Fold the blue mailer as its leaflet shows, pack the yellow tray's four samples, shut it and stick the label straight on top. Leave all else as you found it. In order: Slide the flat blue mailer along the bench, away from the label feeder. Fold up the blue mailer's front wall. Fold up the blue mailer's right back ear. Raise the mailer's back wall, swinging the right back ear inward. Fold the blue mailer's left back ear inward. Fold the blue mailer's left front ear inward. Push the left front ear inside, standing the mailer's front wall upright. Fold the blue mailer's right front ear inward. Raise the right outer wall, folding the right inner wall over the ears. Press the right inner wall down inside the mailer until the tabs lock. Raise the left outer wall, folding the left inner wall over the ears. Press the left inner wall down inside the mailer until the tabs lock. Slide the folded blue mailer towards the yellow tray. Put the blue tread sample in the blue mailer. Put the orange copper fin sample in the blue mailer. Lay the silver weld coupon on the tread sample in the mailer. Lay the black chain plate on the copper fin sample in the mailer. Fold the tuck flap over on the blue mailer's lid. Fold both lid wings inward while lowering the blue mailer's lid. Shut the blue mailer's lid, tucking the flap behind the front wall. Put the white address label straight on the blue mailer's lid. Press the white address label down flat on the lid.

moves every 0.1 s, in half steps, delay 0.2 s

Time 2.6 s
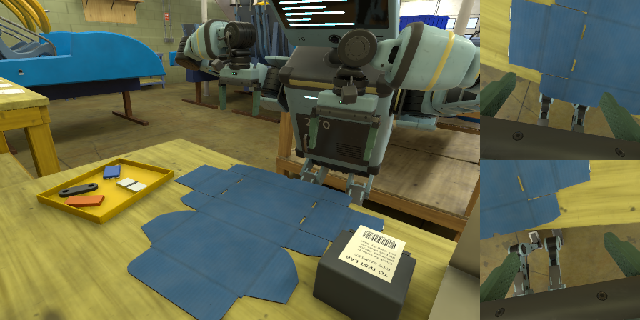C524 R499557465500600499416500555110e454518526 L556562397499600500417500555110e630521380

hold
B496497500
B486491500
B472483501
B462476501
B456472501
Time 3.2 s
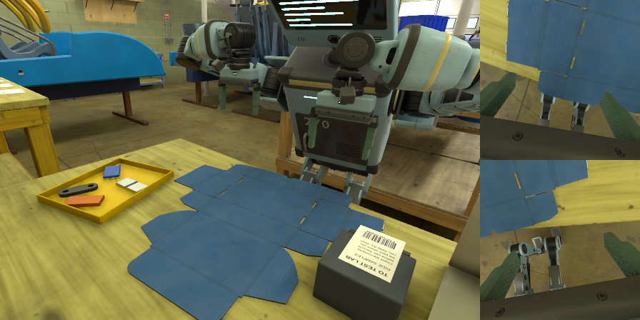C524 R499557471500600500416500555110e454518533 L556563403500600501417499555110e630521387

B457472501
B463476501
B474483501
B487492501
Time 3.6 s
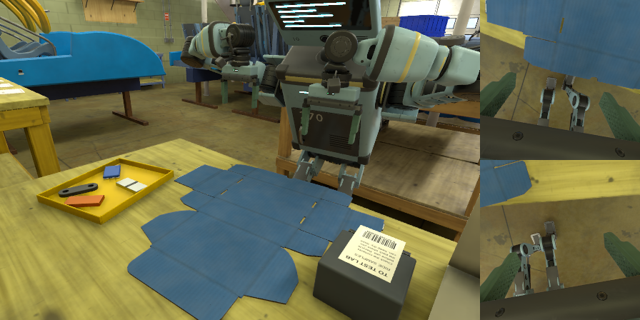C524 R500557494500600499416501554110e454518555 L556562427499600500417500555110e631521409

hold
hold
hold
hold
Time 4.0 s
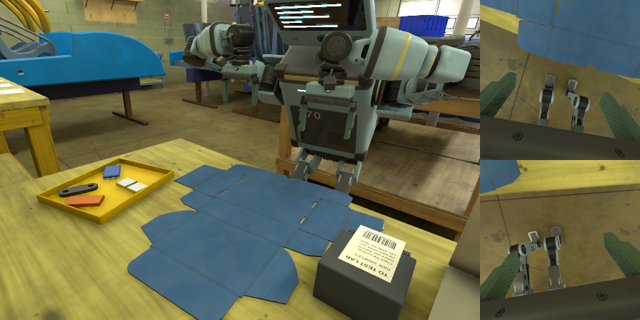C524 R500557497500600499416500554110e454518558 L557562430499600500416500555110e631521413

hold
hold
hold
L494488499524476496460
L487476496547452492460
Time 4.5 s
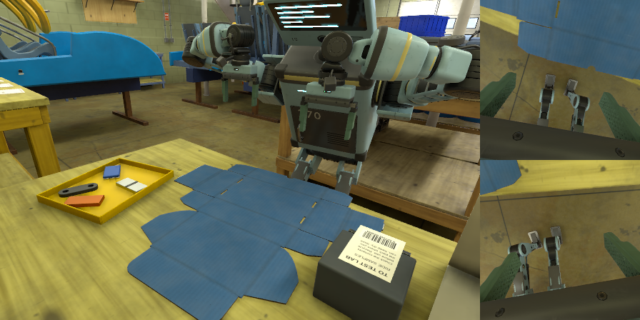C524 R500557497500600499416500554110e454518558 L557562430499600500416500555110e631521413

L483472495555444491460
L483472495555444491460
L485472496556444492460
L485472496556444492460e513522494
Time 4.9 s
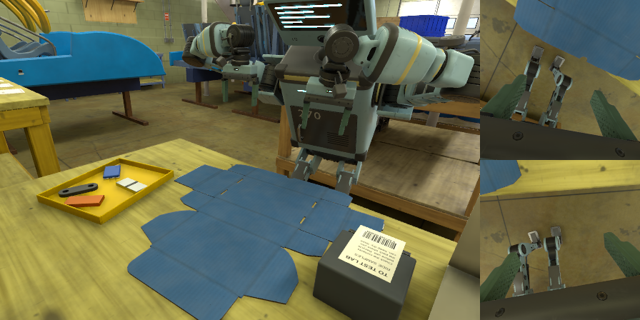C524 R500557497500600499416500554110e454518558 L554557429499594533403492522070e629525412

L485472496555444491460e521520494
L483474497555444491466
L483472497556444492500
L485472494556444492500
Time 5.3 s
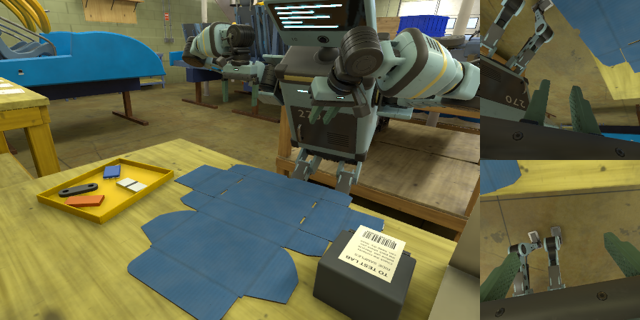C524 R500557497500600499416500554110e454518558 L550551428483573566403499477013e633531410

L485472494553444491500
L485472496555444491500
L483472497556444492500e567522503
L485472496556444492500
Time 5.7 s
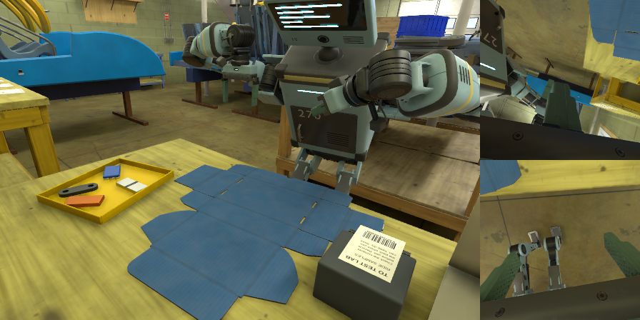C524 R500557497500600499416500554110e454518558 L547545427459547578418519445000e641537409

L485472496556444492500
L485472494556444492500
L482470489552442493500
L480468479550440493500
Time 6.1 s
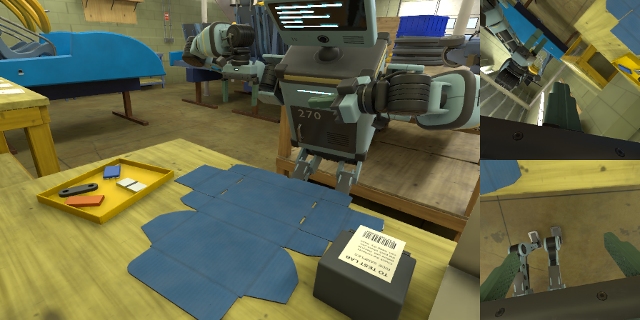C524 R500557497500600499416501554110e454518558 L543538426426516565452555432000e660542412

L479466463544436496500
L479466449536434498500
L480468441528436499500
L481470436524440500500
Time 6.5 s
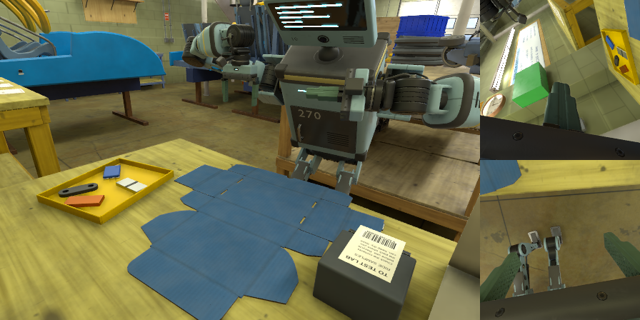C524 R500557497500600499416500554110e454518558 L539531421404502528485580442000e669537415

L483478436526442500500e482404515
L486490442532440499500e469430509
R500500498 L492510453541440501500e461470497
R501502492 L499530470551444503500e455500487
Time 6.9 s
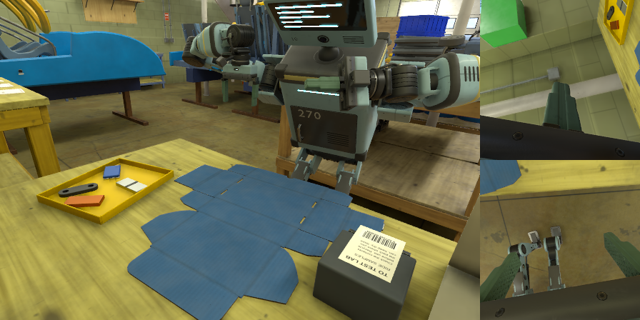C524 R500557497500600499416500554110e454518558 L535526408401501483508591459000e665519417

R501506482498500500500 L503544483558448506500e451508484
R499512468494500501500 L505552491563452510500e447504487
R496518454492498501500 L505552495563452512500
R497524438490498502500 L507554495563452512500
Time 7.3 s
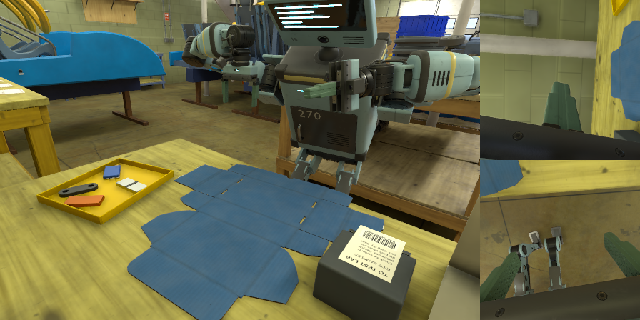C524 R500558495500600499416501554110e454518557 L535532402413511451514599497000e658519415

R497526425488498502460 L507552495563454512500
R498528419486498500460 L509554494563454512500
R498530419486498500460e506508454 L510554496563454512500e459510495
R498530417486500502460e508506454 L508554497563454512500e463508496
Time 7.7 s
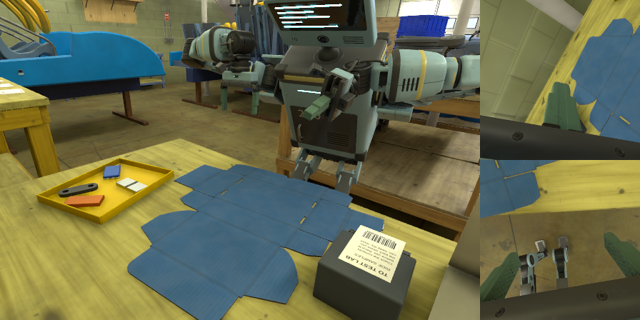C524 R499563480499600490415504553102e455520546 L537545401435536433494585552000e644521412

R498528417486500502460e510510454 L508552497563454513500e467514496
R498530417486498502460e510514454 L508554497563454513500e477522494
R496530417484498503460e511516456 L508554497563454512500e483524495
R496528417484498503463e513518455 L508556497563456512500
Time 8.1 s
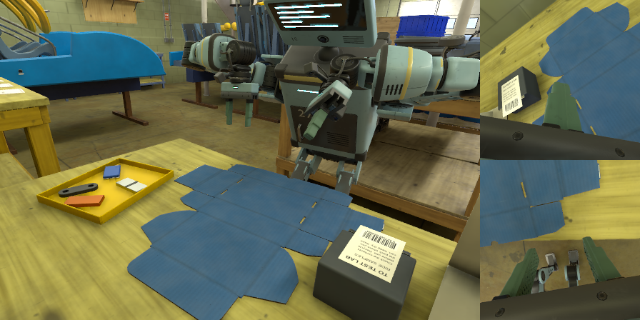C524 R499570461498598481415508552045e457523535 L539557400453563438463550578000e638524411

R498530419486498502500e514522453 L508556497563456512500
R499534421486498500500e513520459 L508554497563456512500
R499538425486498500500 L508558497555460511500
R501544433488500502500 L506564497542470509500
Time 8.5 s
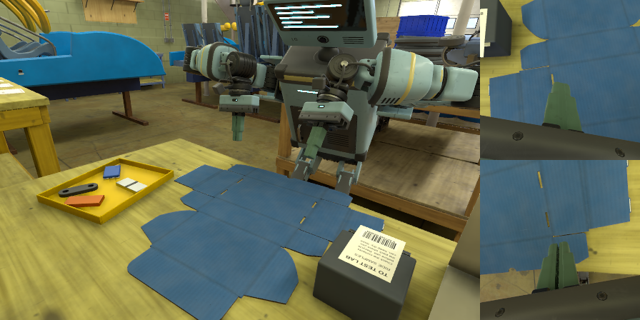C524 R499576446496596472414511549000e460526527 L540568400464583457437512577000e636529410

R502550439488500502500 L504574499527480505500
R502552441488498502500 L502580500
R502544455490498502500 L500568502502498500500
R503522479 L500534502
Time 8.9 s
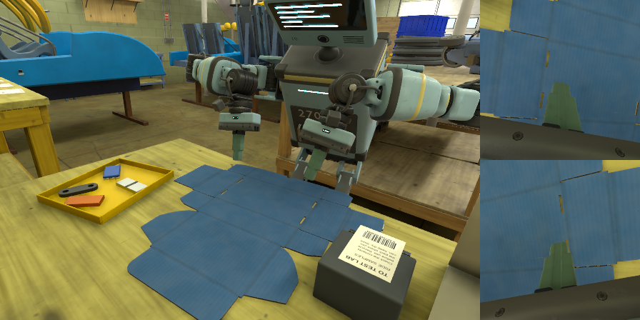C524 R499587429496593462413515547000e464534516 L541584399466592479420483558000e637541409

hold
hold
R498500500 L500500500
R498516500 L500516500
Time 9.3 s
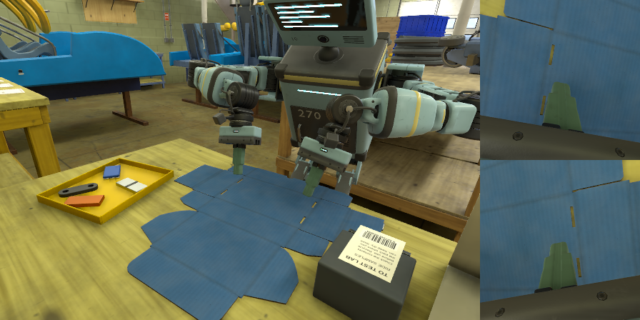C524 R499591424496591459413516546000e465535515 L541591399466592479420483558000e637544409

R500546502e498516500 L496546501e498516500
R500560502 L496560501500500502500e498522500
R500546500 L496546503
R500524500 L500524502
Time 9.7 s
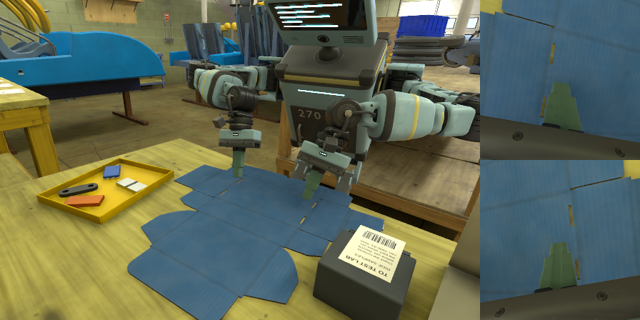C524 R499597425495591459413516546000e465539514 L541597399466592479420483558000e637547409

L500518502
R500516500
hold
hold
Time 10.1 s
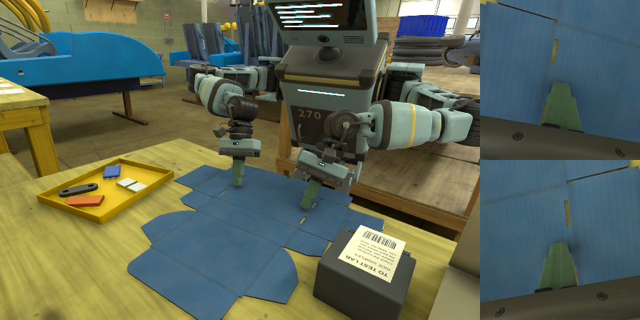C524 R499600425495591459413516546000e465540514 L540600399464591478420483558000e637548409

R505514519506502499500 L504516522505502493500
R511512541510502496500 L509512543508502490500
R514512558513502496500 L514514560510502490500
R515512564515502495500e487496520 L515514566512502490500
R515514562513502496500e490494522 L515514564512500490500e490498500
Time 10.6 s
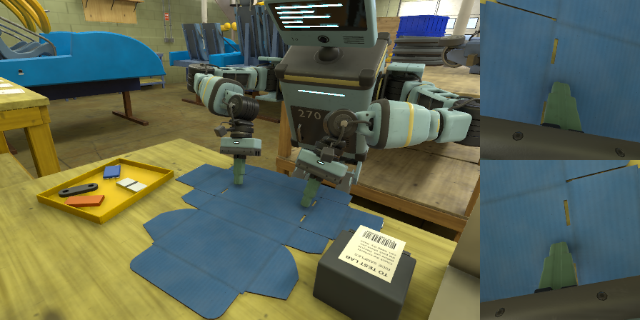C524 R500600428495592461413516547000e464539516 L541600403467592480420484558000e637547409

R513514555513504496500 L514514556510500490500
R508512535510502496500 L508512535507502493500
L503512516
L501512508
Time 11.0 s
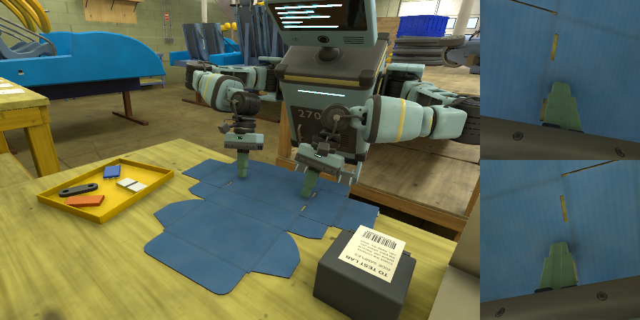C524 R503601440497595468415514550000e461538521 L544600415472595485419485557000e635546409

hold
R503506506 L499506506504500499500
R508486511502500502500 L485484509509502503500
R519464519501500504500 L465460510516504511500
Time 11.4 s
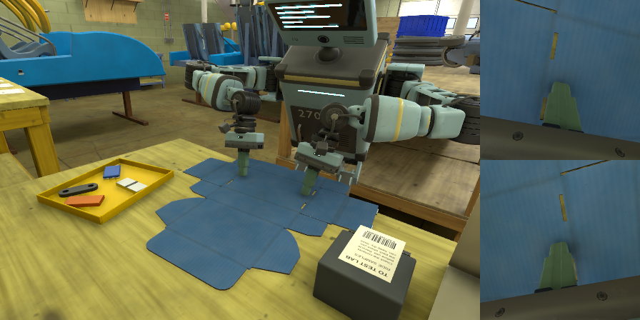C524 R503601442498595470415514550000e461538521 L545600416473596487419485557000e635546409

R545468539495502509500 L429462510531506525500
R569488559492504514500e508476490 L403484515542510533500
R578504566493504515500e518478473 L413510513538508530500
R578504566493504515500e527484459 L439524511526506524500e479542508
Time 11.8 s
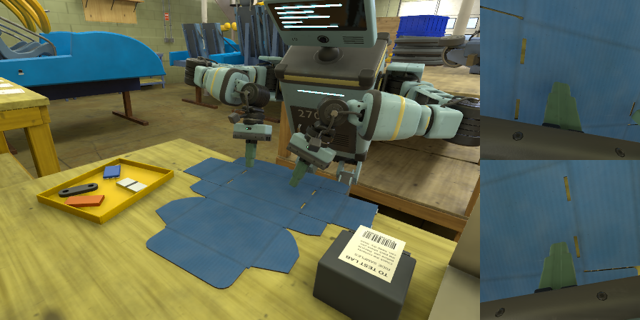C524 R511596448492594468415511551000e461534521 L533594419461592504425466556000e633547409

R579504568493504515500e536488447 L468532505513504514500
R574506564493504515500e550494435 L490532502
R557516551492502514500e552502436 L500534502
R540526532492502512500 L502532502
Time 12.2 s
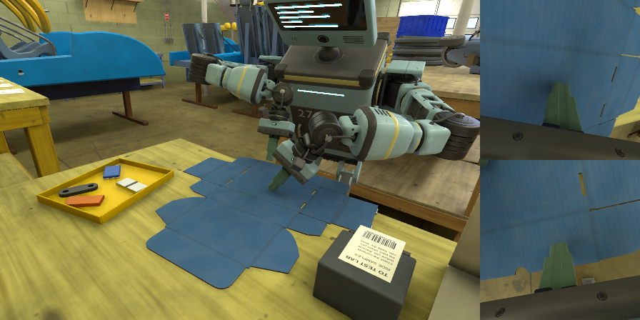C524 R530597465479590462415503553000e470530509 L522599420449583520434447552000e627557411

R516538511492502510500
R502544498491500506500 L502532502
R497530494494500503500
hold
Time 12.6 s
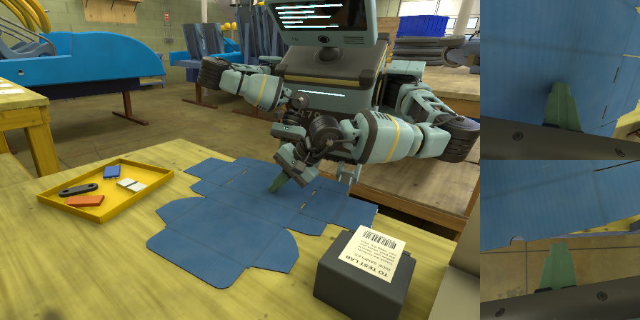C524 R535604469472585455416500554000e477535501 L522600420447583520434445552000e628558411

hold
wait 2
R497502496
R495502495
R495502495
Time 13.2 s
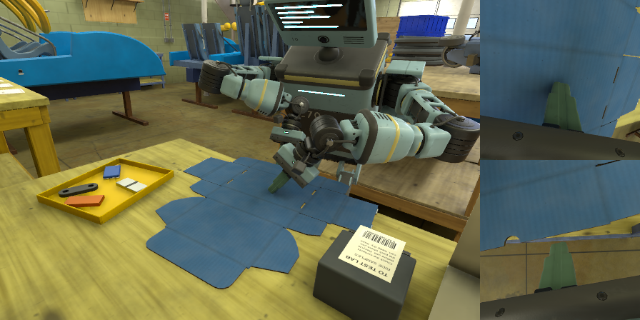C524 R535606469471584455416500554000e477536500 L522600420447582520435445552000e628558411

hold
hold
R491500485502500500500
R483496474504500497500
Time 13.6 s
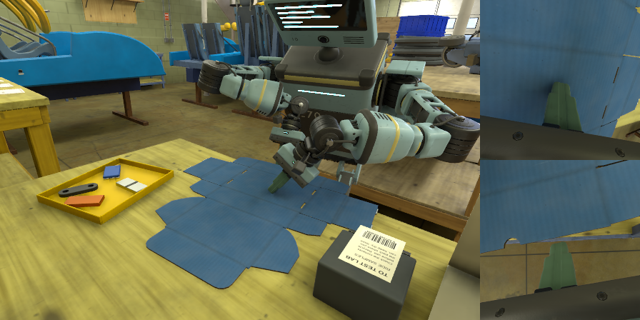C524 R535606468471585455416500554000e477536501 L522600420447582520435445552000e628558411

R481482475507500495500e483478521
R483466474509502494500e487466518
R483458470
R482456469 L503532504
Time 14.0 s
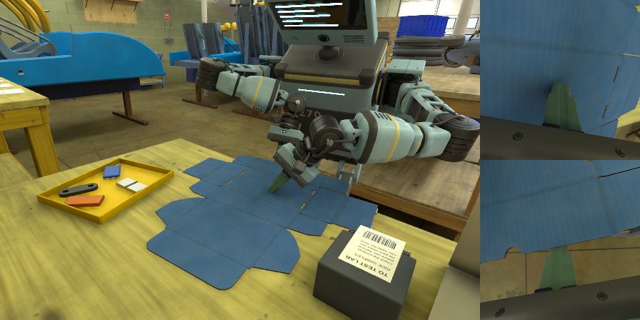C524 R532603465473587459416500554000e475534503 L522600420447583520434445552000e628558411

R477452463498500500500
R475458460
R470464452 L503532504501500494500
R465472447e494482513
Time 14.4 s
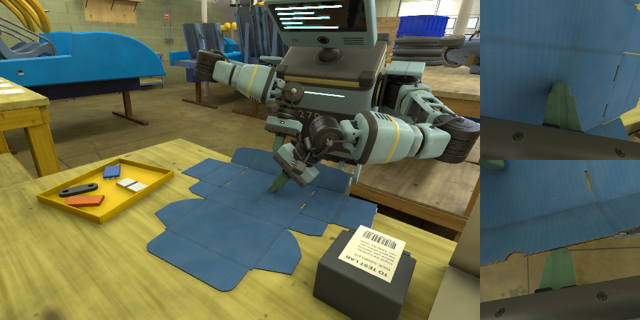C524 R529593460474588461416500554000e472528507 L522600420447582520434445552000e628558411

R462484444500500500500
R462498442
R464514445
R467522451
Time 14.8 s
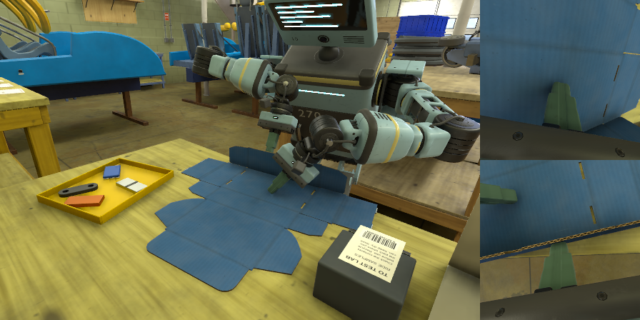C524 R521588448474588461416500554000e471525510 L522600420447582520434445552000e628558411

R476518466500498500500
R487502484502494500500
R494472503508482497500
R494446515515468493520e482468536
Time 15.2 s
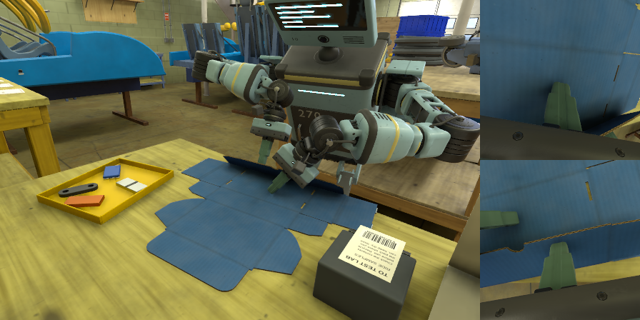C524 R517591441476589461415499552000e470528509 L522600420447582520434445552000e628558411

R478452512519454493500
R458472501521444494500
R442494492522438496500
R433502485522436498500
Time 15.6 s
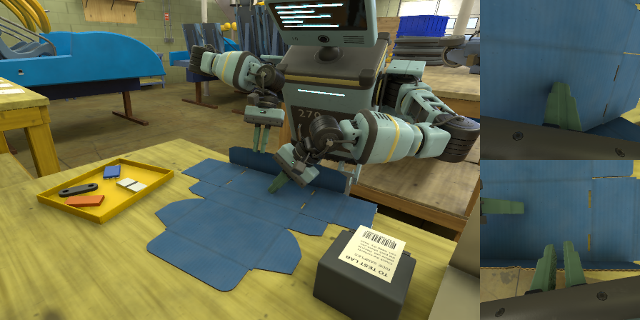C524 R512581443491594468403498523020e465525518 L522600420447582520434445552000e628558411

R426508482520434501500
R424512481519434503500e499514496
R417522480519432503500e504518487
R413530478517430503500e508524478
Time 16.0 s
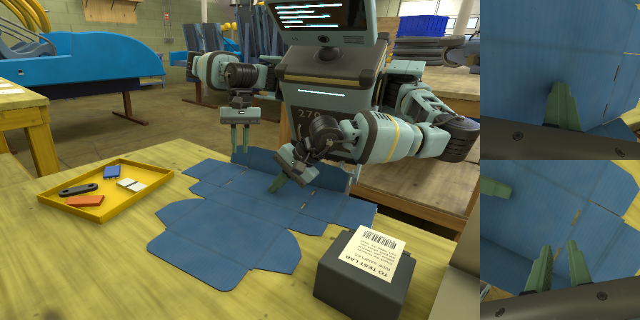C524 R498582440502598480402498480020e462529520 L522600420447583520434445552000e628558411

R407540477515430506500e512528476
R403544476512428508500e518526464
R405548478511432506500e524524461
R413550478509438507500
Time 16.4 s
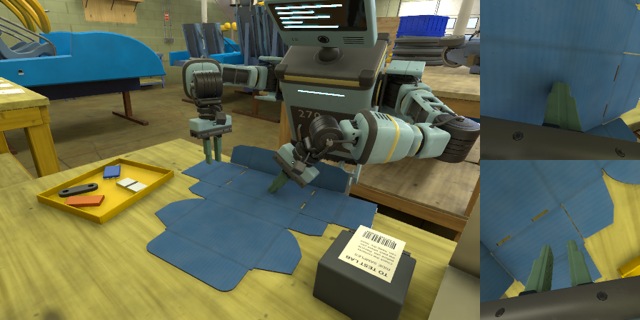C524 R479589436505600495425501433020e464534516 L522600420447582520434445552000e628558411

R442550482505456505500
R476546488503478504500
R494536491501492504500
R499526494
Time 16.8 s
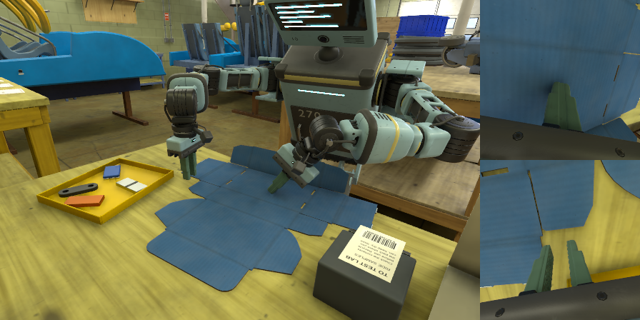C524 R464600432503600503457504410020e470541507 L522600420447583520434445552000e628558411

R501516496
hold
hold
R507512491502498500500
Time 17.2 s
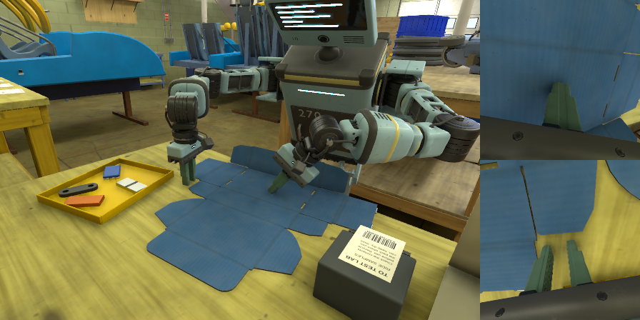C524 R464602432501600502458502409020e470542507 L522600420447582520434445552000e628558411

R510510486
R515510481502496498500
R517508479500496498500
R513504483490496504500
R508502490479498508500
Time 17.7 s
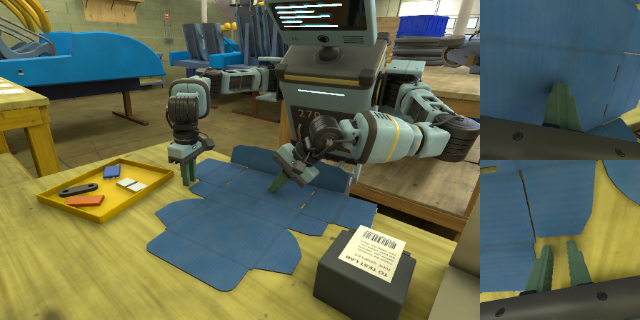C524 R465602430500600503459503409020e473542504 L522600420447583520434445552000e628558411

R509498492473498509500
R509498492473500509500e467488544
R513498494483512505500
R515500493492526501500
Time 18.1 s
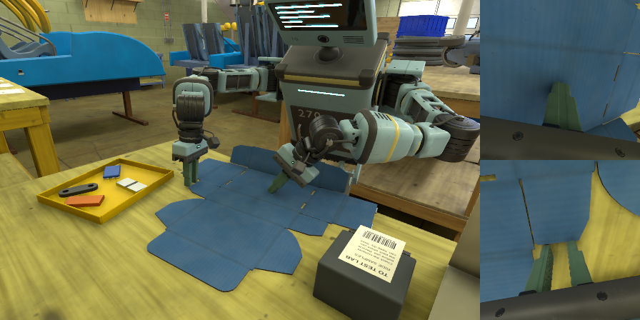C524 R465601429493599488460487409020e466540513 L522600420447583520434445552000e628558411

R513502496498532498500
R512500498497532496500
R511496496495518483500
R515488491488502468500
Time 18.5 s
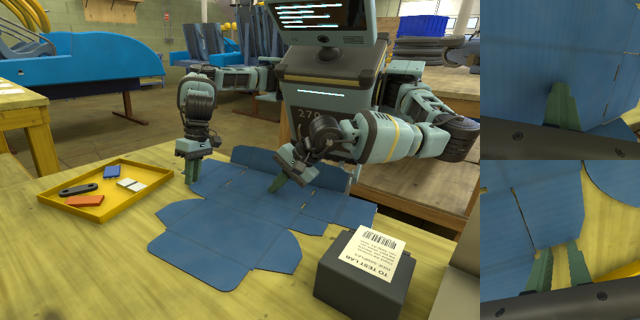C524 R466601429488598485443481420020e465540514 L522600420447583520434445552000e628558411

R520478486481496463500
R525470481480498465500
R534468476480498469500e491506516
R544468470485498472500e499502504
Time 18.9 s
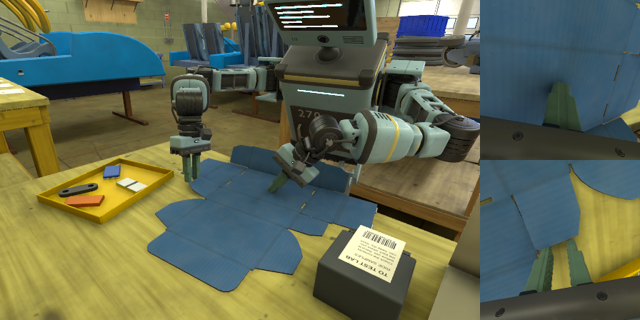C524 R467597428507597476437486424020e462543519 L522600420448583520434446552000e628558411

R553474467504496477500e523496459
R551478465524500484480
R548480463531520493500
R549488465531542501500
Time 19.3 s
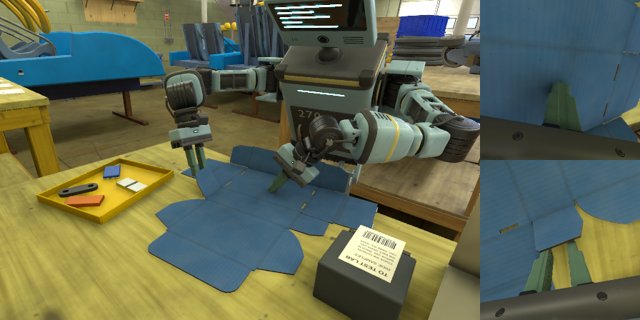C524 R476590423525593475437496423020e466541512 L522600420447583520434445552000e628558411

R549500467528554507500
R549512465524560510500
R543528468520562511500e555496452
R538540473518562513500e556500458
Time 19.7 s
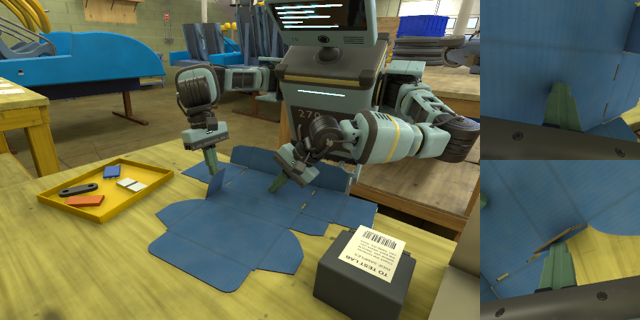C524 R487589416518598489415510448000e479538498 L522600420447583520434445552000e628558411

R527542479517558513500
R518538485514552512500
R507528491510546510500
R499510496506540509500
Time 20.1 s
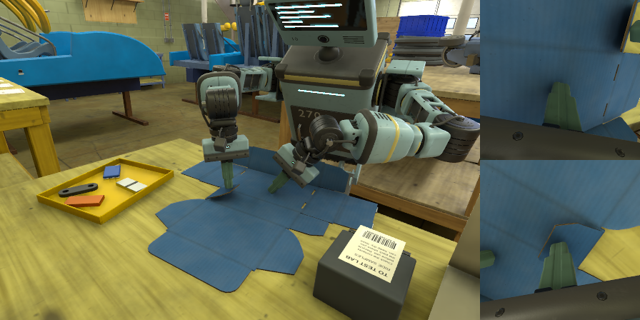C524 R495596411505600497400505492000e491539489 L522600420447582520434445552000e628558411

R486472502503544506500
R471436507500550502500
R463424510496546503500
R463428510494540503500e473452523
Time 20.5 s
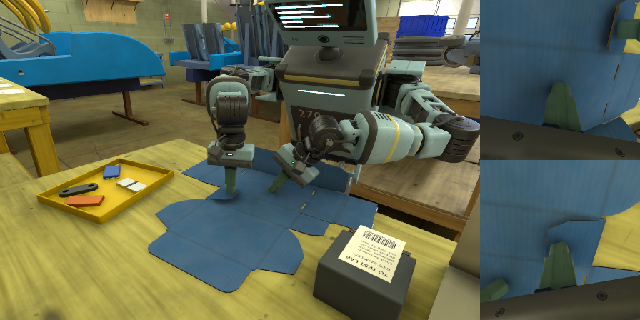C524 R493594411499600500404500526000e492536489 L522600420447582520434445552000e628558411

R465448510492528503500e471460529
R467470508490516504540e468472528
R470492505494508503500e477488522
R478508502e490502510
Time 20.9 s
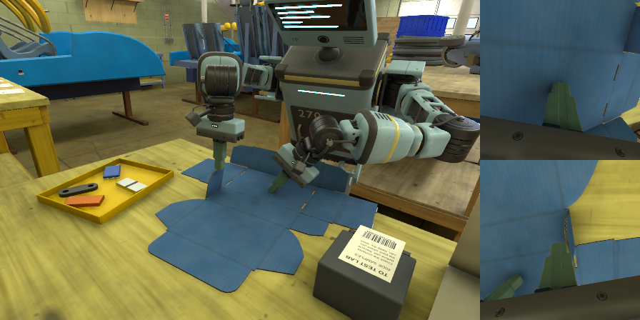C524 R487580414497600496413500549000e488529493 L522600420447582520434445552000e628558411

R484526499
R489536496
R493548495504500497500
R497548494506500497500
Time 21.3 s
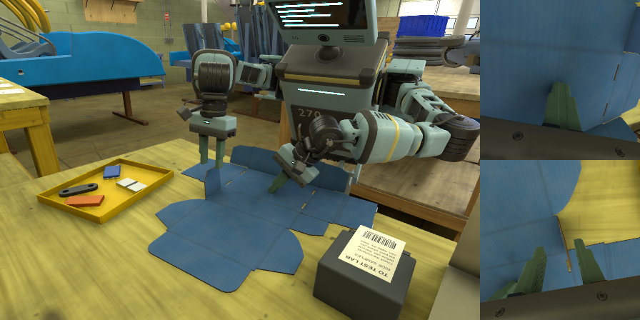C524 R482581415495600493415500553040e484529496 L522600420447583520434445552000e628557411

R499532496
R498512498
hold
hold
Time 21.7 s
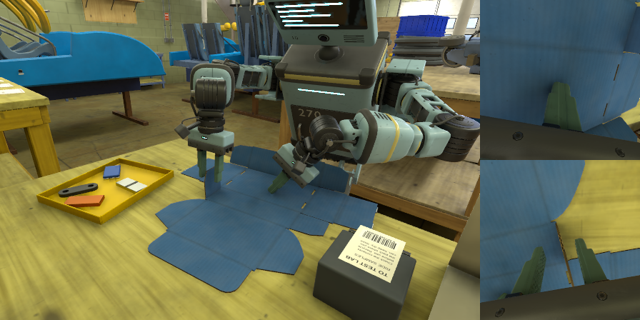C524 R481590414497600496415499553040e486534493 L522600420447583520434445552000e628557411

R500502498500500500460
R500504498
hold
R498504498
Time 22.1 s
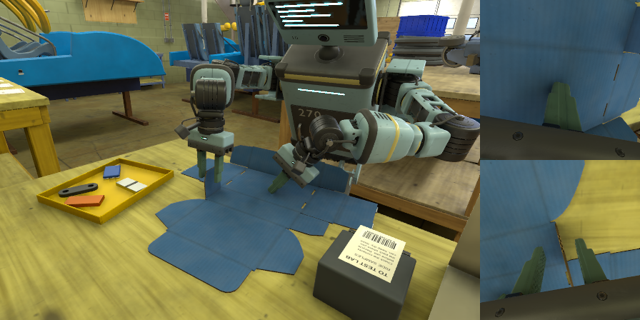C524 R481590414497600495415499553037e486534494 L522600420447583520434445552000e628557411

hold
R496504499
hold
hold
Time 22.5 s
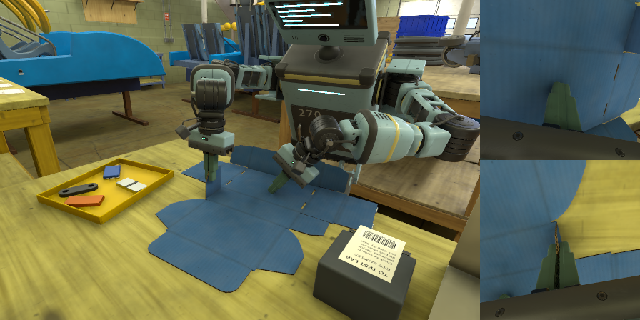C524 R481590414497600495415500552002e486534494 L522600420447582520434445552000e628558411

R507492515500500502505
R515482530497500505500
R520480533487500508500
R517486530478498514500e449464557
R519488525474496517500e457464556
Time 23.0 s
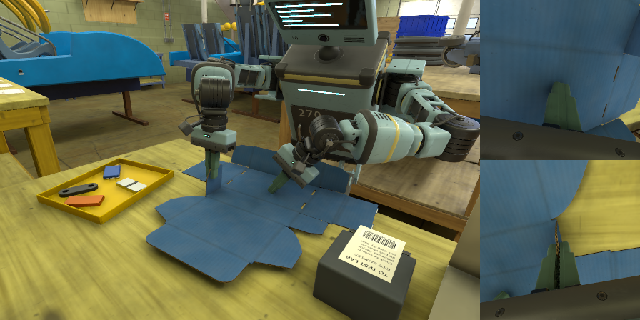C524 R483588418493599491415499553003e477531501 L522600420447583521434445552000e628557411

R519492527469498520500e461470555
R521496529461498523500e463472557
R524502534461496523500
R529512538472496517500
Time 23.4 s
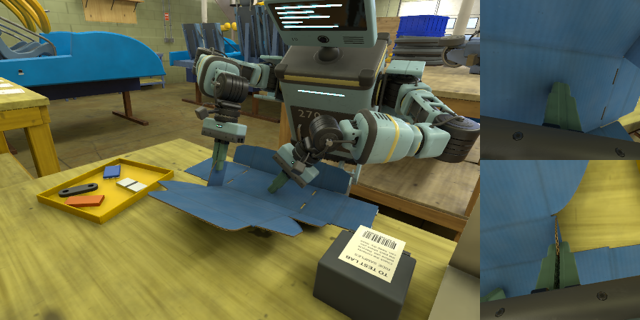C524 R486586423478592467416499554003e468523513 L522600420447583521434445552000e628558411

R531522541487498508500
R532532543
R529540540508496497500
R524544530511496494500e498506500
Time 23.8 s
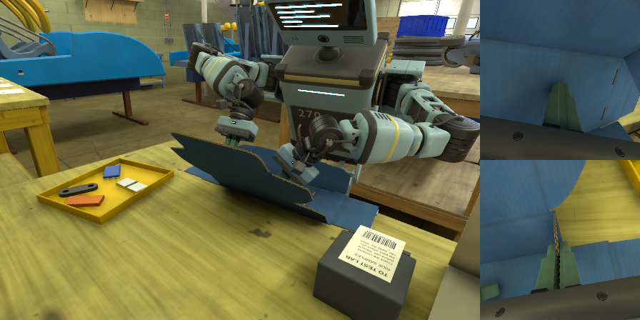C524 R491586431467580450416500554003e465523519 L522600420447583520434445552000e628558411

R518546521511496494500
R513546514511496494500
R508542509511498494500
hold
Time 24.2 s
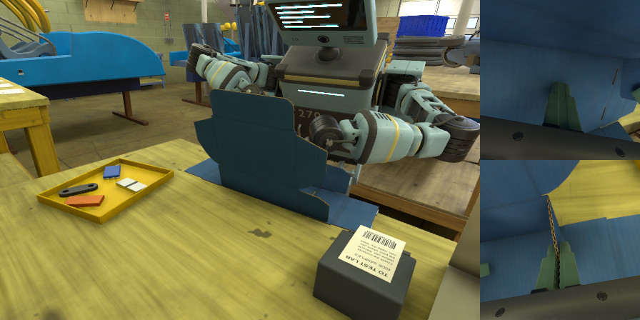C524 R494592436469582452415500553003e464524520 L522600420447582520434445552000e628558411

hold
hold
hold
R499516494502498498490 L516498499499502496500
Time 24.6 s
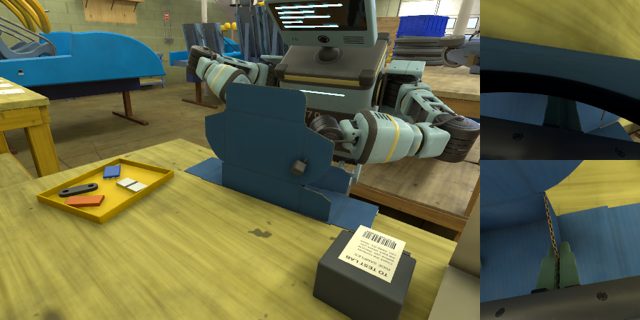C524 R496595438471584454415499553003e464525519 L522600420447582520434445552000e628558411

L531468493495508497500
R497516496 L549460475485522505500
R498516500 L556466462474538513500
R498520500 L563486453466548516500
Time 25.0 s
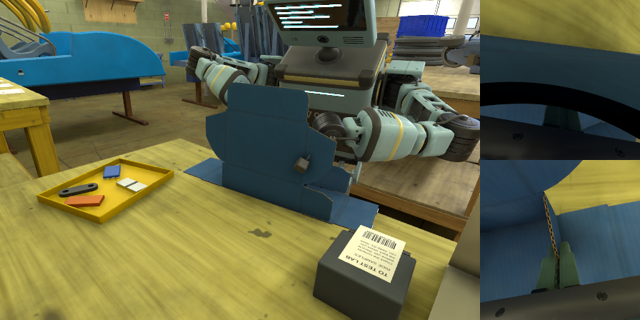C524 R496595437471584453415500552002e464526519 L526595419448583520437447557000e634556410

R500524500 L564496448463554519500e571498502
R500526500 L566496448461558521500
L566498448461558521500
L566500446461558519500
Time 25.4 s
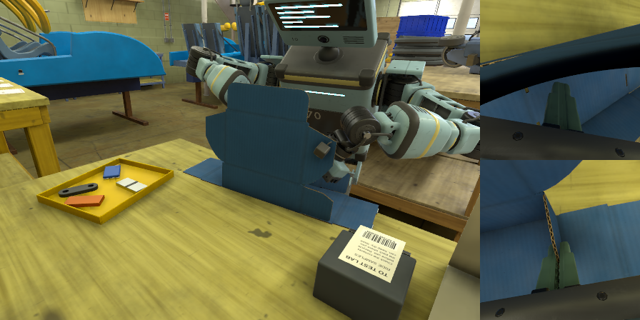C524 R496595437471584453415500553002e464526519 L539592410445581518465458584000e645555410

L563498442461556519500
L558498435467548518500
L546502427474538513500
L509506413483522507500e474498492
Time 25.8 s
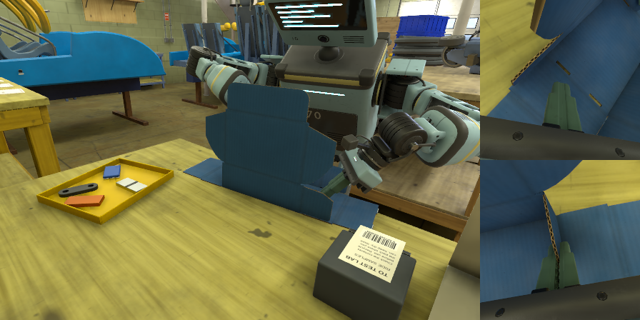C524 R496595437471584453415500553002e464526519 L554591398440578518510485598000e659557413

L471508414e436496485
L435508454e420502485
L421506503500496498500e436500491
L456504538499482494500
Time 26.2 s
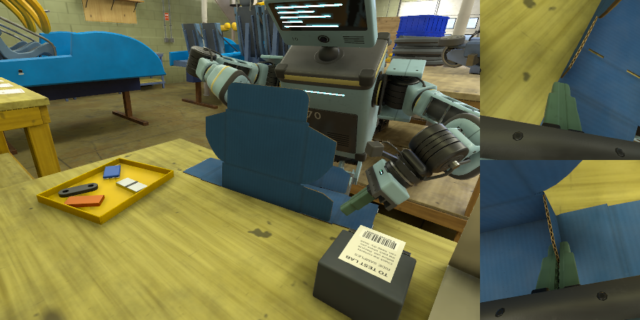C524 R496595437471584453415500553002e464526519 L557591381438576519528499596000e655558412

L499500551497466492500
L519502552498454488500
L517502554500448486500
L507500554502446486500
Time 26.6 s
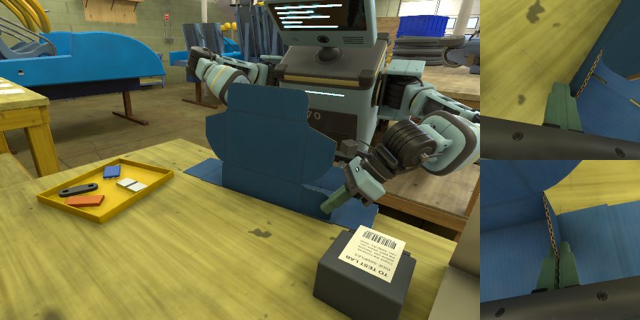C524 R496595437471584453415500553002e464526519 L549592388440579507510499599000e655556411

L495500556504444485500e477496496
L482500558505446481500e446502491
L463500559508450478500e411494489
L446502552512456478500e387486493
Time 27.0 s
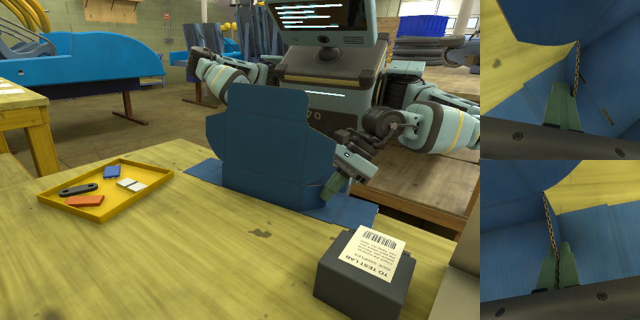C524 R496595437471584453415500553002e464526519 L550592401451586485470499595000e651554410

L428502539515460479500
L424502517513462480500
L431502500511468484500
L447496489510476488500
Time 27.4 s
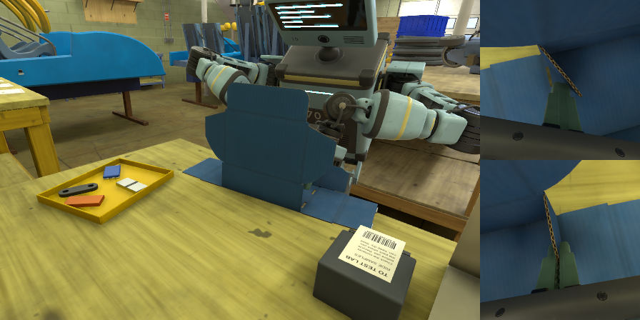C524 R495595437471583453415500553002e464526519 L538592410472594480440499580000e626551411

L472482489507486493500
L502460498e496466499
L530436511500498500500e525452492
L557430525502494500500e545460488
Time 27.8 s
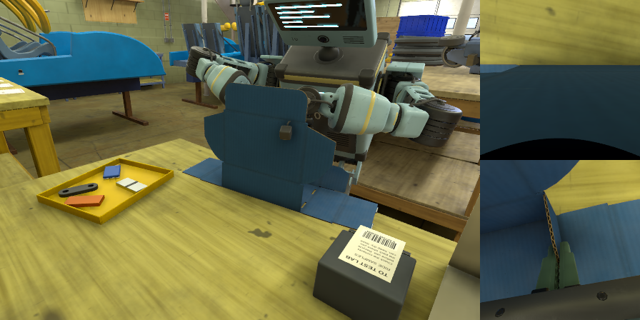C524 R496595437471583453415500553002e464526519 L529589409482597483428499570000e615546413

L580452539506490497500e558480486
L598480548507486495500e571492486
L604488551507484495500
L605494555507484495500
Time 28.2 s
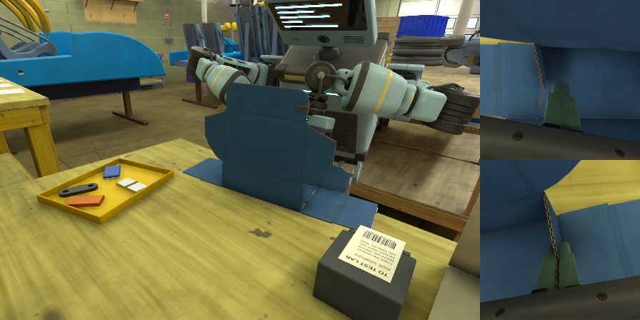C524 R496595437471583453415500553002e464526519 L541577415484597483425499567000e623541411

L605502557507488495500
L601514554505492495500
L585534548e569514502
L560556532e556524505
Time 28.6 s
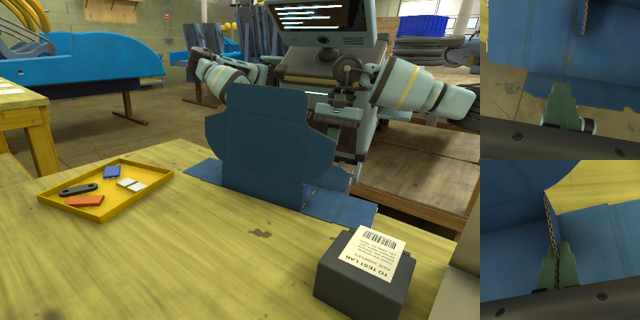C524 R496595437471583453415500553002e464526519 L564575427488598486418499558000e640541409

L523578504e529536505
L490578477
L471554452
L461522438
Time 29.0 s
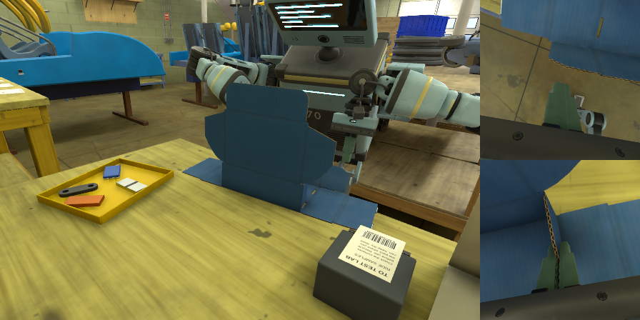C524 R496595437471583453415500553002e464526519 L576589433490599486417499556000e651548410

L458502434
L451498441
L438496458
L426488482
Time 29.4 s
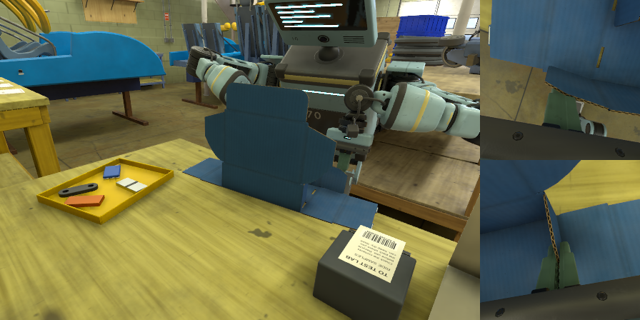C524 R496595437471583453415500553002e464526519 L568591421490599487418499557000e646550410

L424486509e423484501
L432490532
L448498554
L464506561
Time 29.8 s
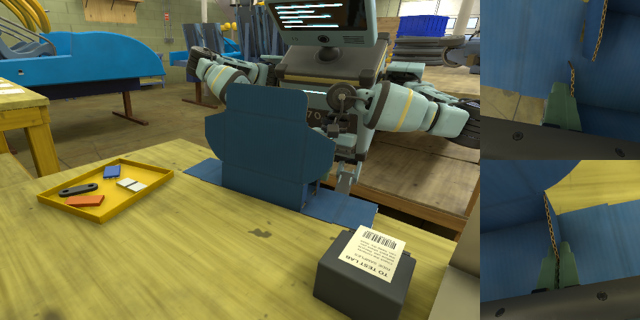C524 R496595437471583453415500553002e464526519 L553589419490599487417499556000e631548410

L481512554
L492506538502506500500
L496484515504522497500
L497464494505536495500
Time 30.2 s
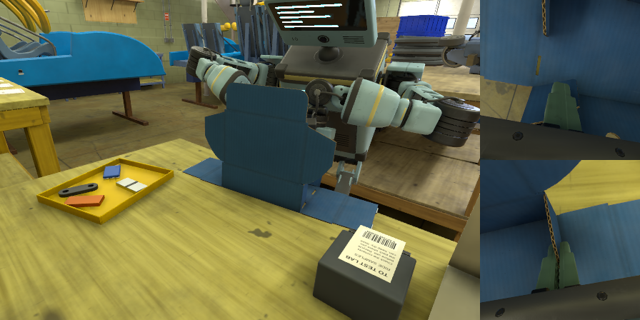C524 R496595437471583453415500553002e464526519 L547590432490599487418499557000e623549411

L499458484507544495500
L501460482507546495500
L502470486505542495500e504478499
L500478490503538495540
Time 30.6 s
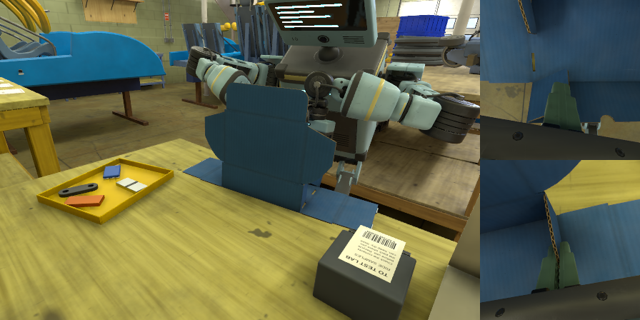C524 R496595437471583453415500553002e464526519 L547582431490599493437499577000e623545411

L503480491502538498540
L502482489502538498540
L504484487501540496540
L506490485501546496540
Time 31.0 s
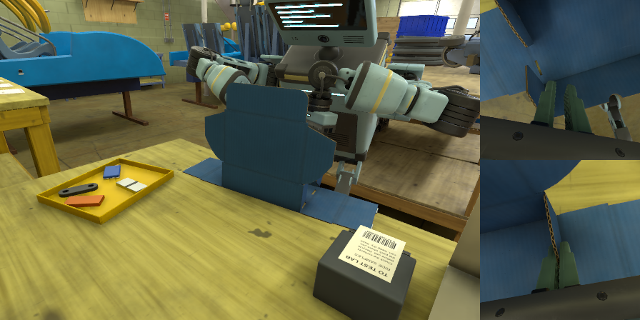C524 R496595437471583453415500553002e464526519 L547577429491600498463499593028e624542411

L507494483501552496540e508486499
L510500478499558494527e512476498
L514506473499564494500e510486498
L513508471501570494500e510500498
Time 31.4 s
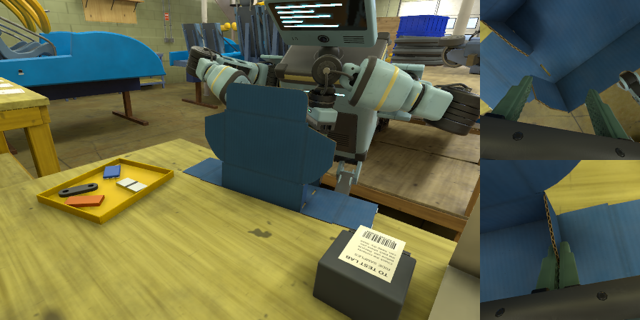C524 R496595437471583453415500553002e464526519 L549575426494600501493499600078e625540410

L513508471501572496500e508504499
L512510476499562496500e506506499
L507506485499532496500e502502500
L501504496500508498500e500500500
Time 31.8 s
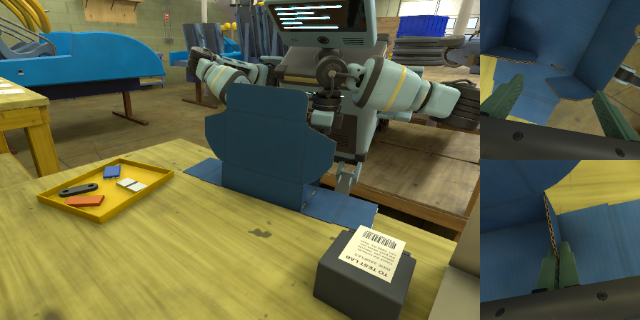C524 R496595437471583453415500553002e464526519 L552576420499600502549499587091e628539410

Le498500500
hold
hold
hold
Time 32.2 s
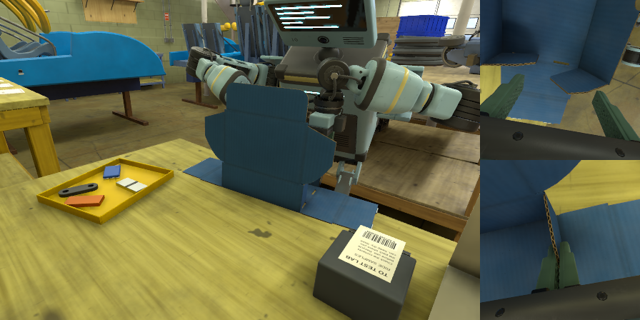C524 R496595437471583453415500553002e464526519 L553576419500600501556499583091e628539410

hold
L497504494
hold
hold
hold
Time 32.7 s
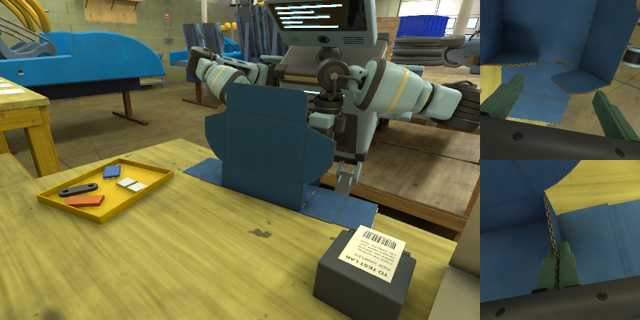C524 R496595437471583453415500553002e464526519 L553577419500600501556499583091e627539410

L503516508500504500500
L507532517500506500500
L504536511
L498530498500502500500
L489518484
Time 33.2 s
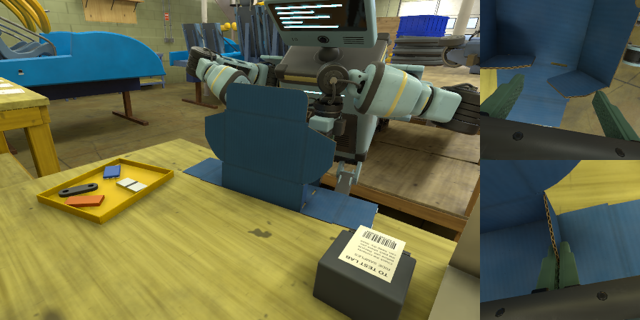C524 R496595437471583453415500553002e464526519 L554580421500600501558499581091e628541410

L481510473
L478512465
L478516465
L480518469
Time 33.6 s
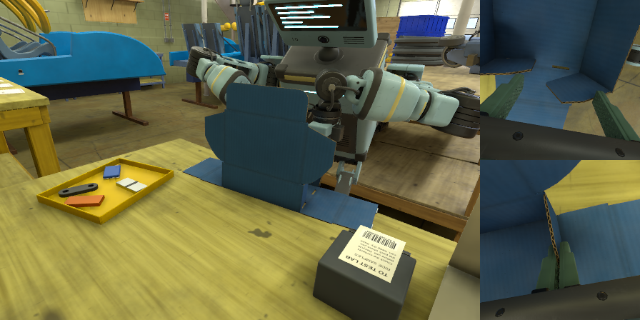C524 R496595437471583453415500553002e464526519 L552582418501600502559498581091e626543410

L483522474
L489526482
L494530489e502506500
L494530491
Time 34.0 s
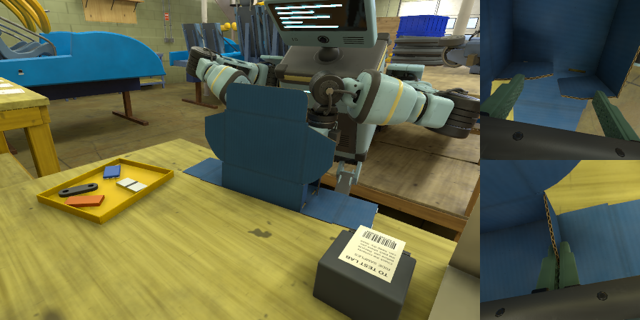C524 R496595437471583453415500553002e464526519 L548584413501600502559498581088e624544411

hold
hold
hold
R500522502506498497516
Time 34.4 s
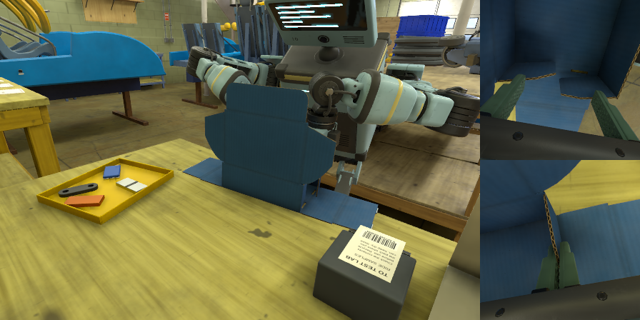C524 R496595437471583453415500553002e464526519 L548584413500600502560499580088e624543411

R501512506510498496500
R507472517516498489500
R516426536524500484500
R516420560524500484500e495450539 L502530498
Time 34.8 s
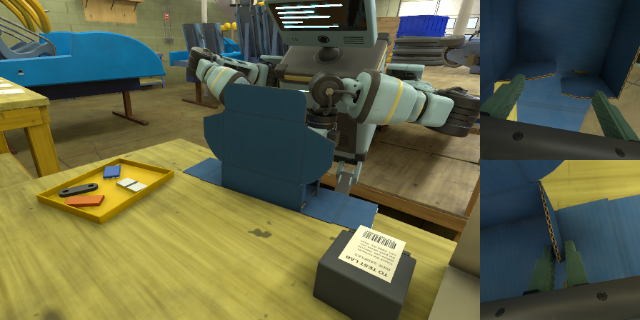C524 R496596439473586457415499553018e464525520 L548584412499600500559501581089e624543410

R511434577518500489500e487456555
R510456592516500489500e481472564
R513480599520500488482e478488563
R513516587522500488500e481506544
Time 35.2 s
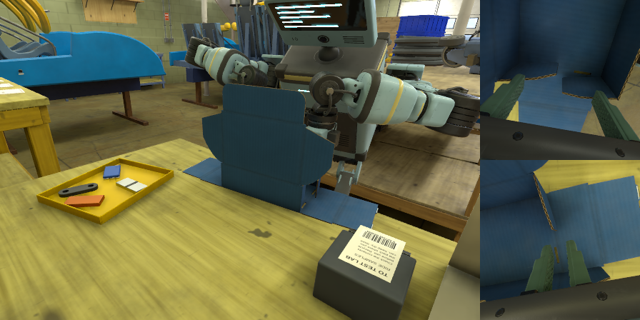C524 R499581451481593469415500553018e462517527 L547584412498600500559501581089e624543410

R511550561520500488500e485520521
R498566523513500492500
R484564489
R469540459
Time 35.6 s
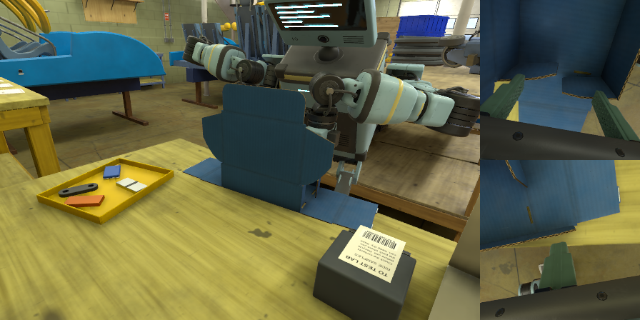C524 R501585470490598484415500553000e458519537 L547584412498600500559501581089e624543410

R465512439
R480500428
R499498423
R522500427e532492438
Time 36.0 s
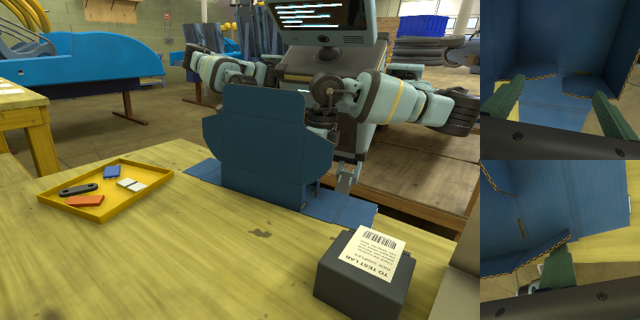C524 R496592460491598485415500553000e459524530 L547584412498600500559501581089e624543410

R540500438
R557502456
R566502472500500500500
R558504492
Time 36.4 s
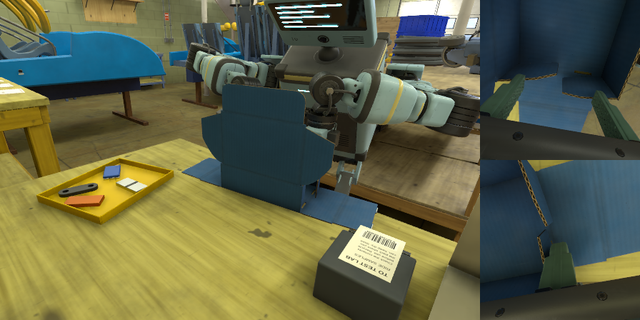C524 R502591447491598485415500553000e466523517 L547584412498600500559502581089e624543410

R541500501500498500500
R510478500504484497500
R481452493508466497500e493484517
R457434495510450496500e487480529
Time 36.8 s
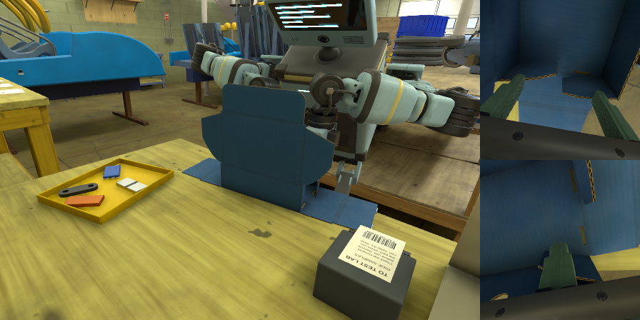C524 R513591445491598485415500552000e470522512 L547584412498600500559501581089e624543410

R444432504510438496500e480488536
R432456520510434496500e471504544
R427488533510432498526e466514550 L502528498503500495509
R423510538508430501500e466522550
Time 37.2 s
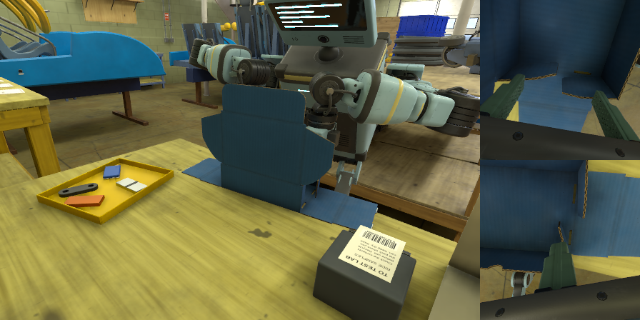C524 R504577446498599490401500513000e465520520 L547584412498600500559501581089e624543410

R421522538506430501500e468526550 L502530498
R417536535506430501500e472530547
R410548534506430501500e475536543
R408556534506430501500e479534540
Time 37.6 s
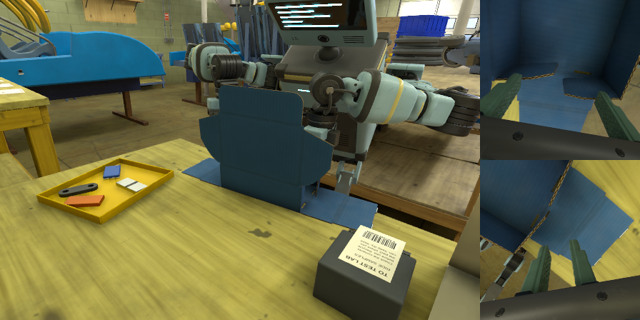C524 R487579455502600495408500461026e458525531 L547583412498600500559502581097e624542411

R410558532506430501500
R416558529504434501500
R427556525504442499500
R458550513504464499500
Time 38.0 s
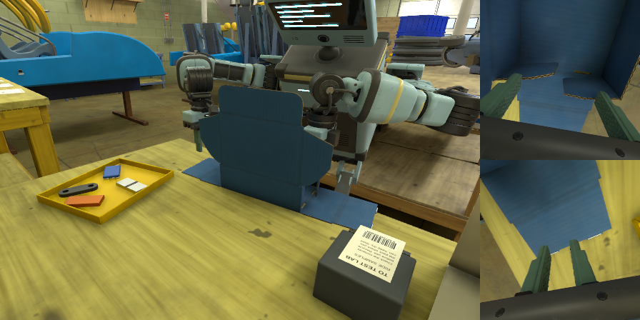C524 R467591463502600501440502420026e454533539 L547583412498600499559502581097e624542411

R486544500502484502500
R499534496
R501524496
R501512496
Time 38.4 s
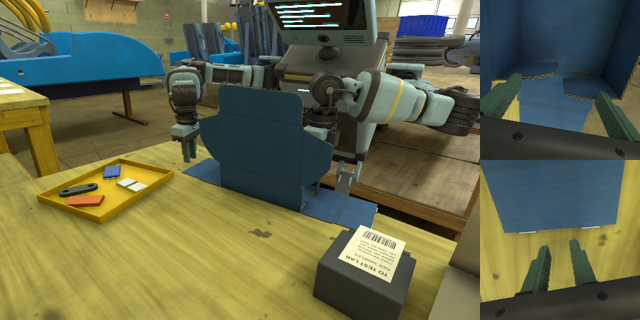C524 R459601465501600503460504409026e453538540 L547583412498600499559502581097e624542411

hold
hold
R505508491
R512508488
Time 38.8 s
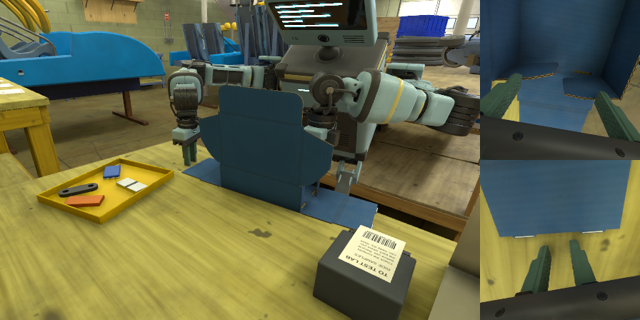C524 R459602465501600503460503409026e453538540 L547583412498600499559502581097e624542411

R517508483502498500500e505494483
R517506483500498500500
R514504487492498501500
R509502492483498507500
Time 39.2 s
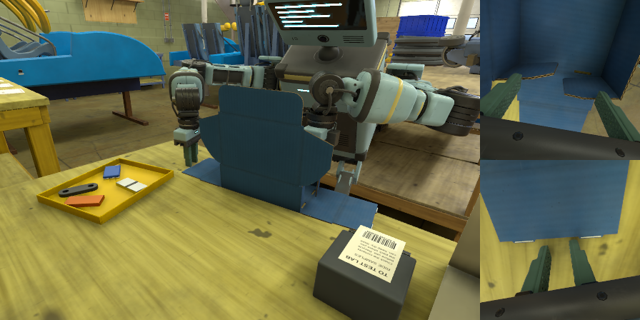C524 R461602463500600503460502409026e454537538 L547583412498600499559502581097e624542411

R509498492477498508500
R509496492477500508500
R511498492485512505500
R515500491492526501500
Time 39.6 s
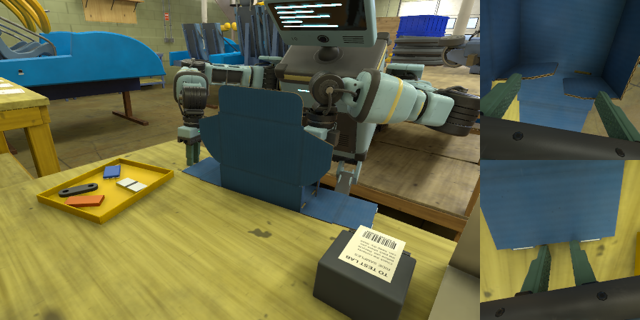C524 R461601463492599489460486409026e452537545 L547583412498600499559502581097e624542411

R511500494498532498500
R510502496499530494500e501492496
R507502495495518483500e498502511
R507500493489504471500e495510527
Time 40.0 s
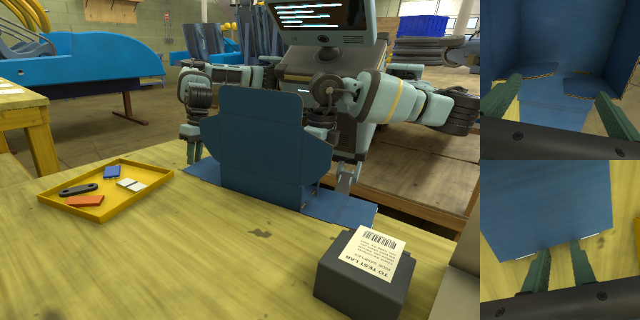C524 R462601464489599488444483419026e452537545 L547583412498600499559502581097e624542411

R507492491484498466500e494514536
R508482488480498467500
R512476488478500469500
R514472485476500470500
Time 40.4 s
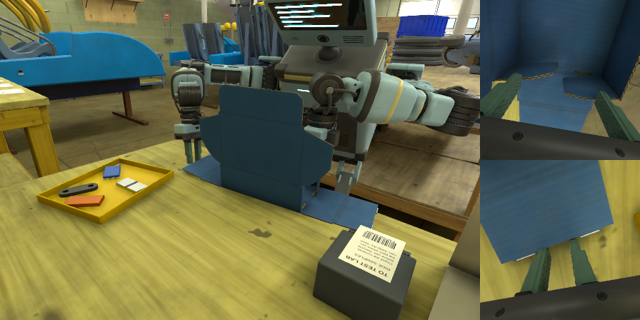C524 R462600464507598480438489422026e451538550 L547583412498600499559502581097e624542411

R517470483478500469500
R517472483483500470500
R515474479497502472500
R512476478512504474508
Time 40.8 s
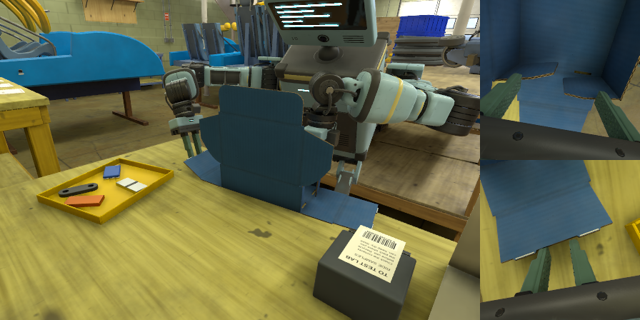C524 R465593462531588464436491424026e450542558 L547583412498600499559502581097e624542411

R518466473522514476500
R525454469529526479500e507470446
R533446466529540481500
R539446465530552485512
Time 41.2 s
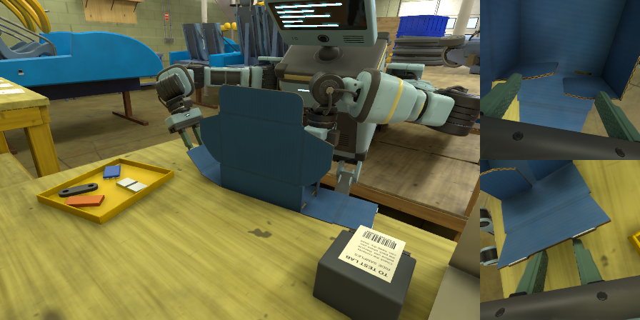C524 R468587458542586471430510429034e451542552 L547583412498600499559502581097e624542411

R541454469530558487500
R546466472530556485512
R548478471530556485500e512468474
R554488474528556485512
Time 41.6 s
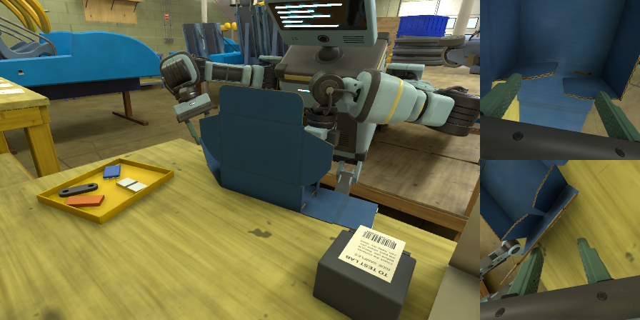C524 R478575451542587474411534470058e453533542 L547583412498600500559501581097e624542411

R559496476526556483500
R559504476526552483500
R556516474523546482500
R554526470517542481500e509498472
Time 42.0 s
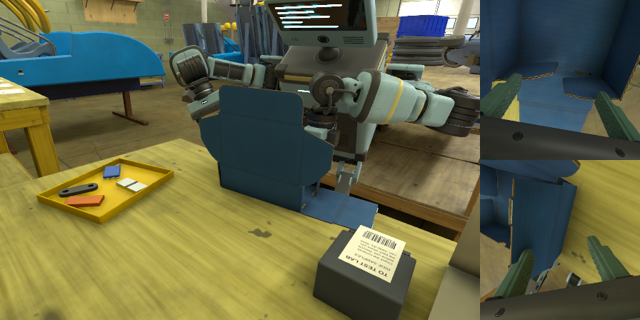C524 R491573446542587475413546516070e456528536 L547583412498600499559501581097e624542410

R544534470514534485500e509502472
R532536472510524490500e509506472
R521534478510514500500
R512526486510506510500
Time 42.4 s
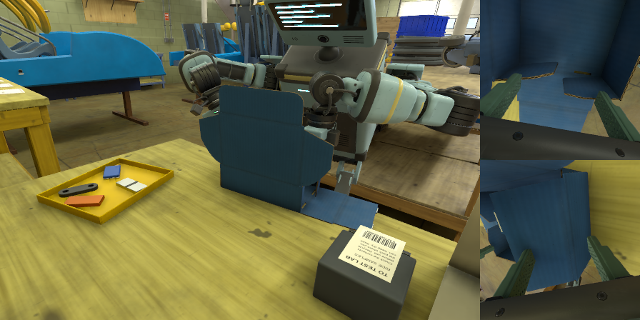C524 R501579442545585473425552540070e457528532 L547583412498600499559502581097e624542411

R505516491506500509500
R501508496503500504500
hold
hold
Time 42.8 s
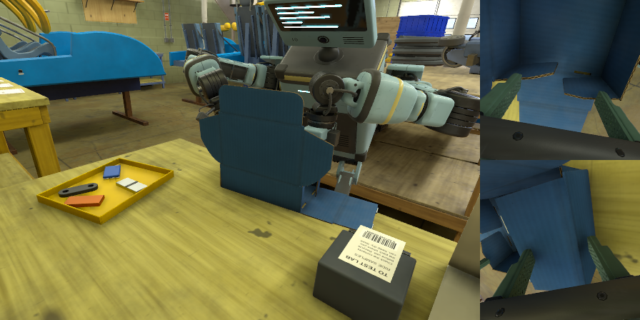C524 R503583439540588476425547546070e460527527 L547583412498600500559501581097e624543410

hold
R496516490499500516500
R493528485498500533500
R493530483498502537500
R489530484498504537493
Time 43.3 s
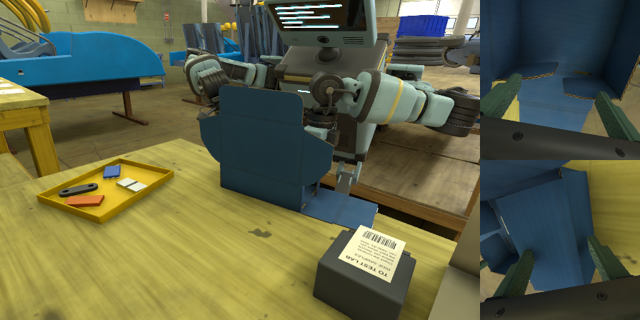C524 R503585439532591475421541546070e461524524 L547583412498600499559502581097e624543410

R487532484498504537500e529466469
R485534484496506535500
R482534487493506532500
R480534489493506530487
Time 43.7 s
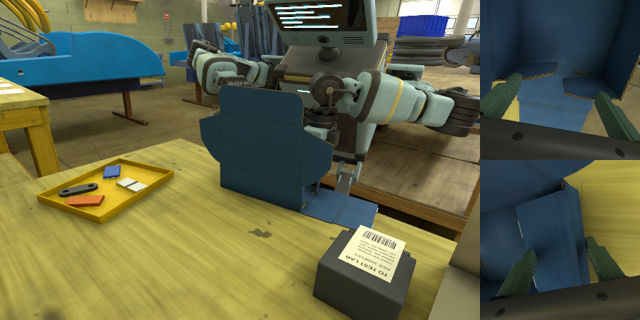C524 R501590436509596473414521547064e466519519 L547583412498600500559501581097e624543410

R480528491493506528500e515500479
R481522493492506524484e506508487
R481516497491506520500e501508494
R484506499491504516463e502500498
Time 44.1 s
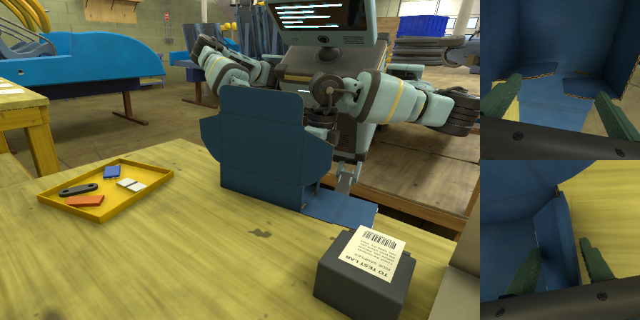C524 R498596434486593467414504550051e470517515 L547583412498600500559501581097e624542411

R486502502492502514500e500496502
R485502505494502511500e501492504
R492504499497502509500
R494504499
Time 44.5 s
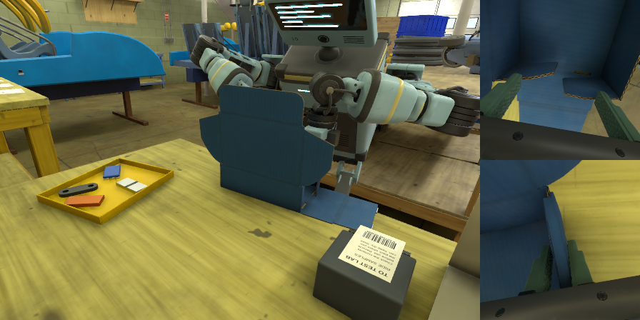C524 R494597435474588460415498553009e469517515 L547583412498600500559501581097e624542411

hold
hold
R496510499499502506508
R496516499
R496522499
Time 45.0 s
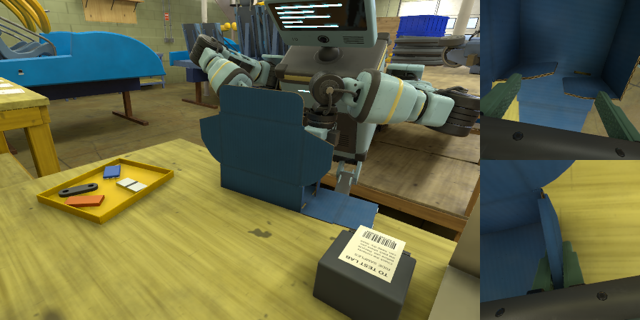C524 R494597435473587459415498552009e469517515 L547583412498600500559501581097e624542411

R496526499503502504508
R496530499
R496532499
R496536499
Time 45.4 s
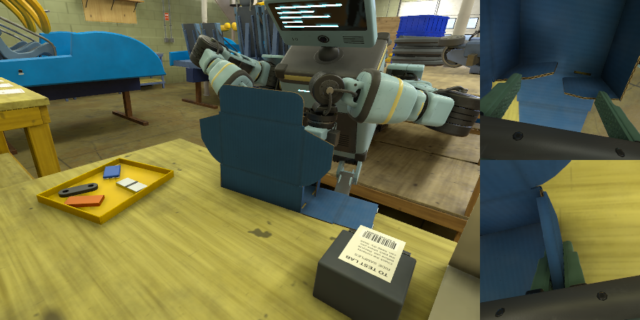C524 R494598435472586458415498553011e470518515 L547583412498600500559501581097e624542411

R496540499
hold
hold
R493538497 L502528498
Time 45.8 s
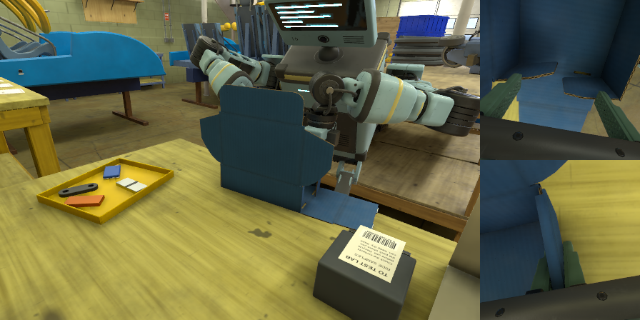C524 R494599435472587460415498553010e470518514 L547583412498600500559501581097e624543411

hold
hold
R493536497 L511496492
R493534497 L524468484
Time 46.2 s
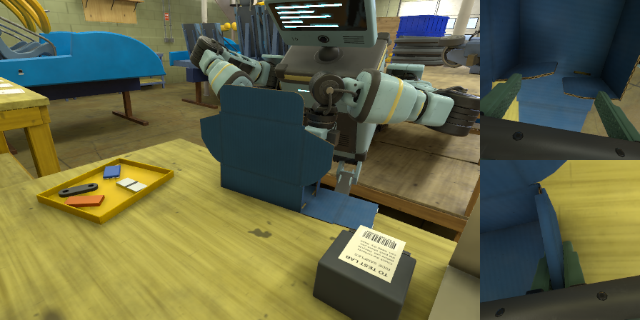C524 R494599435472587460415498553010e470518514 L547583412498600500559501581097e624543411

R493530497 L532464474
R493528497 L538486471502500500460
L541504469502500500460
L545512464500500500460
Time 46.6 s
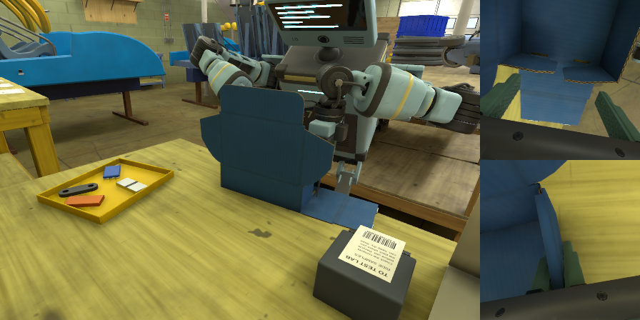C524 R494599435472587460415497553010e470518514 L553578408500600501559500581098e630541410

L552520461500502498460e552504497
L562532457502504498463e557508498
L570544449504506497500e563520501
L578556446504506497500e568524505
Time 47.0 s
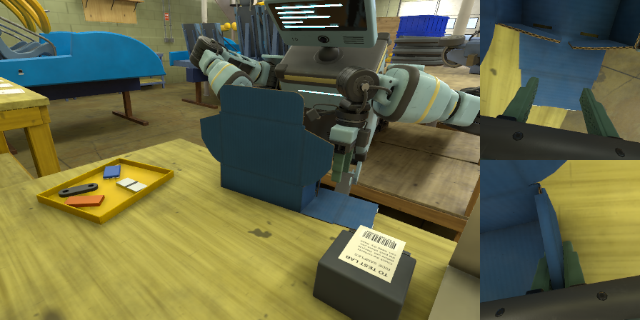C524 R494599435472587460415497553010e469518514 L564581401500600501560499580041e641542409

L578560446502506498500
L573562451502506498500
L545558468502504500500
L516550487502502500500
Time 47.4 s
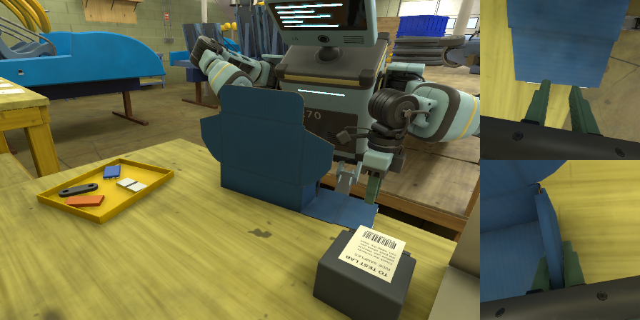C524 R494599435472587460415497553010e469518514 L582593390501600503563497577026e655548411

L499538496
L496526499
L496514499
hold
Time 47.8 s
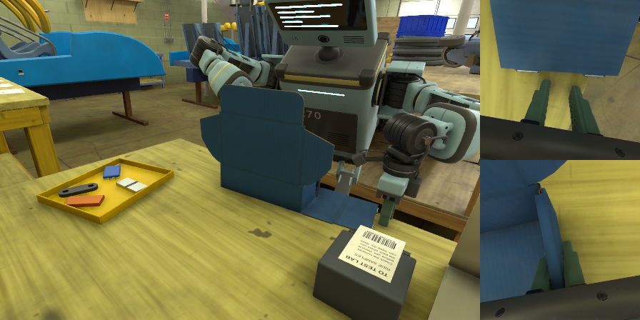C524 R494599435472587460415497553010e470518514 L586601387501600503564496576025e657551411

hold
L490512502502502498500
L485512505
L477510506
L475510508500502500500
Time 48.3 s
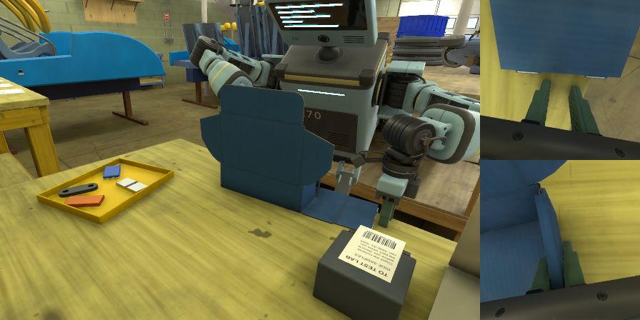C524 R494599435472587460415497553010e469518514 L585601387502600502565497576025e656551411

L481506505493502505500
L487504504488502512500
L490500504485502517500
L489498504483500517500e536496508
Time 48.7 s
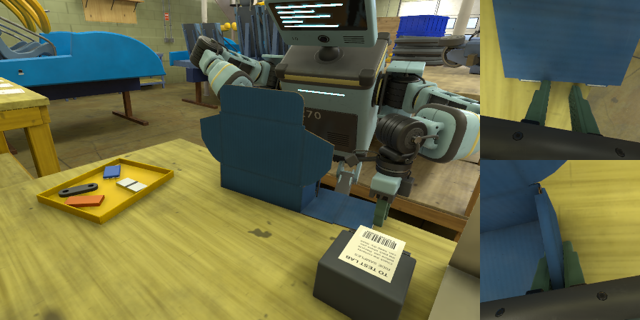C524 R494599435472587460415497553010e470518514 L583602388501600499565500576025e656551411

L487500506488488512500
L487502508497474505500
L489502508500468502500
L493504507503470504500
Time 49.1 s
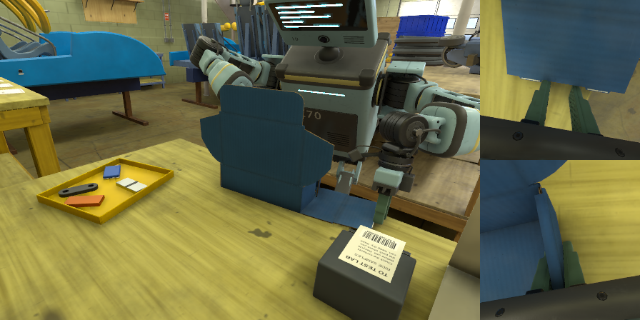C524 R494599435472587460415497553010e469518515 L583601388491599487560516578026e662551412

L493504505512482512500
L490502504522496523500
L489494504524502530500
L487486504522502533500
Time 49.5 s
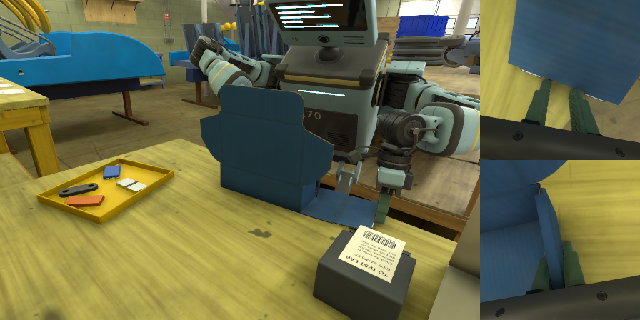C524 R494599435472587460415497553010e469518515 L583601388489599490543514589026e664552413

L483476507520502533500
L479472510518500533500
L477470510518500533500
L475472508521500529500e513500506
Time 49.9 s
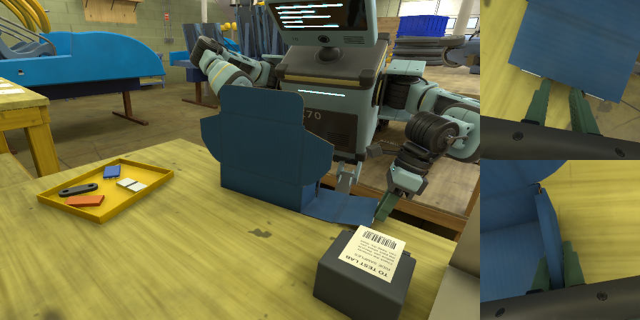C524 R494599435472587460415497553010e469518515 L582597389466594504541511590026e672554416

L474476504525498514500
L472476503530496499508
L466466506533488490500
L461456511532474484500
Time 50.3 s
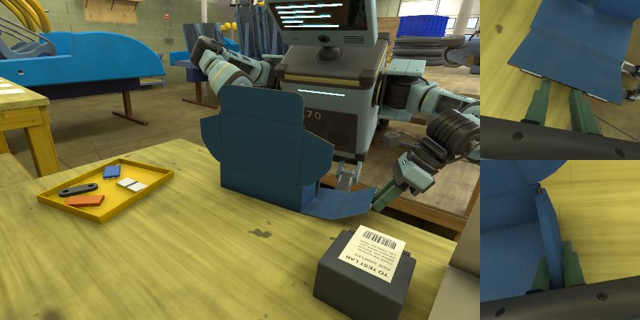C524 R494599435472587460415497553010e469518514 L579591390452586516540505592026e673553417

L454448516529458481500
L451446521527448479512
L451452525525444479500e466468490
L454466530525444479512e468472491
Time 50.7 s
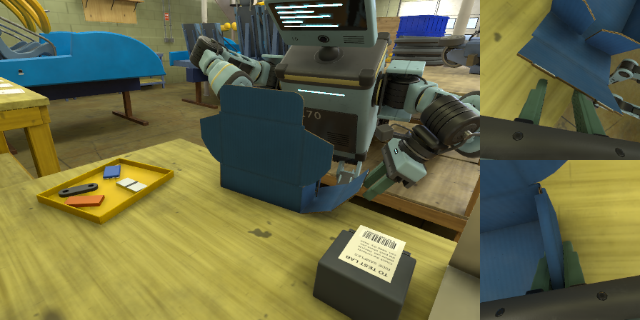C524 R494599435472587460415497553010e470518514 L570581394457586528516477596040e660549412

L455476532527444481500e470478493
L453486536527444481512
L452496541526444483500
L451506543526448485500
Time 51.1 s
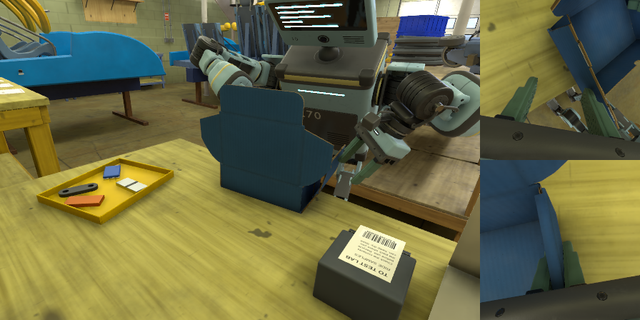C524 R494599435472587460415497553010e469518514 L561573401458587527471459587065e653544410

L452518541526454487500
L451526535523460492500
L454534526519468495500
L461536519513476494500e473508498
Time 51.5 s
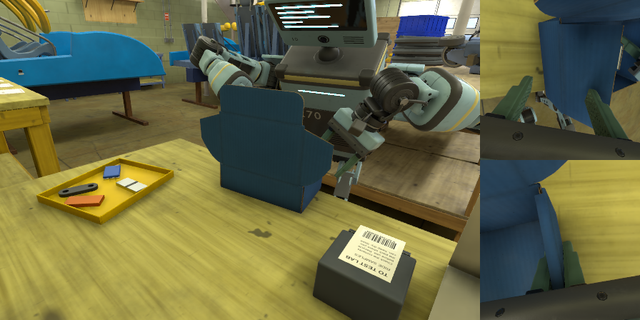C524 R494599435472587460415497553010e470518514 L551575411457586529439449561070e647545409

L471534511502486489500e473494498
L483526505496494487500
L490516500496498490500
hold
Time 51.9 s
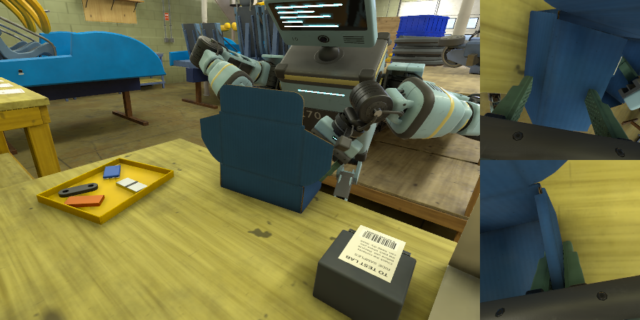C524 R494599435472587460415497553010e470518514 L544581415457586528428449547070e643545409

hold
L499504496
hold
hold
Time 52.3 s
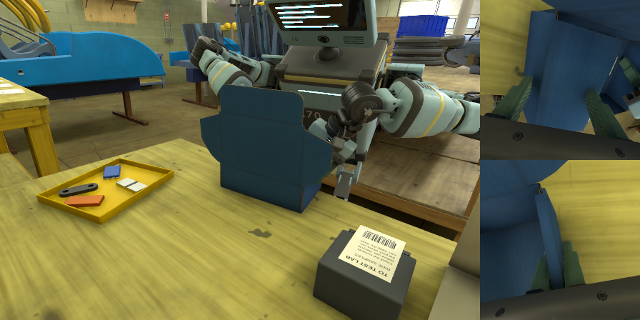C524 R494599435472587460415497553010e470518514 L543582415460588526426452547070e641545409

L495516493485500494500
L490528488469498487500
L487530484465498486500
L489530484465496486493
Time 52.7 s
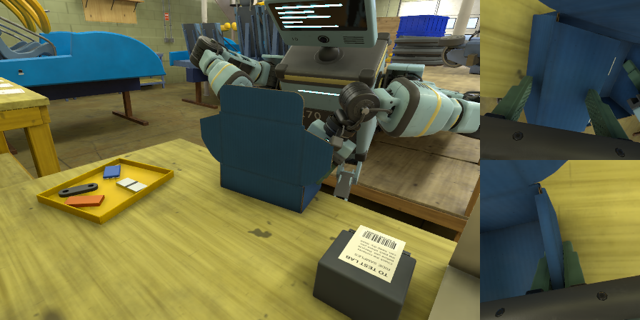C524 R494599435472587460415497553010e470518514 L542585414464592516424461552070e638543409

L493532481465496488500
L493532481468496489500
L494532479468494491500
L498532478470494493487
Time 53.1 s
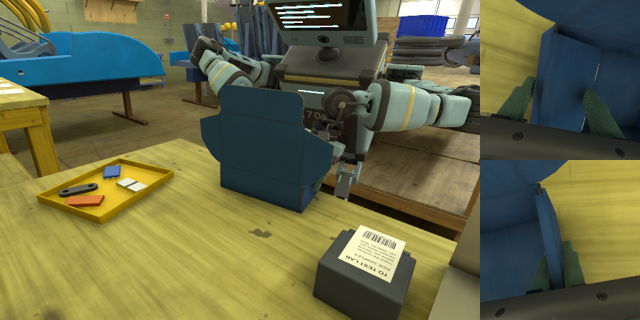C524 R494599435472587460415497553010e470518514 L541591411473596491420483557063e632540409

L501528480473494495500
L503522479473494498484e490494502
L505514481478494500500
L507506483482496501463
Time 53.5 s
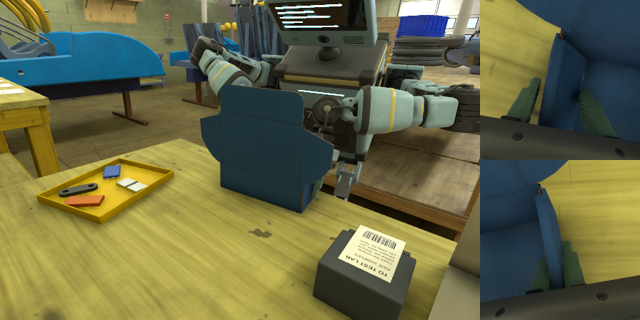C524 R494599435472587460415497553010e470518514 L541596408477593471417496555044e630540410

L508504488484498503500
L510504486486496502500
L505506491
L499506496493498495500
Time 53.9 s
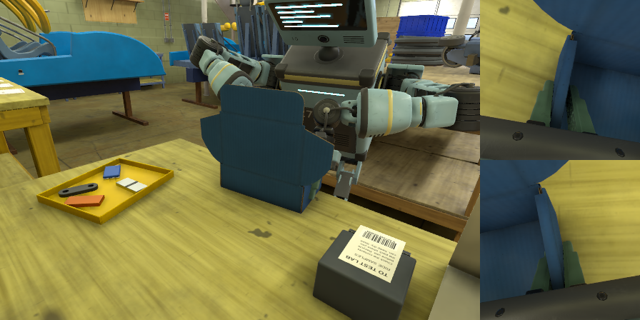C524 R494599435473587460415497553010e469518515 L543596405474587459415500553009e632540410

hold
hold
L497512496495498497508
L497518496
L497524496
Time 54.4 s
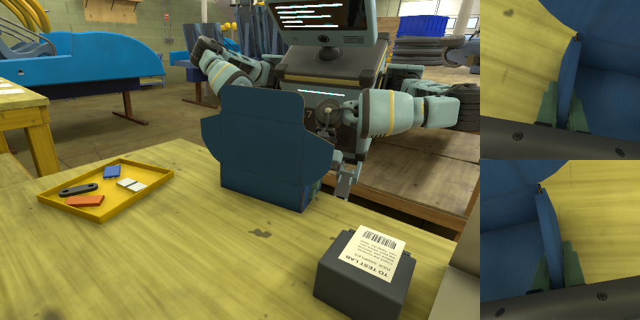C524 R494599435472587460415497553010e470518514 L543596405474587458416501554009e632540410

L500528498499498496508
L500532498
L500532498
L498536498497498496500
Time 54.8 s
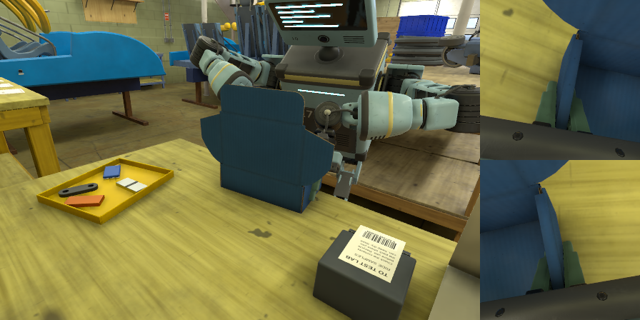C524 R494599435472587460415497553010e470518514 L543598405474587457415501553011e631541410

L498540498
hold
hold
hold
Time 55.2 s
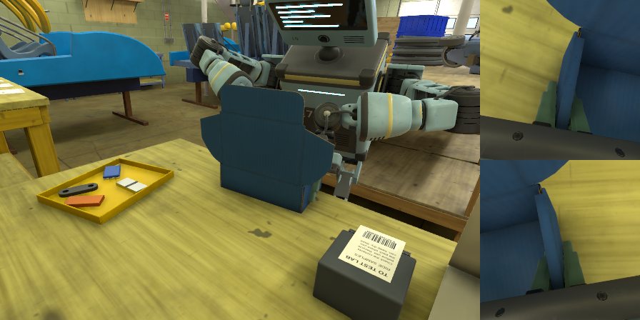C524 R494599435472587460415497553010e470518514 L543598405475587458415501553011e631541410

hold
R495516497 L497524496
R496506499 L497510496e490492502
R499500506499504504500 L500502502e494490501
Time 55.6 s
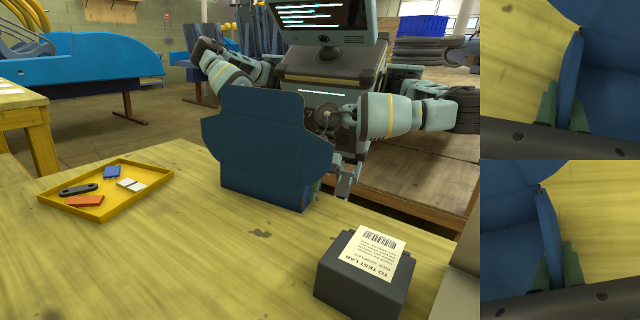C524 R494599435472587460415497553010e470518514 L543599405475588458415501553010e631541410

R504498513 L501498506496500499500
R504498511499504504500 L503498508
hold
R500502502
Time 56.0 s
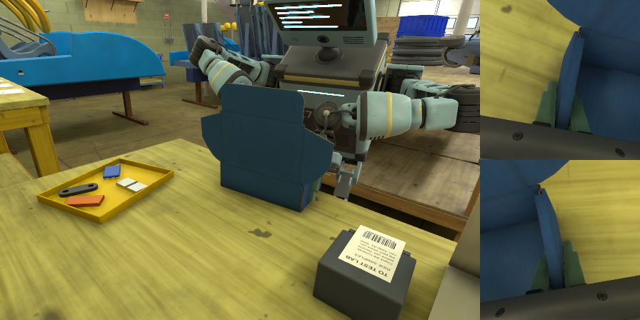C524 R495598437471587460416497554011e469517515 L543598406475587458416502554011e632540410

hold
hold
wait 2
L502502502
hold
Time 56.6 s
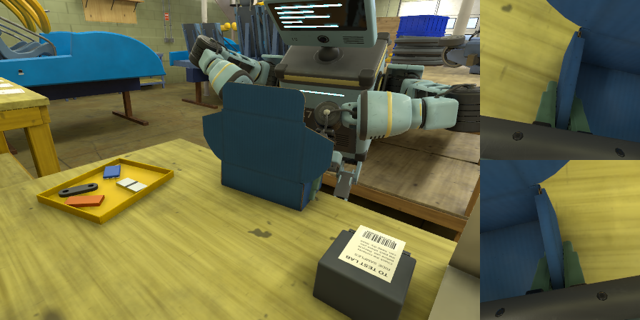C524 R495598437471587460416497554010e469517515 L544598406475587458416502554010e632540410

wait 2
B501499501
B505495503
B509490505
B514485508
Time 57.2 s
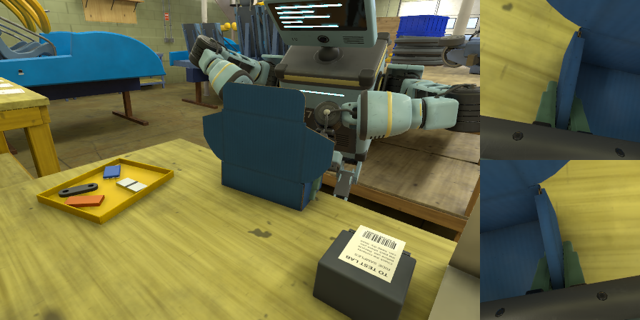C524 R495598437471587460416497554010e469517515 L544598406475587458416502554010e632540410

B519480510
B523475513
B525471515
B528469517
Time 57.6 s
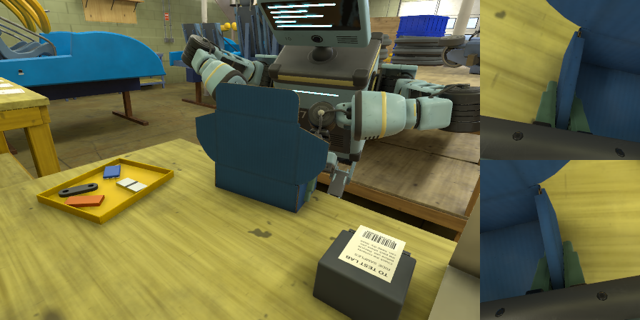C524 R489598433472587459415497552010e461517511 L539598403476587457415502552010e626540409

B530467518
B532466518
B532465518
B532465519
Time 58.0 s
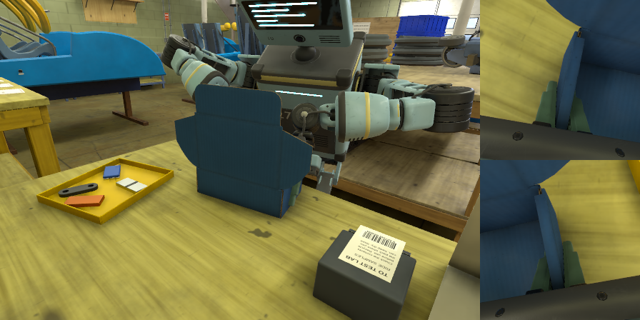C524 R475598424475587458412497547010e441517498 L526598397478587456412502547010e612540407

B531466518
B529468517
B527471516
B524474514
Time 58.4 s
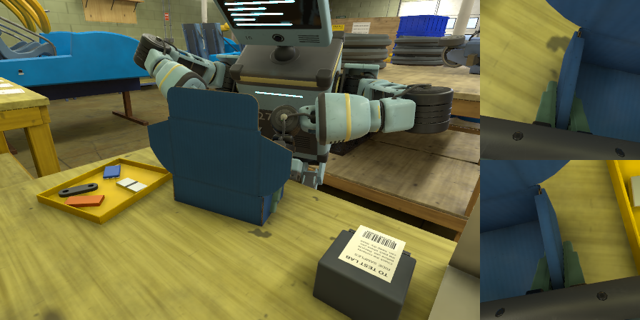C524 R463598414477587456410497543010e427517489 L515598390481587455409502543010e602540405

B520477512
B516482510
B511487507
B507492504
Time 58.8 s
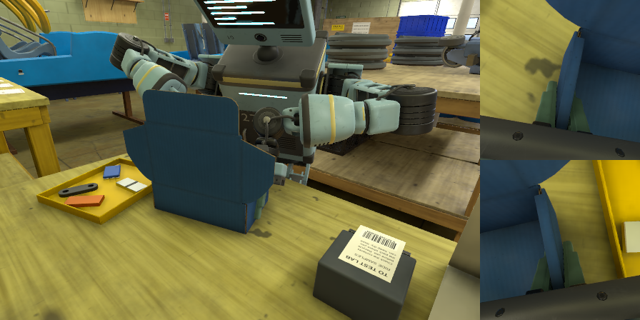C524 R452598405479587456408497538010e412517477 L506598383483587454408502538010e591540402

hold
hold
R502498500500500500514 L502498500500500500514
R500494500500500502500 L500496498
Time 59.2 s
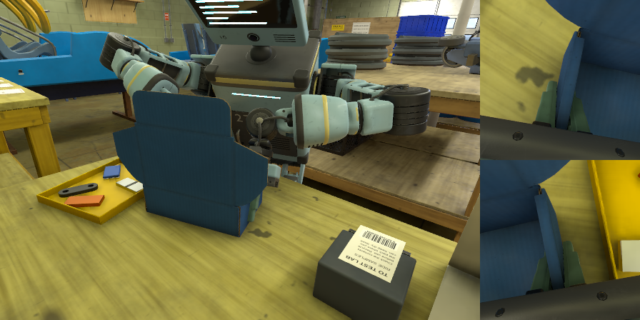C524 R450598403480587455407497537010e410517475 L504598382483587454407502537010e589540402

R498486500 L498488498498498498500
R504464511504502501500 L502464510502498498500
R511440527508500497500e484488523 L508442525508502497500
R517418538513494494500 L516422536512508498500
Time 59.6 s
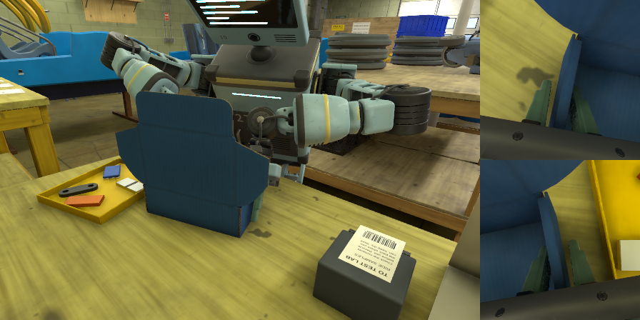C524 R450596403479587456407497537024e410515476 L504596382484587454407502537024e589538402

R509412543519486491500 L521412539514516500500
R475436545521474494500 L526410522509536503500e558460516
R435468548524464498540 L526414500501554506500
R411488552524460500540 L519424479499562508500
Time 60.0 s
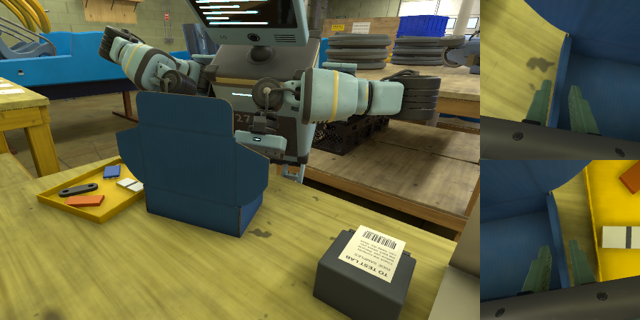C524 R452580411485592463405498532024e406512483 L507581389482591462410500543024e594532403

R406498555522458500535 L512434463499566508526
R404506557522460500500 L511440456497566509500
R404510557522460500500 L511440456495566509500
R408522554522462500500 L511440458495566509500e504500501
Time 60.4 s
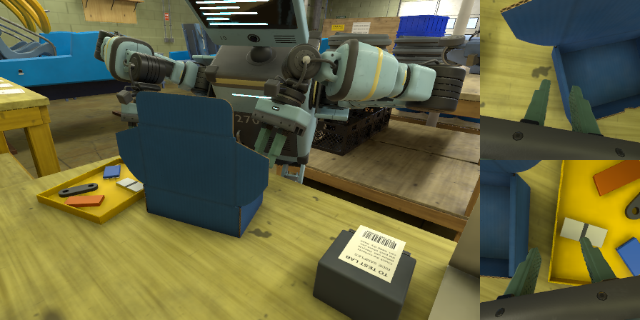C524 R432576424495598478400495499066e391518502 L512562384460589477443496582041e609530407

R414538553520464501500 L511440458497568509500
R417552551520464501500 L509440458497568507500
R423556546518466501500 L509442458495566507500
R452536527510480500500 L509444460495562509500
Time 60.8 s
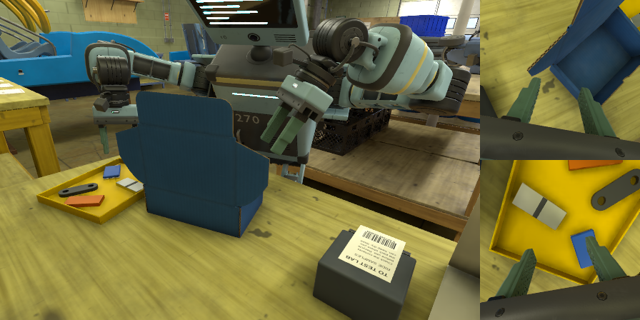C524 R415581434499600491404497474066e387523511 L514549376448585495484495599050e609530407

R485512509 L510448462497556509500
L508464474497540505500
L502486489
L500498498498502500500
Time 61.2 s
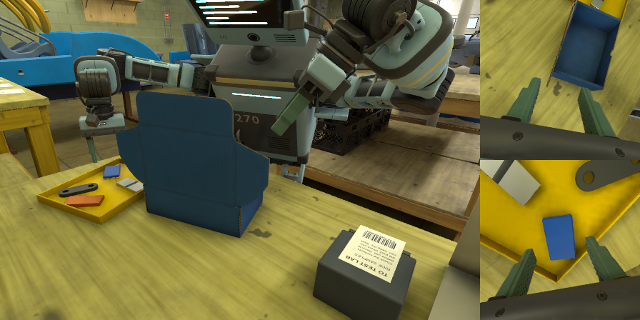C524 R404589440500600500409500459066e384528515 L516537367446582519531498595050e595527404

L502500500500500500500
L502500498
hold
hold
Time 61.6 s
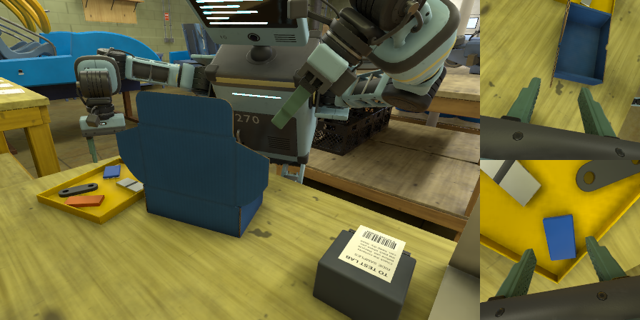C524 R404589440499600500409499459066e384528515 L517535366447582523538499592050e592526404

hold
hold
R500498502 L500498500
hold
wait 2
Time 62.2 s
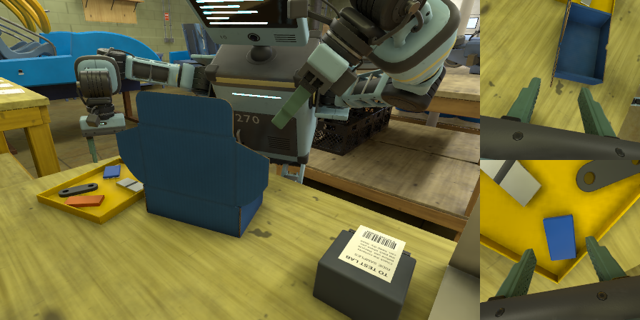C524 R404589440499600500409499459066e384528515 L516535366447582522538499592050e592526404

R501524504500508500495
R501546508500516500500
R501552508502512500500
R501546504500506500500
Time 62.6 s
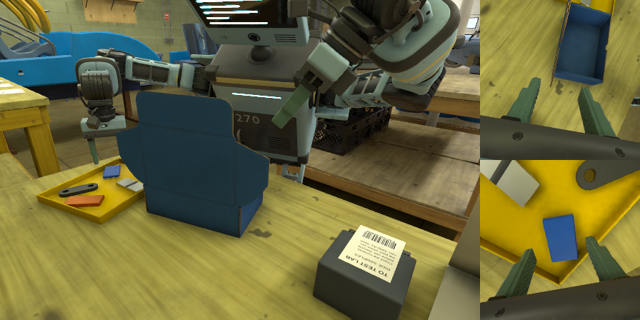C524 R404592441499600500407499463061e384529515 L516535366447582522538499592050e592526404

R500532502
R500516500
hold
hold
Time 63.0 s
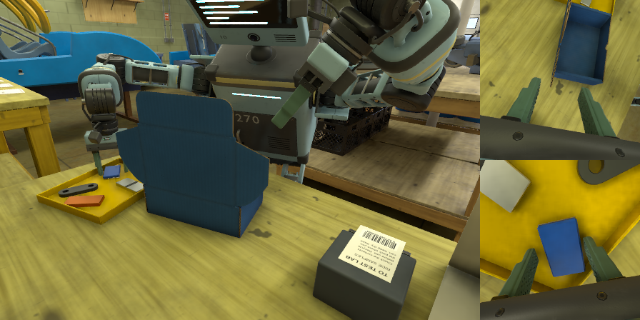C524 R404601442499600500406499467061e384532515 L516535366447582522538499592050e592526404

R500500500500500500460
R500500500500500500460
R500500500500500500460
R500500500500500500490
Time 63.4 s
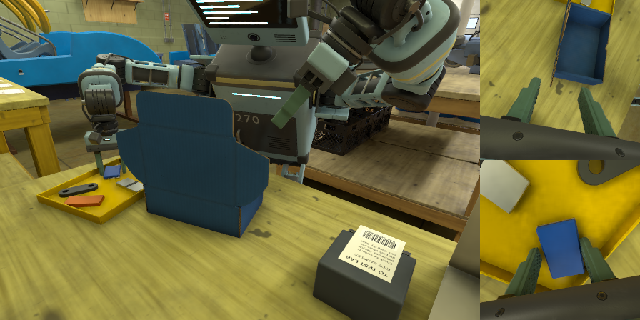C524 R404601442499600500406499467045e384533515 L516535366447582522538499592050e592526404

R500500500500500500490
R500500500500500500490
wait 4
R502466500e502484502
R509432494e506466499
R533420482
R558424470
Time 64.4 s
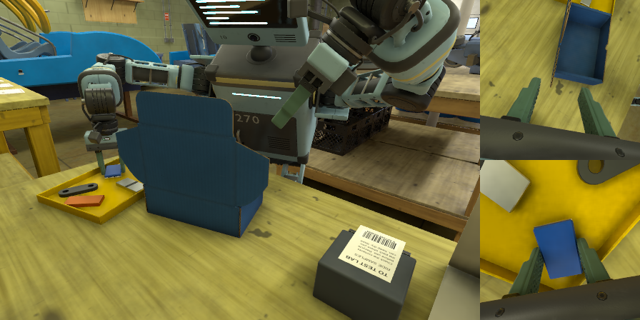C524 R404596442499600500406499467044e384529515 L516535366447582522538499592050e592526404

R576434460
R587444453
R595464449e540466424
R601480448e549466419
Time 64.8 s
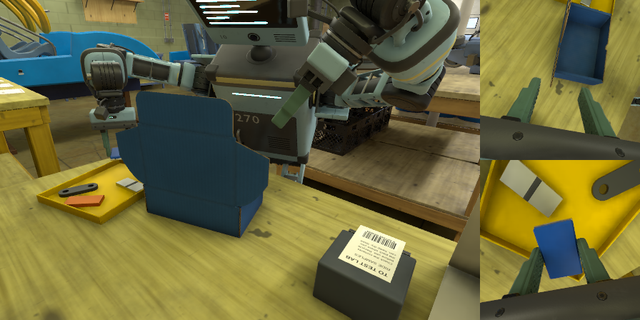C524 R418580435499600500406499467044e389522504 L516535366447582522538499592050e592526404

R604492446500500500500
R606496445
R606500445e565492418
R606500445e572490423
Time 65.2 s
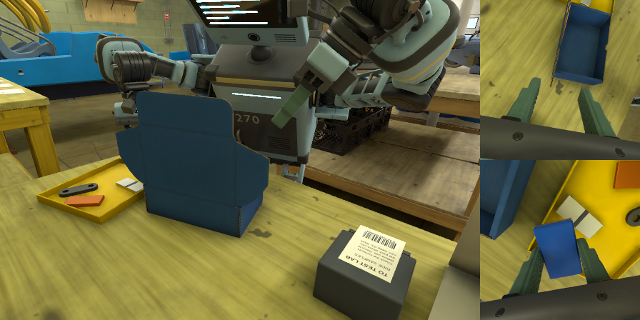C524 R441576423499600501406499467044e401516485 L516535366447582522538499592050e592526404

R606500445e579494426
R606500443e585500429
R604500444e590504434
R602502446e595508439
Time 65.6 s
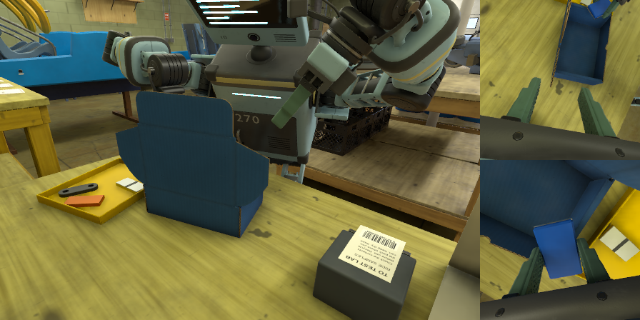C524 R462576413499600501406499467044e414515472 L516535366447582522538499592050e592526404

R593512452e590514448
R580526460e576522460
R554548472e552530471
R530566483e529538479
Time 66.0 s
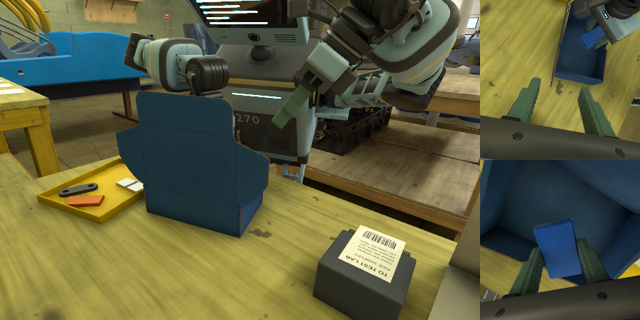C524 R485577401499600501406499467044e435517459 L516535366447582522538499592050e592526404

R511578492e510540486
R502582500e502544487
R498564500e499532492 Le502494502
R500544500
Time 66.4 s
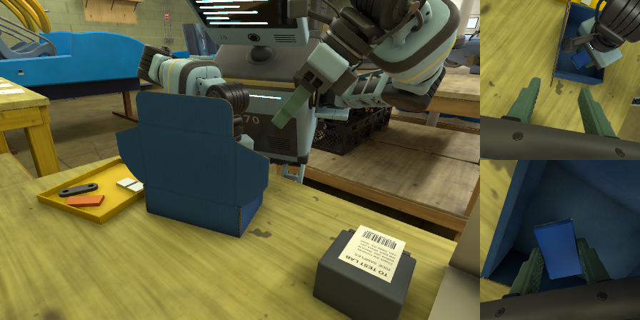C524 R493593397499600500406499467044e443527453 L516535366447582522538499592050e592526404

R500520500
R500508502500500500513
hold
hold
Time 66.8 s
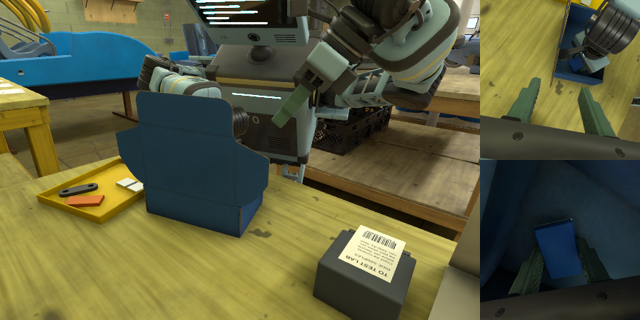C524 R493601397499600500406499467045e443530453 L516535366447582522538499592050e592525404

hold
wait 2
R498450500500492500500
R496404501500484500500
R489396504500480500500e493444515
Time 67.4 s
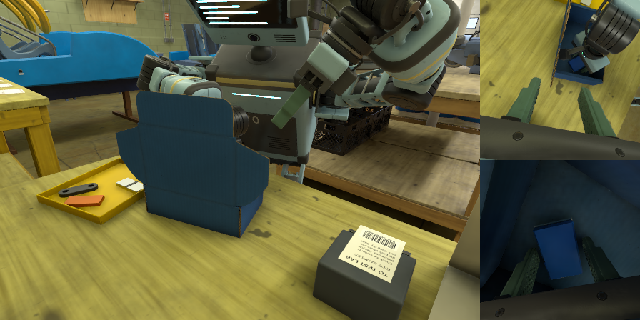C524 R493601397499600500406500467057e442530453 L516535366447582522538499592050e592525404

R475414510502478500500
R450438519502472500500
R426464527500468500509
R406484534500464500500e418488543
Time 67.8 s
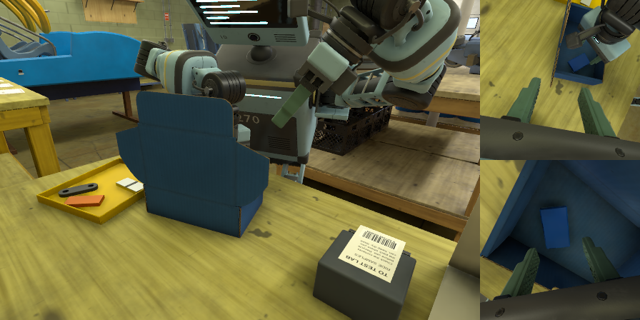C524 R490581398499600500411500454057e440520456 L516535366447582522538499592050e592525404

R397496540502462500500e411496552
R395500540502462500500e414502555
R395502540500462500500
R393500541500460500500
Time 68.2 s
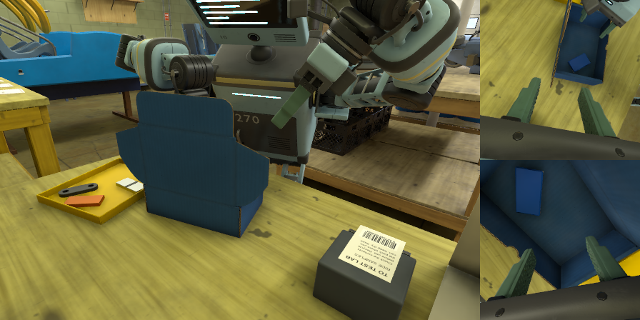C524 R471576405499600500427500432066e422518465 L516535366447582522538499592050e592525404

R393500541502460500500
R396502534502462500500e441514561
R401508525502462500500e453508557
R406514506500460500500
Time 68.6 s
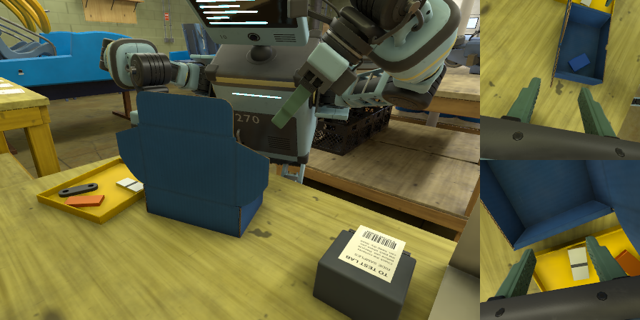C524 R444576415499600500454500411066e402521482 L516535366447582522538499592050e592525404

R410520485500458500500
R418532461500458500500
R425538442500458500500
R429542429500458502500
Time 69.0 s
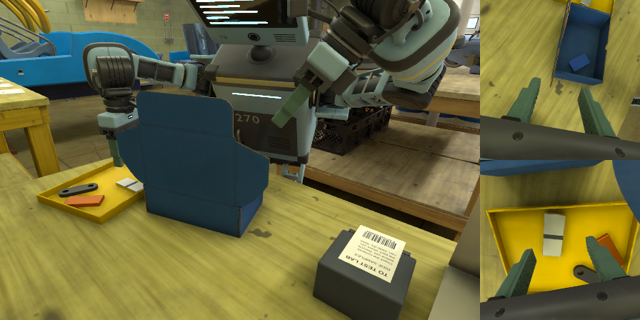C524 R423580414500600500483500401066e397526486 L516535366447582522538499592050e592525404

R435540428500460502500e539526443
R462526454500474500500
R489508482
hold
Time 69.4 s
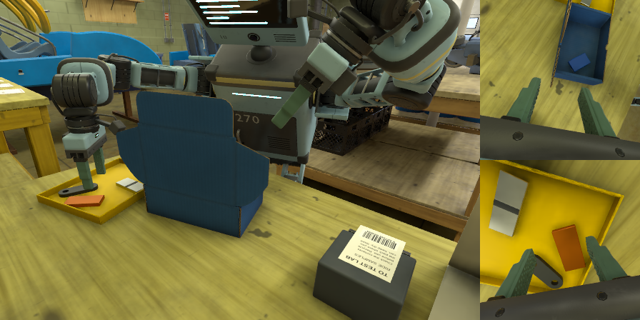C524 R410588401499600501510501401066e402532478 L516535366447582522538499592050e592525404

hold
R493522505498502500489
R486544513
R488552512
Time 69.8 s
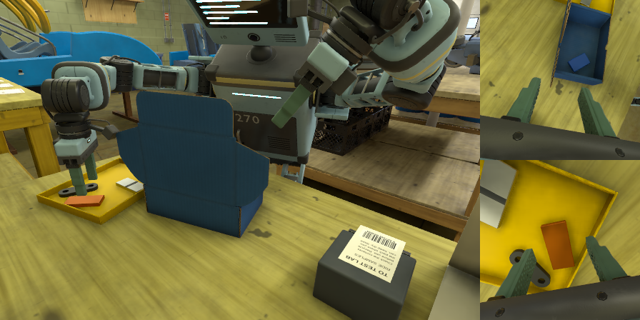C524 R408589399499600500514501401066e403533477 L516535366447582522538499592050e592525404

R495546505
R500532502
R500516500
hold
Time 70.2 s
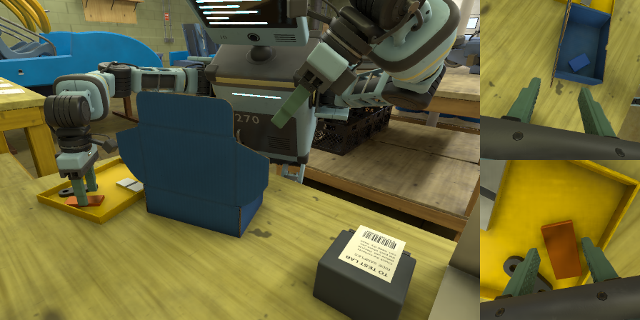C524 R406600401499600500514500401055e401538478 L516535366447582522538499592050e592525404

hold
R502500500500500500460
R502500500500500500460
R500500500500500500460
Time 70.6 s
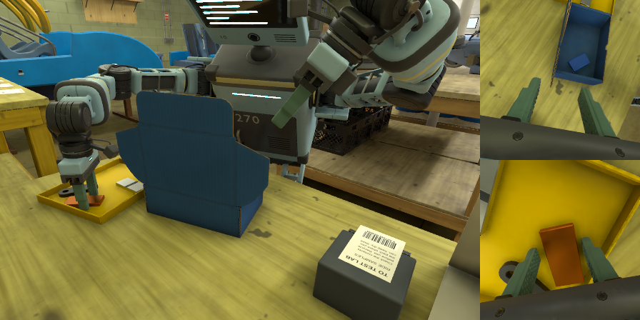C524 R406601401499600500514500401055e401538478 L516535366447582522538499592050e592525404

R500500500500500500460
R500500500500500500490
R500500500500500500490
R500500500500500500490
hold
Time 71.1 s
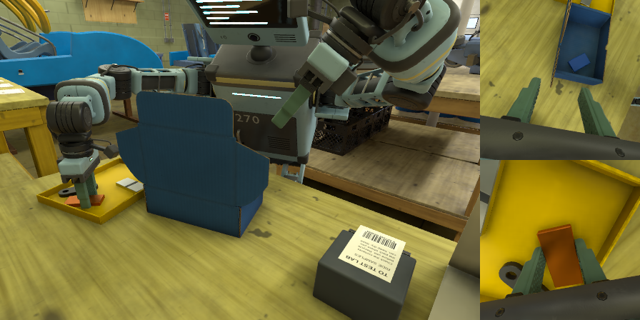C524 R406601401499600500514500401040e401539478 L516535366447582522538499592050e592525404

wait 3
R500468502e500476502
R505436507500504500500
R525426526500510500500
R545434547500516502500
R559440559500522502500
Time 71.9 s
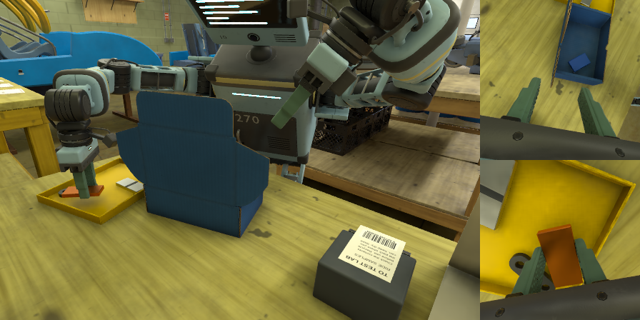C524 R408591404499600500510500400040e400532481 L516535366447582522538499592050e592525404

R567448561500524500500
R578458550502524498500e494470521
R585464532502524500500e508468501
R593474508500522500500e524476474
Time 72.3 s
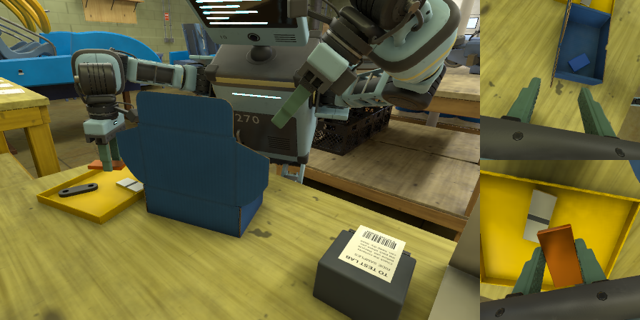C524 R423580416499600500493500400040e396526489 L516535366447582522538499592050e592525404

R598484489500518500500e535482457
R603494474500516500500e549484443
R606498466500516500500e560488435
R605500464500518500500e566494434
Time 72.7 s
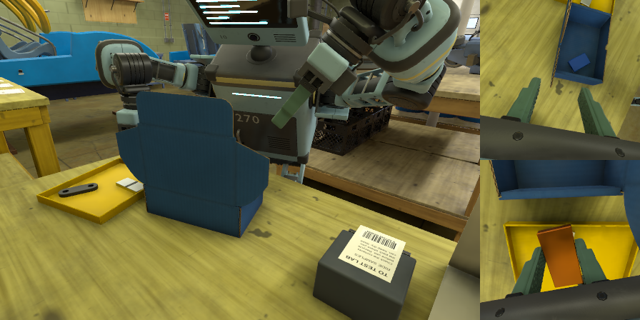C524 R444576415499600500478500402040e403521480 L516535366447582522538499592050e592525404

R599504465500516500500e567492442
R584516469500512500500
R565532477498510500500
R540554485498508500500
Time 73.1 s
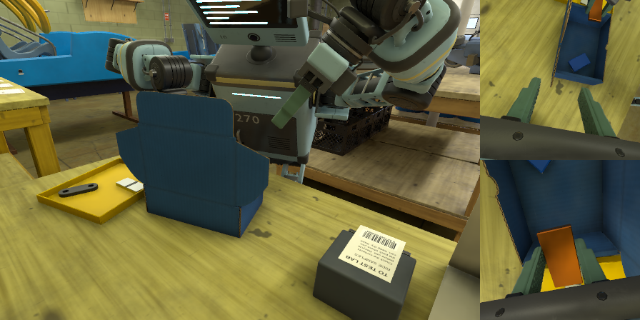C524 R466578408499600501467500406040e418520467 L516535366447582522538499592050e592525404

R519570493
R508576499e504538487
R502572502e501532492
R500554502e499522494
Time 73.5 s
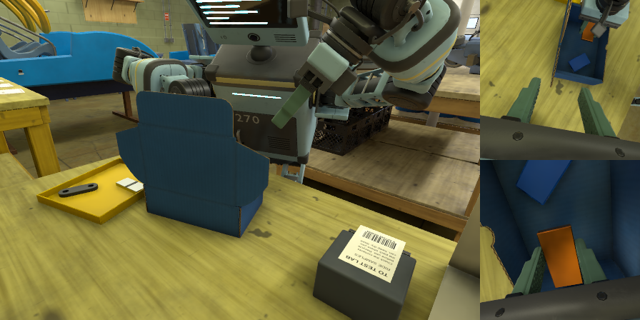C524 R472593405499600500463500407040e421528463 L516535366447582522538499592050e592525404

R500532500
R500514500
R500504500500500500513
hold
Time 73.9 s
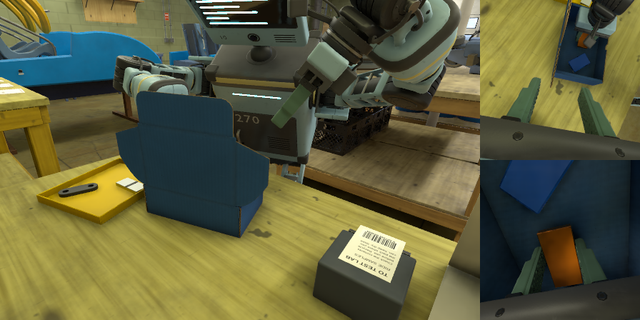C524 R472601405499600500464500407040e421532462 L516535366447582522538499592050e592525404

hold
hold
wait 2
R498448500
R496398501500502500500
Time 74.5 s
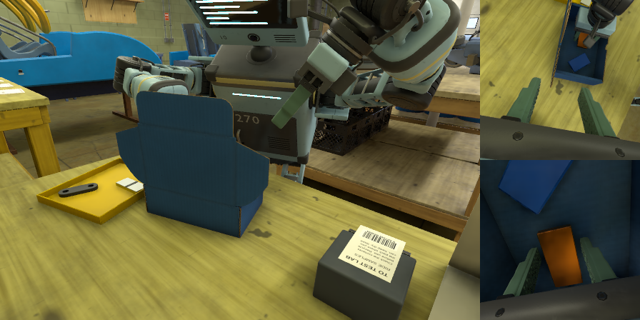C524 R472601405499600500464500407053e421532462 L516535366447582522538499592050e592525404

R485390507500504500500e491444520
R468414514502506500500e479452530
R439444523500506500500e458468542
R415472535500506500511e440486553
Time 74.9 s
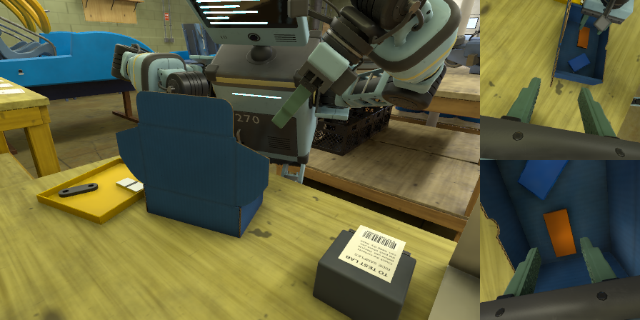C524 R468580407499600500461500408053e419521466 L516535366447582522538499592050e592525404

R398488542500508500500e430496565
R392498545502510500500
R393510541502510500500
R397526536500510500500
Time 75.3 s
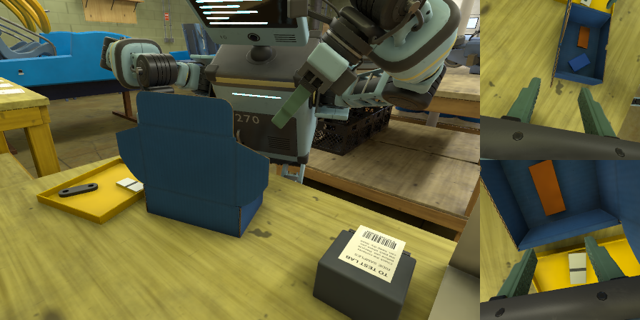C524 R447576415499600500455500411064e404520480 L516535366447582522538499592050e592525404

R407552524500510500500e458526550
R421570514500510502500
R454550504500506502500
R486518500500502500500
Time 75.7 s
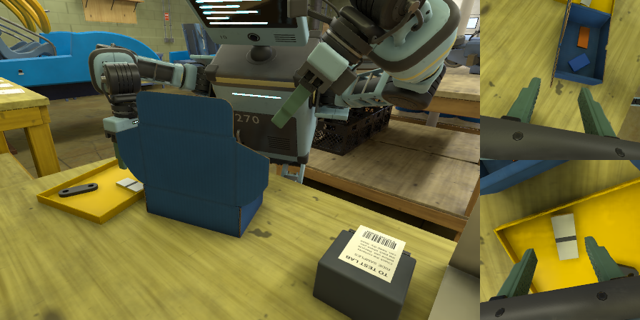C524 R426587421499600500449500414064e394526491 L516535366447582522538499592050e592525404

hold
hold
R507520503500504500493
R513544504500508500500
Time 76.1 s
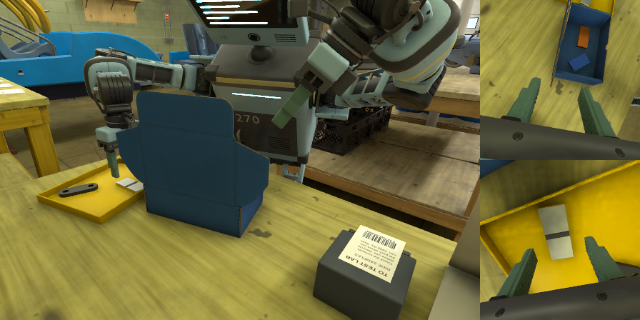C524 R424589421499600500448500415064e394527492 L516535366447582522538499592050e592525404

R511552504
R506546501500504500500
R504530501500502500500
R502516500
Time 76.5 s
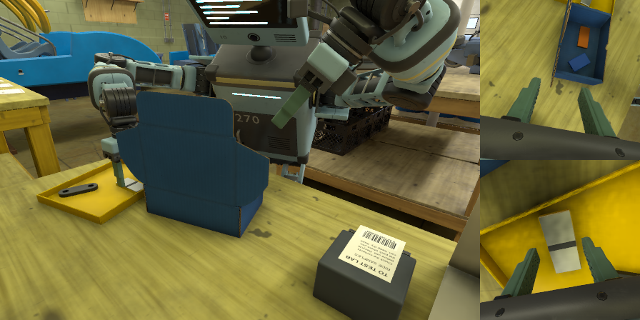C524 R426599422499600500444500417057e393532490 L516535366447582522538499592050e592525404

hold
hold
R500500500500500500460
R500500500500500500460
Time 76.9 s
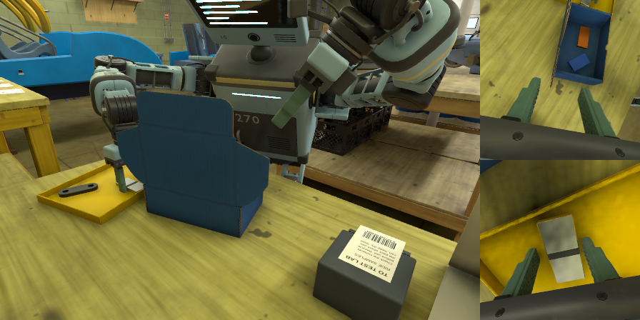C524 R427601422499600500444500417057e393533490 L516535366447582522538499592050e592525404

R500500500500500500460
R500500500500500500460
hold
hold
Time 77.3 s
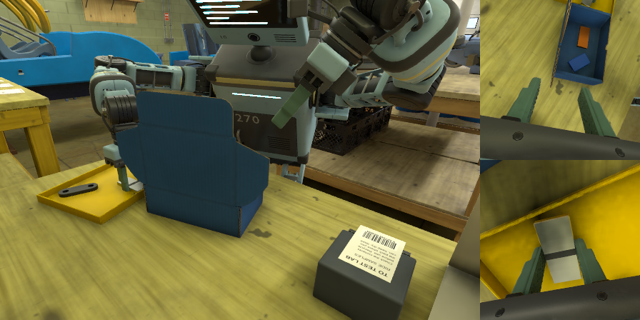C524 R427601422499600500444500417040e393533490 L516535366447582522538499592050e592525404

R502464500e503476504
R508430499e505464503
R526410496e513456494
R547408490
R568422480
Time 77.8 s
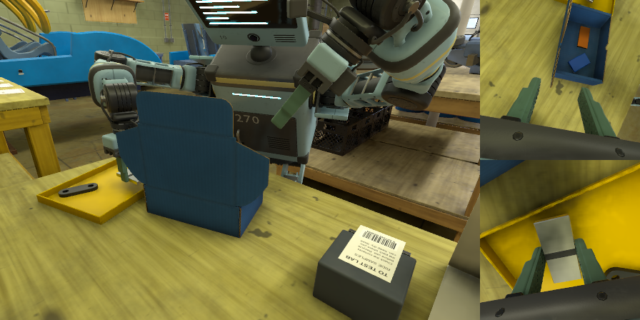C524 R429589421499600500444500417040e395526490 L516534366447582522538499592050e592525404

R582444472
R597472465e557474440
R604490458e567482432
R608496455e573492431
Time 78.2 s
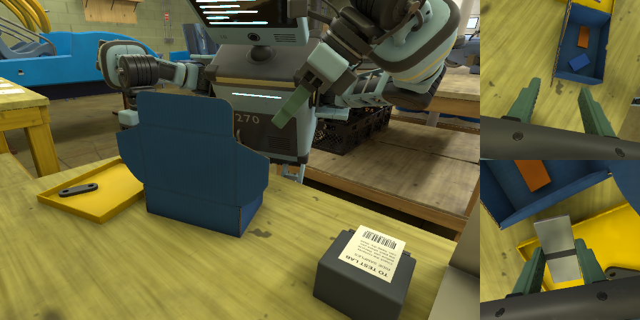C524 R444577417499600500444500417040e401521483 L516535366447582522538499592050e592525404

R610498455e578498434
R610498453e585502437
R608500453e591502442
R600506456e592506448
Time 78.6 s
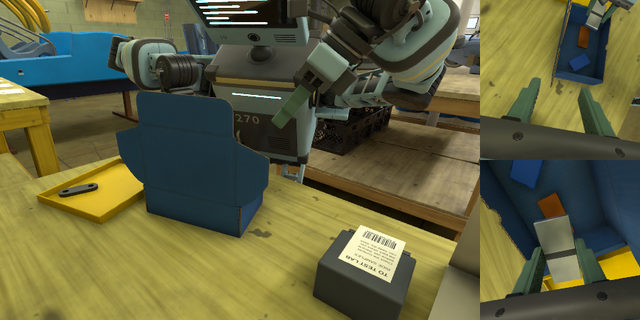C524 R471576406499600501444500417040e422519465 L516535366447582522538499592050e592525404

R591516462e586512457
R566536472
R540558483
R515574493
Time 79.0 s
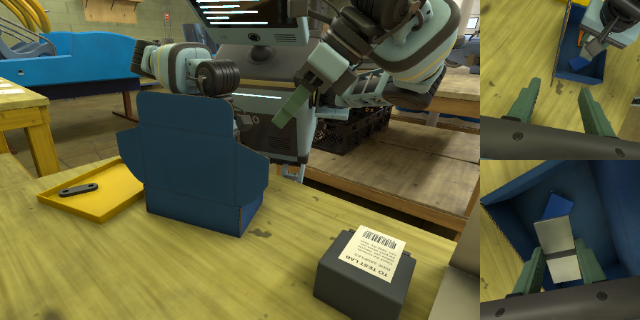C524 R491580398499600501444500417040e440522455 L517535366447582522538499592050e592525404

R504576499
R498560500e499528494
R498540500e500514498
R500518502
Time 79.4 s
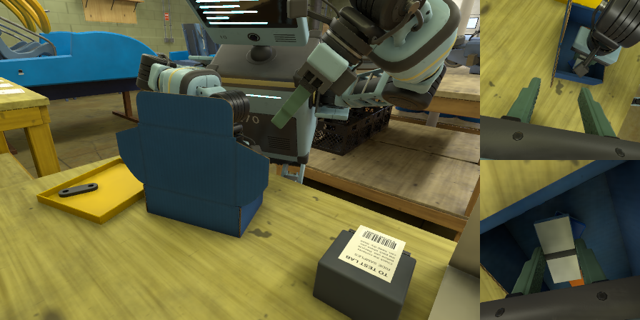C524 R493596397499600500444500417040e442530453 L516535366447582522538499592050e592525404

R500506502500500500513
hold
hold
hold
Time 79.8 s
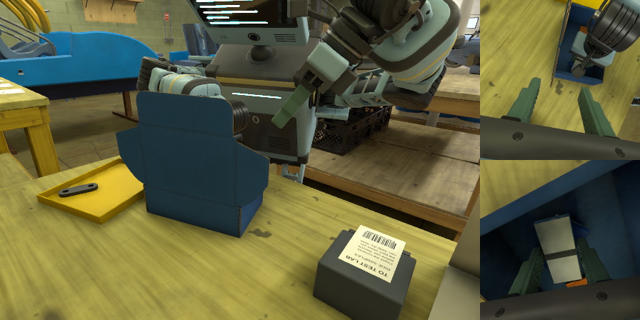C524 R493598397499600500444500417052e442531453 L516535366447582522538499592050e592525404

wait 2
R498452500500512500500
R496404501500526502500
R481398505500534502500e489442518
R462422515500536500500e473450521
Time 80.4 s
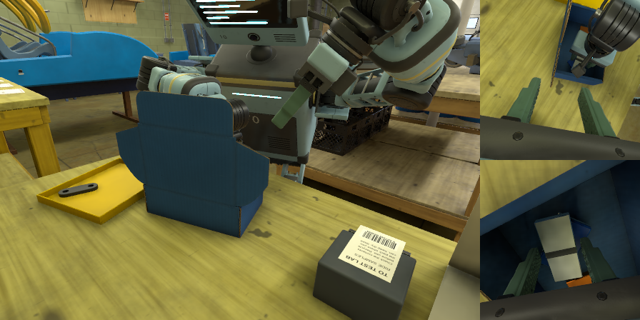C524 R493595397499600500441500419053e441529453 L516535366447582522538499592050e592525404

R433452524500542500500e441464534
R410478532500546500509e422478542
R395494536500548500500e415484549
R389498537500550500500e416488555
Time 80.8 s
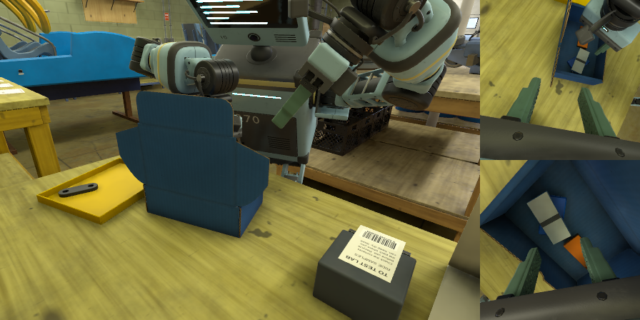C524 R485577400499600500421499439053e434519459 L516535366447582522538499592050e592525404

R389500539500550500500e421492558
R389502539502550502500e427496561
R389500539502550502500e432500564
R389500539500548500500e438500565
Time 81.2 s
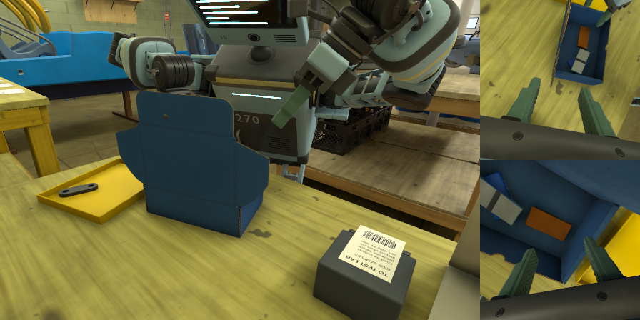C524 R457576409499600500403499478062e412516474 L516535366447582522538499592050e592525404

R391500537500548500500e445498568
R391502537500550502500
R391508527500554502500
R393518516500556500500
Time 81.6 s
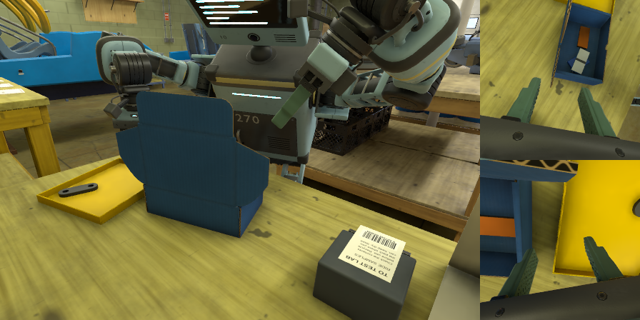C524 R433576417499600500401499516062e399516489 L516535366447582522538499592050e592525404

R396530500500560500500e481518521
R400538483500564502500e494516501
R400546473500568502500e500524486
R408548471500564502500
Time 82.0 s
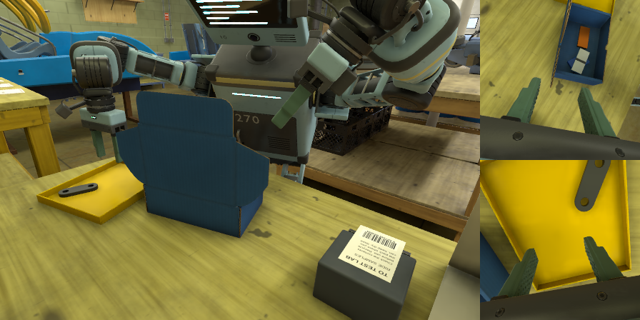C524 R412580420500600500414500552062e394519495 L516535366447582522538499592050e592525404

R444532481500540502500
R483510493
hold
hold
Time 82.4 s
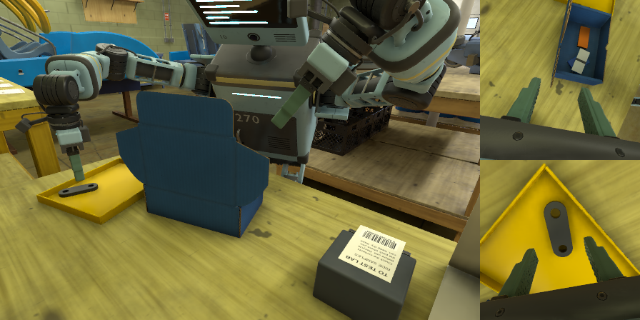C524 R393589415500600501444499583062e394525491 L516535366447582522538499592050e592525404

hold
hold
R497524496498502500487
R493546495498504500500
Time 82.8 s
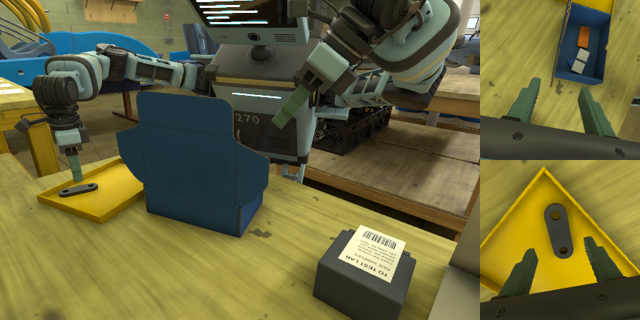C524 R393589415499600501445499583062e395525491 L516535366447582522538499592050e592525404

R493554497
R495548497
R500532500
R500514500
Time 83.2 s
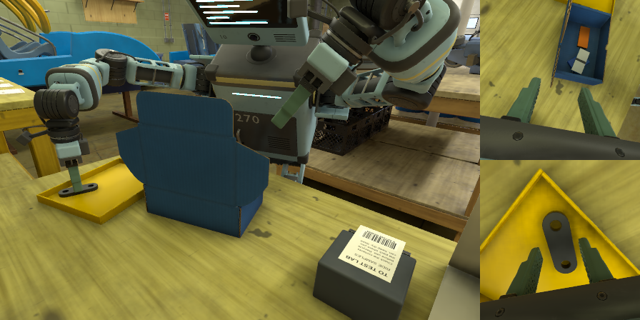C524 R392599414499600500446499584049e394530490 L516535366447582522538499592050e592525404

R500504500
hold
R500502500500500500460
R500502500500500500460
R500502500500500500460
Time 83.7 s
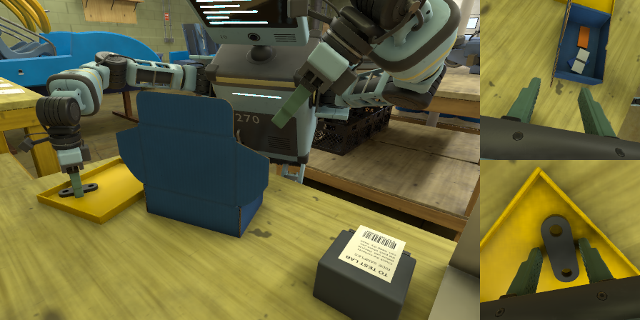C524 R392601414499600500446500584049e394531490 L516535366447582522538499592050e592525404

R500502502502500500465
hold
hold
R502470502500500500500e503478504
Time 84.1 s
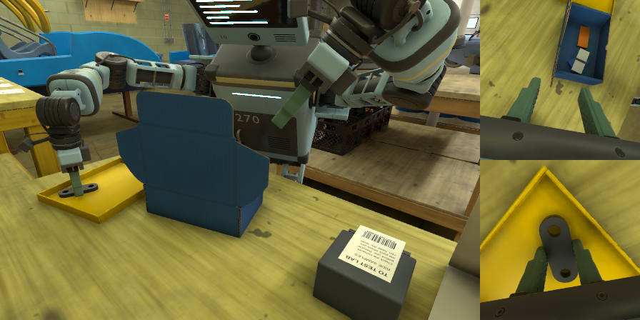C524 R392601414499600500446500584034e394531490 L516535366447582522538499592050e592525404

R509440505500498500500
R534426510500488500500
R560432520500478500500
R581440523500472500500
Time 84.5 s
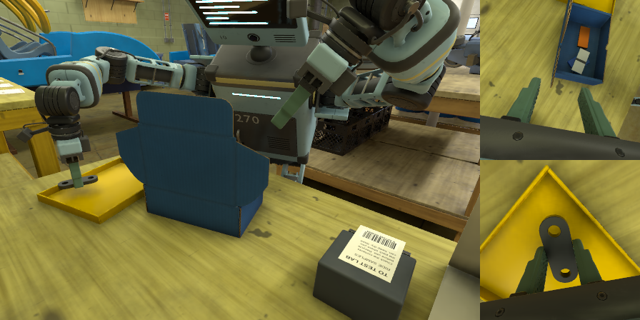C524 R395591415499600500443499582034e394525492 L516535366447582522538499592050e592525404

R591448523502468500500e506464511
R596456514502468500500e514466498
R600466503500472498500e519474482
R604480488500476498500e528480465
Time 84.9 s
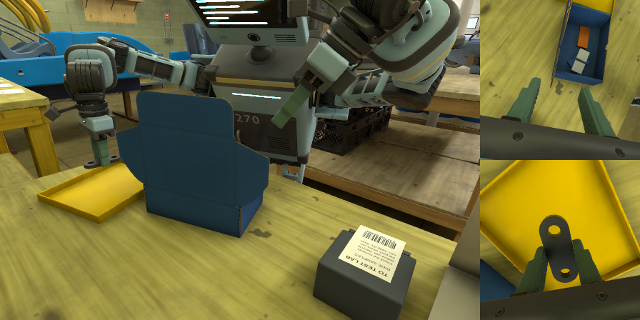C524 R415579420498600500426499567034e395518494 L516535366447582522538499592050e592525404

R606488478500478500500e538484451
R606494470500480500500e547488441
R608498467500482500500e552492438
R608498465500482498500e558494437
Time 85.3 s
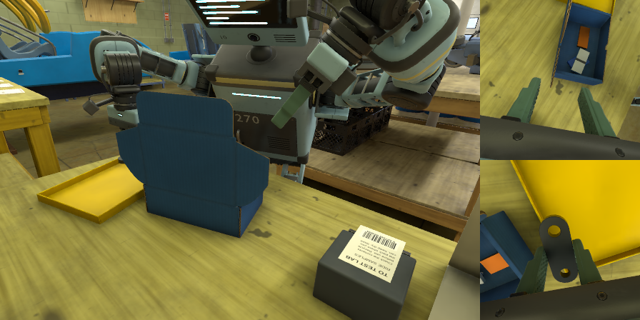C524 R438577416499600500415499553034e403514484 L516535366447582522538499592050e592525404

R604502466500482500500e564496438
R596508467500484500500e562502445
R583520474500486500500e551512455
R556542482500490498500e536522463
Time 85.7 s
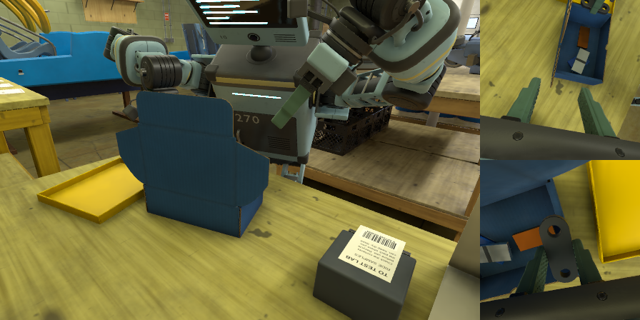C524 R459577409498600500409499542034e414513474 L516535366447582522538499592050e592525404

R531562491500494498500e516530477
R511572496e507532483
R502570500
R500554502
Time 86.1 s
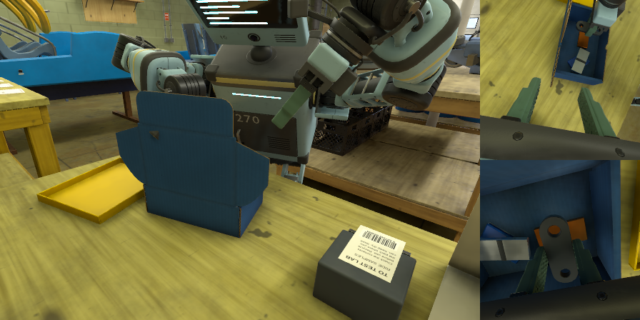C524 R470588406499600500407499536034e422518465 L516535366447582522538499592050e592525404

R500536502
R500516500
R498506500500500500513
hold
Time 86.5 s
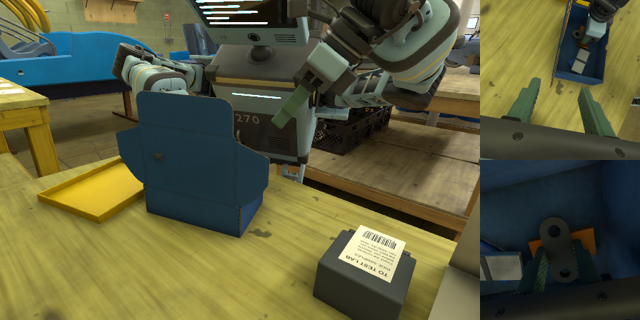C524 R470599406499600500407499536034e422524463 L516535366447582522538499592050e592525404

hold
R500500500
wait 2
R500464500
R500430500
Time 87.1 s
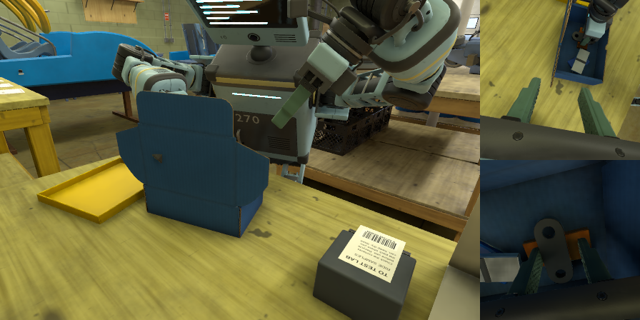C524 R470599406499600500407499536047e422524463 L516535366447582522538499592050e592525404

R500418500498498500500e500458514
R498426500498492498500e499460516
R494438503493484497500
R491454506489474496500
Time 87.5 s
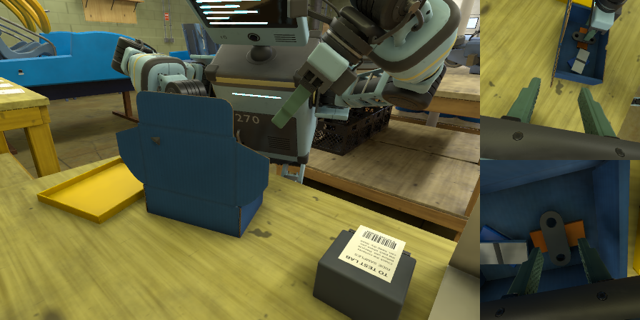C524 R470587406499600499407499536047e422518465 L516535366447582522538499592050e592525404

R487470508485460493500
R485484509480450491460
R483494509478444490460
R482498511476440488460e443524544
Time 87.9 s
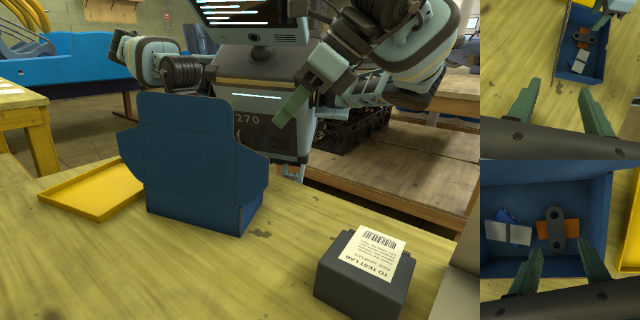C524 R467576407505599490401506511047e413515473 L516535366447582522538499592050e592525404

R482500511476438488469e445528546
R482498511476438488500e449534545
R482500511476438488500e453538545
R482498511476438488500 L496498501
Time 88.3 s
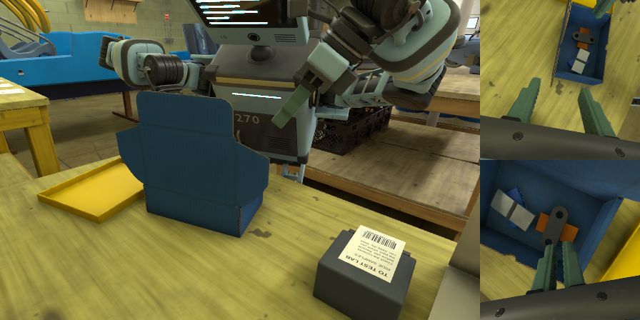C524 R464575409519596479405512470003e404519480 L516535366447582522538499592050e592525404

R484498511474438490500 L479496506
R483500509474438490500 L460492513498500500500
R483504509478442490500 L437490521
R483510509480450491500 L422494528
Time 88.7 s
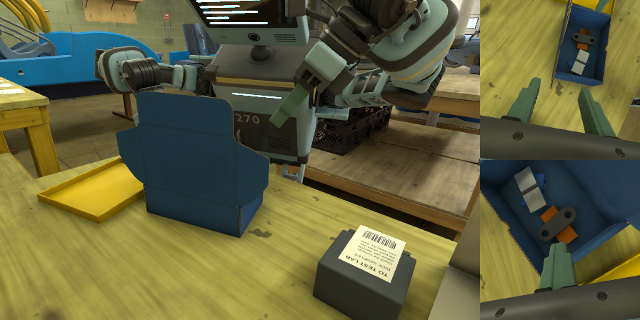C524 R459574412540588474436507424000e393531491 L513534367447582522538499592050e589524404

R491524506487466494500 L422502530e456492502
R496538503493484497500 L428508529e464496504
R500538502 L432510528e460496503
R500530500e498506502 L435510525
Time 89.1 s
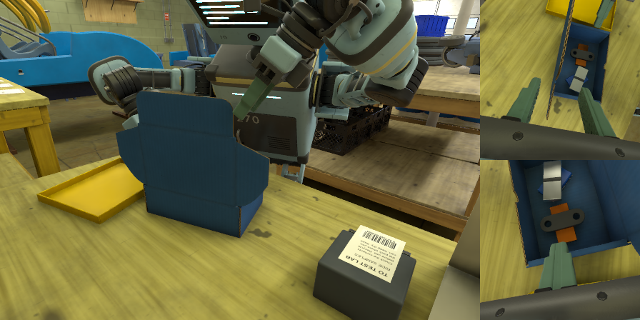C524 R456578413552583479463500407000e391539493 L497534373447582522538500592050e579523404

R498518500 L460506515
L487502504
R500520500 L500502498500498502500
hold
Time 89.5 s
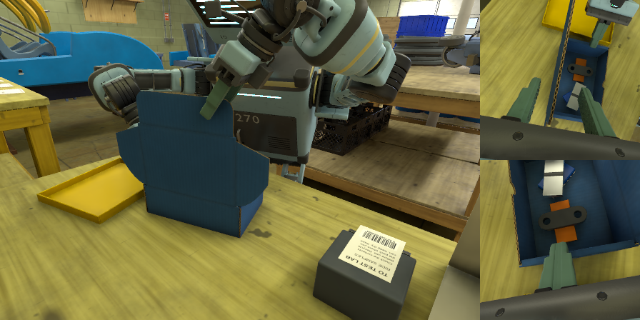C524 R457581413553582478464498407000e391539494 L486535377447582522538500592050e573522404

L499500496500500500500
hold
L500502498
hold
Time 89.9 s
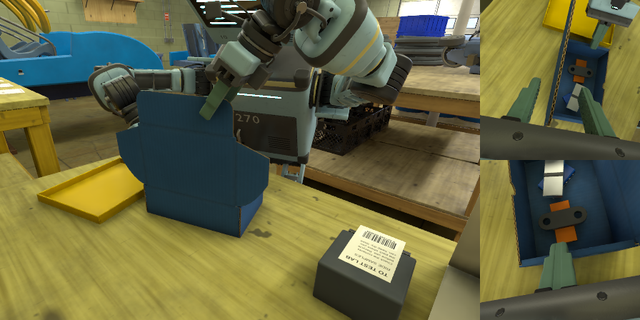C524 R457581413553582478464498407000e391539494 L486535377447582521538500593050e574523404

hold
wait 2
L497502496
L497502494
hold
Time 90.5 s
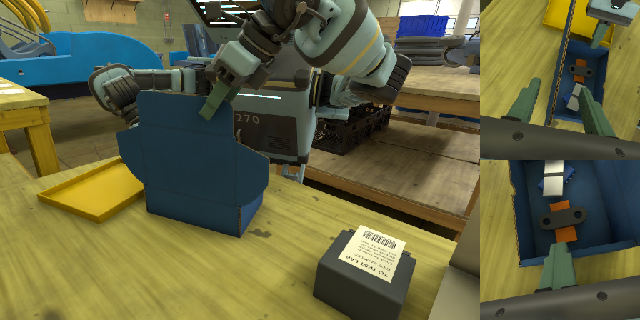C524 R457581413553582478464498407000e391539494 L487535377447582521538500593050e574523404

hold
hold
L498500498500500500460
L497500496502500500460
L497500496502500500460
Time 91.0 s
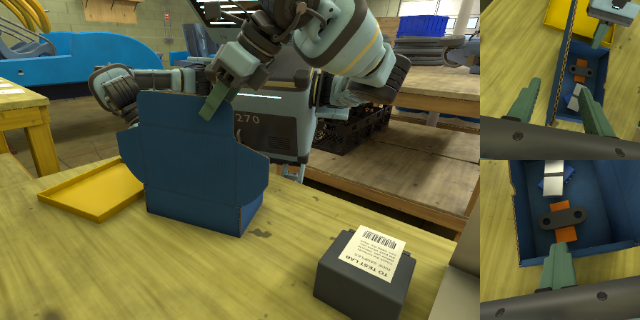C524 R457581413553582478464498407000e391539494 L486535377447582521538500593050e573523404

L497502496502500498472
hold
L497502496
hold
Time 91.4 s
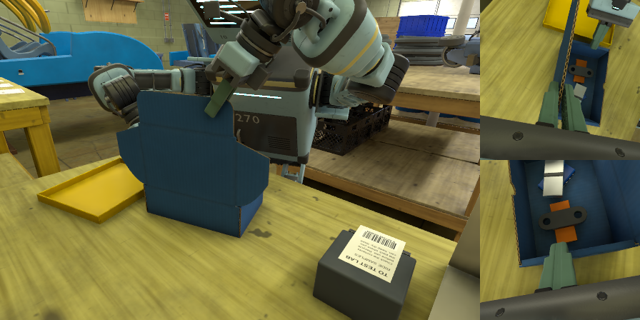C524 R457581413553582478464498407000e391539494 L486535376447582522538499593003e572522405

hold
L500504500479500508500
L501506504458500517500
L503508506451500521500
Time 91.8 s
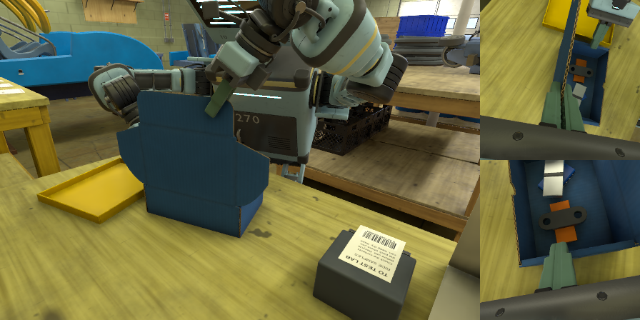C524 R457581413553582478464498407000e391539494 L486535376447582521538501593002e575523404

L500512502447500521500
L497516496445500522500
L497520492445500522500e563522503
L493526483445502522500e556524505
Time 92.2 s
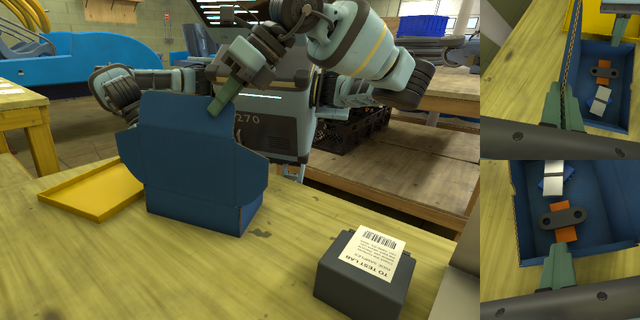C524 R457581413553582477464498407000e391540494 L487536378434575490534541585002e592527404

L490530475447502521500
L486540466447502521500
L482548456449502521500
L483552458452502518500
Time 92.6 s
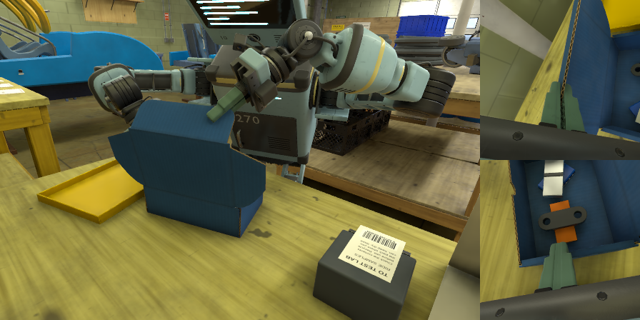C524 R457581413553582477464498407000e390540494 L486539375424556465525573563002e600531404

L484552466458502515500
L488546478466502512500
L494538489471502509500
L502518512483502505500
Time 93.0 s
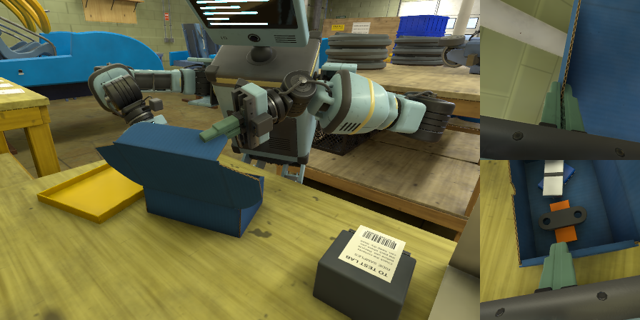C524 R457581413553582477464498407000e390540494 L482547367418522448510596526002e603550404

L512498536
L522486557506502497500
L526482569509502494500
L529488574513502494500
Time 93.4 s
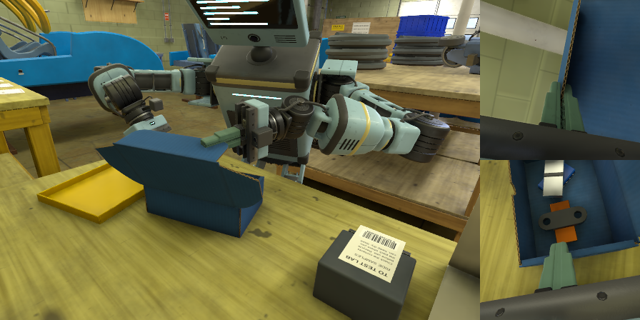C524 R457581413553582478464498407000e390540494 L484548370417511446505599513002e605556405

R498518500 L529494576515502493500e528470507
R490496504 L523500563517502491500
R479468508 L516502544521502490500
R460432493 L504500511525502490500
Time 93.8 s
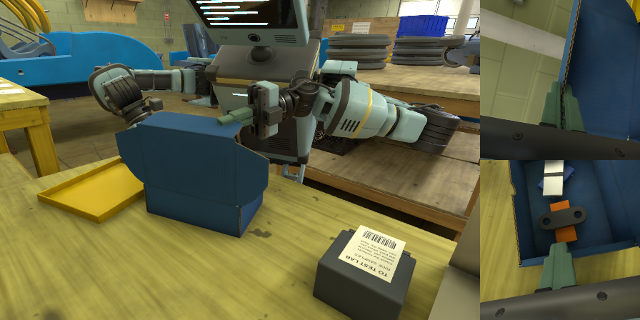C524 R457581414553582478464498407000e390539494 L491543388417518447508597521002e611549407

R447412475500500502540 L493494481529502489500
R438408460499500504540e515458481 L493494471525502490500e491480495
R435410450499500504540e522456474 L504498475517502493540e502478502
R436410448499502504534e528460465 L536500472515500493540
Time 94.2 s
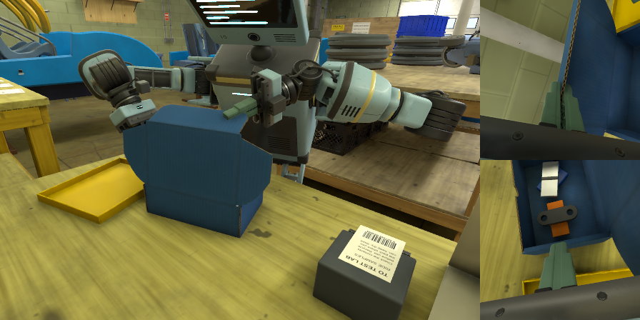C524 R449569412552583478464499407001e391535494 L492541390419532451514592536002e611544407

R439414450496502503500e532460462 L569496462517498493540
R459440464 L578496458525498490530
R483478487 L572502457536500484500
R496500499500500502500 L552508459547500480500
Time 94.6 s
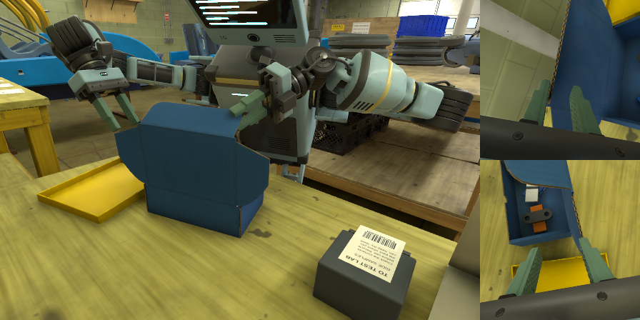C524 R433547400550583476463496407050e398525486 L501540382421544457520585549042e620539411

L532512464558498474500
L521518468564498471500
L515518469564498471500
Re500498500 L513516471562498471500e423476477
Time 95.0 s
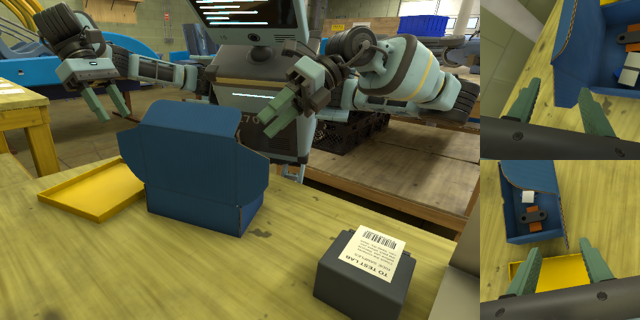C524 R433546400549584477463496407050e398524486 L511542374431569479532556577051e614535409

L514514473556498474500e422476481
L512510478543498480500
L506506489523498490500
hold
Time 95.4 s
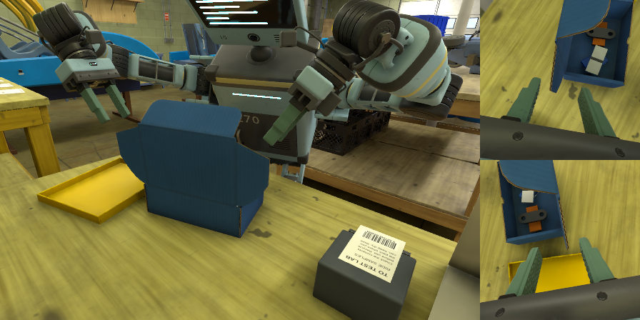C524 R432546400549584476463496407050e398524486 L514545368446583513538510592051e598530404

hold
hold
hold
hold
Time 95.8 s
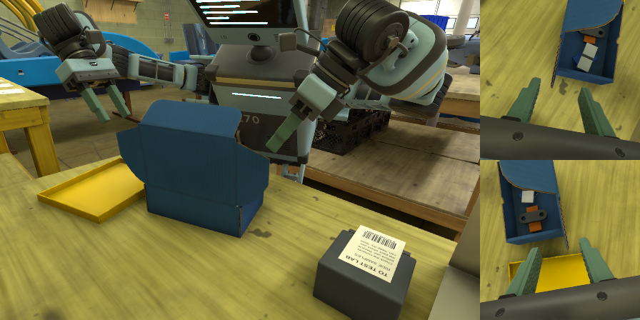C524 R433546400549584477463496407050e398524486 L515546367448584518538503593051e597530404

L502500500
hold
hold
hold
R510522488508502497500 L484520499506502497500
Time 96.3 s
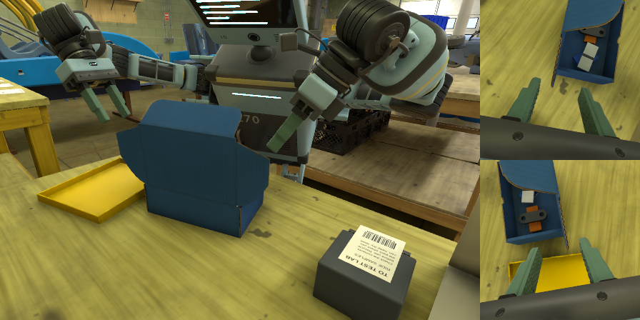C524 R433546400549584477463496407050e398524486 L515546367448584518538504593051e597530404

R523544478513502496500 L469540495511502494500
R527552477 L467550500509500494500
R526544485 L475546506
R518524497500500500500 L485524509
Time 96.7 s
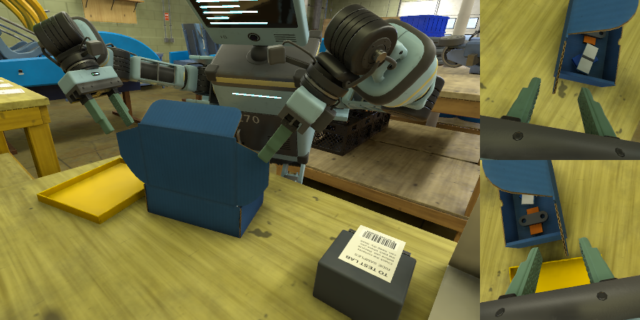C524 R436552397551584481462502407050e400526482 L511551366451584523538498592051e592532403

R506506501 L495506505
hold
hold
R500500500500500500460 L502500500500500500460
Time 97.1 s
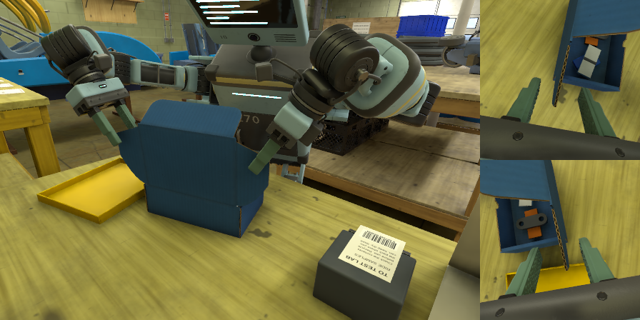C524 R438557395551584481462502407050e401529481 L508556368451584523538497592051e591535402

R500500500500500500460 L502500500500500500460
R500500500500500500460 L500500500500500500460
R500500500500500500471 L500500500500500500470
hold
R500500500 L500500500
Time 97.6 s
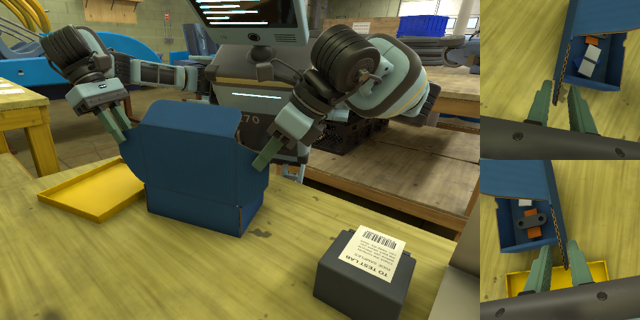C524 R438557395551584481462502407007e401529481 L508556367451584523538497592008e591535402

hold
hold
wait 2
R506500509500524500504 L502500510500476500504e533496504
R513502518500548500500 L503500520498452500500e565494511
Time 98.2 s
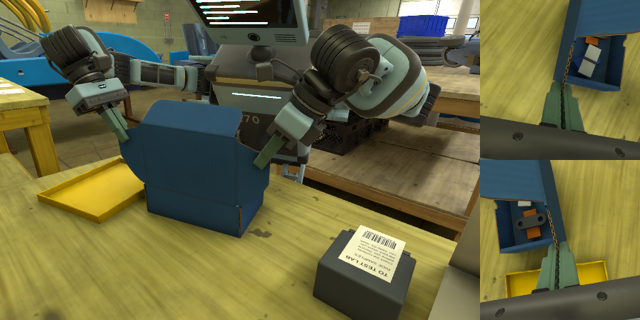C524 R438557395551584481462502408002e401529481 L508556367451584523538497592002e591535402

R518502523498554502500 L502500526496444501500e567494515
R520504523496554501500 L500502526496444503500e557492515
R522504521494556501500 L500502526494444503500
R524506520494554501500 L499502529493444505500
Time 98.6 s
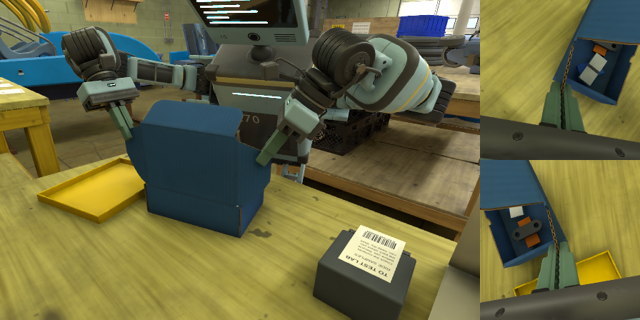C524 R440556399540584463433499426002e393526492 L509556372446584503505500600002e605533405

R526506520492554501500e496470525 L497504527493444505500
R527508518492554499500e504464513 L495504527493444505500
R527508514494554499500 L492502524493444505500
R528508509496554499500 L490502522495444505500
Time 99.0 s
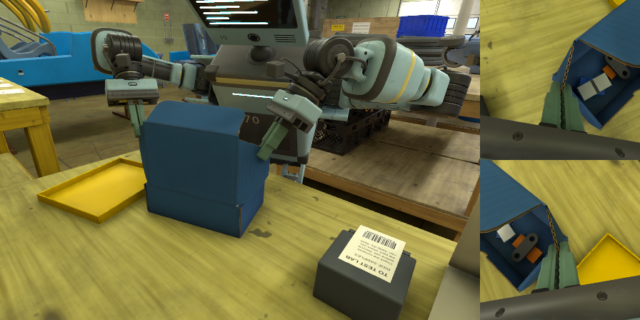C524 R444557403522581446410495456002e392521498 L509557377446582479469504595002e611531408

R527506505497554496500 L487500518499444506500
R527506503497552494500 L485500517499444506500
R527508503497552494500e543470454 L485500517499444506500e439472490
R529508503495552495500e548470449 L485502517499444506500e434474493
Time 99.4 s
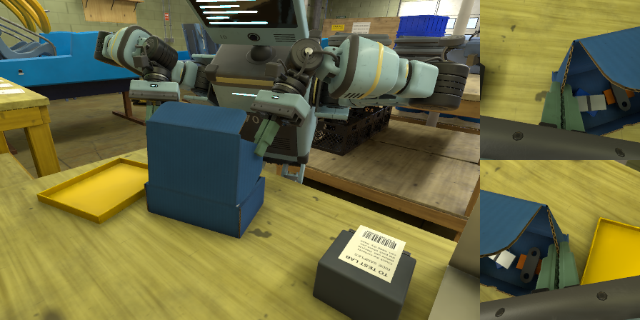C524 R450558405495577437400496503002e398513493 L507558383459578453428503569002e604526406

R529512505493550495500e548478449 L487504518497448509500e434482493
R528516509491542495500e543488456 L490508522494456511500e442490492
R524526520486526498500e525498471 L499518529488474512500e467500496
R522536531480510501500 L508528533482490511500
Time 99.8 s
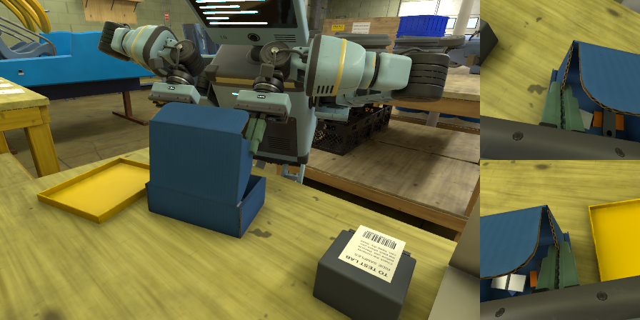C524 R454558406474574438408500538002e406508485 L504559387474575439408499539002e594522405

R518546533481498505500 L512538534481502509500
R516550534485492507500 L512542532483508505500
R511556531491488508504 L513546528484510501504
R509556527497488507500e498524488 L512548524489510498500
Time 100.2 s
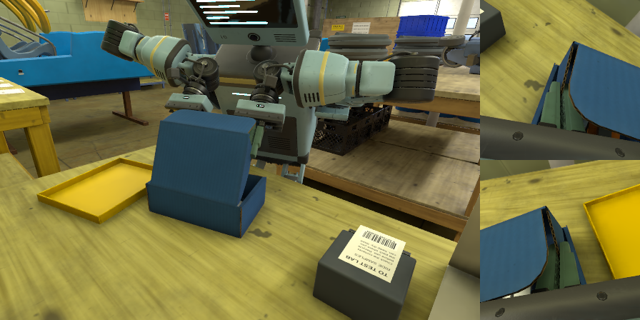C524 R458564411465562430413505548003e409509480 L505564393475563427404494528003e591525404

R507540515500494502500e500514490 L505532515497508496500
hold
L498506502
R500512502508498497500
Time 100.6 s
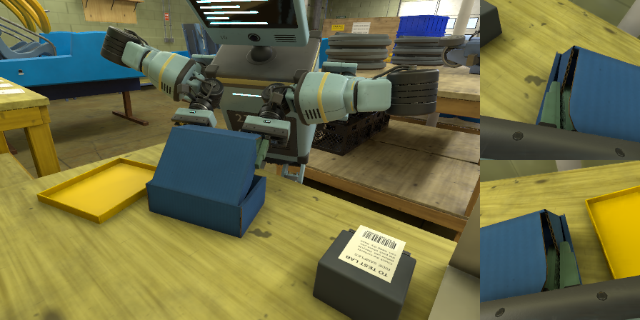C524 R460572417466552422409503542003e409513478 L508572397468554422406495535003e592530403

hold
hold
R500510500508500497490 L500504502503500495518
L505502505507502495500
L518494521528508483500e526474510
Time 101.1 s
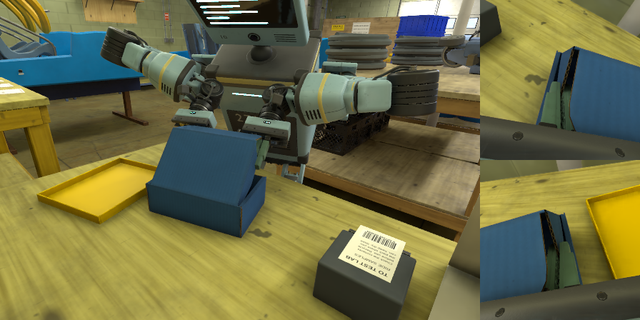C524 R460572417466552422409504541002e409513478 L508572398469554422406496535006e592530403

L534480535546514472500e549460516
L552466521549528469500e586468528
L560462496546542472500
L543462478538552475500
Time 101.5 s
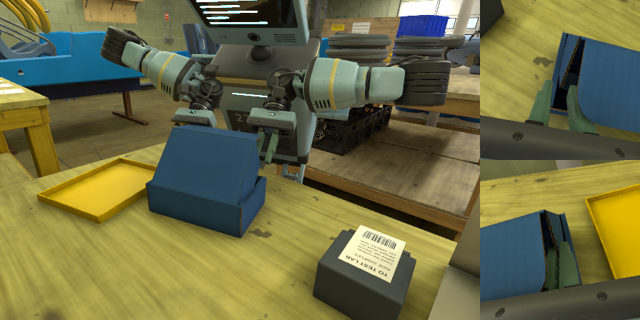C524 R460572417466553422409503542002e409513478 L516569403472578444411501546020e603524406

L516462473533558480540
L498464474529560481540
L492466475527562481540
L486468476525562481540
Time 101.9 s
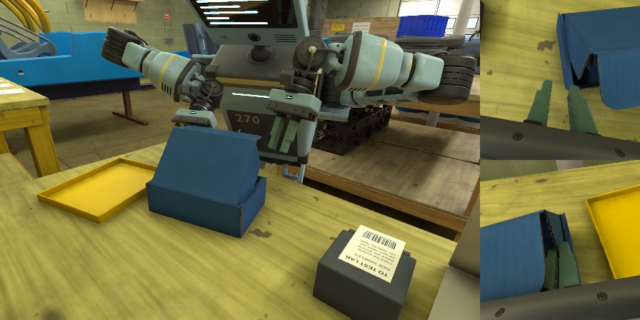C524 R460572417466553422409503542002e409513478 L521561399470592474433499574030e614524410

L482470479525562481540
L472480489525562481531e415488480
L457492497525562481500e400490483
L441504508523562482500e380496486
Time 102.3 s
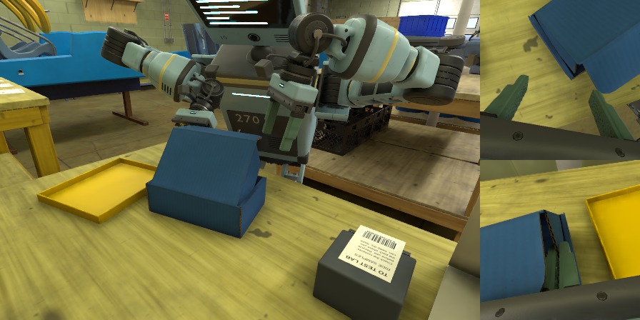C524 R460572417466553422409503542002e409513478 L517554394481598510479486597095e599523406

L428514518523560482500e372494498
L418520528522554484500e366488511
L412526533518546487500e366490523
R502510500 L421528534512536490500e379498527
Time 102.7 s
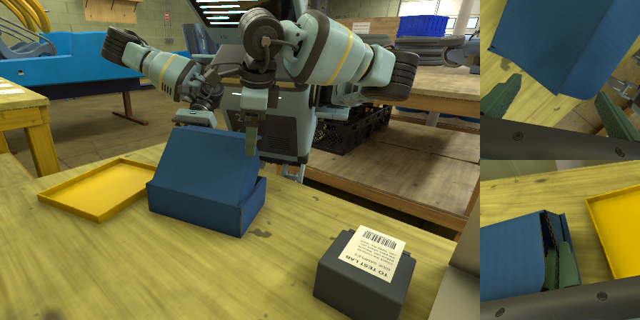C524 R460572417466553422409503542002e410513477 L501556398503595532520468593097e571521405

R503508504509498494500 L436528529509526492500e407504528
R507502517521498492500 L466520516505514495500e451498521
R510494535534494488518 L490510504502504500492e487492508
R503484550550486483500e451500557 Le502496500
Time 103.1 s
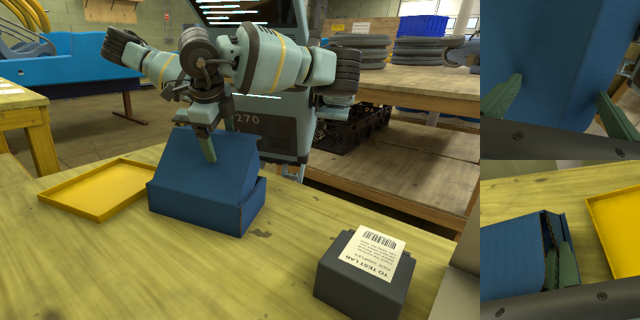C524 R460572418467556424409502541003e409512478 L488561404517591538537459583098e551521411

R483468552558476484500e433510581 L500510498496498501500
R446464540552466493500e428510602 L498514498492498501500
R417464526539456503500 L500512498490498504500
R399466513528454520500e447534584 L502510500489498506500
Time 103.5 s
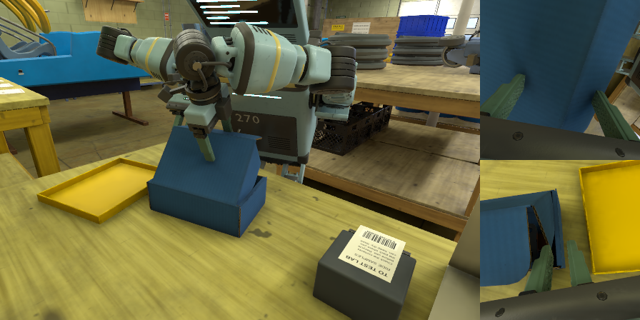C524 R458568427480580443404497529020e401512488 L488562405517591538537459583089e550521411

R389470503520454533500e462534563 L502510502485500507493
R390468497515450538500e471534554 L502512500481500507500
R394458496513446538500e478526550 L502514502479500510500
R398452495514442536500e485514545 L500516502477500510500
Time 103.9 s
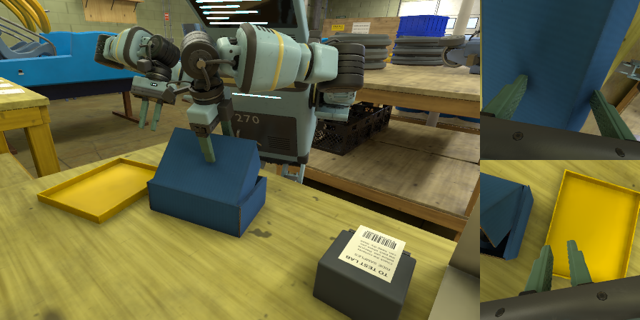C524 R432559429482587453404474488020e388520510 L488564405512596527538470588082e556518409

R406448494514442532510e491504540 L500516500477500510488
R440466496508462521500 L500516498477500510500
R480490499504486510500 L502516500477500510500
L500516498479500510500
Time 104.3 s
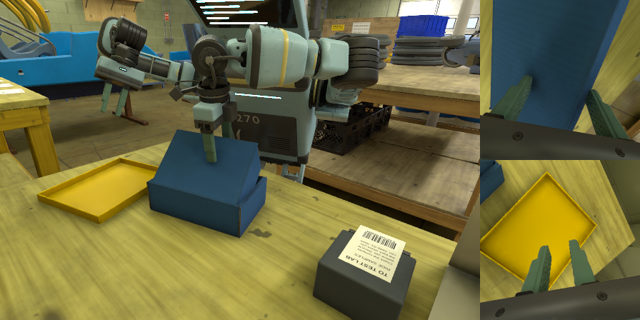C524 R413550429481587454424457452030e385522519 L488567405505599510540489591071e562516408

L499514496481500507491
L499514496483500507500
L499512496483500507500e513488502
L499508494
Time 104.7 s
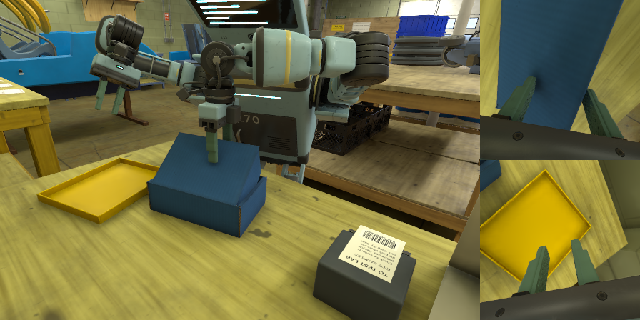C524 R413550429480586454425456451030e385522519 L488570406498600496540504591062e566514408

hold
hold
hold
L499504496
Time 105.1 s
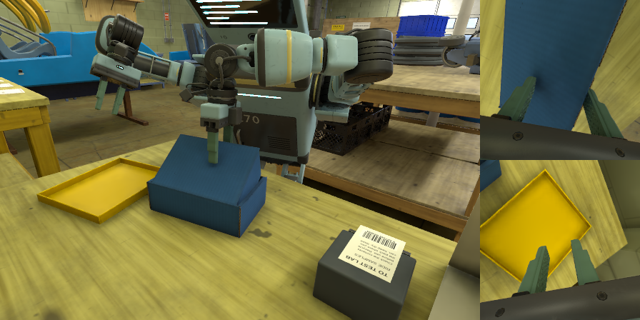C524 R413550429480586454425456451030e385521519 L488570406496600492540508591062e567513408

L501506496498500500494
L504510497496502501500
L504512497494504501500
L504516499492504501500
L504520501489502504500
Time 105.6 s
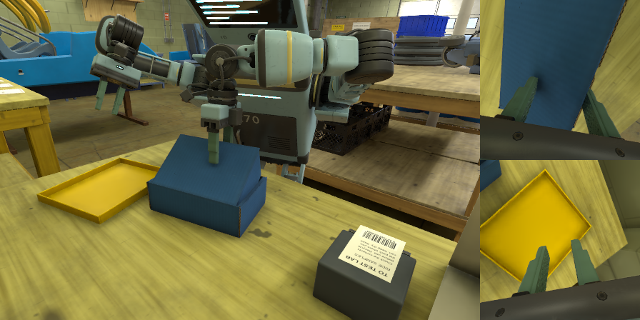C524 R413550429480586454425456451030e385521519 L488571406495599491541510591058e568513408

L505524503485500507500
L505526503483500507497
L507526503485500507500
L507522503490500504503
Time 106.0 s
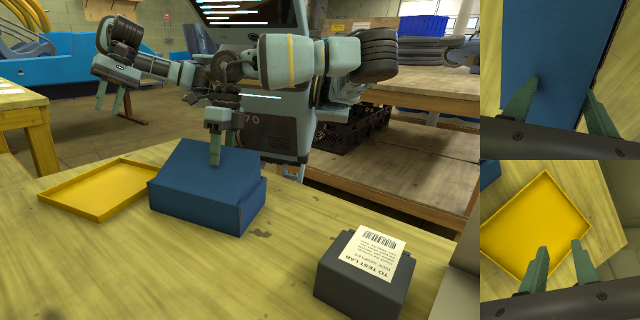C524 R413550429480586454425456451030e385521519 L489574407490598480541522588056e571513408

L504514501
hold
hold
hold
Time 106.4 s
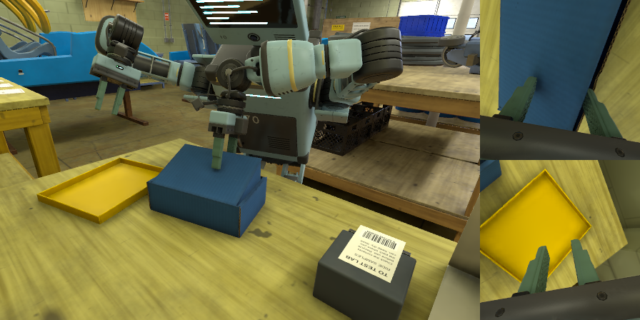C524 R413550429480586454425456451030e385521519 L489577408487596473541530586061e571513408

hold
L505510505509500494514e496500501
L508516511517500491500
L508518513522500488500
L505516507526498485500
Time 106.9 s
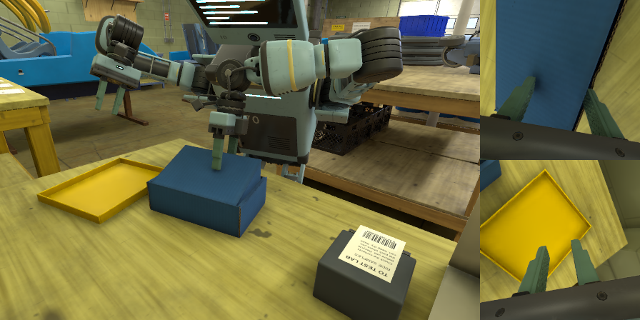C524 R413550429480586454425456451030e385522519 L490578409489597479542524588075e571513408

L505516505528498485500
L505516505526500487500
L505514503524500488500
L502512502520500488500
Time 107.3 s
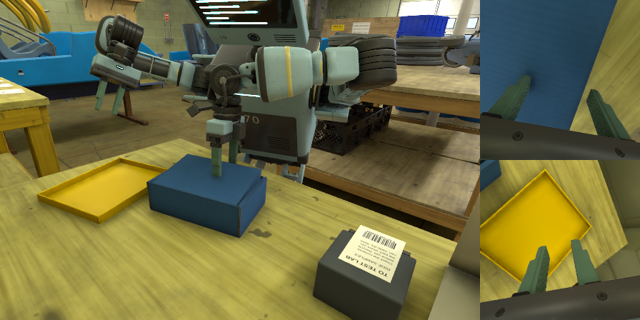C524 R413550429480586454425456451030e385522519 L491581410497600495543506590075e569517407

L502510502517500491500
L502508502513500492500
L502508500509498494500
L504504499
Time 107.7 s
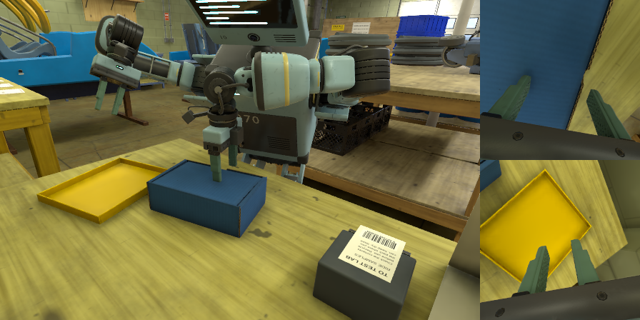C524 R413550429480586454425456451030e385521519 L491582410504600509543490590075e566521406

L511478496506498497500e507486503
L523448490504494497500
L541432481499482504500
L564436473496470511500
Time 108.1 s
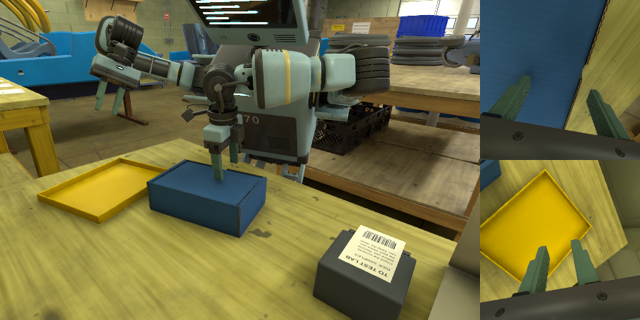C524 R413550429480586454425456451030e385522519 L493577409505599511541488591075e568519406

L583442465494458515500e614474505
L593446460494450515500e626476515
L596448459493446515500e626484523
L595448461493446517500e620508524
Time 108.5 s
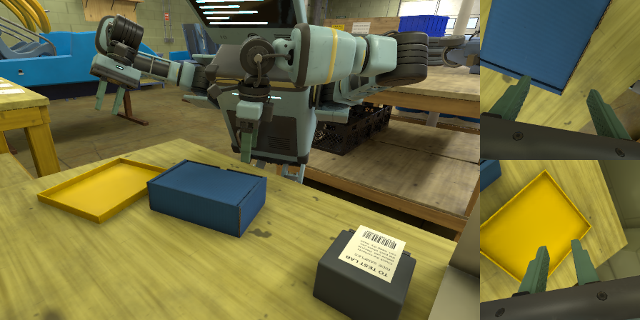C524 R413550429480586454425456451030e385521519 L510563402492599506513495599075e591513408

L595448461493448517500e612526525
L596450459493448515500e600534527
L596448459493448515500
L589452462493450515500e577530533
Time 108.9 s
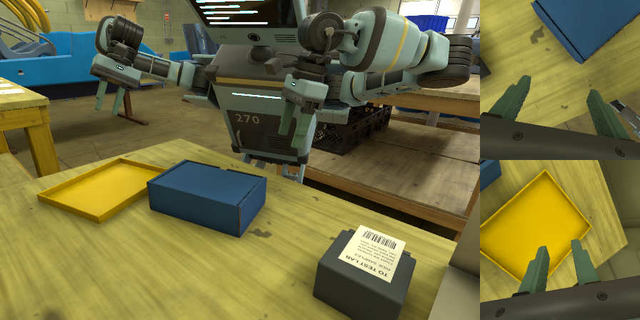C524 R413550429480586454425456451030e385522519 L529553394479598496477499597075e611515412

L555470476495470509500
L519492491498490502500
hold
hold
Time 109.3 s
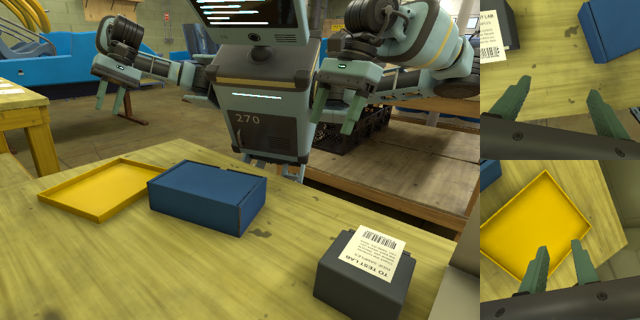C524 R413550429480586454425456451030e385522519 L545545388473595485450500587075e628521419

hold
hold
L524522474481524497460
L548542447461548497460
L561548439455558498464
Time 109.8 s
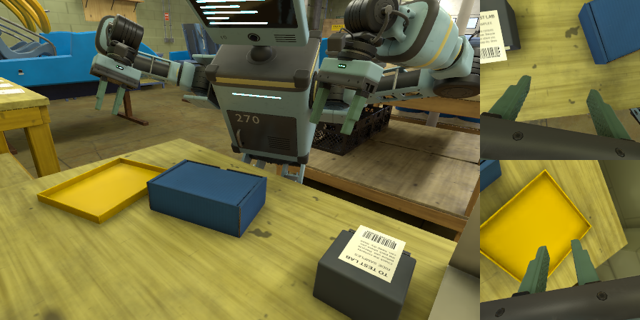C524 R413550429480586454425456451030e385521519 L545545387473595483453502588074e629523420

L559546441455558498500
L557546442453556498500
L557546442453556496500
L557546442455556496500
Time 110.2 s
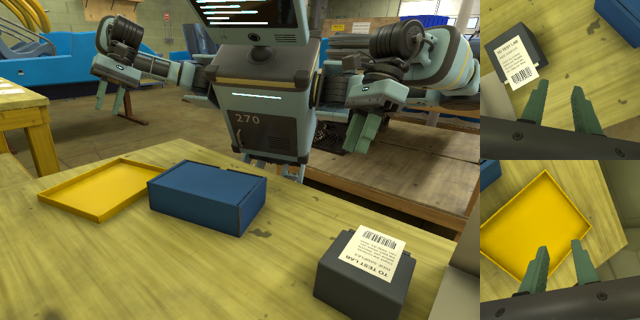C524 R413550429480586454425456451030e385522519 L557556374464586465492535594031e643535430

L555546442457554497500
L550542447459550497500
L545536454463546498500
L538530461469538497500
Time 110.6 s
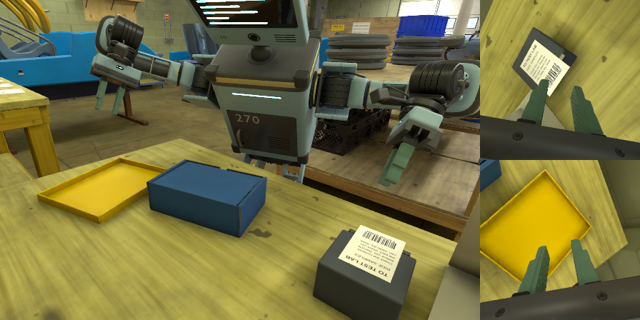C524 R413550429480586454425456451030e385522519 L568565362451575456525561576031e650540438

L521516478482520499500
L505504495494506499500
hold
hold
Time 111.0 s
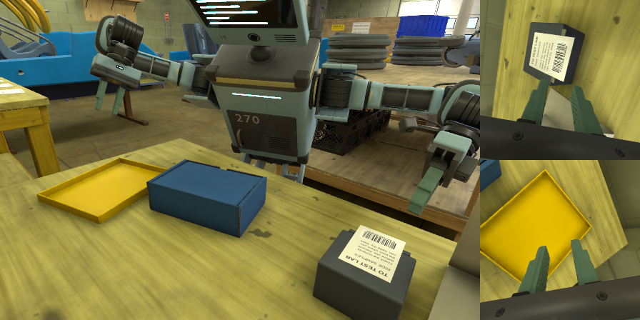C524 R413550429480586454425456451030e385522519 L576571354440566455542575551031e653543442

hold
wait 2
L498500502
hold
hold
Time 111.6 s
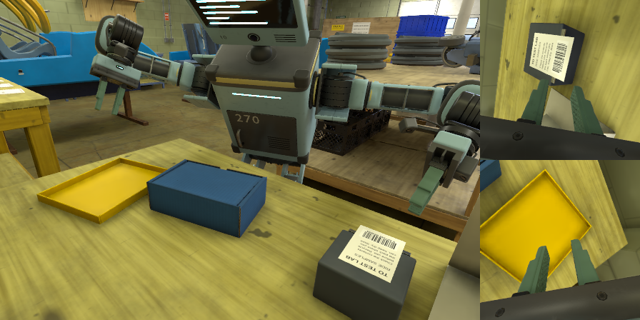C524 R413550429480586454425456451030e385521519 L576571355440566455543574551031e653543442

L478522500482500515500
L455542500466498528500
L453546500464498528500
L457538495468500526500
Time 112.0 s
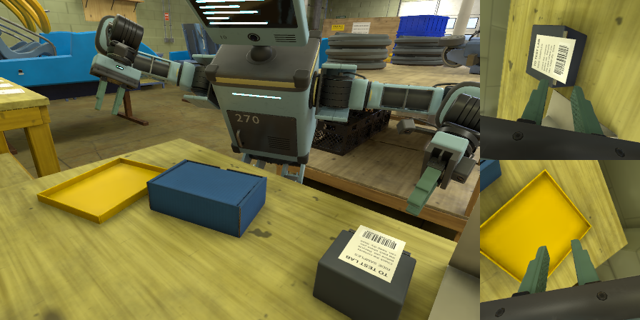C524 R413550429480586454425456451030e385522519 L572574355436557449537581545031e655544445

L463528486477500520500
L470518481486500513500
L481510481493500505500
L487506484496500503500
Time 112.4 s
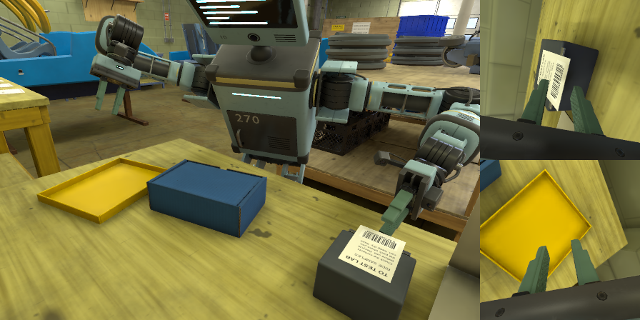C524 R413550429480586454425456451030e385521519 L564581352428534439522594527031e653547441

hold
L498500498498500500470
L500500500
hold
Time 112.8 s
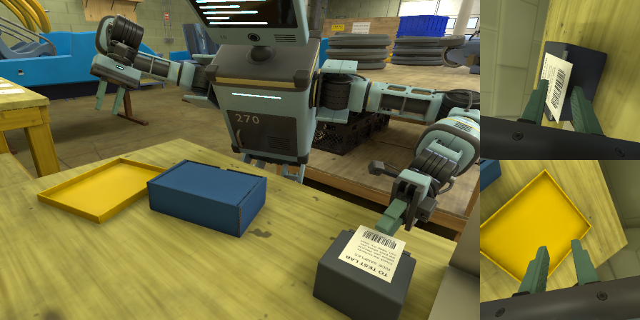C524 R413550429480586454425456451030e385521519 L561582350428531438520595524030e651547439

hold
L502508500504500499500
hold
hold
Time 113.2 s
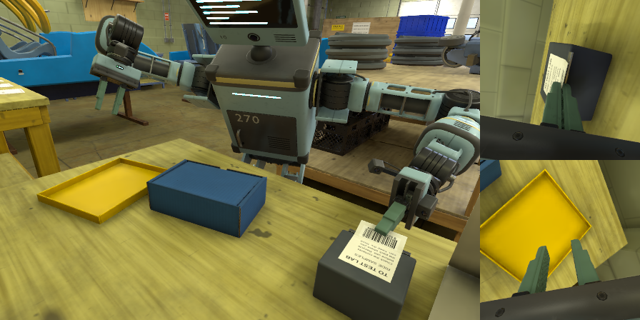C524 R413550429480586454425456451030e385521519 L561581349428529437519596523000e651547439

hold
L503498504
L505482505
L508462509502500498500
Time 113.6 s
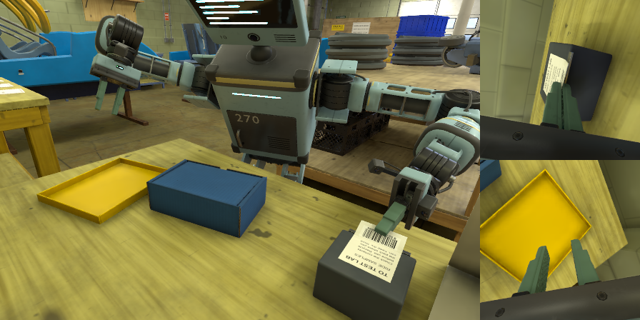C524 R413550429480586454425456451030e385522519 L561581349427529438518596523000e651547439

L511452514
L507448519
L502450522
L484462527500498500500
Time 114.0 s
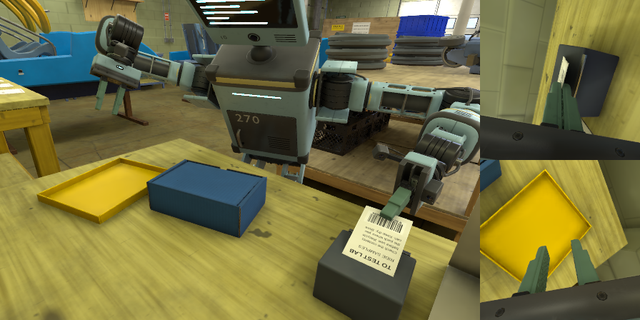C524 R413550429480586454425456451030e385522519 L563573352428530438520595524000e653546442

L465476532500496500500
L455486532
L447494532500496500500
L441500533500496500500
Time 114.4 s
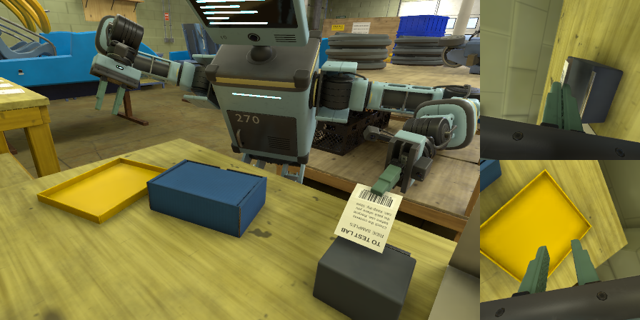C524 R413550429480586454425456451030e385521519 L558565358429531437520595524000e655545445

L435500536500494502500
L424500543500494502500
L413498549500494500500
L407498550500492500500
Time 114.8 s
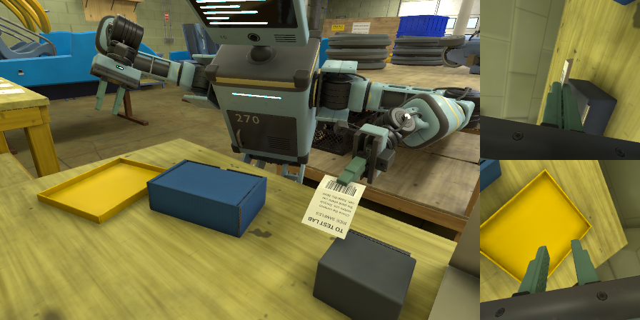C524 R413550429480586454425456451030e385521519 L544565366431531434518595525000e651545439

L408498552498492500500
L408500554498494500500e416520425
L411502558500494500500e406518427
L413502560500492500500e390520430
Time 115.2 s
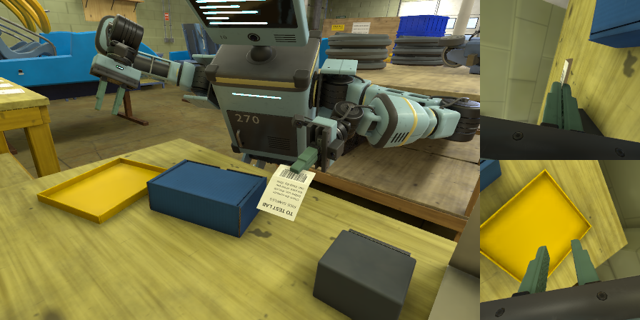C524 R413550429480586454425456451030e385521519 L524565378435530431517595526000e639550425

L415504561500492500500e380524437
L415504563500492500500e369522445
L418506565500492500500e363520457
L418506567500494500500e359516471
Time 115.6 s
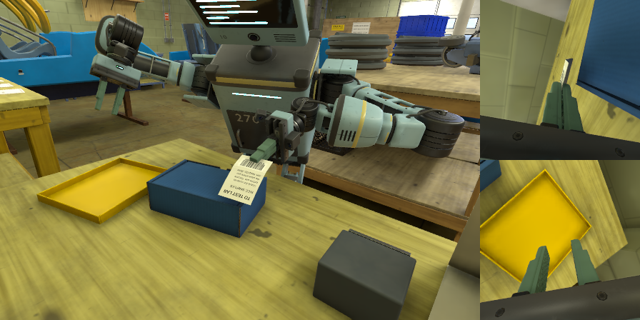C524 R413550429480586454425456451030e385521519 L503566393439530427515595527000e608555407

L418504569500494500500e355506484
L421504570500494500500e354500499
L432504562500494500500e374502510
L461502535
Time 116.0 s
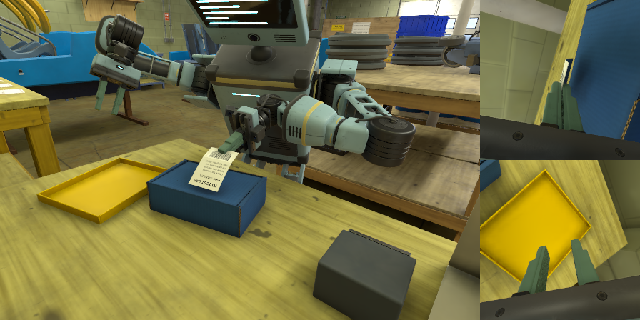C524 R413550429480586454425456451030e385521519 L487567406442530424514595528000e585557402

L490502510
hold
hold
hold
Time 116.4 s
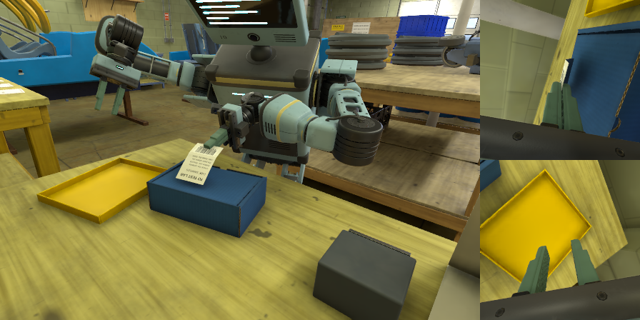C524 R413550429480586454425456451030e385521519 L480567412444530423513595528000e568558404

L500514498
L501528496500498500500
L502532498
L500528502
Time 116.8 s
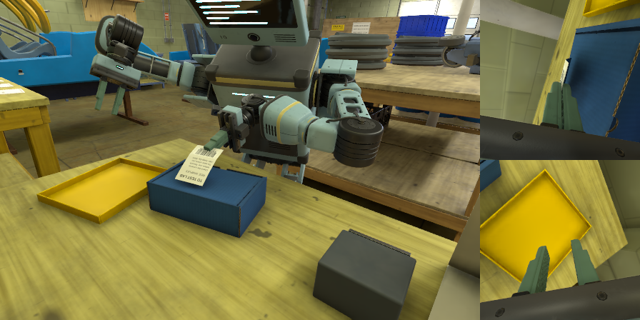C524 R413550429480586454425456451030e385521519 L480570412444531423513595528000e569560404

L503526504
L503524506
L503522506
L503520506
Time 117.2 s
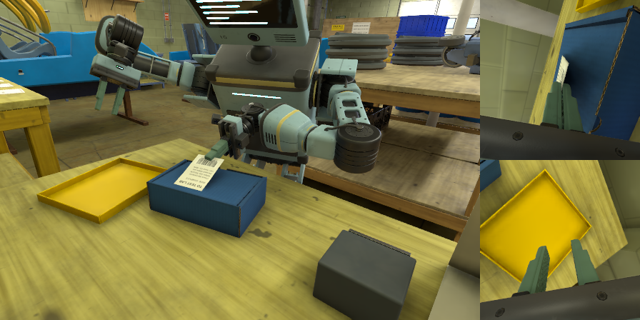C524 R413550429480586454425456451030e385521519 L480575412445530422513595528000e569563404

L501512504
L500504502500500500512
hold
hold
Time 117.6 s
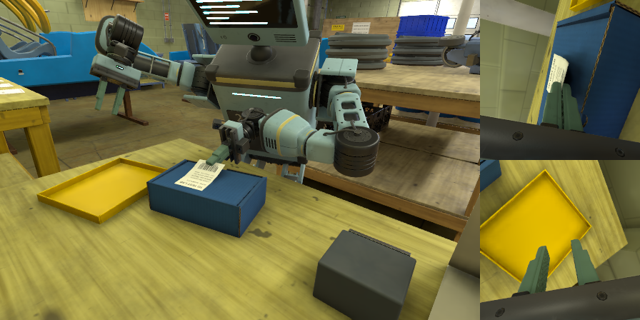C524 R413550429480586454425456451030e385521519 L480579413445530423513595528004e569565405

hold
L500500500
hold
L500500500
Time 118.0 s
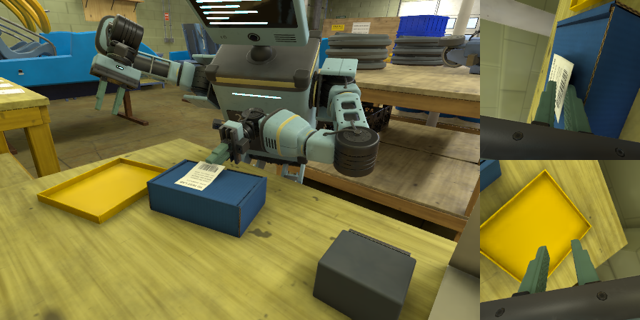C524 R413550429480586454425456451030e385521519 L481579413445530423513595528012e569565405

L503500506
L506498513e494494499
L510496523
L513494530
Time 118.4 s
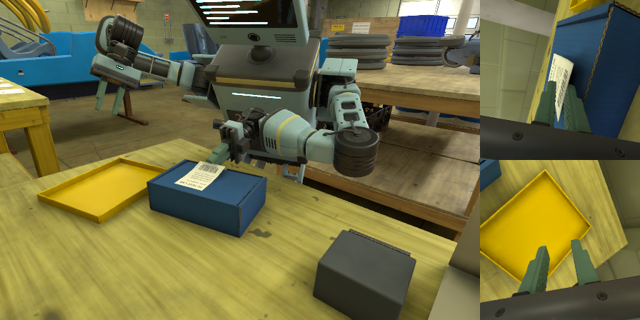C524 R413550429480586454425456451030e385522519 L481579415445530423513595528012e568565405

L516494534
L516494532
L509496519
hold
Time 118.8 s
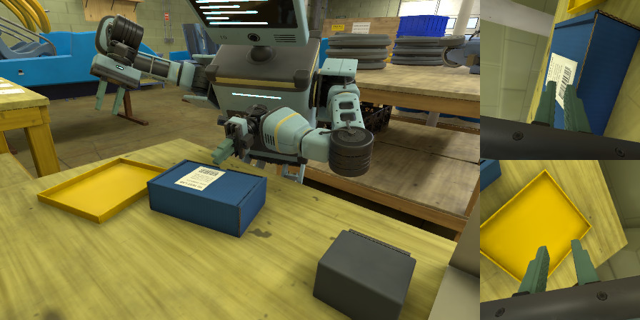C524 R413550429480586454425456451030e385522519 L484578422444530423513595528012e565566406

hold
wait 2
L487492474522500488488
L475482449547500476500
L473484440551500477500e517470491
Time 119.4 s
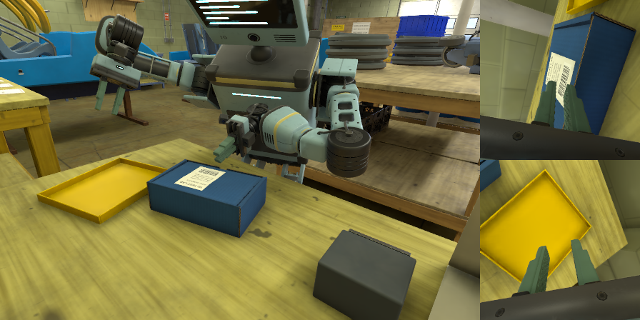C524 R413550429480586454425456451030e385522519 L484577420446537425516593534010e566565405

L471492440543500480500
L473504440532500486500
L474514442523500490500
L474520442515500493500
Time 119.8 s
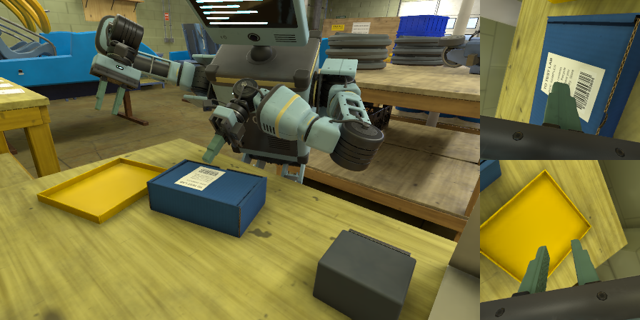C524 R413550429480586454425456451030e385521519 L478574408453565440528575560000e568561404

L475522448513500494500
L484528464509500494500
L491530481
L497522494
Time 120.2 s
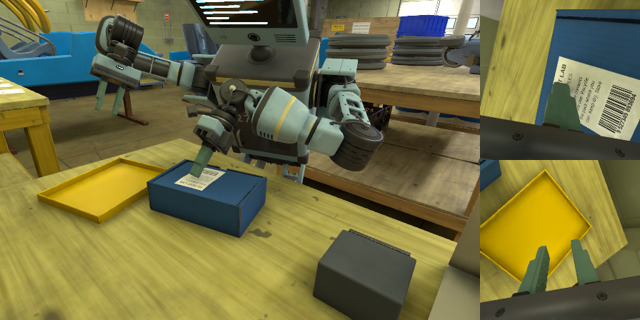C524 R413550429480586454425456451030e385521519 L472580396458575450533565569000e567561404

hold
L500504500502500500500
L500492502
L509486519
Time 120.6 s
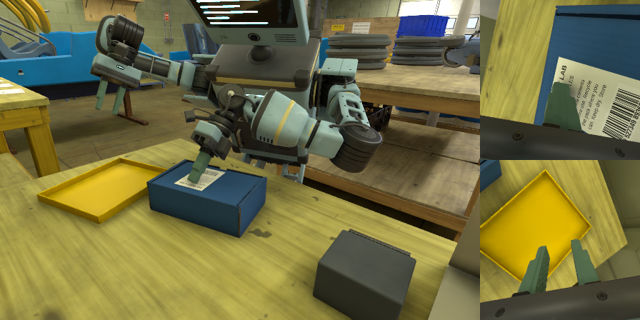C524 R413550429480586454425456451030e385521519 L472581395457575450532565569000e567562405

L519488539
L519502541
L513516530
L507520515
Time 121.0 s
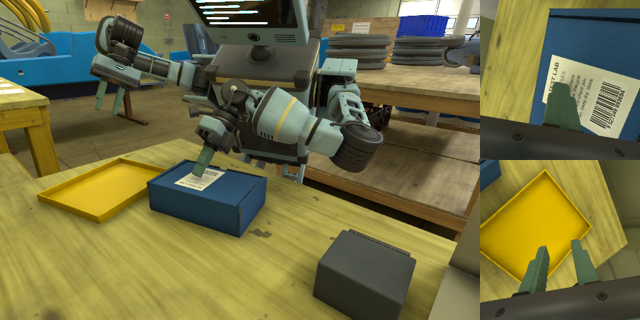C524 R413550429480586454425456451030e385521519 L475579402457575450532564569000e568562404

L503516506
L502508502
L503502504
L506494513
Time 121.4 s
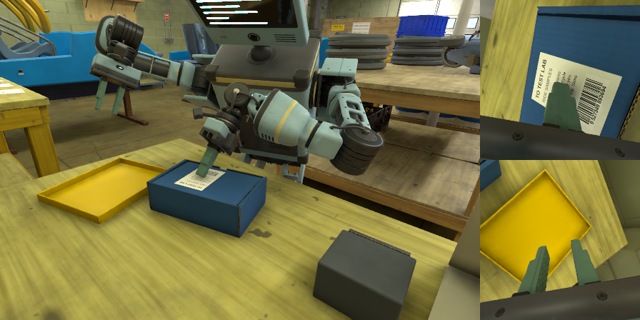C524 R413550429480586454425456451030e385521519 L476581403457575449532565569000e568564405

L513486528
L518490535e500492498
L519504539e502498500
L513516526
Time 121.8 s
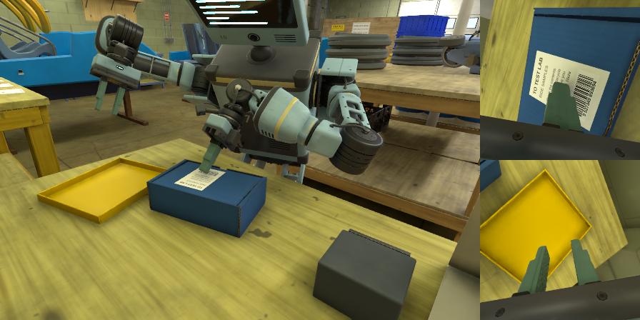C524 R413550429480586454425456451030e385522519 L478579409457575450532565569000e568563404

L504522511
L500518502
hold
hold
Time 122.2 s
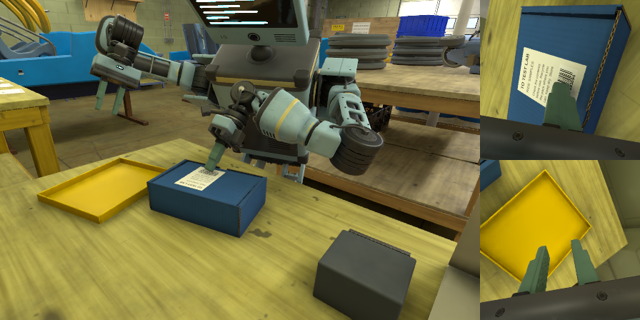C524 R413550429480586454425456451030e385521519 L480582412457575449532565569000e569564405

R500500498500500500540 L502480500
R500500498500500500540 L508448499504498499500
R500500500500500500540 L531434489509488503500e520438484
R500500502500500500536 L556442482515478506500e548420482
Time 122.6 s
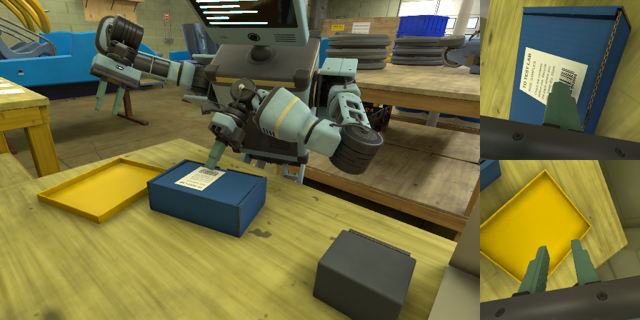C524 R413550428480586454425456451044e385521518 L481576412457575450532564570000e568561404

L579452476519472507500e575428485
L591460472522468508540e588448493
L595462472522464510540e595458500
L597462471524464510540e597462508
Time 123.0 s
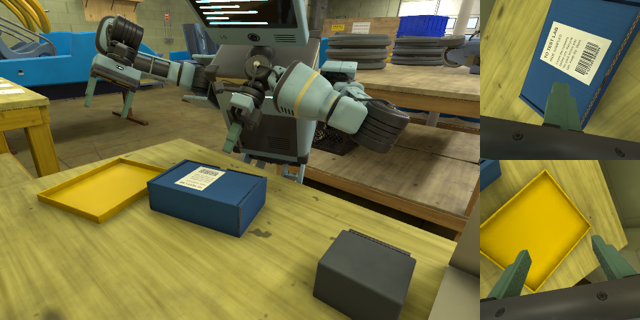C524 R413550429480586454425456451080e385522519 L494567408463579452516557581000e578549401

R500500500 L597462471524464508540e591476513
L595462472524464508540e584486518
L595462472524466508538e585486524
L589466473522468508500e580480529
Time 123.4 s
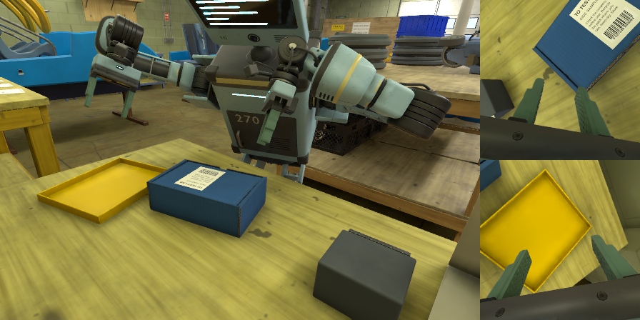C524 R413550429480586454425456451080e385522519 L518557401469585458485539591056e603541404

L556478482513480504500
hold
hold
hold
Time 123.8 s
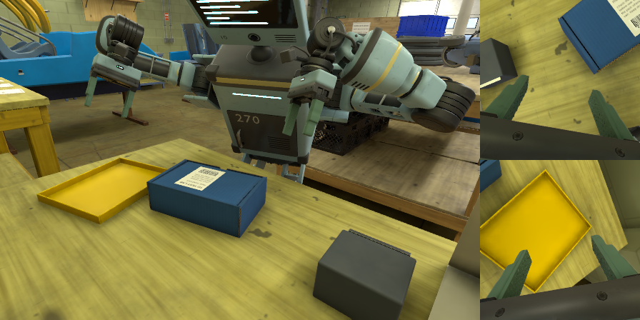C524 R413550429480586454425456451080e385522519 L531552397472588463470529591080e615538408

hold
hold
L500500500
hold
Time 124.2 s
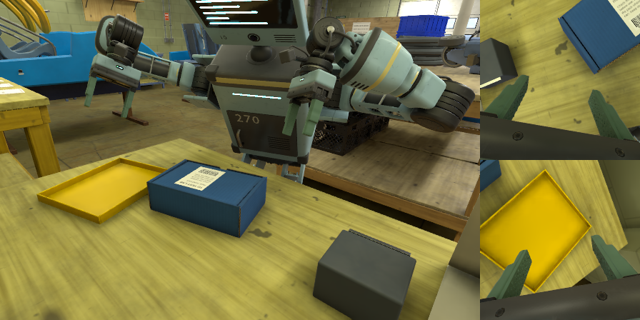C524 R413550429480586454425456451080e385522519 L531552397472588462470529591080e614538408

hold
hold
hold
hold
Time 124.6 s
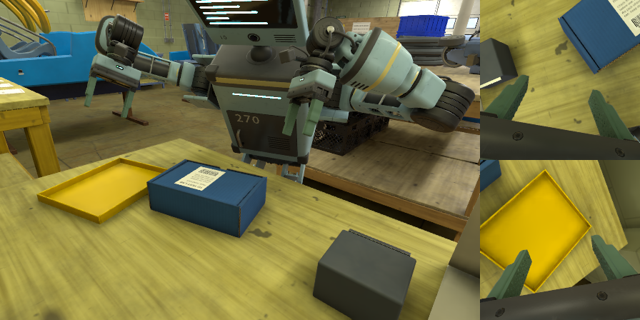C524 R413550429480586454425456451080e385522519 L531552397472588462470529591080e614538408

hold
hold
hold
hold
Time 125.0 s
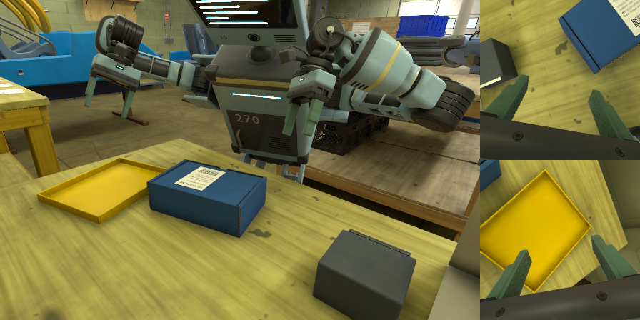C524 R413550429480586454425456451080e385522519 L531552397472588462470529591080e614538408

done
